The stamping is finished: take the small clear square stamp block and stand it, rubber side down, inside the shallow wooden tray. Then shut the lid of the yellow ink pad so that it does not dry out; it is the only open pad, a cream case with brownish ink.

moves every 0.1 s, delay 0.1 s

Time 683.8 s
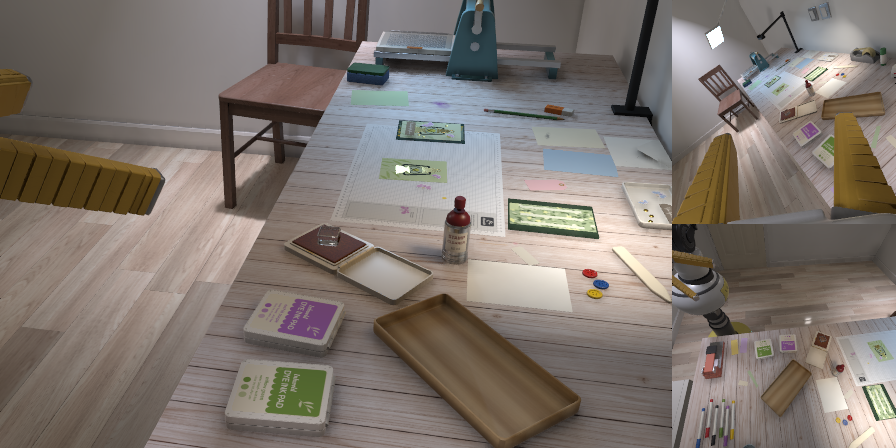C529 R457552374542539582579530446111e359456345

hold
R500502500
R500507500e500507500
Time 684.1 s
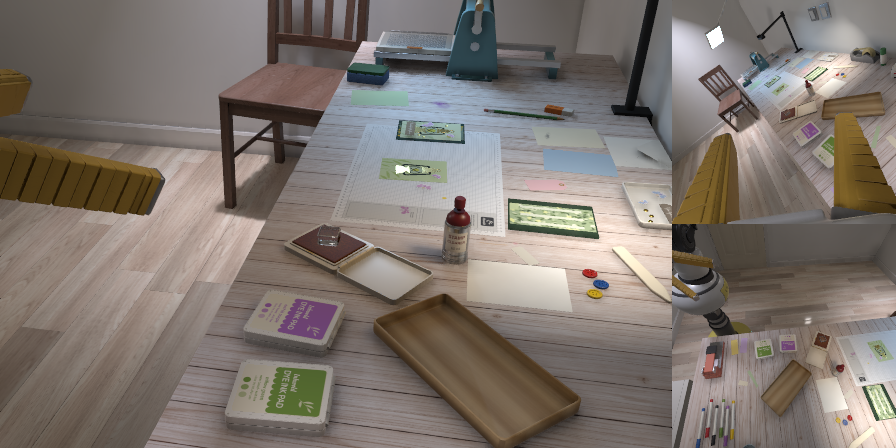C529 R457552374542539582579530446111e359456345

R500514500e498516501
R500521500e500521500
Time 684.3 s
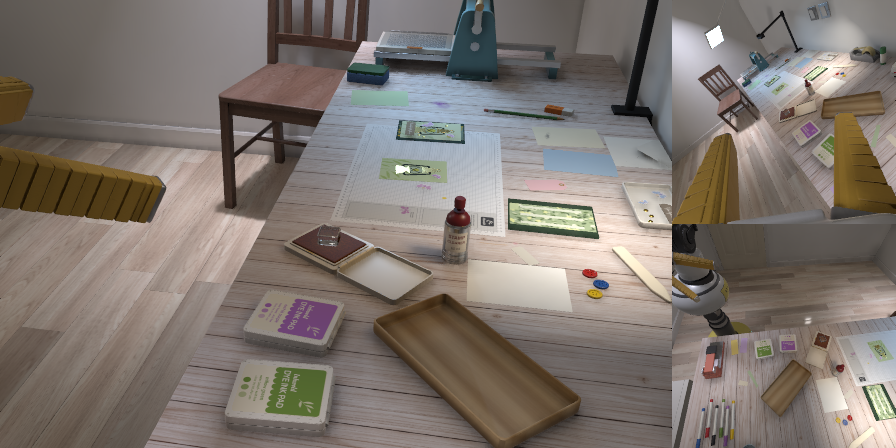C529 R457556374542539582579530446111e359459345

R500525500e507521498
R501526500e508521497
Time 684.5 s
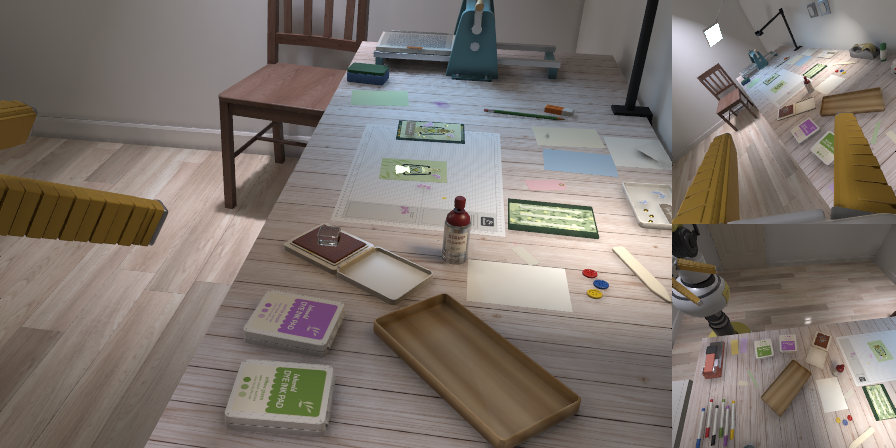C529 R457561374542539582579530446111e361464344

R500522500e502521499
R499521500e498521501
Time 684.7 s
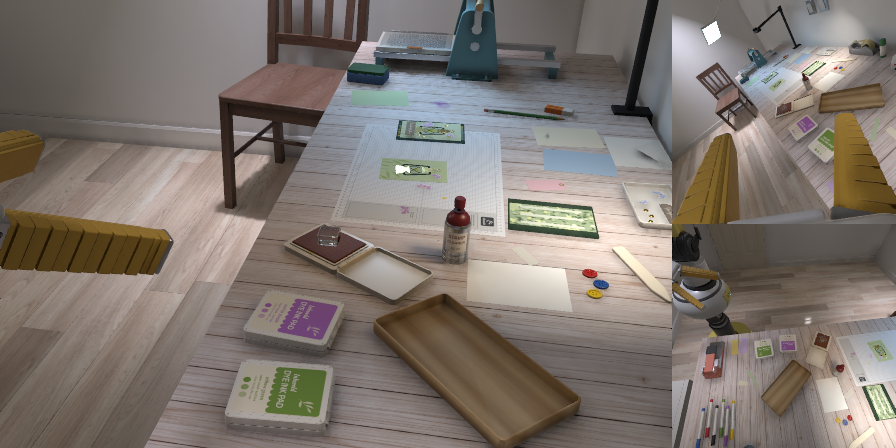C529 R457566374542539582579530446111e362469344

R500521500e500521500
R500520500e499521500
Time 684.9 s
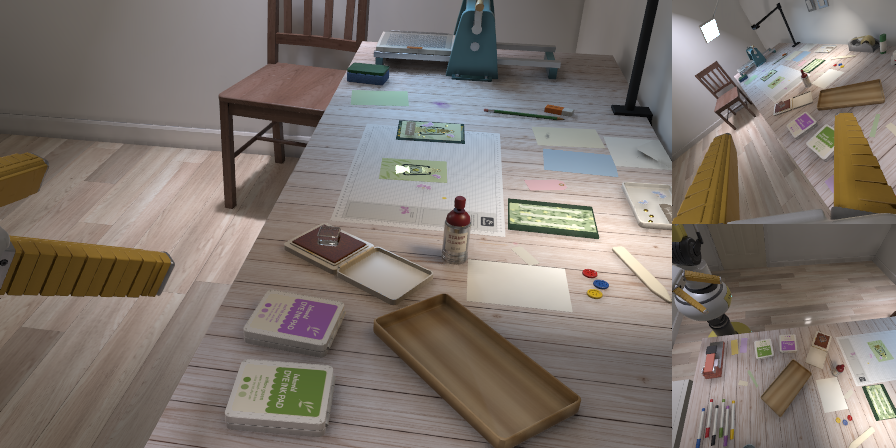C529 R457571374542539582579530446111e362473344

R500520500e499521500
R500521500e500521500
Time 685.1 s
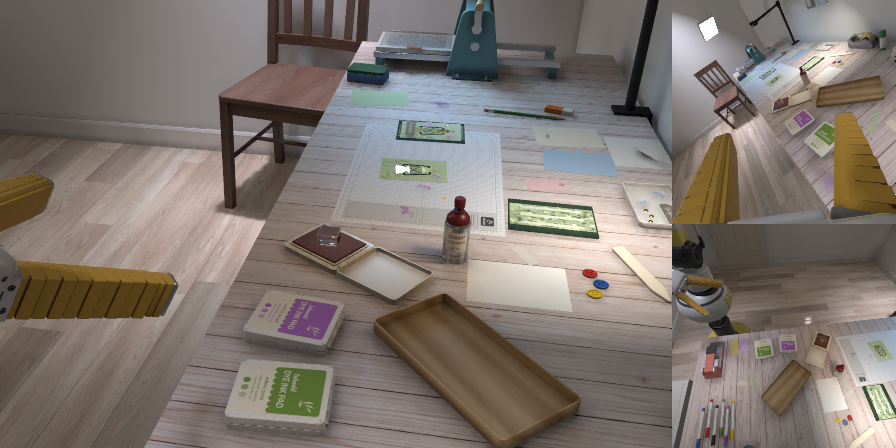C529 R457575374542539582579530446111e361478344

R500521500e500521500
R500519500e497521501
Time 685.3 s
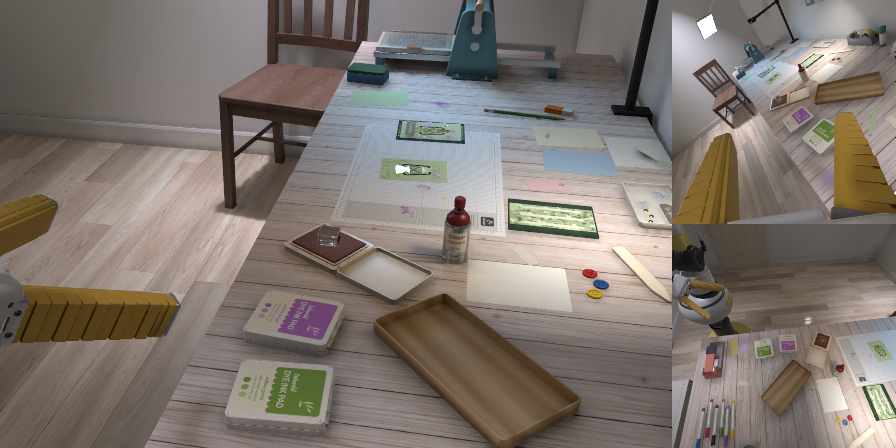C529 R457580374542539582579530446111e362483344

R500513500e490521504
R500508500e491514503
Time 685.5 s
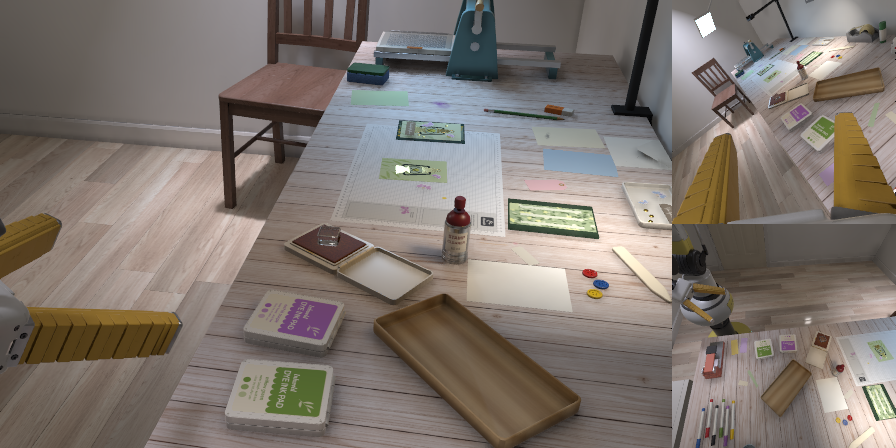C529 R457583374542539582579530446111e360487345

Re497504501
R500500500
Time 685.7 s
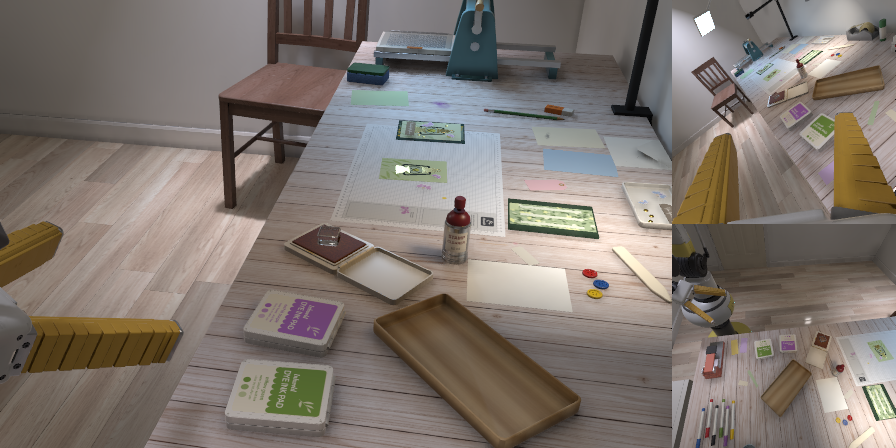C529 R457584374542539582579530446111e358488345

hold
hold
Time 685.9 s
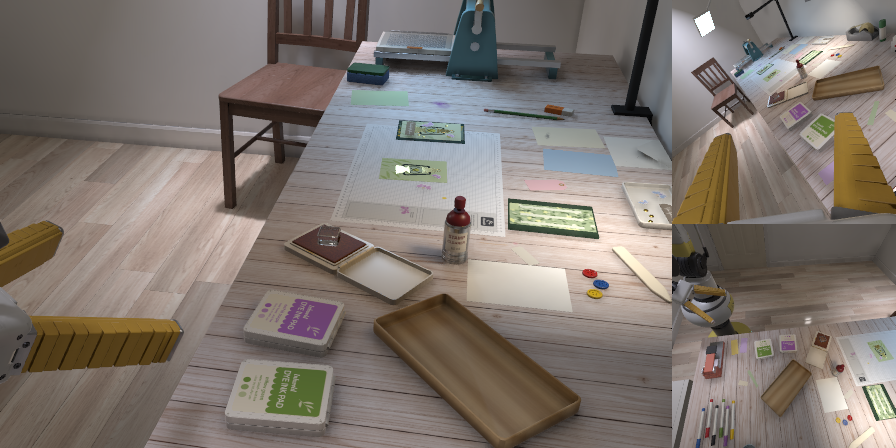C529 R457584374542539582579530446111e359488345

R504503508499499500460
R508505518497498500460
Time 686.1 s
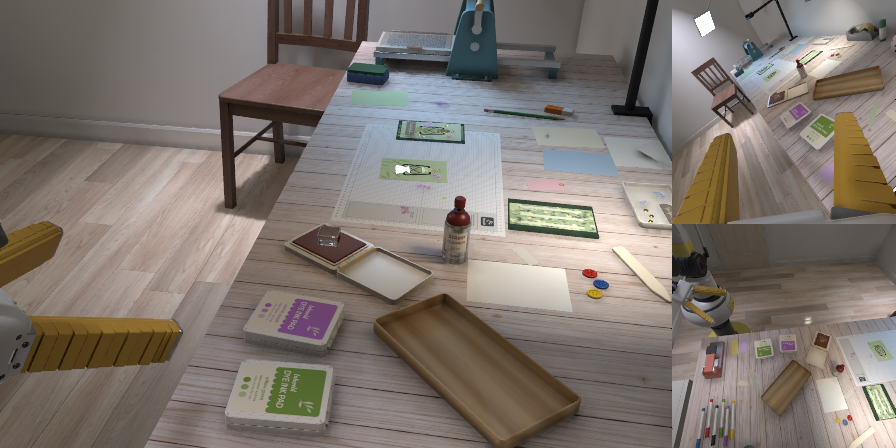C529 R457584375541539582579529446111e360488345

R512508529496497500460
R514510537494496500500
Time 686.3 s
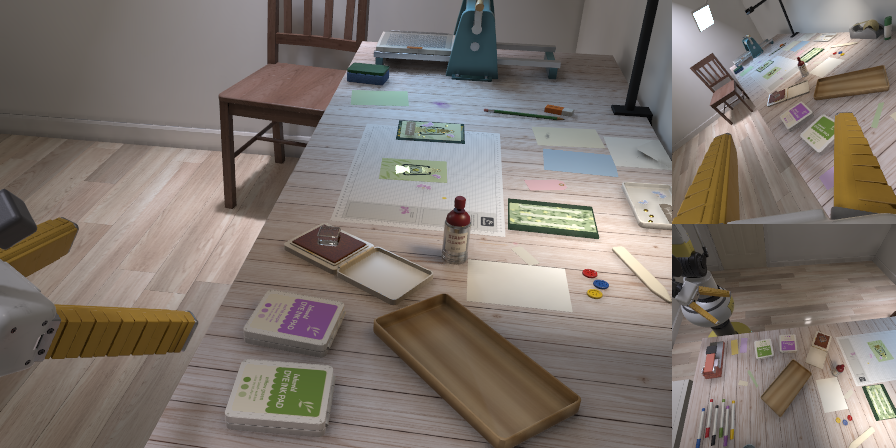C529 R460586381539542582580528447111e361488343

R518511543492495500500
R519512547491493500461
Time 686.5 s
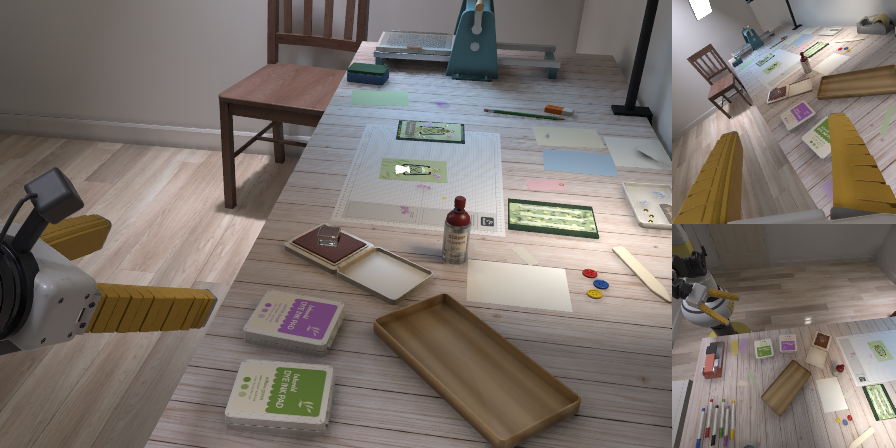C529 R464588391536547581582525449075e365488343

R520513548490492499500
R520513548489492499500
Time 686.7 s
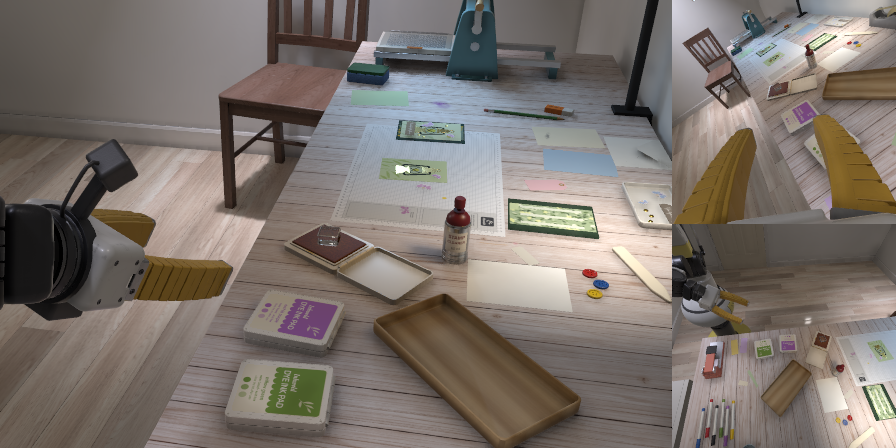C529 R468591401531553579585521452070e371488343

R520513549489492499500
R520513547489492500500
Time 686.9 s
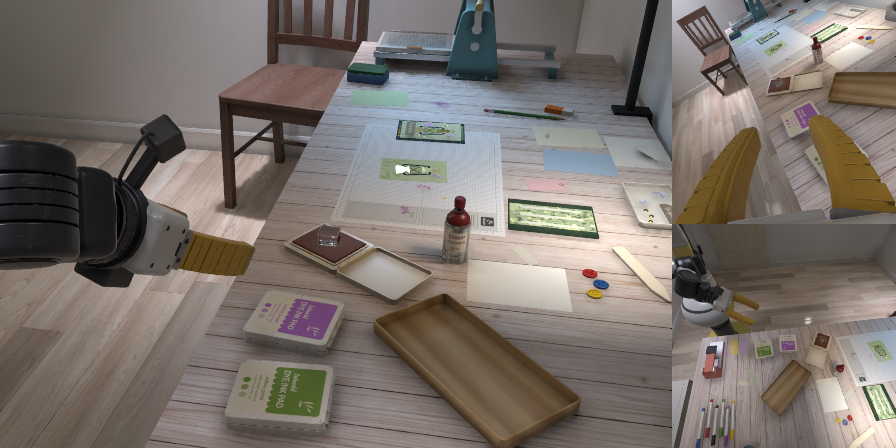C529 R472594412527559576588516456061e377488345

R520513547488492500500
R519512548488492499500
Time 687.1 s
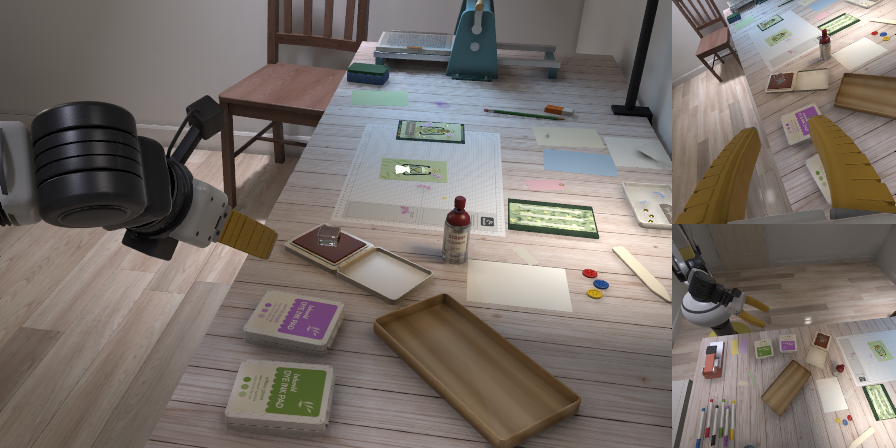C529 R476597422522566572591512461061e384490349

R520513548488491499500
R520513547489492500500
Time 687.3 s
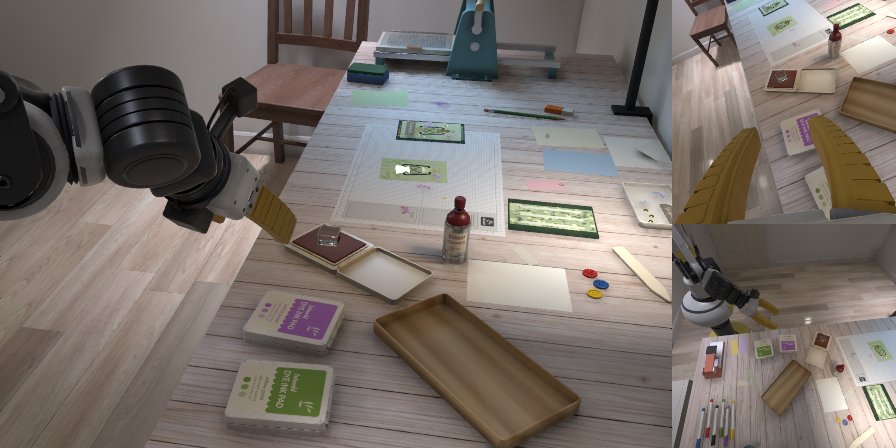C529 R481600433518572567594508466061e391492354

R520513548489492500500
R520513548489492499500
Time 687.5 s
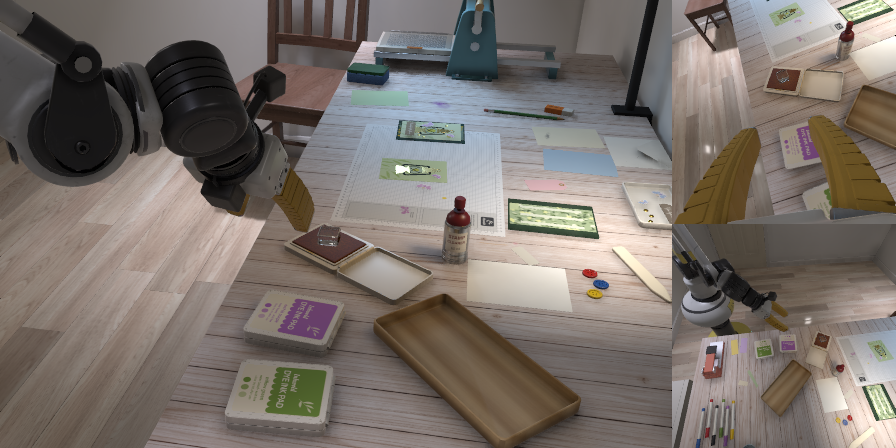C529 R485603443514578562596506471061e397495360

R520515547489492499500
R518517546490493500500
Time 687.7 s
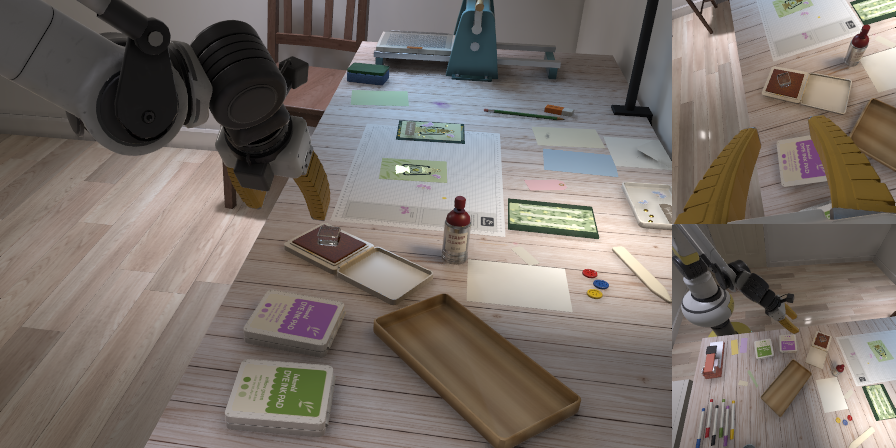C529 R489606454511583555597503477061e404499367

R518521547491493500500
R517524543493494499500
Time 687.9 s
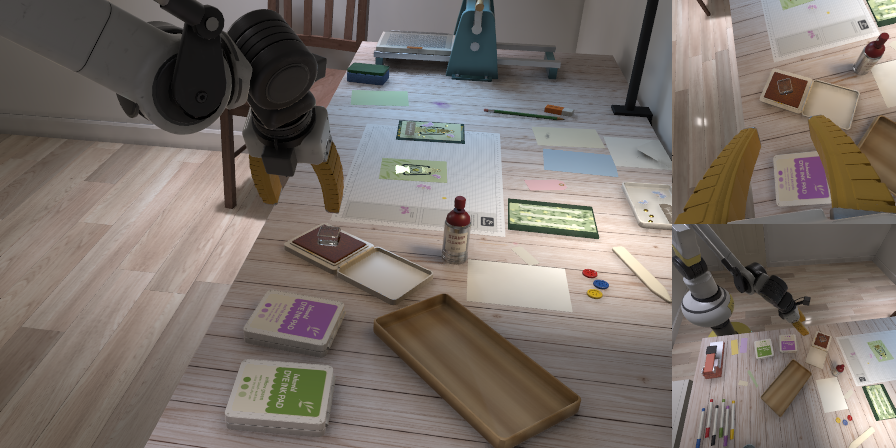C529 R493610464507586550598502482061e410505375

R514527539494496499500
R510528533496498499500
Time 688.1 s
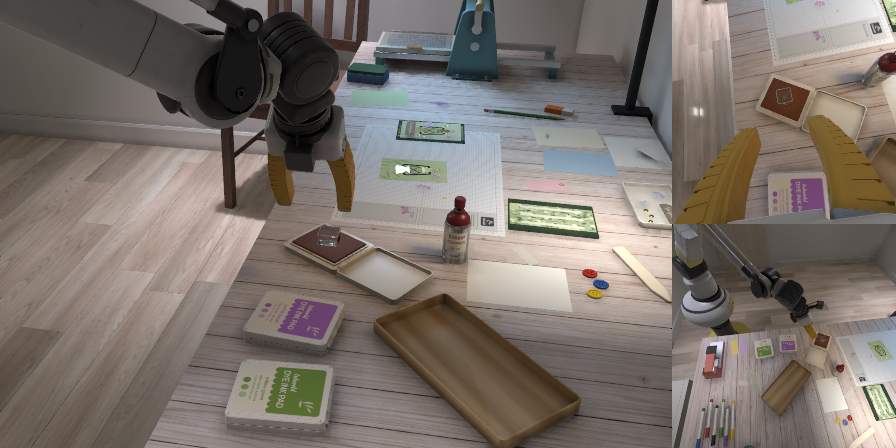C529 R496616473506589545599501485061e416512382

R507527525499499499500
R505524518
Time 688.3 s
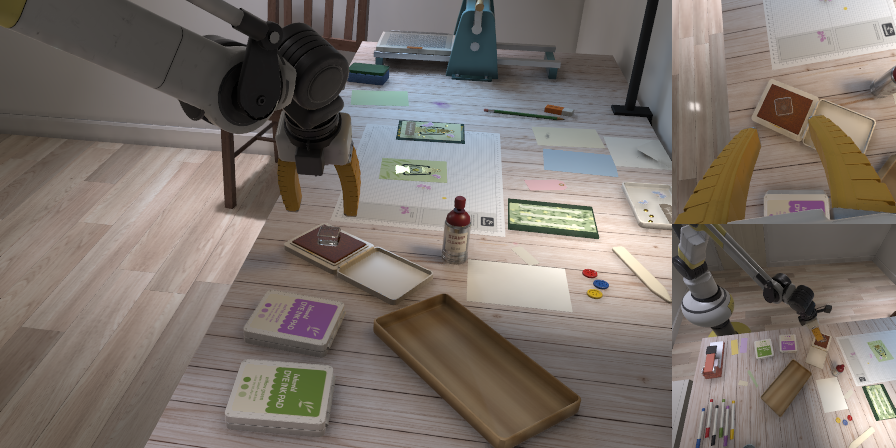C529 R498622479506590544599500486061e419518387

R503519512
R501513507500500500500
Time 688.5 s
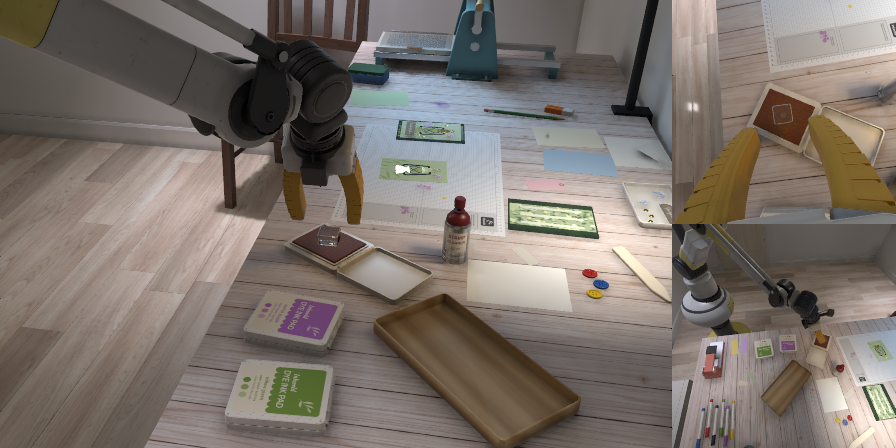C529 R498627482506589544599500486061e421521389

R500506502
R500502500
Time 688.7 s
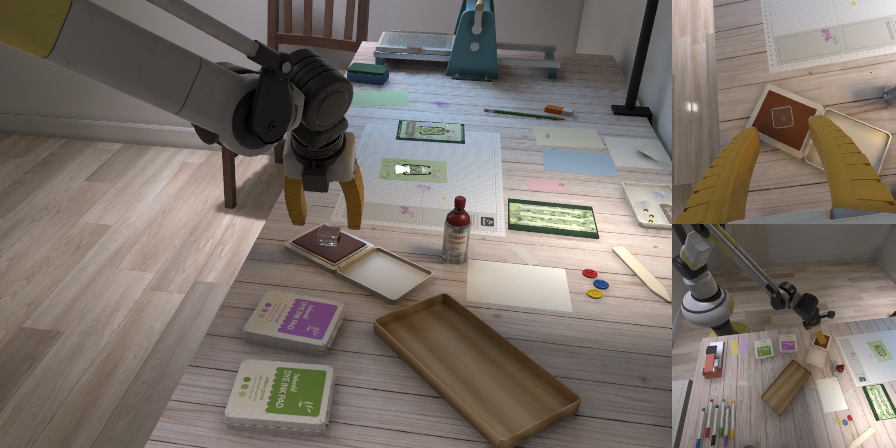C529 R498628482506590544599500486061e421522390

hold
hold
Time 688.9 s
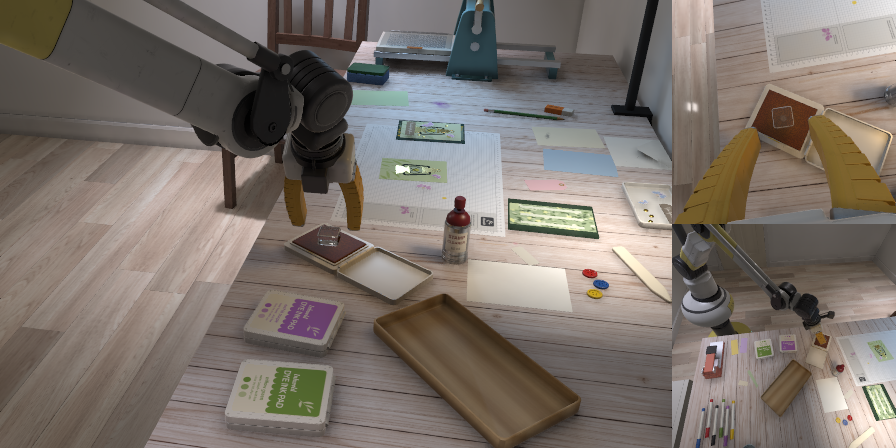C529 R498629482506589544599500486061e421522390

R501508505500502500500
R502517511500503500500
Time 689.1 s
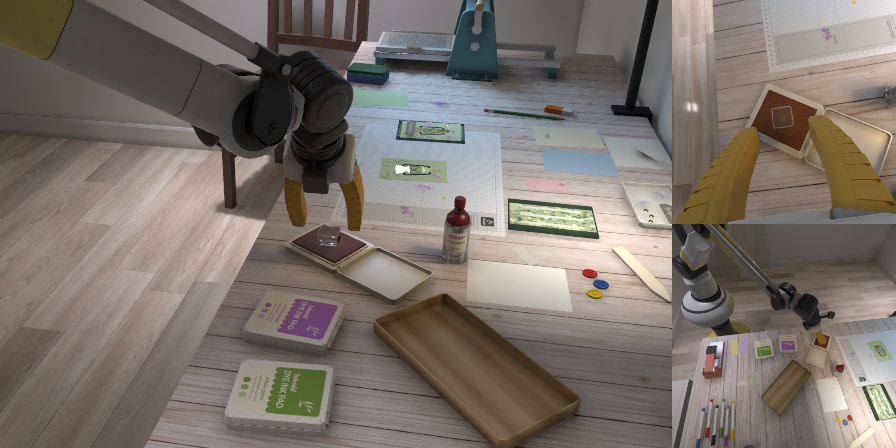C529 R498630483507589544599500485061e422523391

R502521513500503500500
R501519511
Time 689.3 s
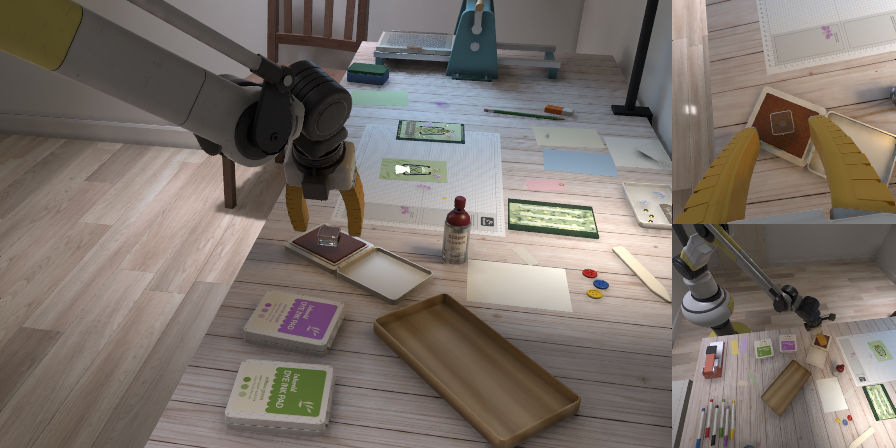C529 R499635486508589544599500483061e423527393

R501512508
R501507505
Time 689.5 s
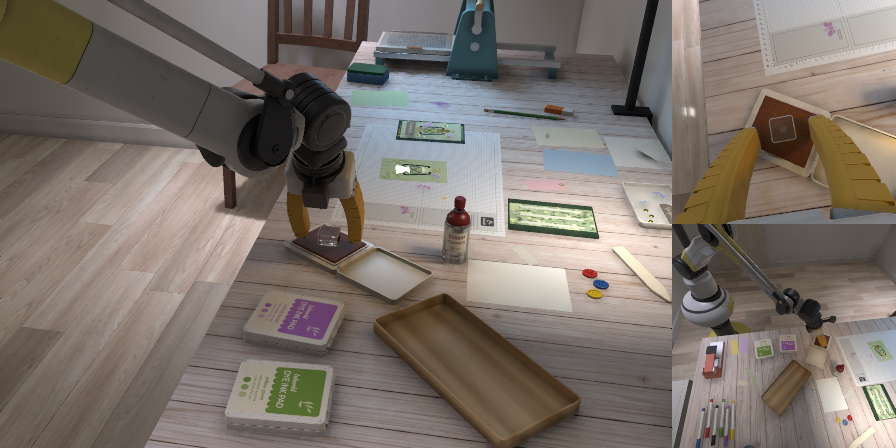C529 R499638488508589544598500483061e424529395

R500503502
R500501500
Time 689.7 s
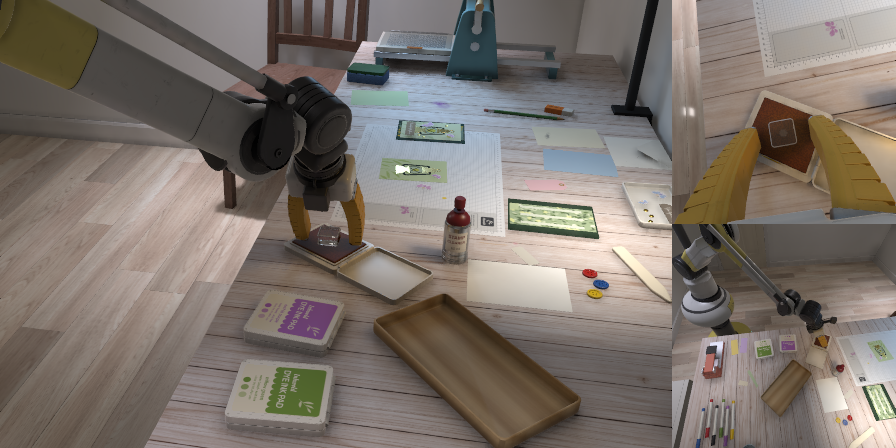C529 R499638488508589544598500483061e424530395

hold
hold
R500500500500501500465
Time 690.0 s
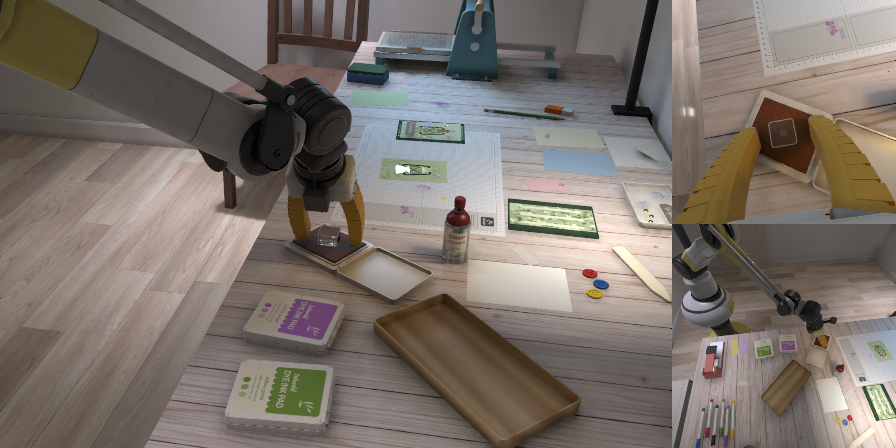C529 R499638488508589544598500483061e424530395

hold
R500500500500500500500
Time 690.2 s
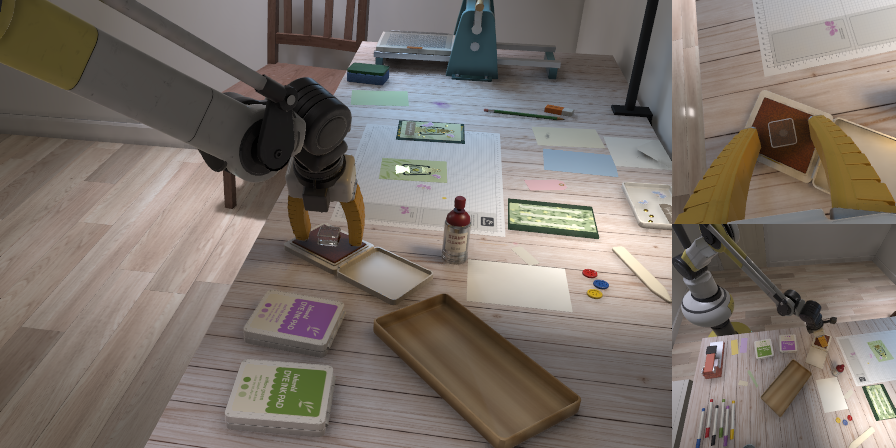C529 R499638488508589544598500482061e424530395

hold
hold
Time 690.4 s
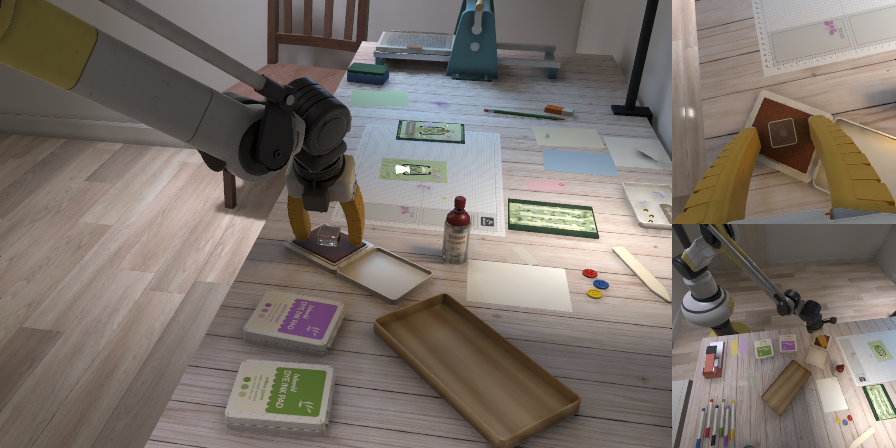C529 R499638488508589544598500482060e424530395

hold
hold
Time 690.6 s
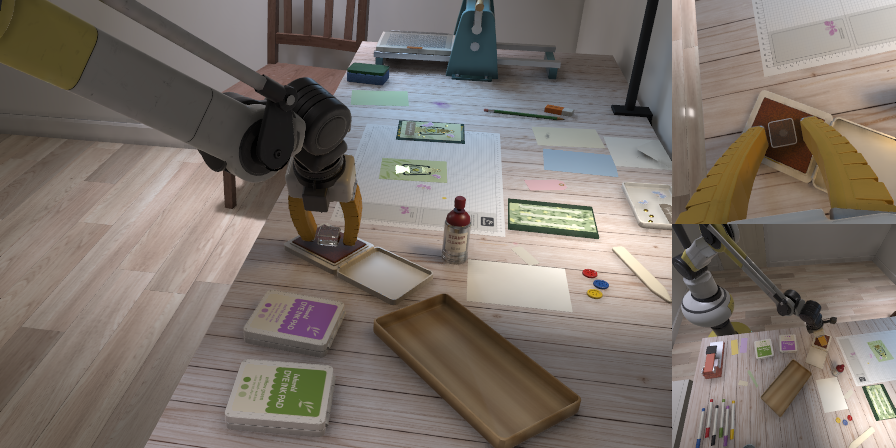C529 R499638488508589544598500482030e424530395

R500501501500500500495
R500499500
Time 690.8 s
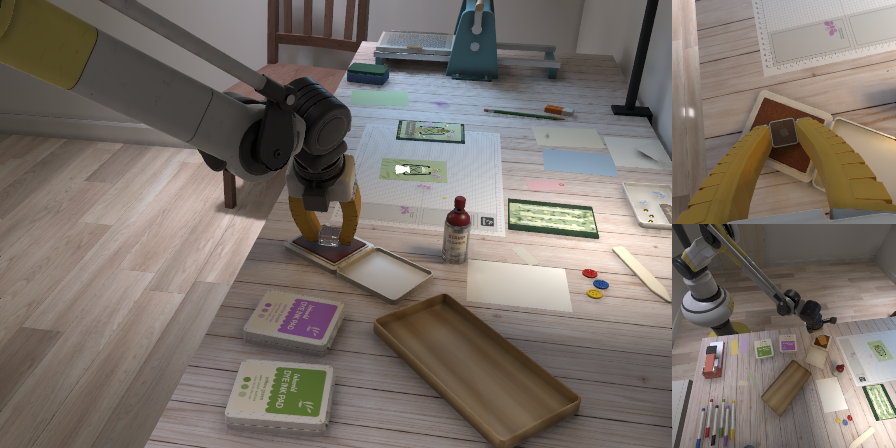C529 R499638488508589544598500482030e424530395

R500494500
R501486498
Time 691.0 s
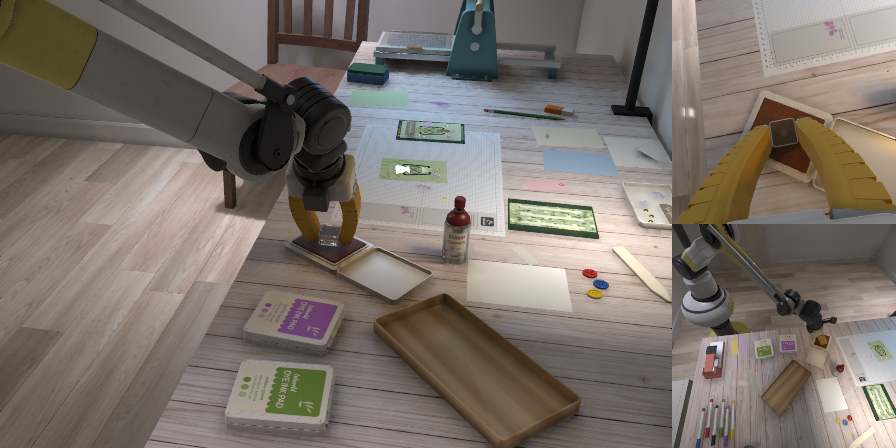C529 R499638488508589544598500482030e424529395

R506479490
R513477480500501500500
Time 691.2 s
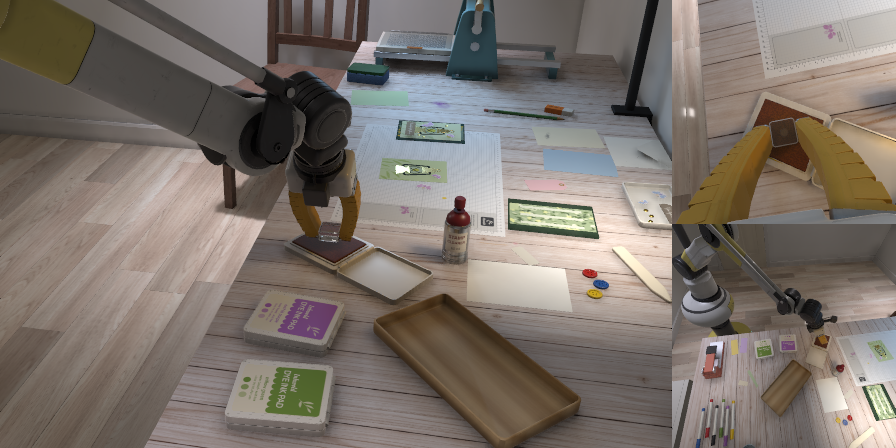C529 R500634488508590544598500482030e423527393

R520482469500503500500
R526490460500504500500
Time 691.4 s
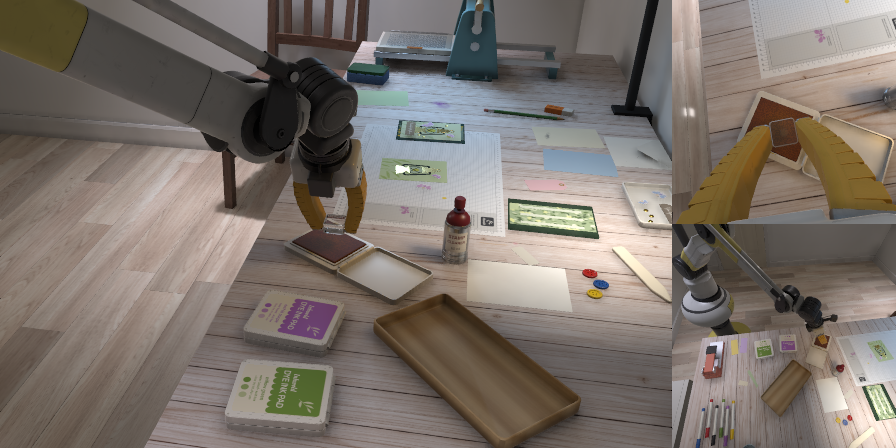C529 R503629482509589544598500481030e423524389

R528495456500505500500
R529498455500505500500
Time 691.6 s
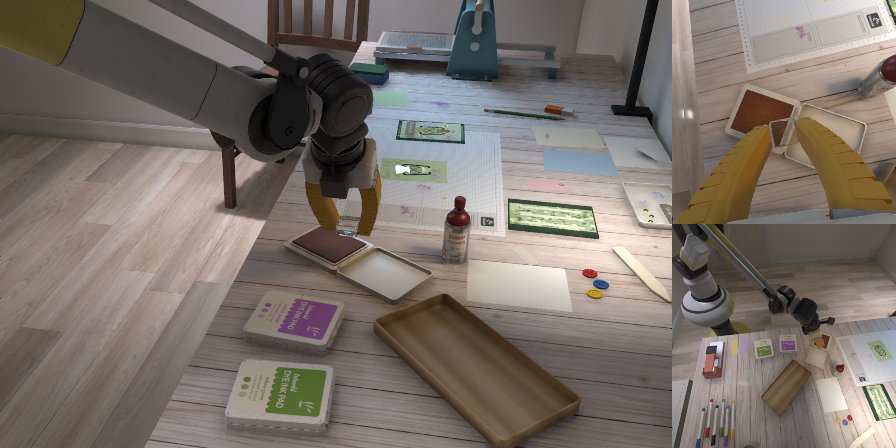C529 R509627473510589544597500478030e425522385

R528500457500505500500
R529501456500505500500
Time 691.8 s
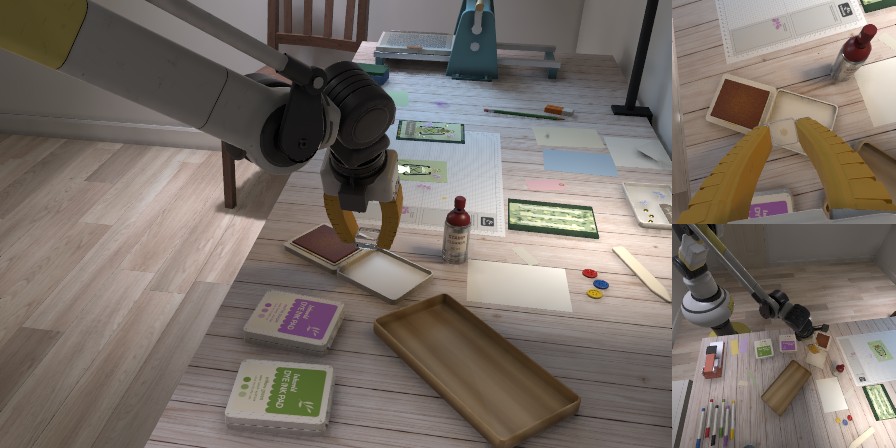C529 R515627463512589544597500474030e427522381

R529500454499505500500
R529501455499505500500
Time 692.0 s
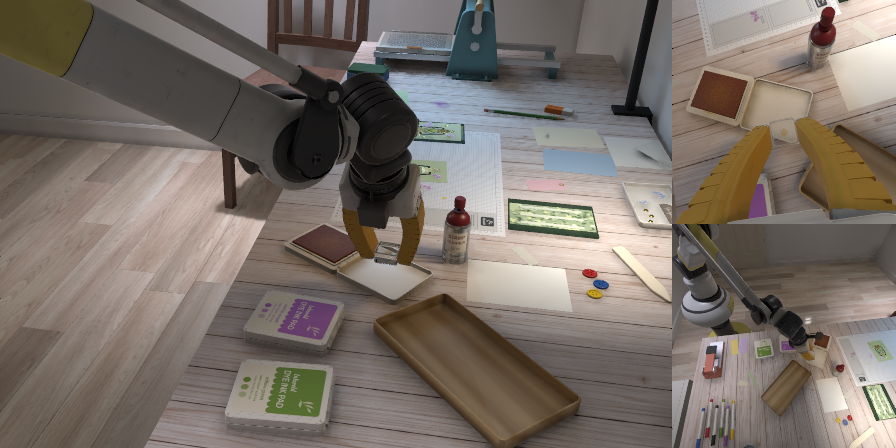C529 R522627453513589543595500470030e430521377

R526503460
R522506465500503499500
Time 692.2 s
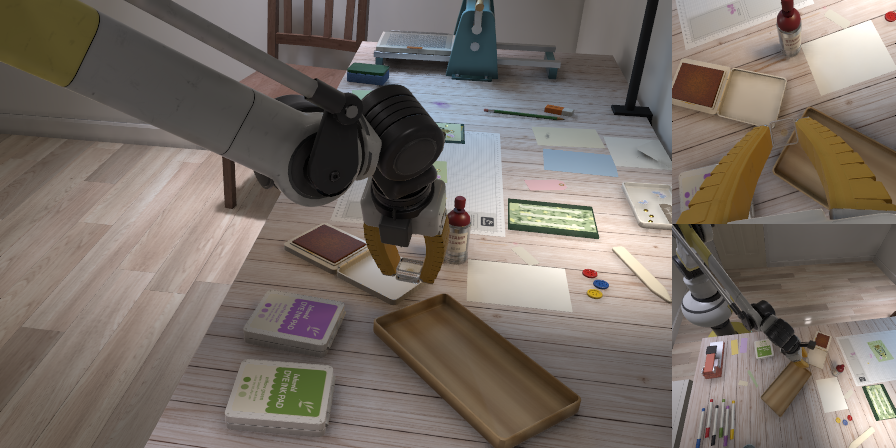C529 R528628444514589543594500467030e432522373

R517510474
R512514482
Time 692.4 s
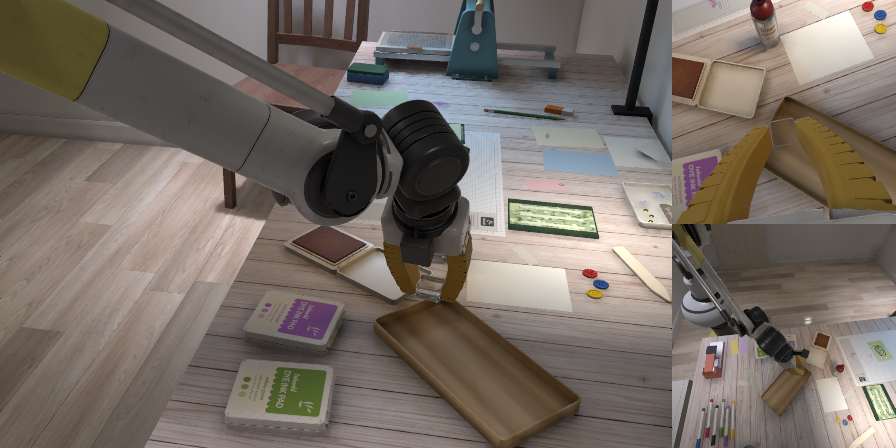C529 R533629437516589543594500465030e434523371

R506515490
R502512496
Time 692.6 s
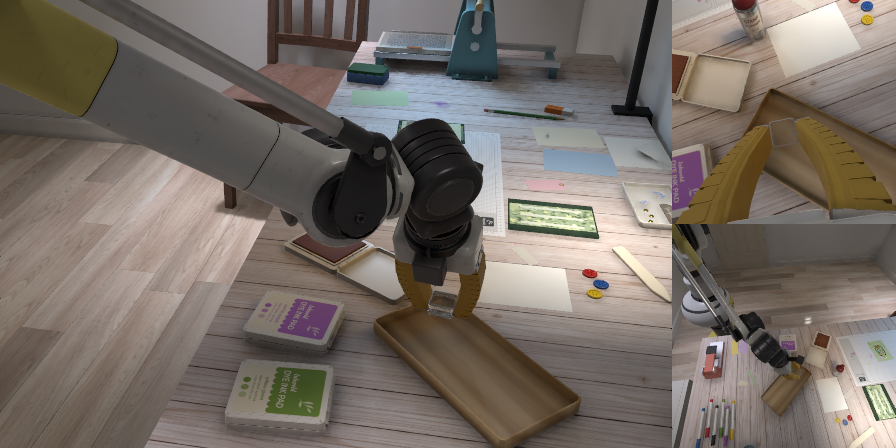C529 R535633433516589543594500465030e436525370

hold
R500502500
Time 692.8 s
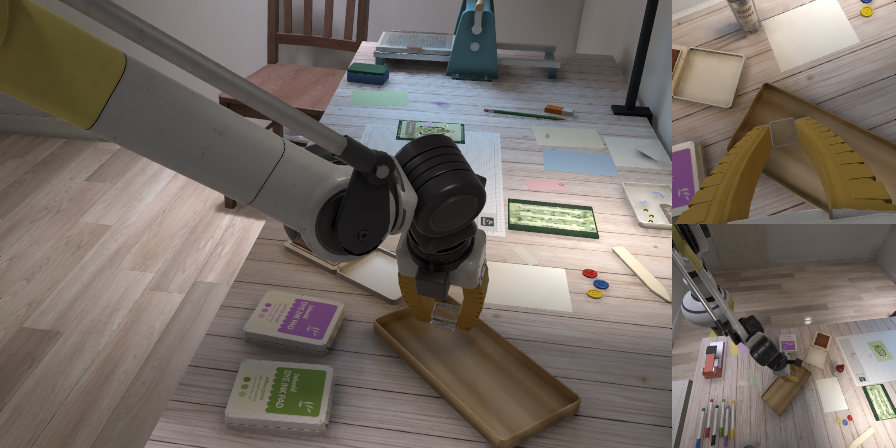C529 R535635433516589542594500465030e437526370

hold
R500500500
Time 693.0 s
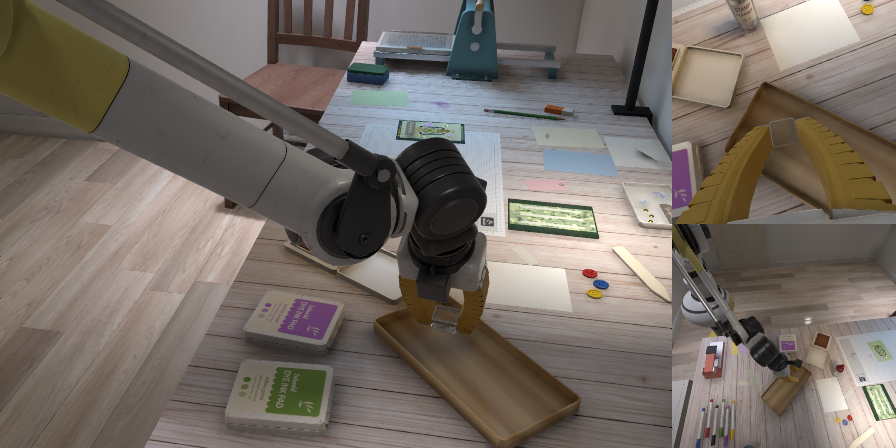C529 R535635433516589542594500465030e437526370

R500501500
R500505500
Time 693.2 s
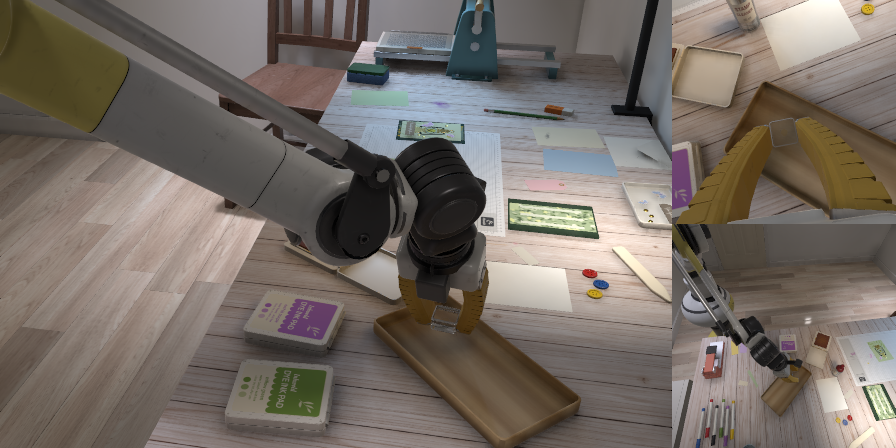C529 R535635433516589542594500465030e437526370

R500510500
R500512500
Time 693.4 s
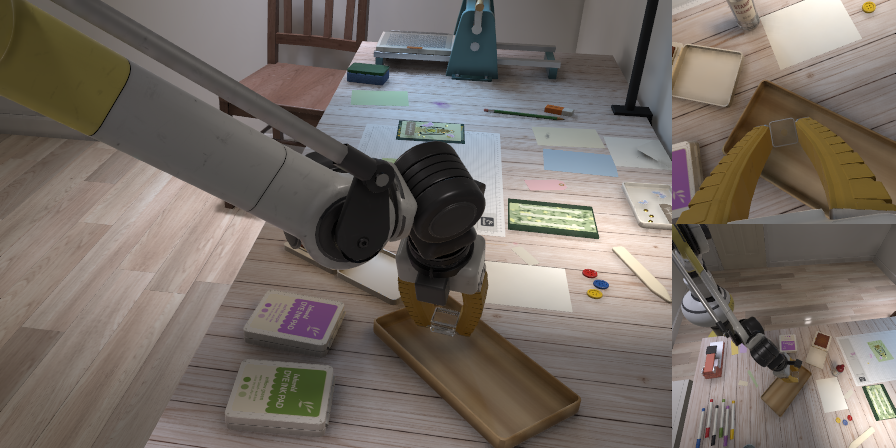C529 R535637433516589542594500465030e437527371

R500511500
R500508500
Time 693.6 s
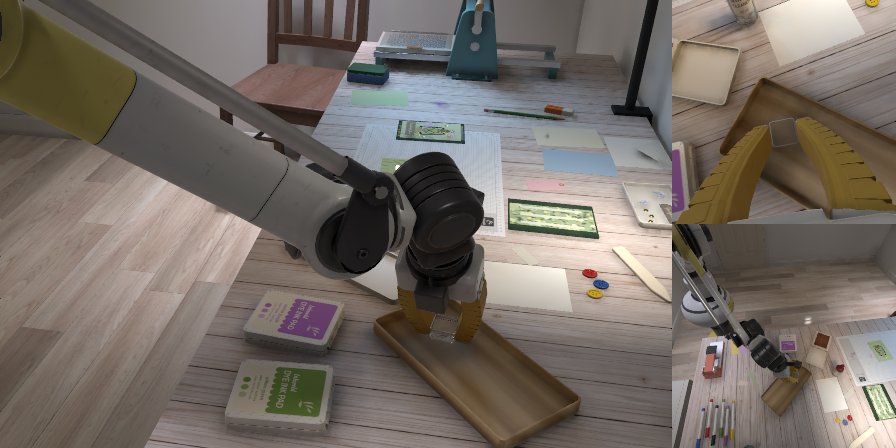C529 R535640433516589542594500465030e438529371

R500505500
R500502500
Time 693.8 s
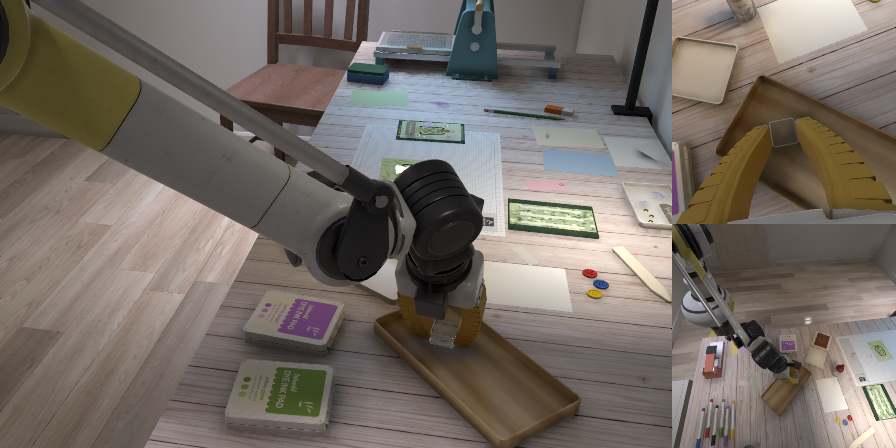C529 R535641433516589542594500465030e439529371

hold
hold
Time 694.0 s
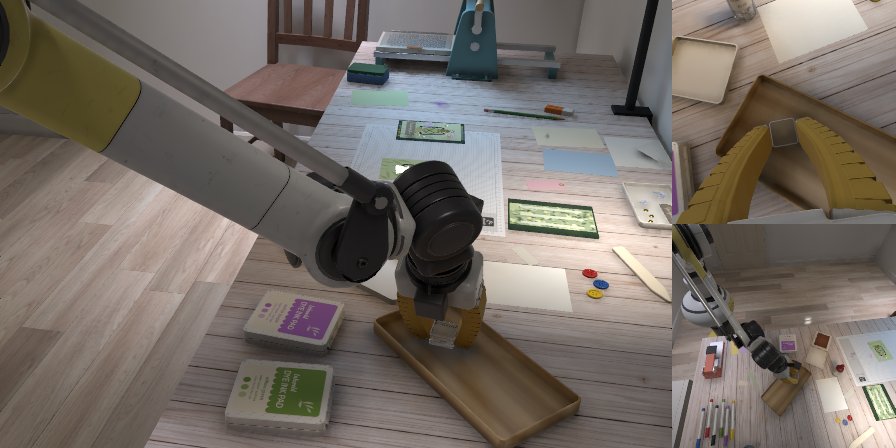C529 R535641433516589542594500465030e439529371

R500501500500500501518
hold
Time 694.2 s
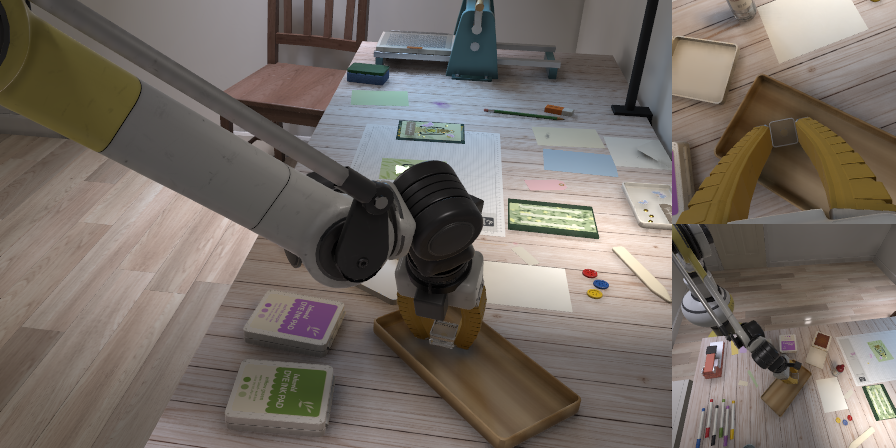C529 R535641433516589542594500465030e439529371

hold
hold
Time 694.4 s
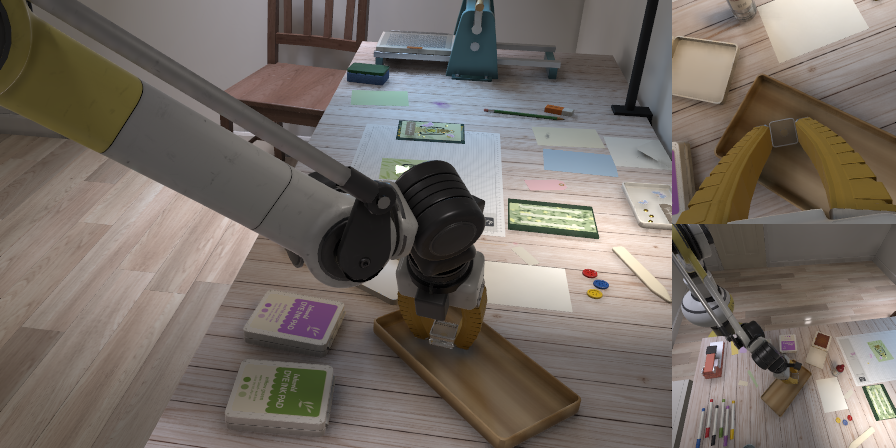C529 R535641433515589542594500465030e439529371

hold
hold
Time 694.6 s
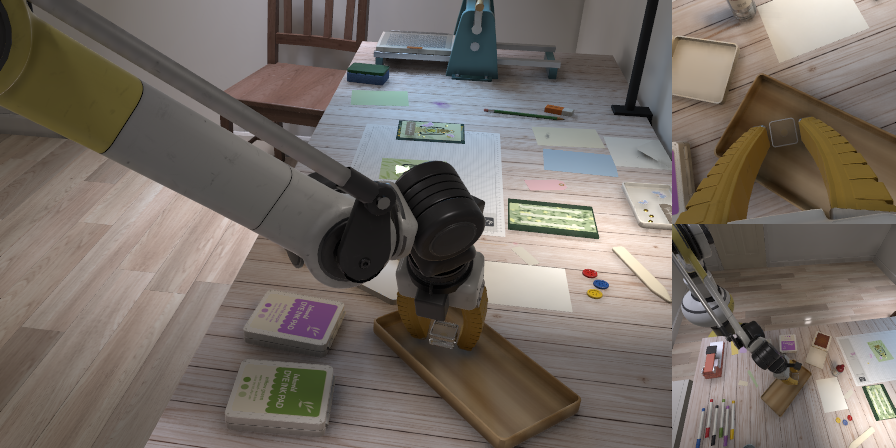C529 R535641433515589542594500465047e439530371

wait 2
R500497499
R500491498
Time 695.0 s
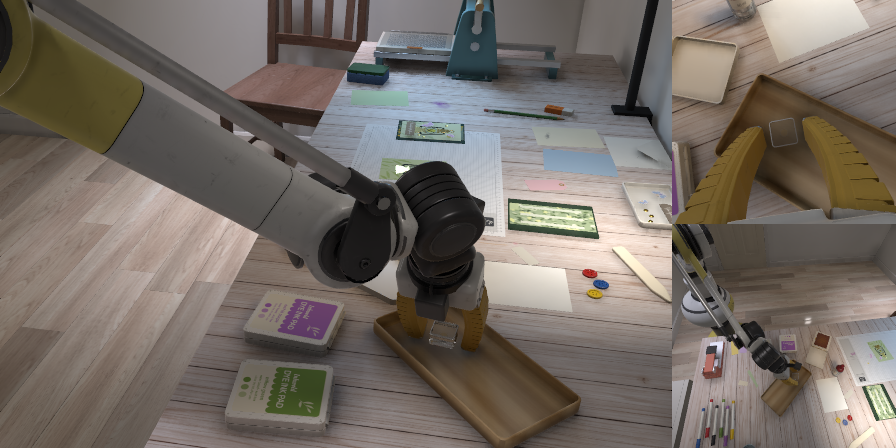C529 R535641433515589542594500465047e439529371

R499484496
R498479495
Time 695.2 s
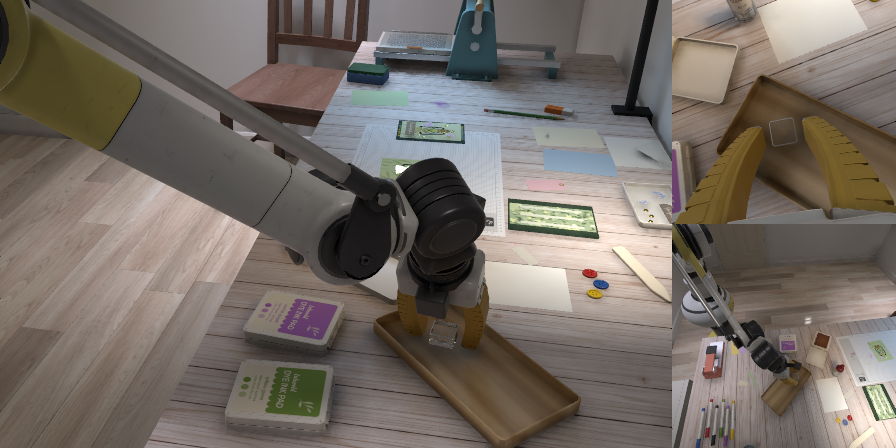C529 R535638432515589542594500465047e437527370

R498479495
R498482496
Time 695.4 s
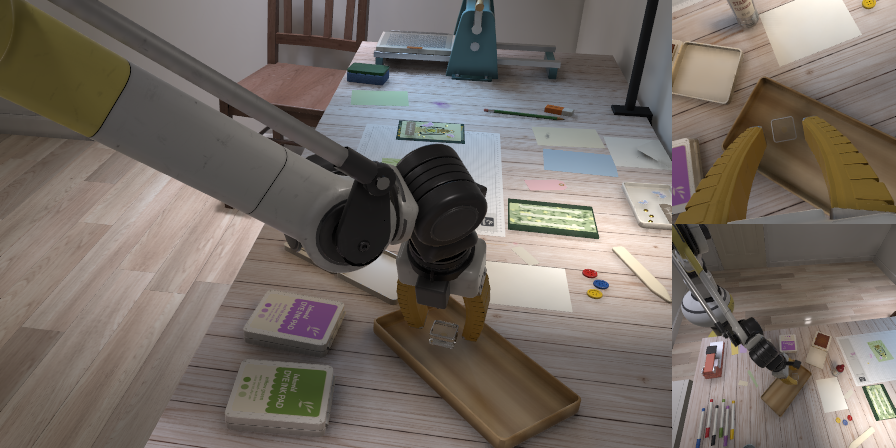C529 R535633431515589542594500465047e436524369

R499488497
hold
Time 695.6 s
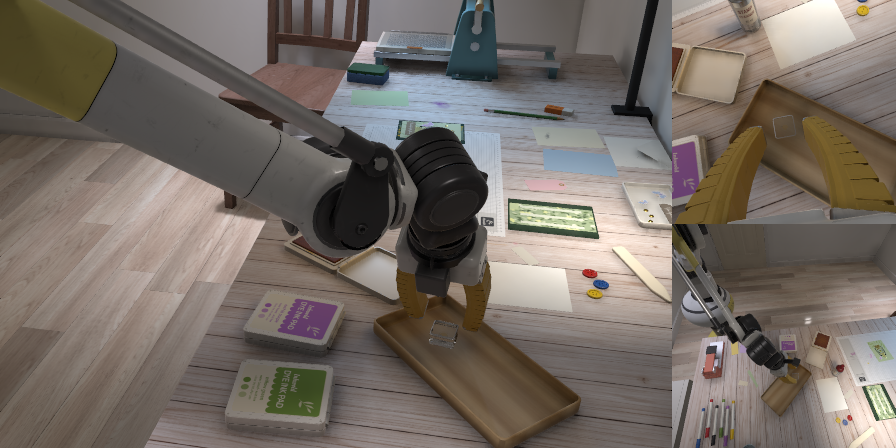C529 R534630430515589542594500465047e434523368

hold
hold
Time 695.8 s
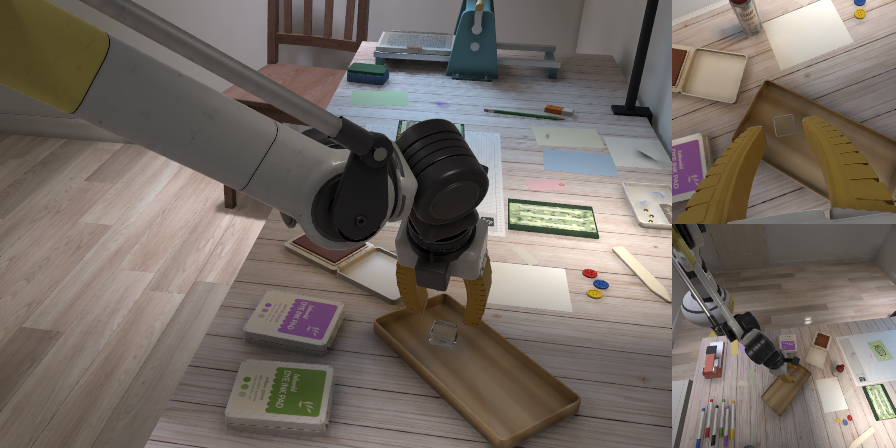C529 R534629430515589542594500465047e434522368

hold
R499499505499496499540
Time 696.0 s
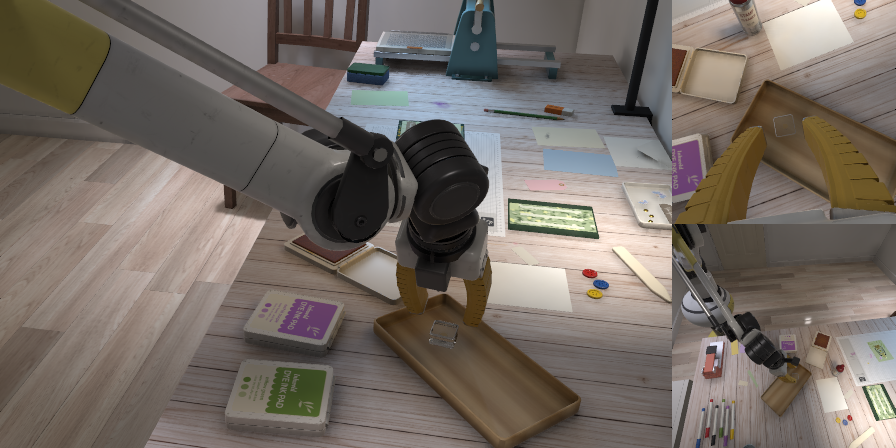C529 R534629430515589542594500465047e434522368

R498498511498492499540
R497497515497489499540
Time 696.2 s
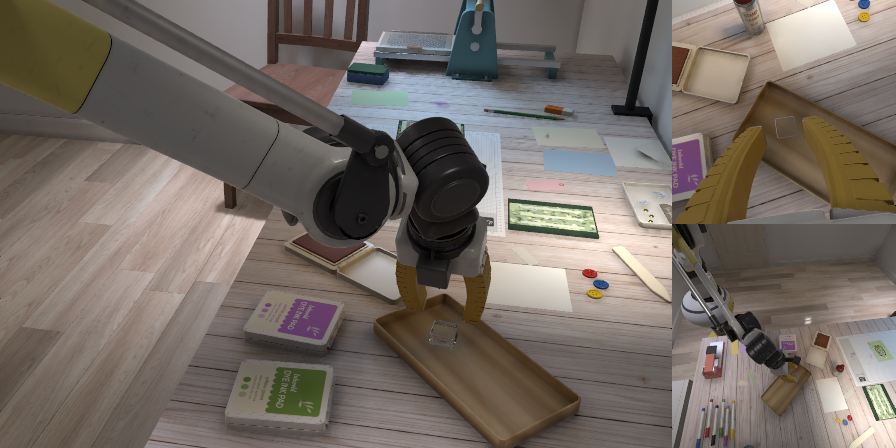C529 R534629433514590542596499471047e435523369

R497497515496486499540
R497498516496484499540
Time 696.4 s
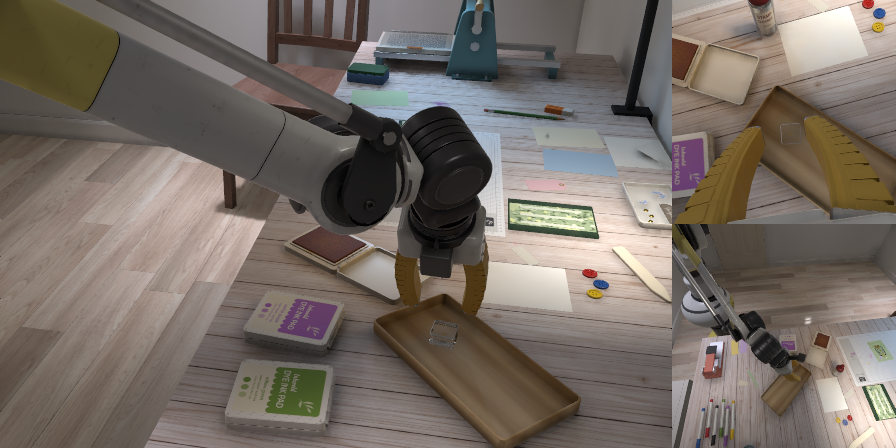C529 R533628436510591540598498481072e435525371

R497499517496483499529
R497499516496483499500
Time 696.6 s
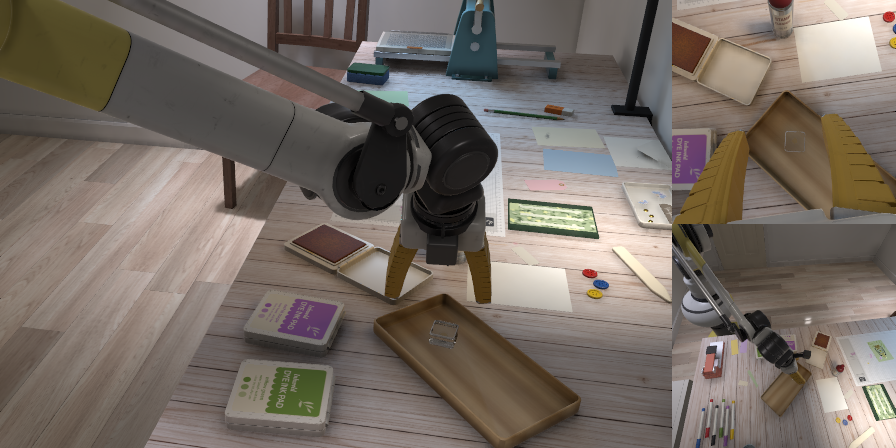C529 R532628439506592538600496494092e436527373

R497500515496483499500
R497501514496483499500
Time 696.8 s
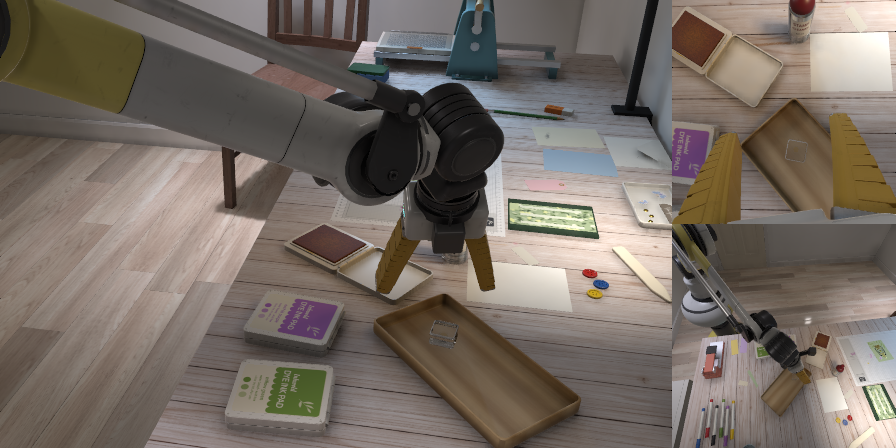C529 R532628443501593536600496507102e437530376

R497501513495483499500
R497502514495483499500
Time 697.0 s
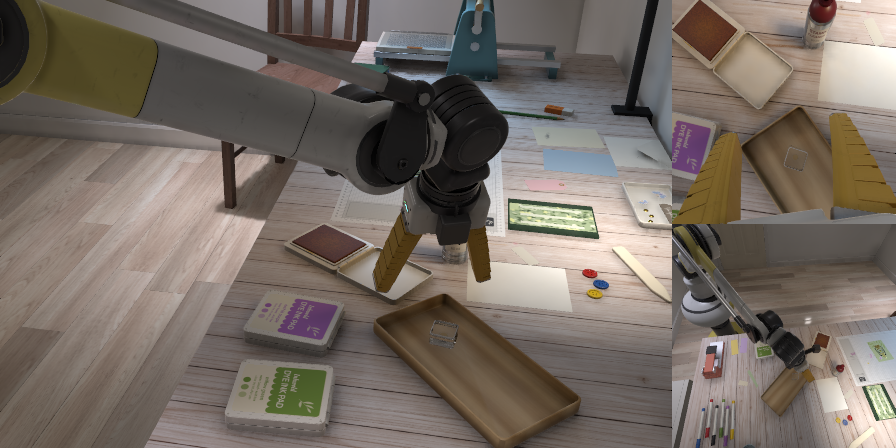C529 R531628446498595532598495520102e439534378

R497503514496483499500
R498503513496484499500
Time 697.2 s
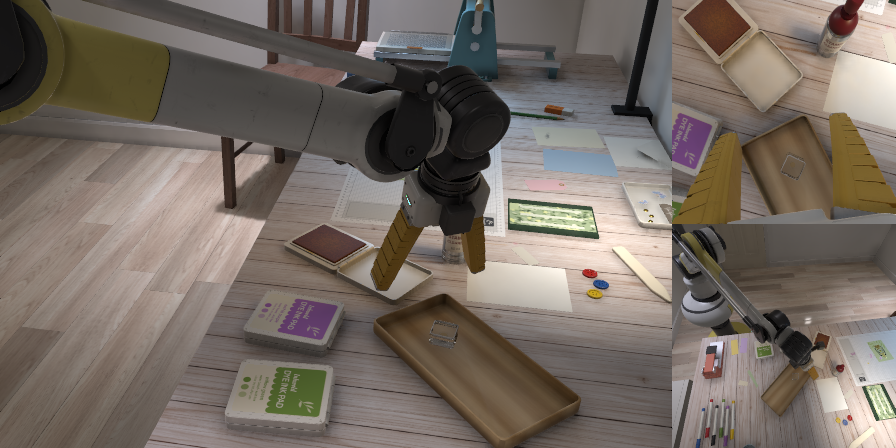C529 R530629449494596528594496533102e440538381

R498503513496484499500
R497504514496483499500
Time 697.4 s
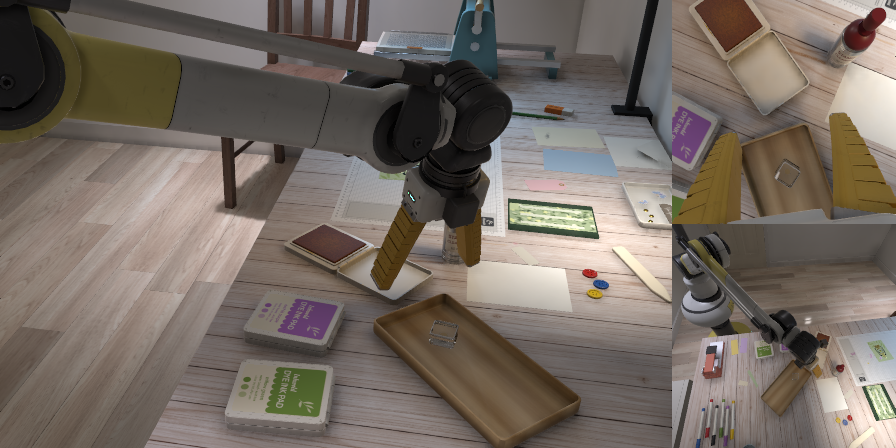C529 R530629452492597524589496545102e441542384

R498505514496483499500
R497505515496484499500
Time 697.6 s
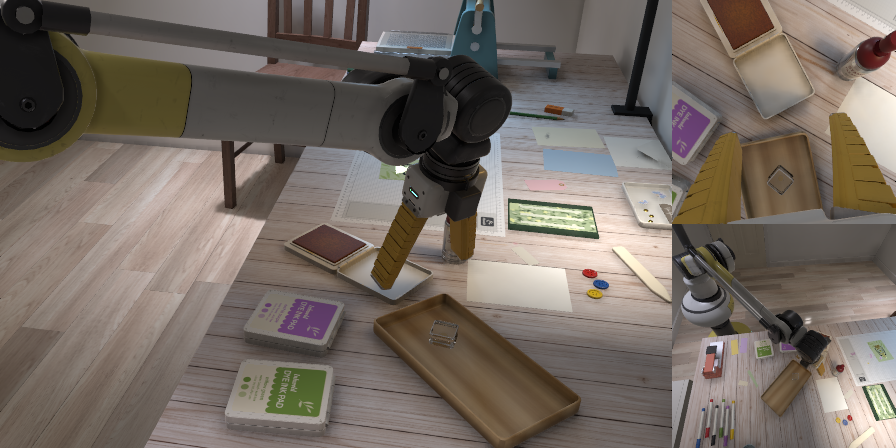C529 R529630455489597520583497556102e442548386

R497506514496486499500
R498505512497488499500
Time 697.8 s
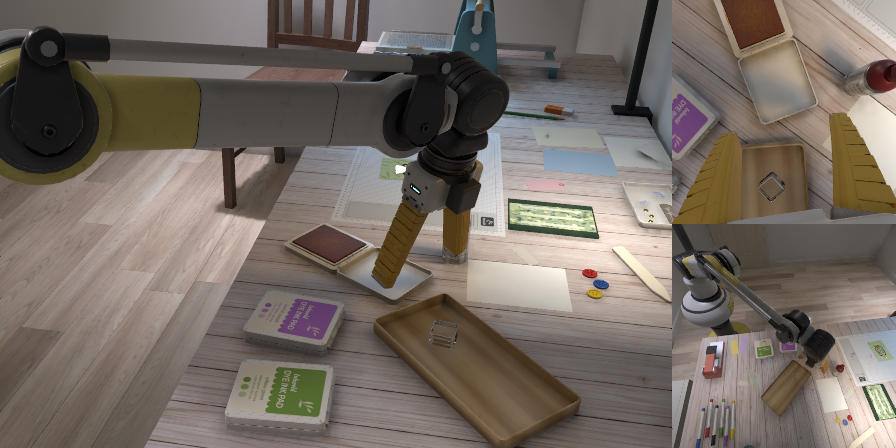C529 R529631458488598516576499565102e443554389

R499505510498491499500
R499504508499493500500
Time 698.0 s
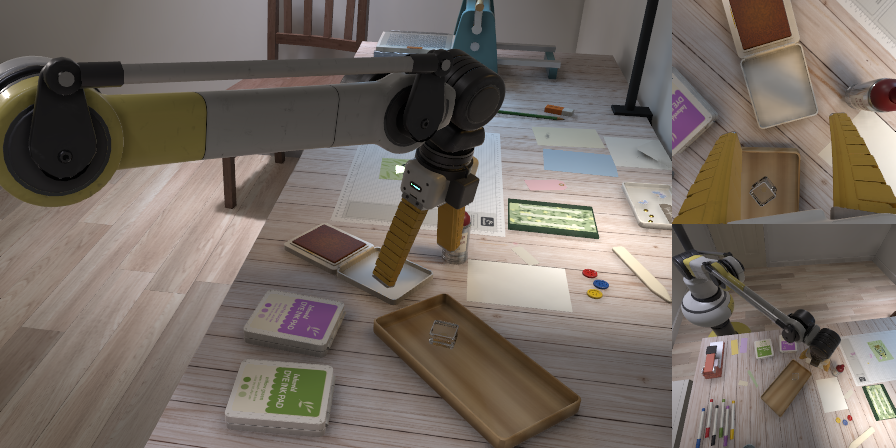C529 R528633460488598513571500571102e443560392

R499503506499495500500
R500502504
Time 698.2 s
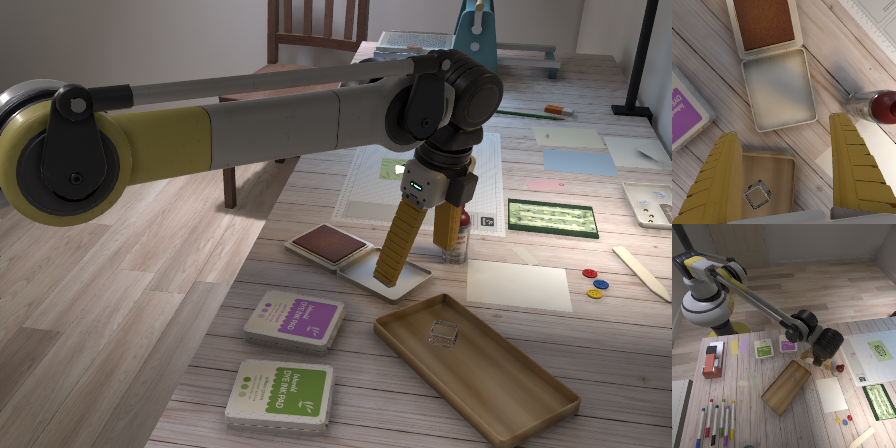C529 R528633461487598512568500574102e443565393

hold
hold
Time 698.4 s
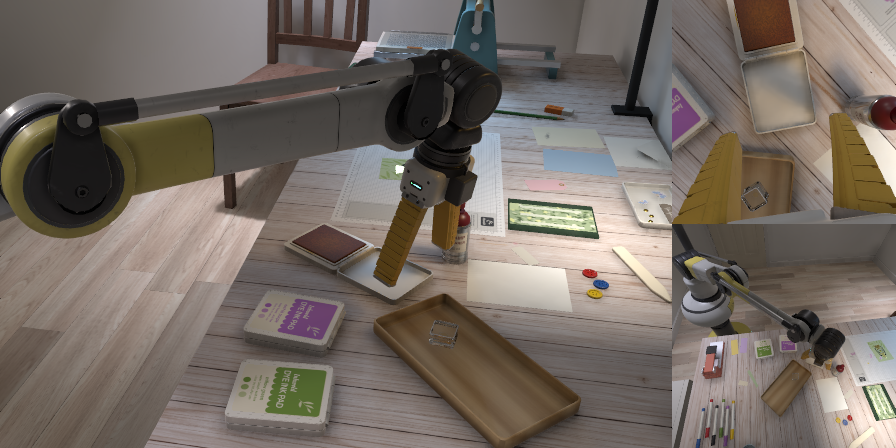C529 R528633462487598512567500574102e444566393

hold
R500506500498500497500
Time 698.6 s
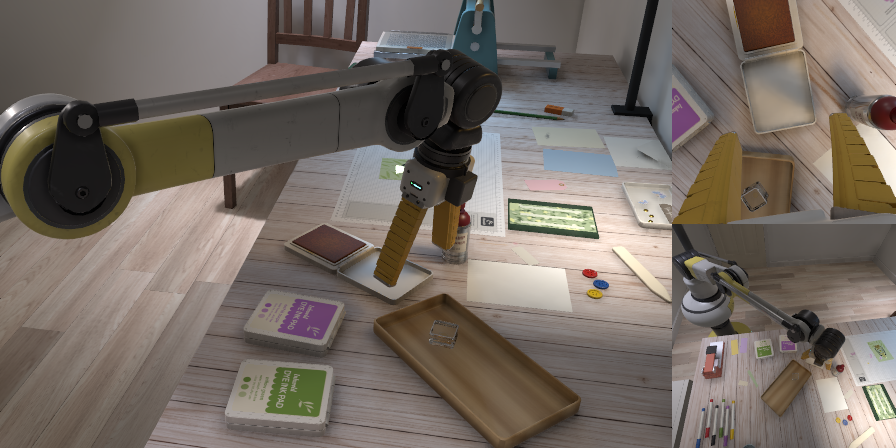C529 R528633462487598512567500574102e444566393

R500512500495500494500
R500514500493500493500
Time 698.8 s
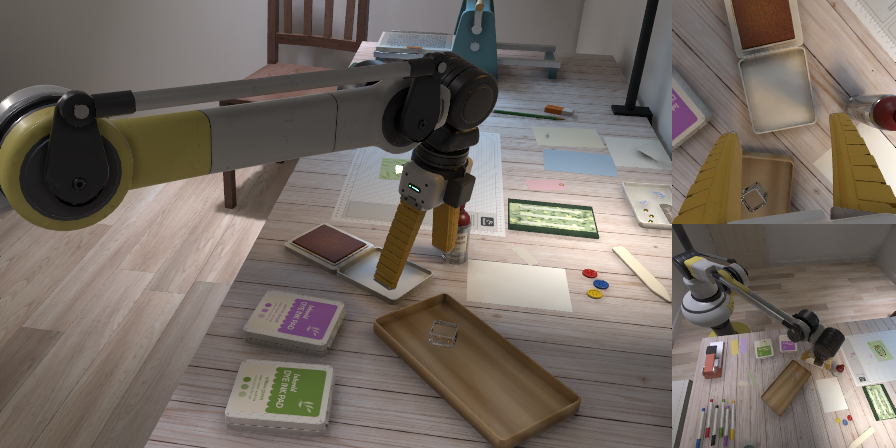C529 R528636462491599508567500574102e442562394

R501514499493500493500
R501516499495500494500
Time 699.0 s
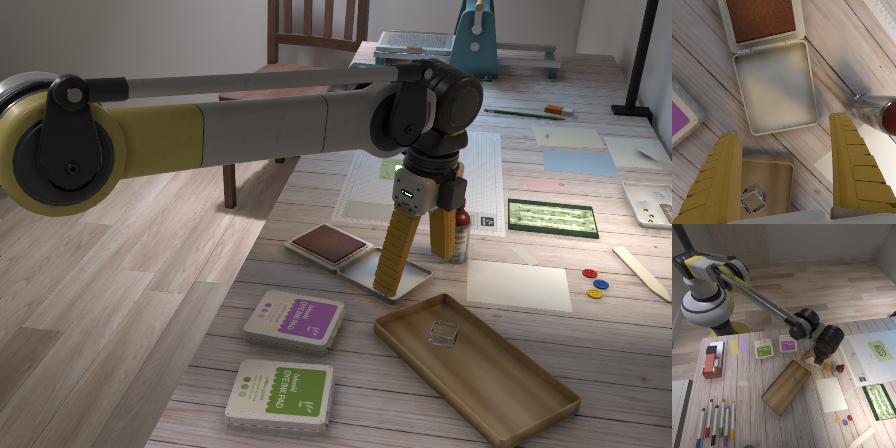C529 R528639461496600503567500574102e441561395

R500515500496500496500
R500511500
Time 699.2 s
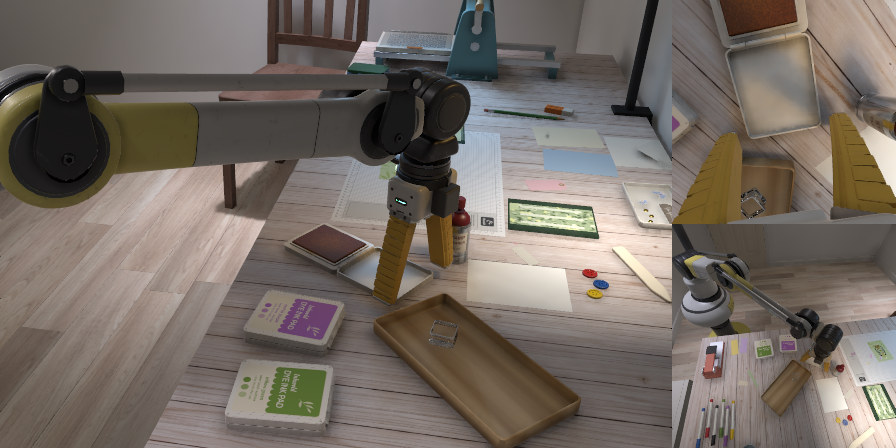C529 R528643461500600500567500574102e440561396

R500507500
R500503500
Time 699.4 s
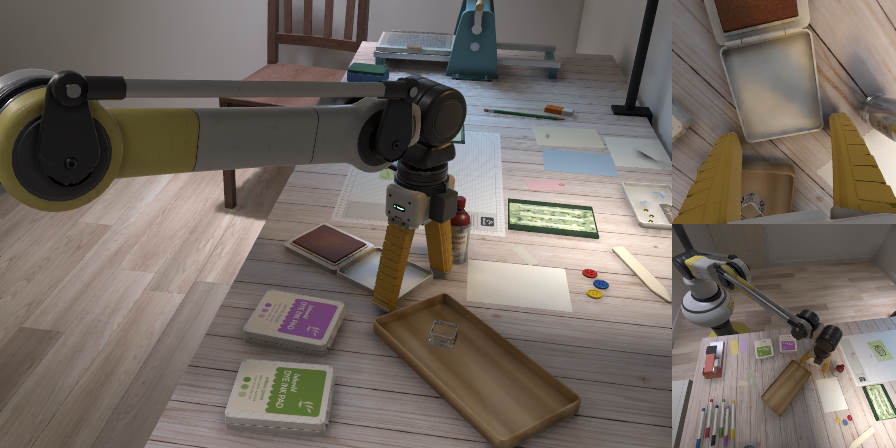C529 R528644462500600500567500574102e440562397

R500501500
hold
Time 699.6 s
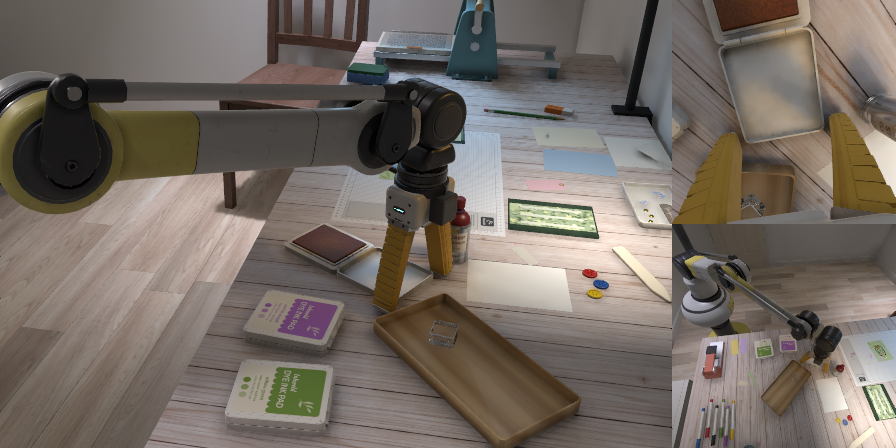C529 R528645462500600500567500574102e440562397

hold
R500500500500500500485
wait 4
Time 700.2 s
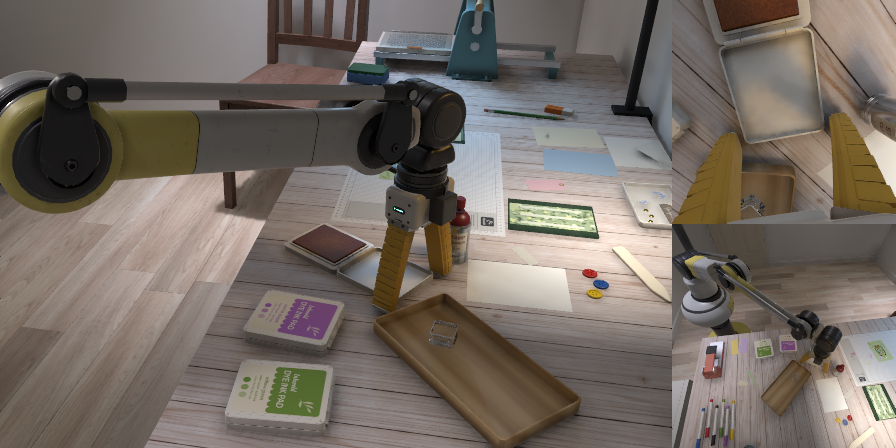C529 R528645462500600500567500574101e440562397

hold
R500501500
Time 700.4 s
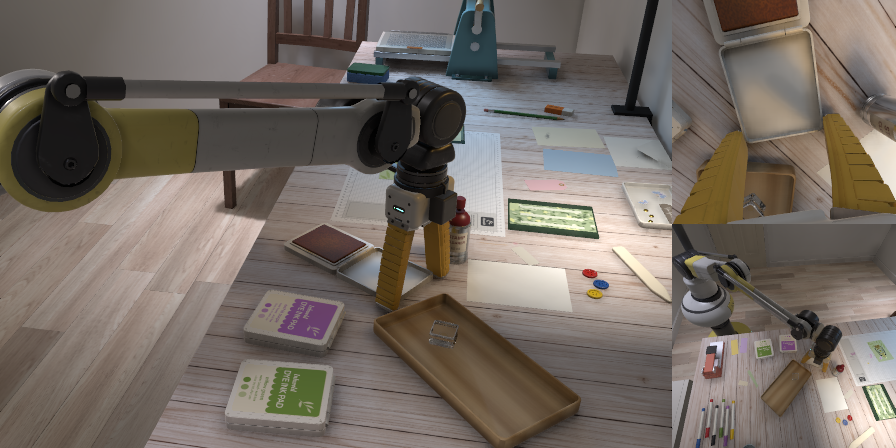C529 R528644461500600500567500574090e440562397

R500497500
R500492501500500500497
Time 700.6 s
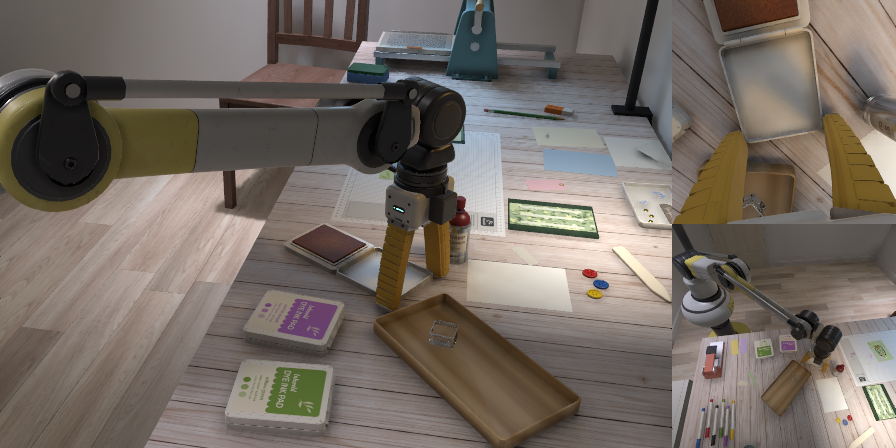C529 R528644461500600500567500574090e440561397

R498485502
R497480503500500500497
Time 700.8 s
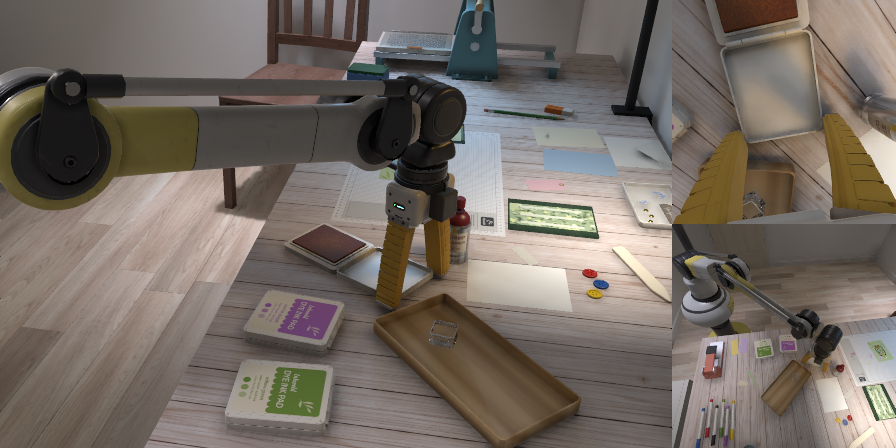C529 R528642462500600500567500574090e440560397

R495476504
R493475506
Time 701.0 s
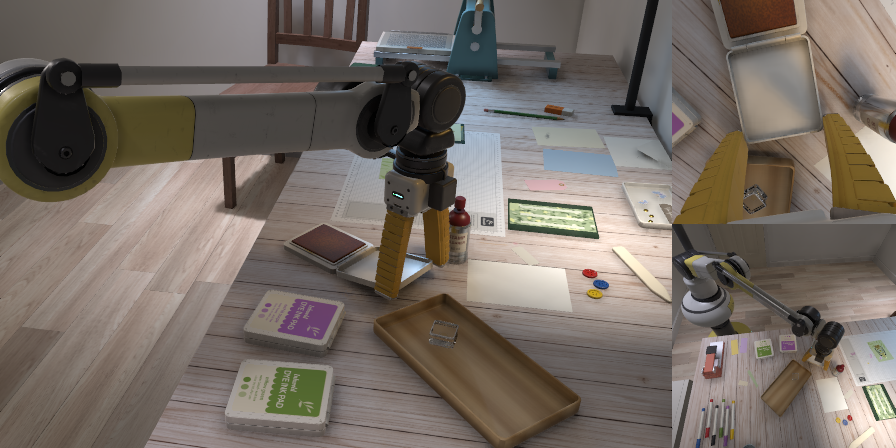C529 R528637462500600500567500574090e439558397

R490476509
R489478510499500499500
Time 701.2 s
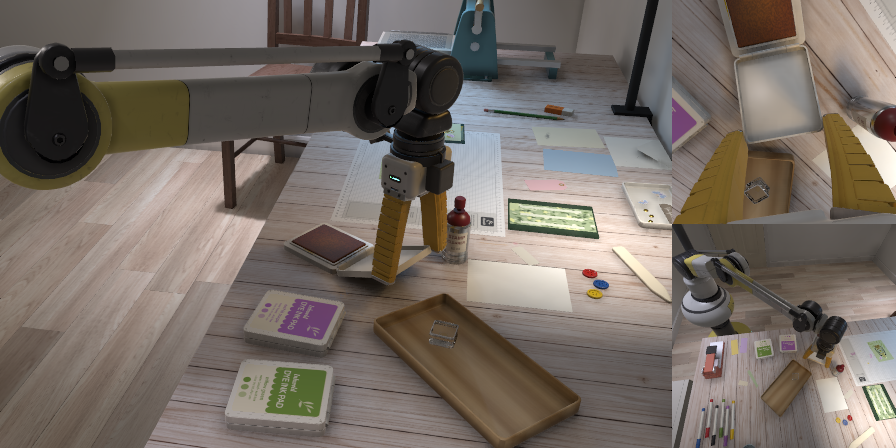C529 R526631464500600500567500574090e437554397

R489482510496500495500
R489484510493500492500
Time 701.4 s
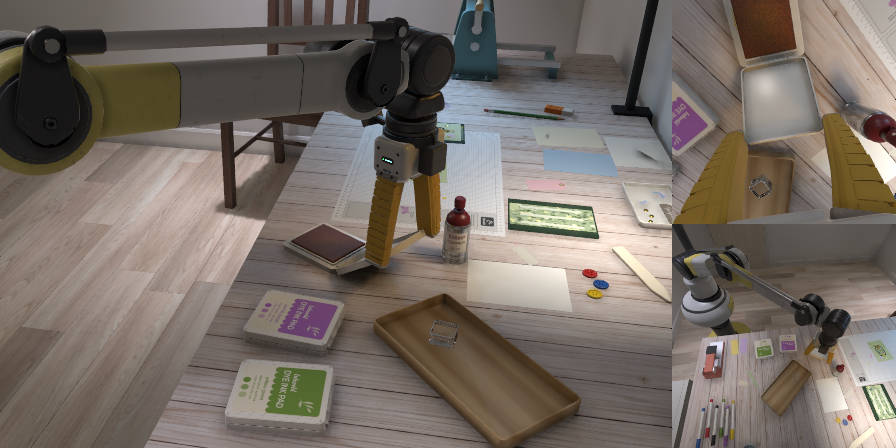C529 R523627466501600498568500574089e435551398

R489487510490500489500
R491490509488500487500
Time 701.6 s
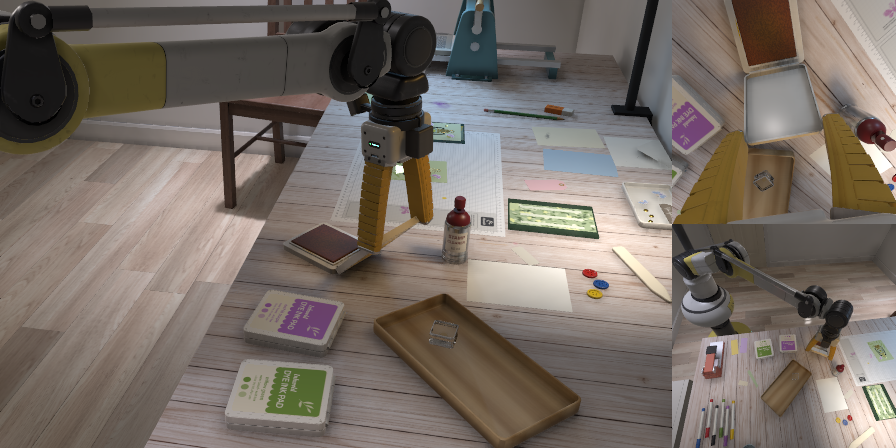C529 R521624468508599492568500574089e431548401

R491492509487500486500
R490492510487500486500
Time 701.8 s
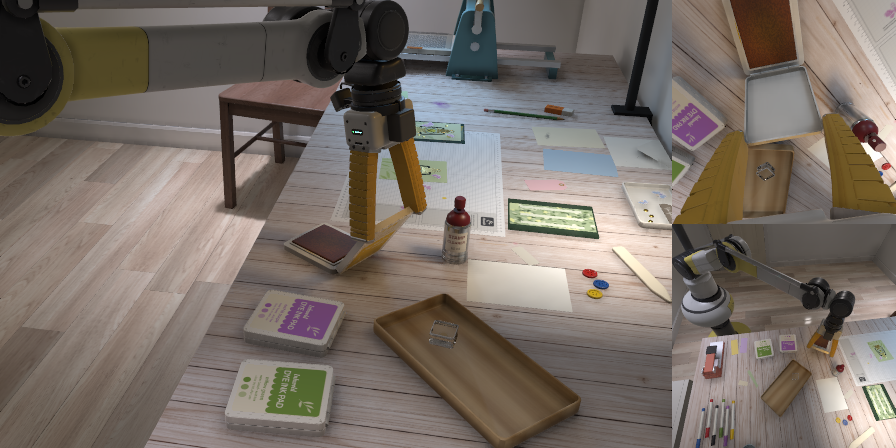C529 R519622470518597483568500574089e427546404

R489493510487500486500
R489495510487500487500
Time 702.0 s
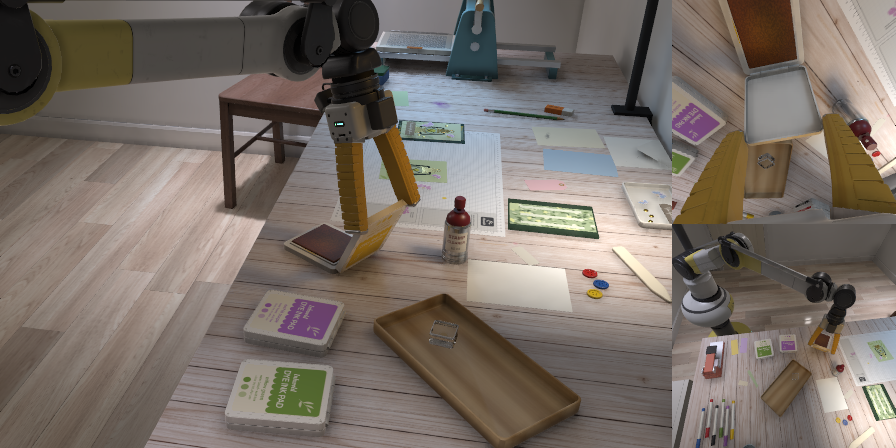C529 R517620472528592474568500574089e424547408

R489496510487500487500
R489497511487500486500
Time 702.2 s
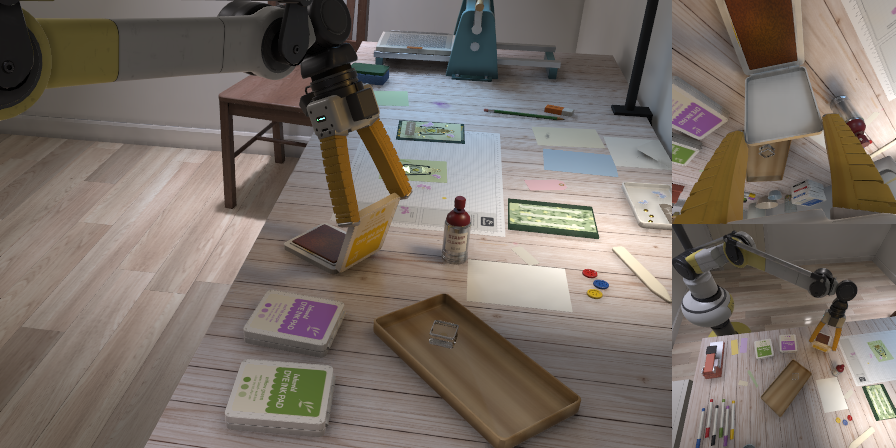C529 R514619474537586466567500574089e420549412

R488499511488500487500
R488501511490500489500
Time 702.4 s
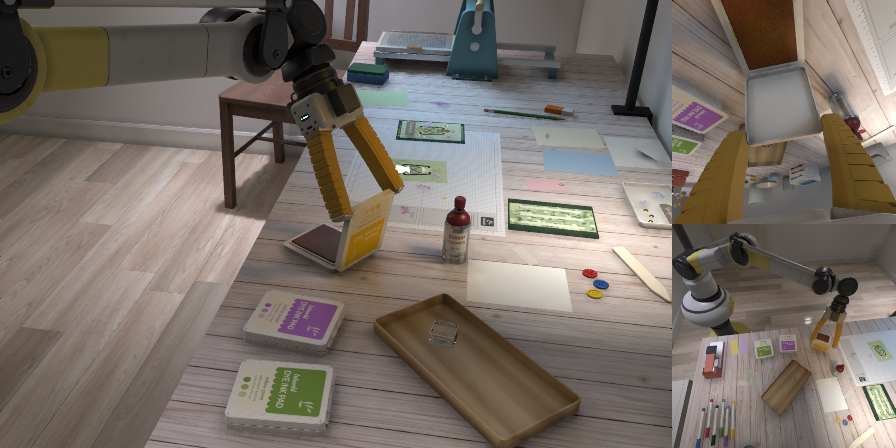C529 R512618477546578458567500574087e417552415

R491503508494500494500
R496504504
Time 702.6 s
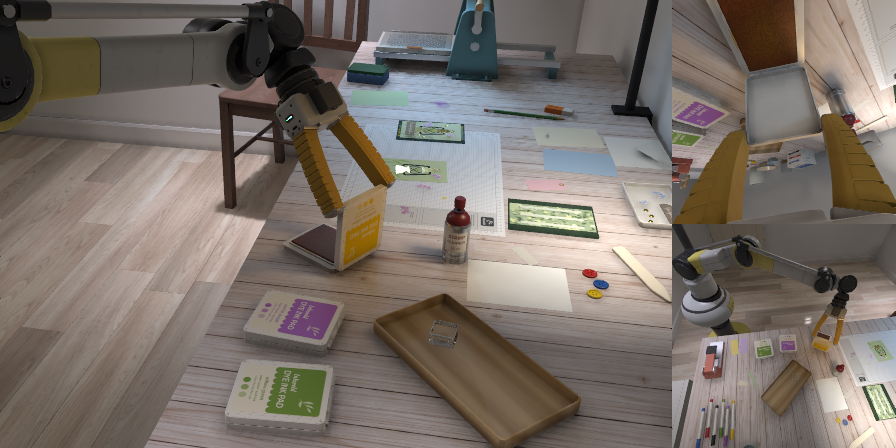C529 R509618479552571453567500574087e415555418

hold
hold
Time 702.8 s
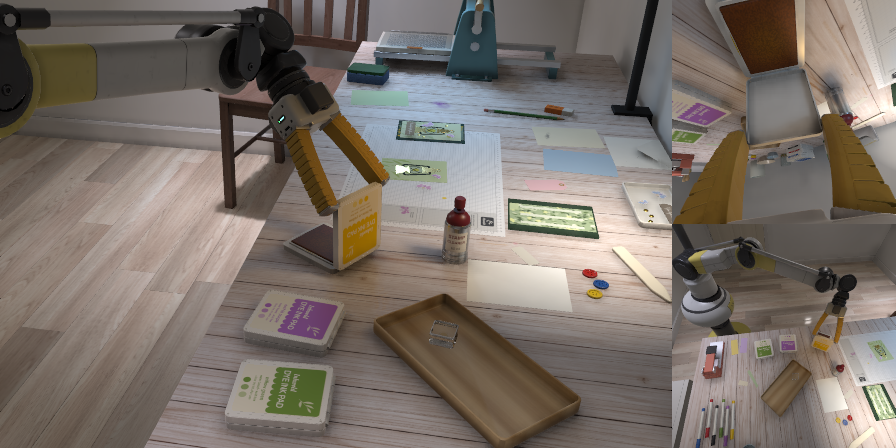C529 R508618480553571452567500574088e415556418

R500500500500500500500
hold
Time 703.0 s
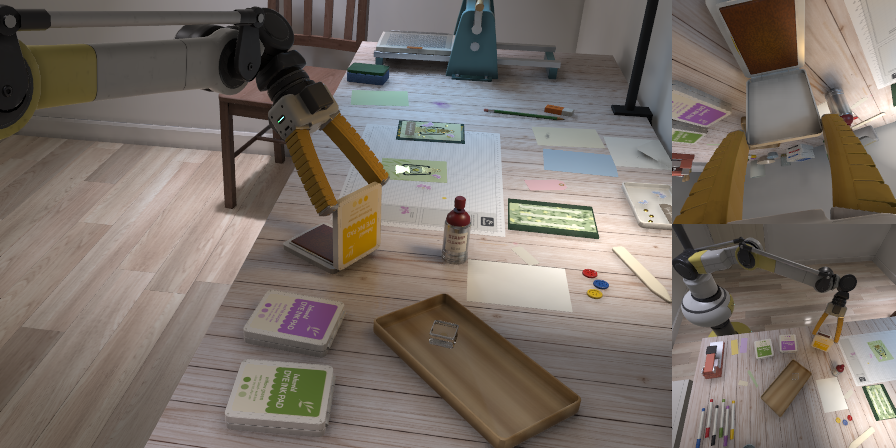C529 R508618480553571452567500574088e415556418

hold
hold
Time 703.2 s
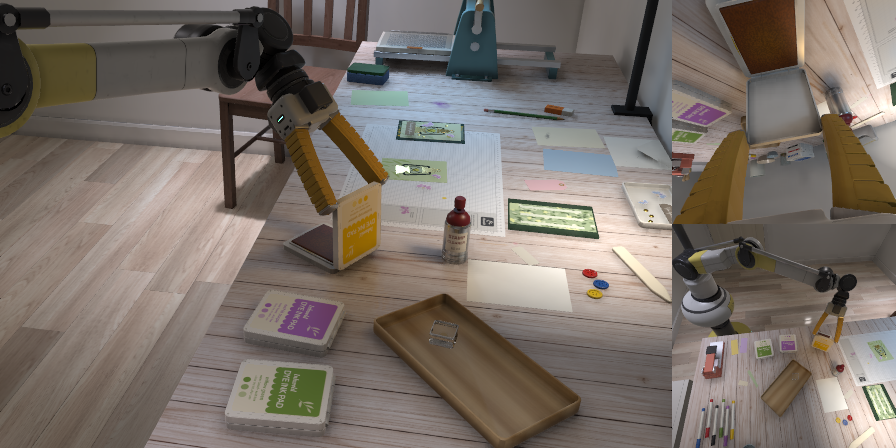C529 R508618480553570452567499574087e415556418

hold
R499502502
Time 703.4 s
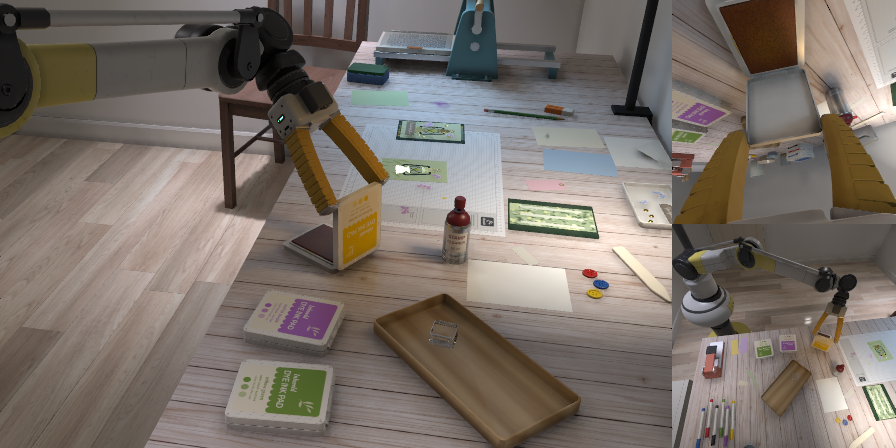C529 R508618480553570452567500574087e415556418

R496502504
R493503507
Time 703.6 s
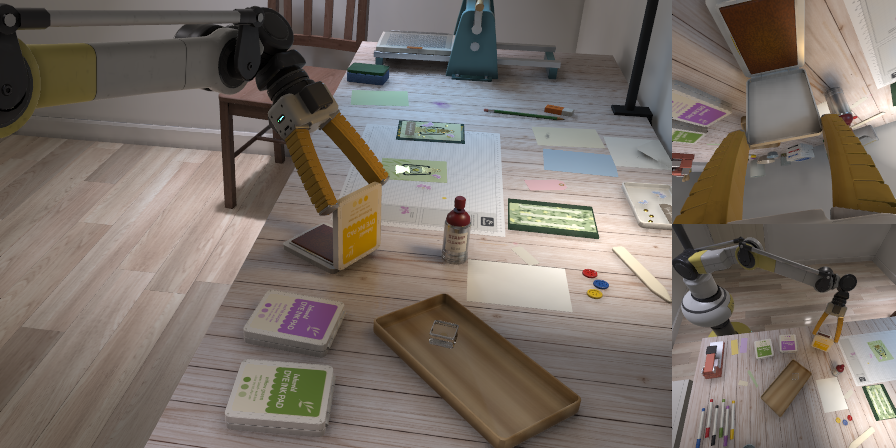C529 R508618480553570452567500574087e415556419

R492504508
R492504508
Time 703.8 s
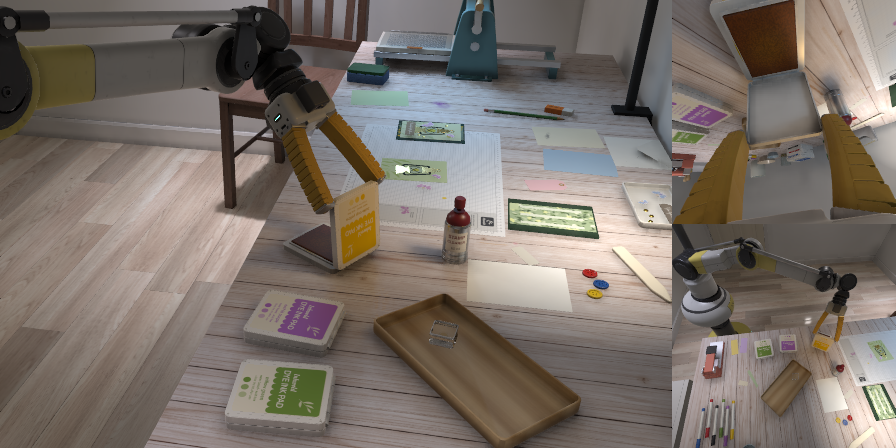C529 R506618482553570452567499574087e414557419

R492505507
R495504505
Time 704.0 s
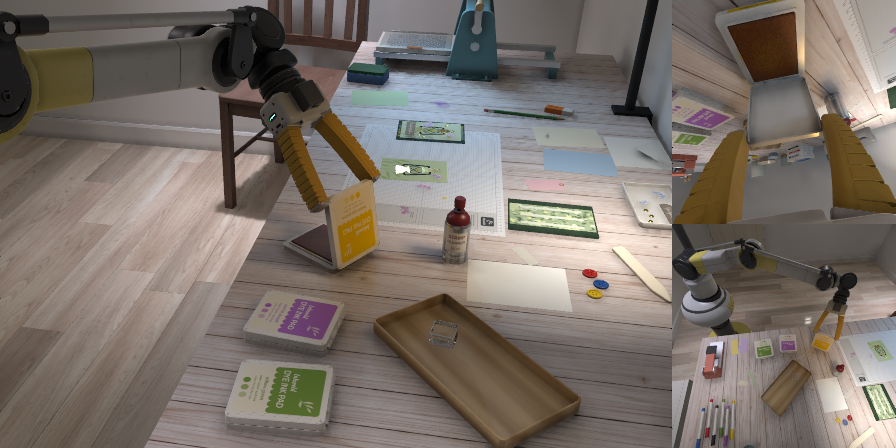C529 R504618483553570452567499574088e413558420

hold
hold
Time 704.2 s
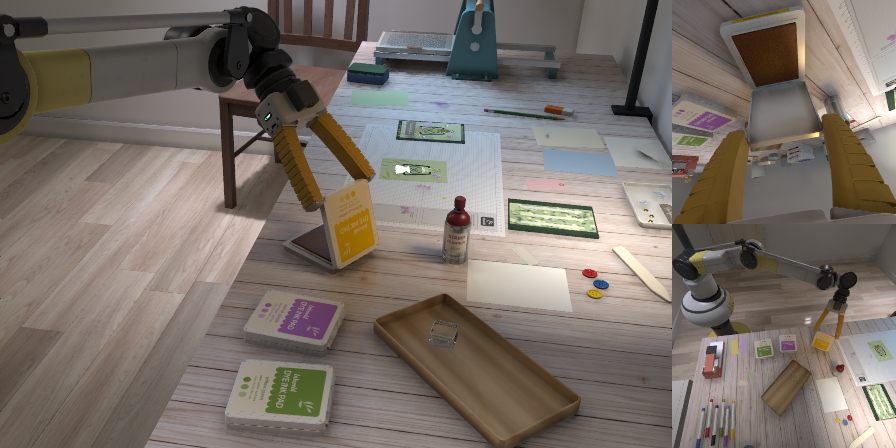C529 R503619484553570452567499574088e413559421

hold
R500500500500500500500
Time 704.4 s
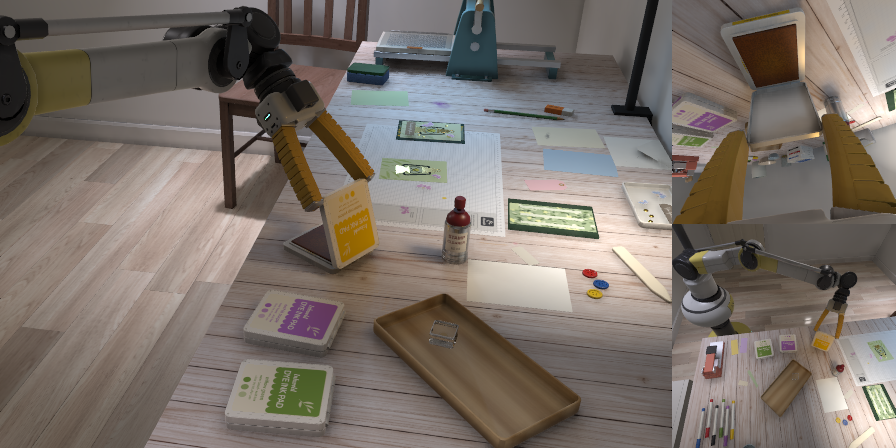C529 R503619484553570452567499574088e413559421

hold
hold
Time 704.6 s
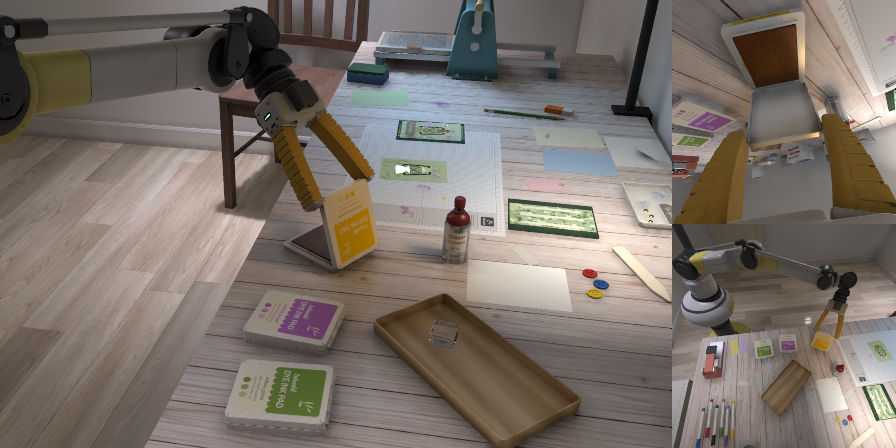C529 R503619484553570452567499574088e413558420

hold
R500501500500500500503
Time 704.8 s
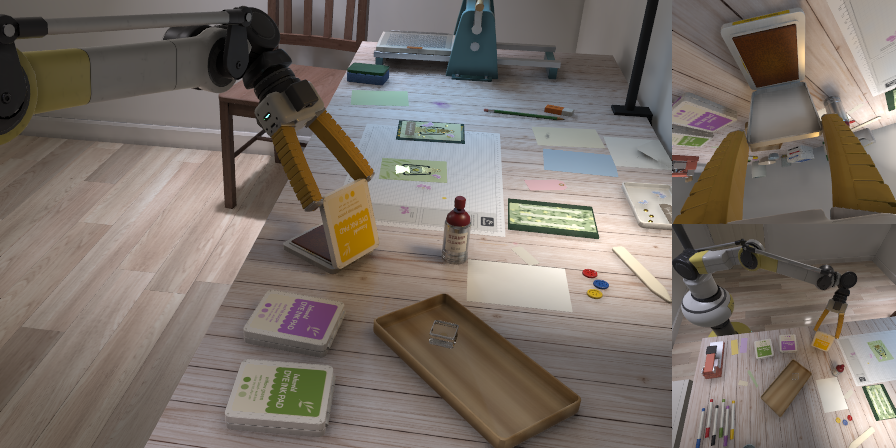C529 R503619484553570452567499574088e413559420

hold
R502501499
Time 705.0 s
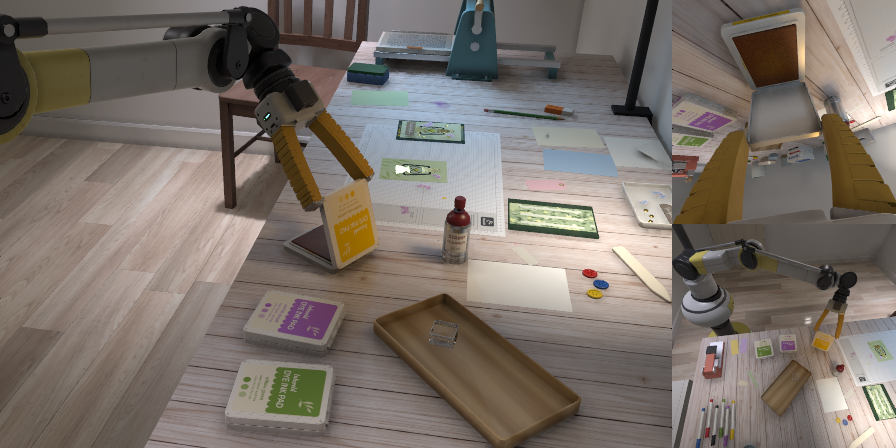C529 R503619484553570452567499574088e413559421

R504501497
R506503495500500501500
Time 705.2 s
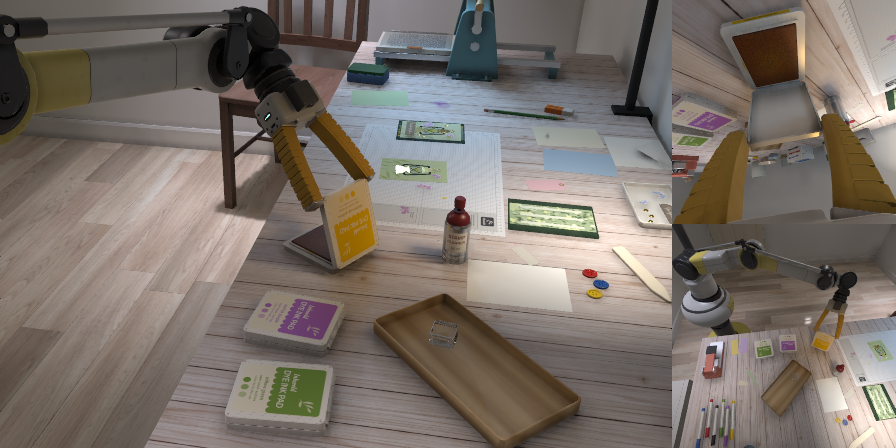C529 R504619484553570452567499574091e413558420

R505506496
R503506498
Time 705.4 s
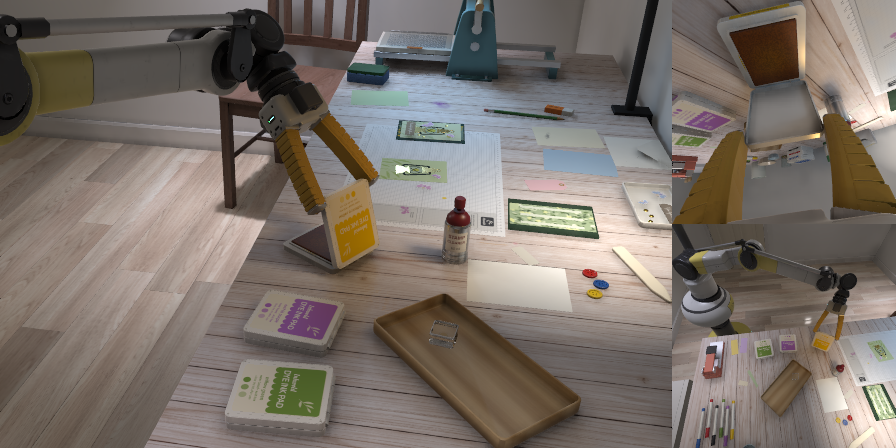C529 R505620483552571452567500574091e414559420

hold
hold
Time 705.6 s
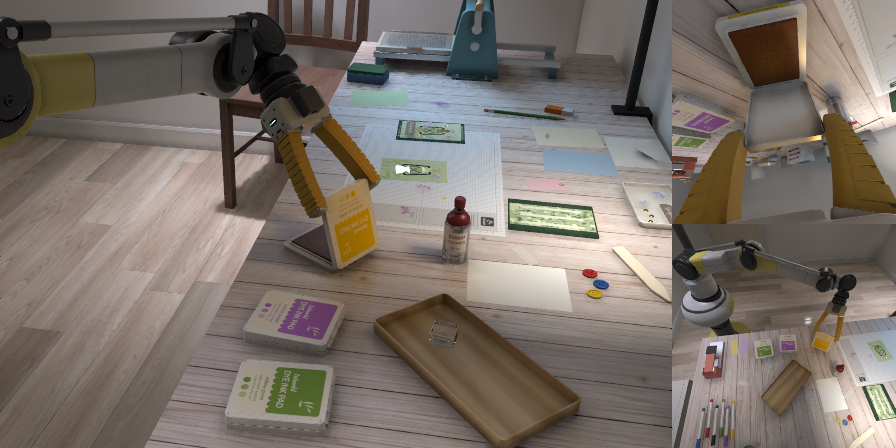C529 R505620483552570452567500574091e414559420

R500502500500500500493
hold
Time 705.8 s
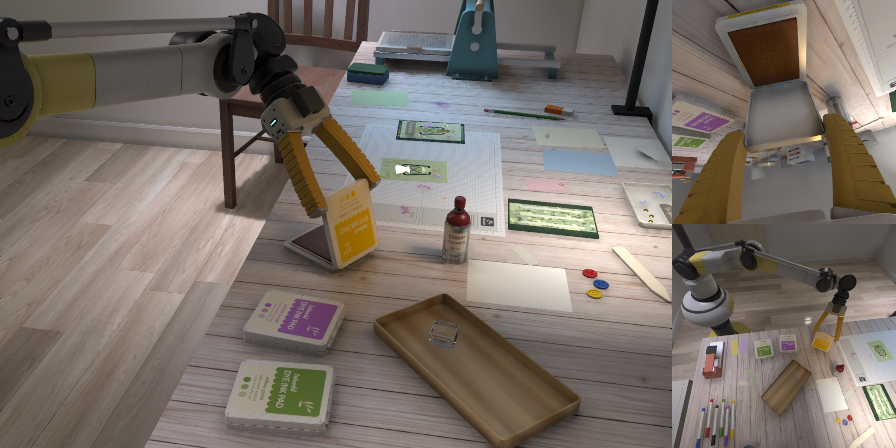C529 R505620483552570452567500574091e414559420

hold
hold
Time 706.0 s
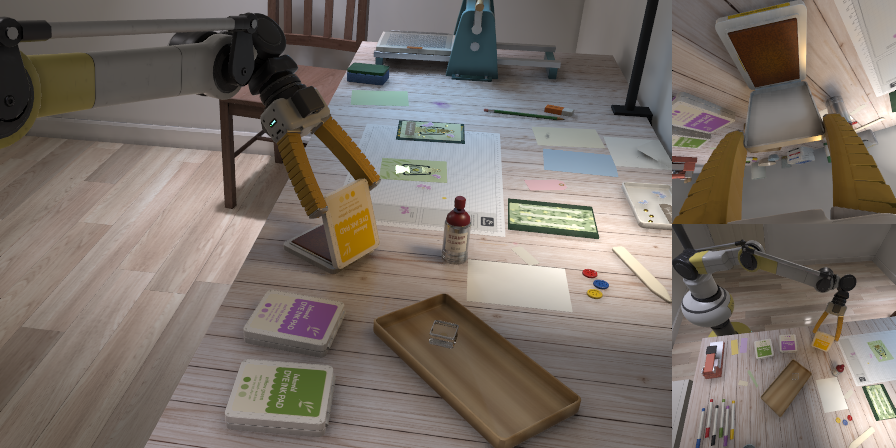C529 R505620483553570452567500574090e414559420

hold
R499502501503500503504
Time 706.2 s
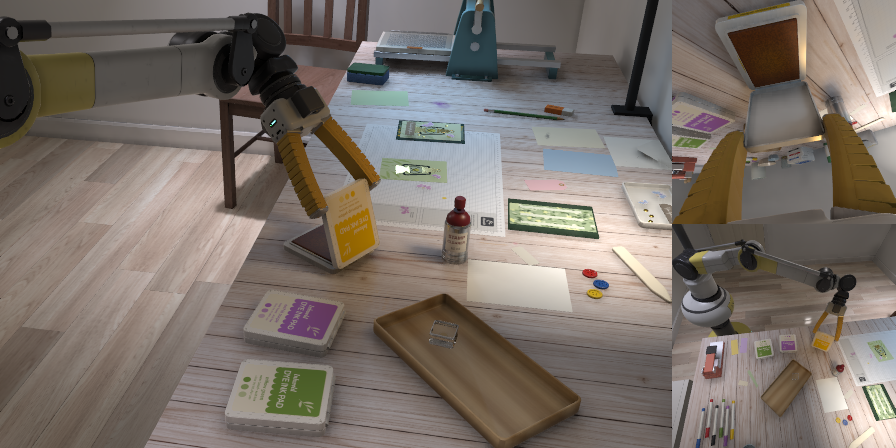C529 R505620483553570452567500574090e414559420

R497503503507500508500
R495504504509500510500
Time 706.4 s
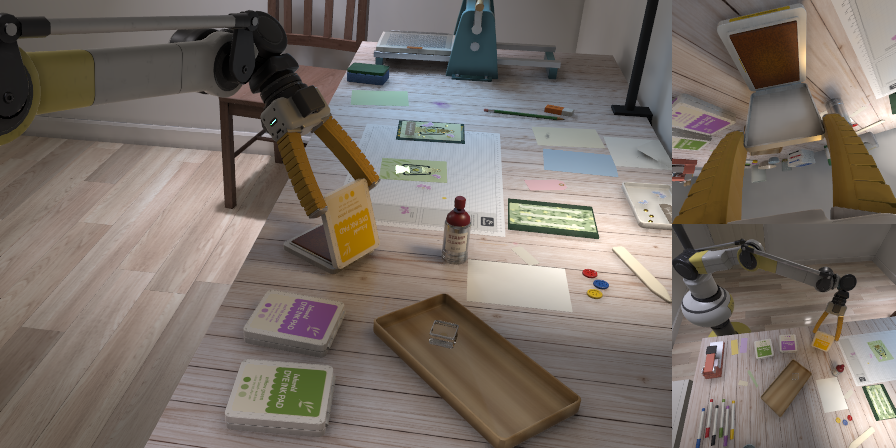C529 R505621483549575456567500574090e414557419

R495504505509500510500
R493505507510501511500
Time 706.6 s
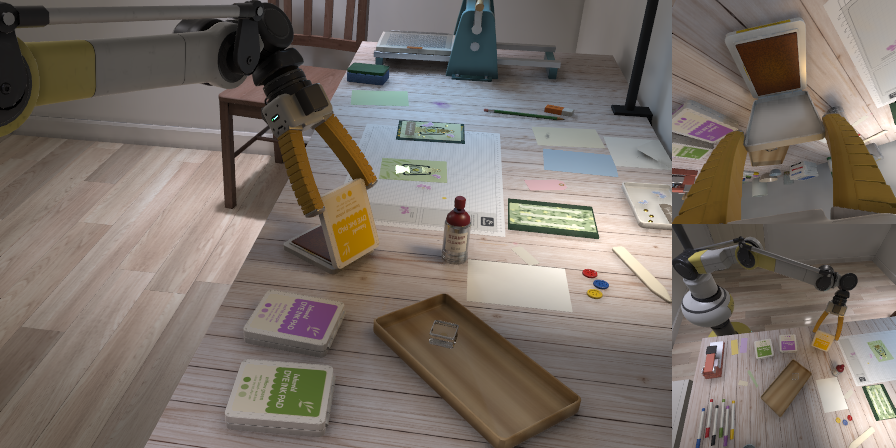C529 R503621484543581461567500574090e415554418

R490507509510501512500
R487510512508500509500
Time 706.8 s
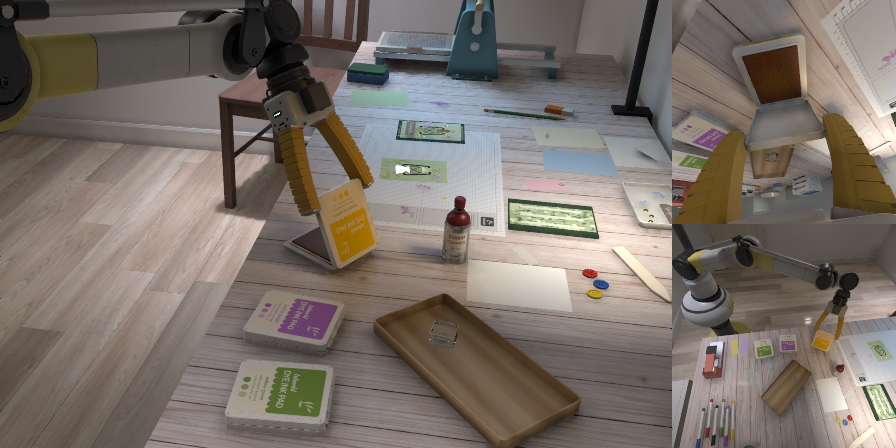C529 R501622486536587467568500573090e416553416

R486512513505500505500
R485515514503500504500
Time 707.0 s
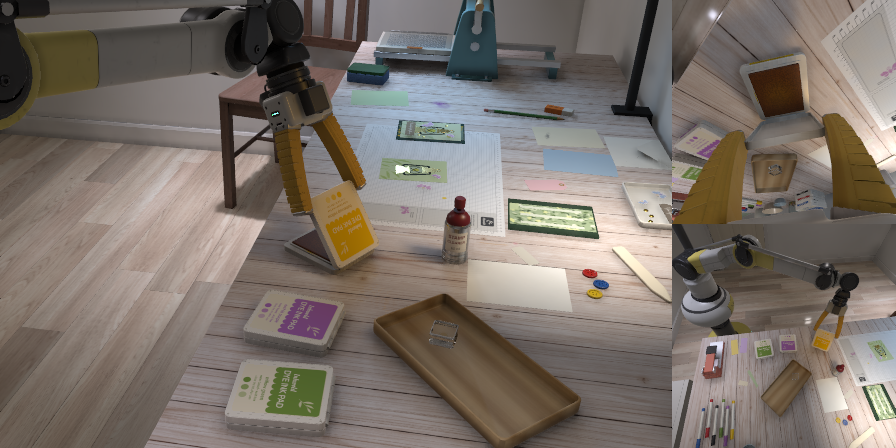C529 R498625489532590470568500573090e416553417

R486516514503500503500
R487519513503500503504
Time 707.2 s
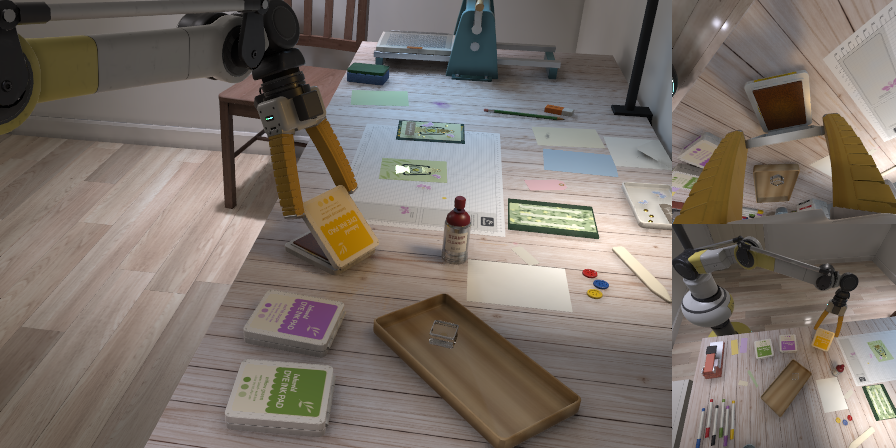C529 R495628492530591472568500573090e415555418

R489520511
R491520508502500502500
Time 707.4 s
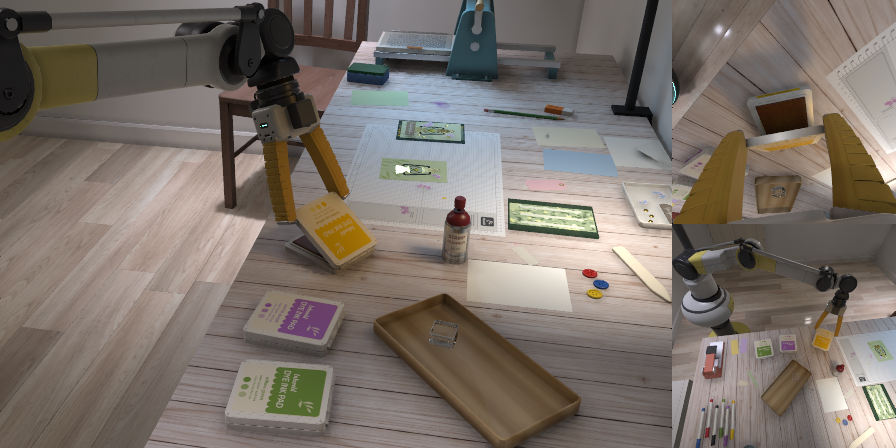C529 R492633495529592473568500573090e415558419

R493520507502500502500
R495517504502500502500
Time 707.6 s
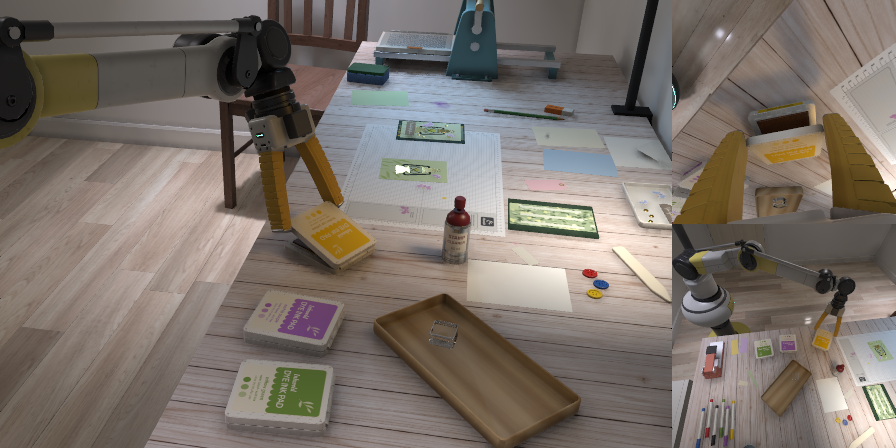C529 R491637496528593474568500573090e415560420

R496516503
R498513502
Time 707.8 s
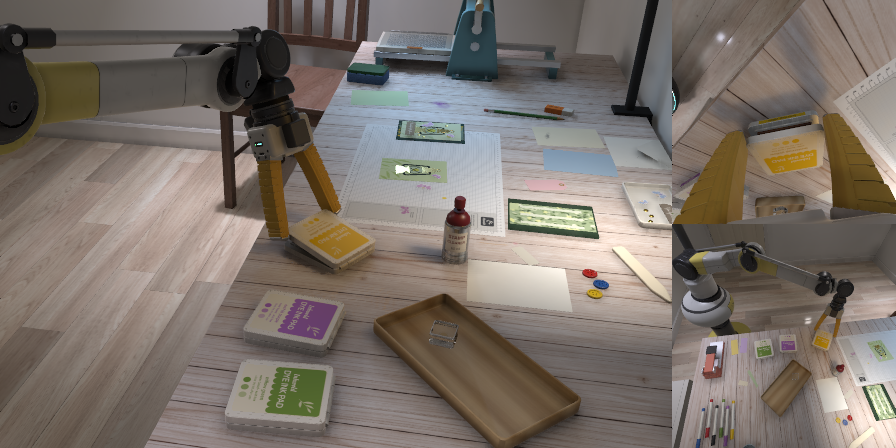C529 R490640497527593475568500573090e415561420

R499511501500500501506
R499507501
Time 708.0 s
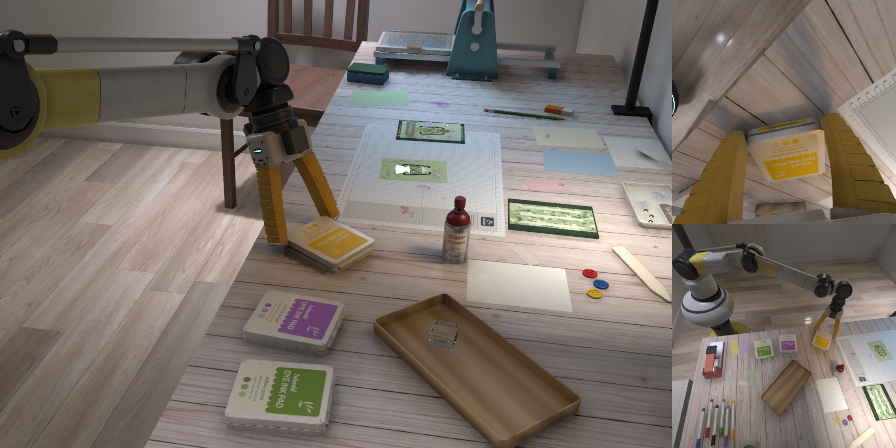C529 R490643497527593475568500573090e415562420

hold
R500502500
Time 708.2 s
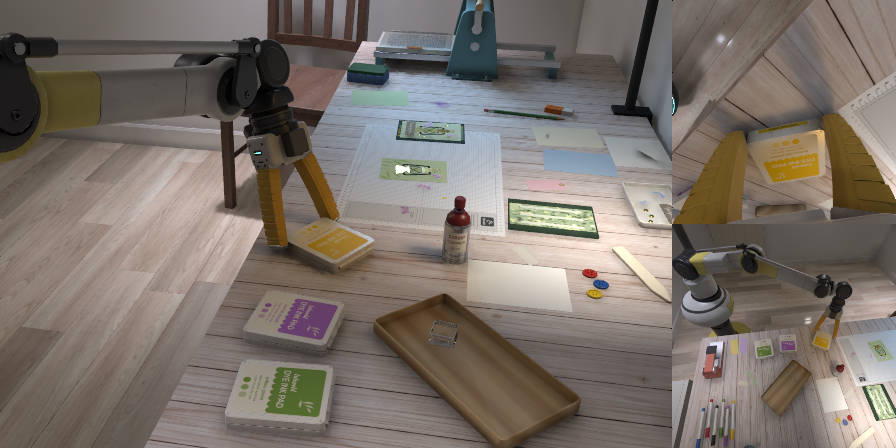C529 R490643497527593475568500573090e415562420

R500500500500499501500
hold
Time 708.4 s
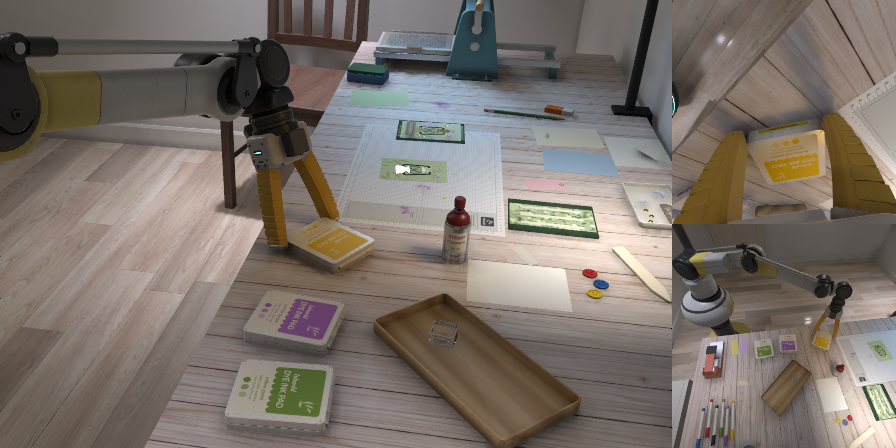C529 R490642497527593476568500574090e415562420

R500500500
hold
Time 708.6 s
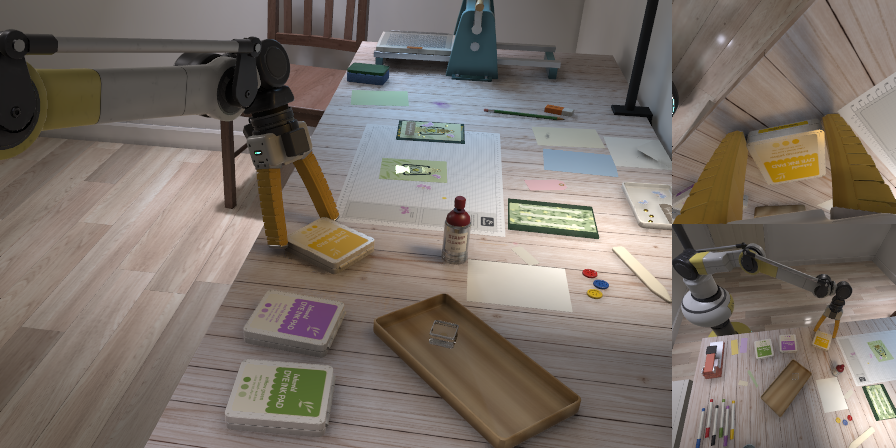C529 R490642497527593476568500574090e415562420

hold
R500500500500500500512
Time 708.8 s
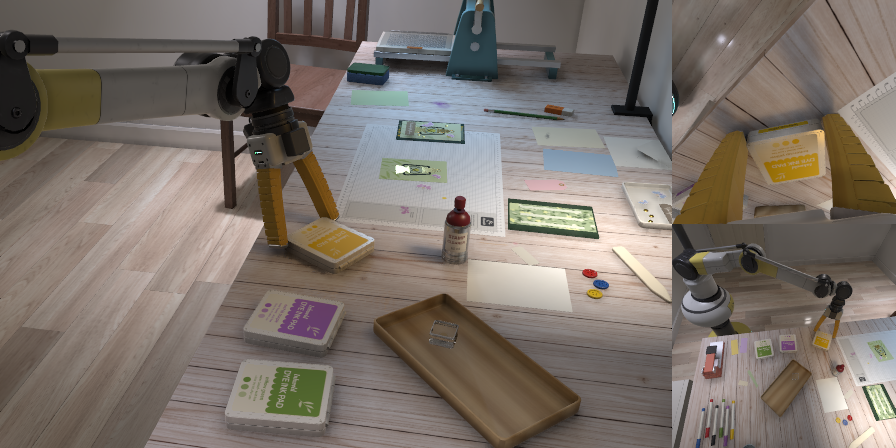C529 R490642497527593476568500574090e415562420

hold
hold
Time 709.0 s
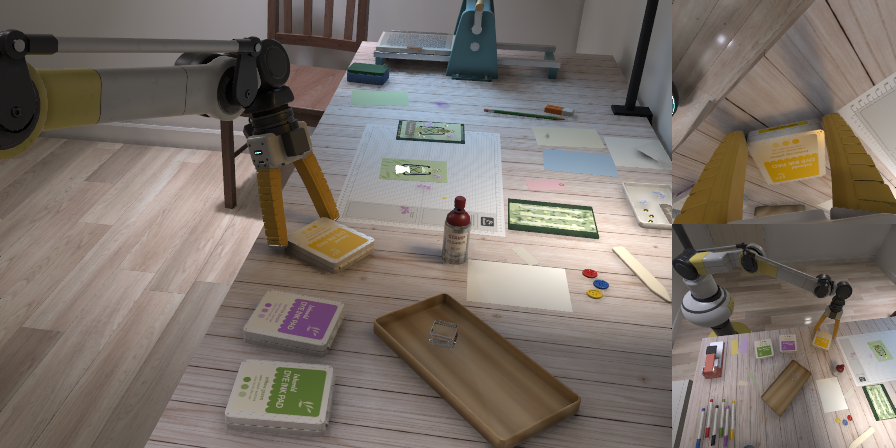C529 R490642497527593476568500574090e415562420

hold
hold
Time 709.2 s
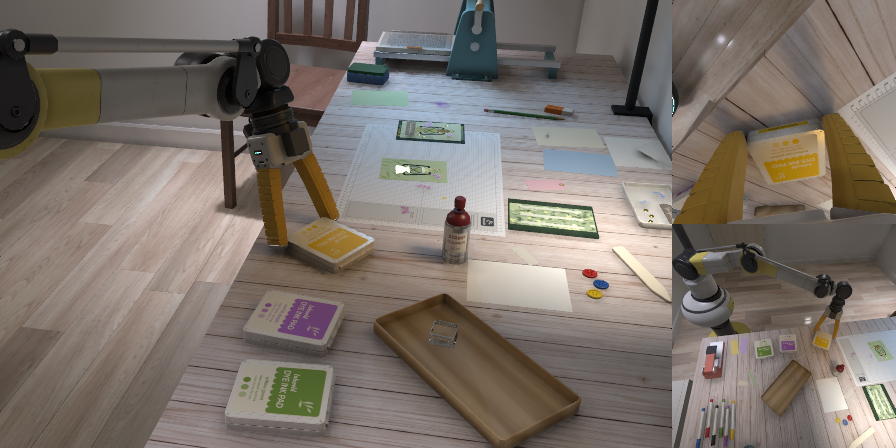C529 R490642497527593476568500574101e415562420

hold
R500498500
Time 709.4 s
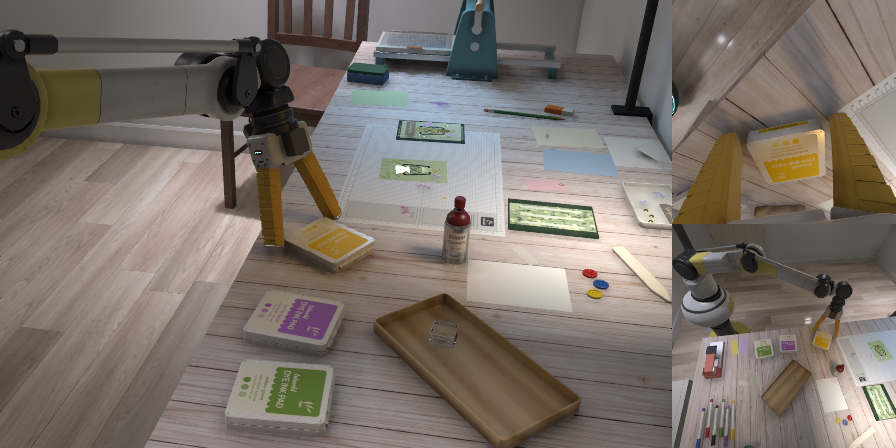C529 R490642497527593476568500574102e415562420

R498492502
R496484503
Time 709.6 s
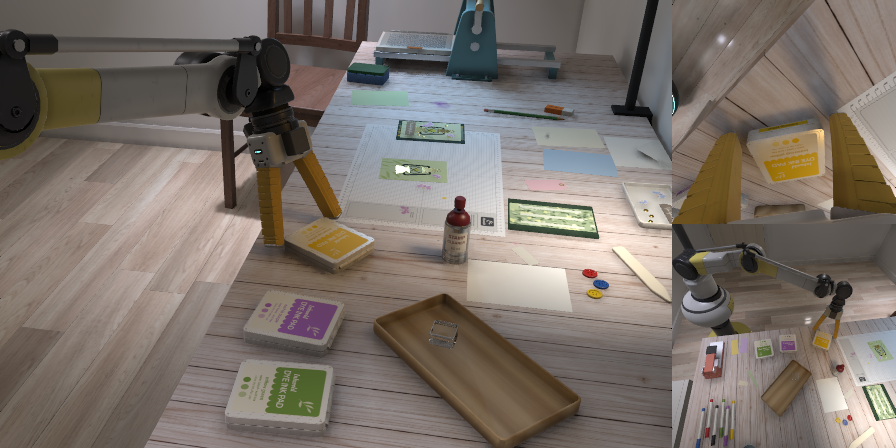C529 R489641497526593476568500574102e415561420

R494477504
R492471505
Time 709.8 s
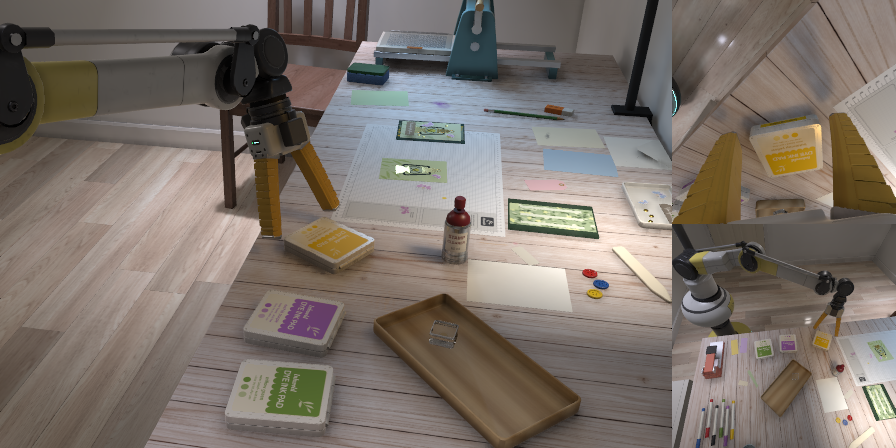C529 R488636498526593476568500574102e414559420

R491469505
R492470504
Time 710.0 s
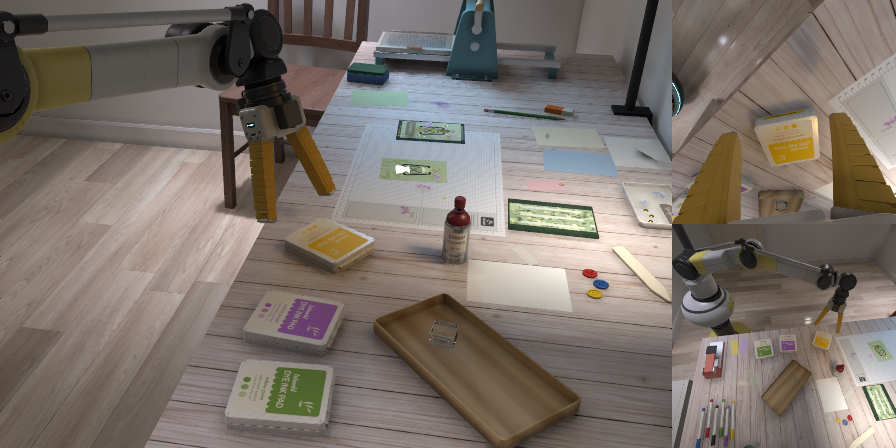C529 R486629499526593476568500574102e412556420

R493474503
R494481503
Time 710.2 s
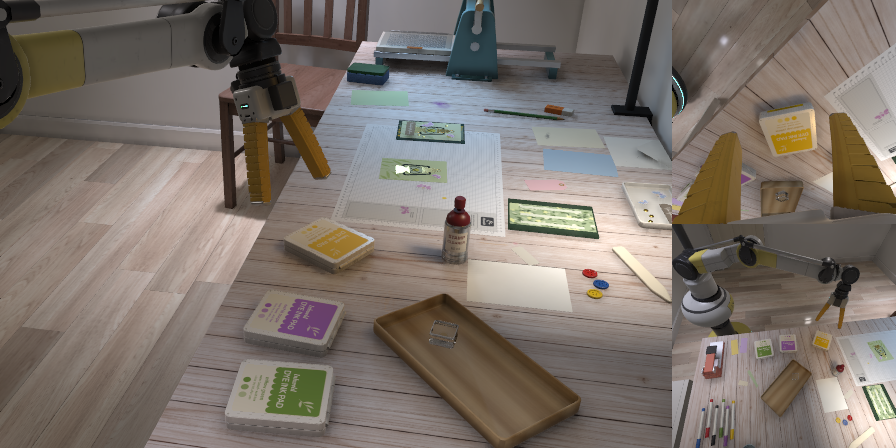C529 R484623500526593476568500574102e411554420

R495486503
R497491502
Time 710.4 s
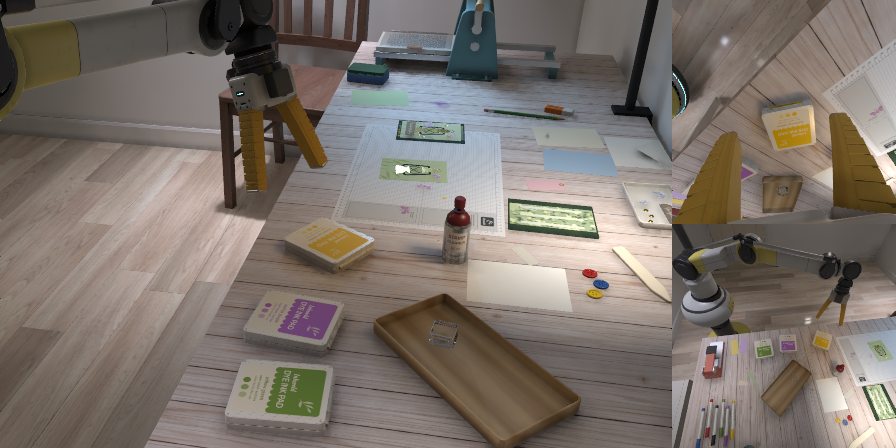C529 R483620501526593476568500574102e411553420

hold
R500499500
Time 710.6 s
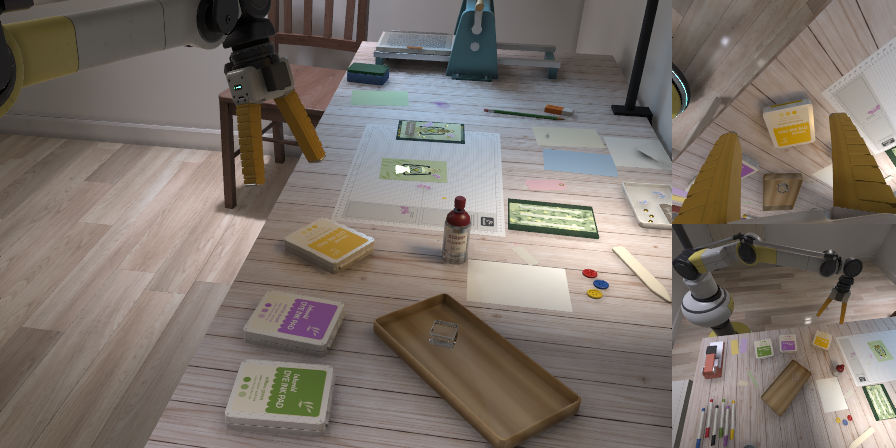C529 R483619501526593476568500574102e411553420

hold
hold
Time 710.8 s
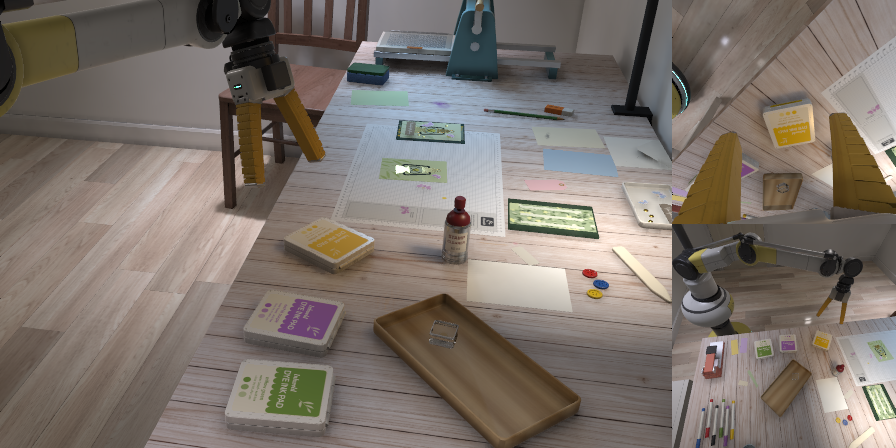C529 R483619501527593476568500574102e411553420

hold
hold
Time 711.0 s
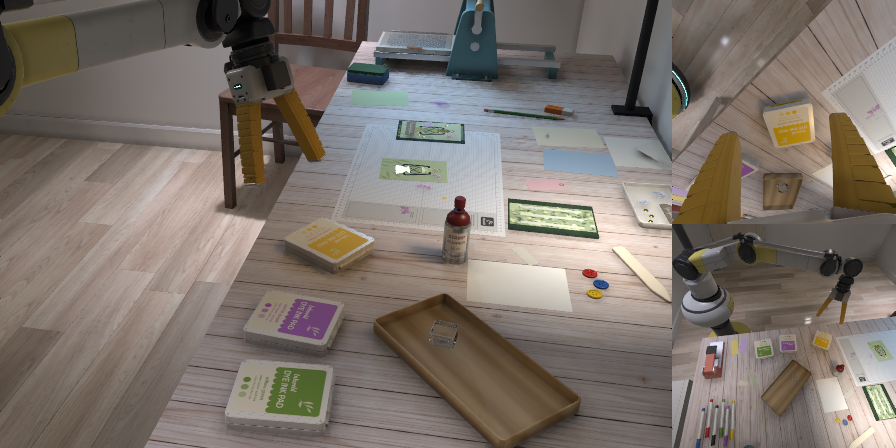C529 R483619501527593476568500574102e411553420

hold
hold
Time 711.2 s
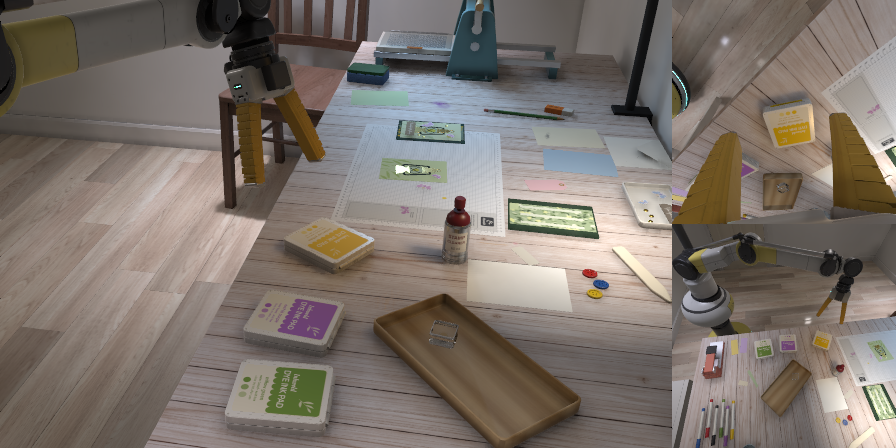C529 R483619501527593476568500574102e411553420

hold
hold
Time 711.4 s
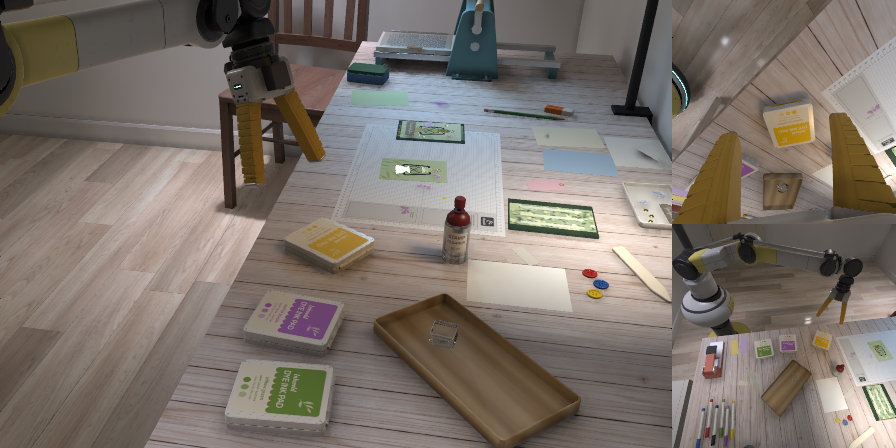C529 R483619501527593476568500574102e411553420

done
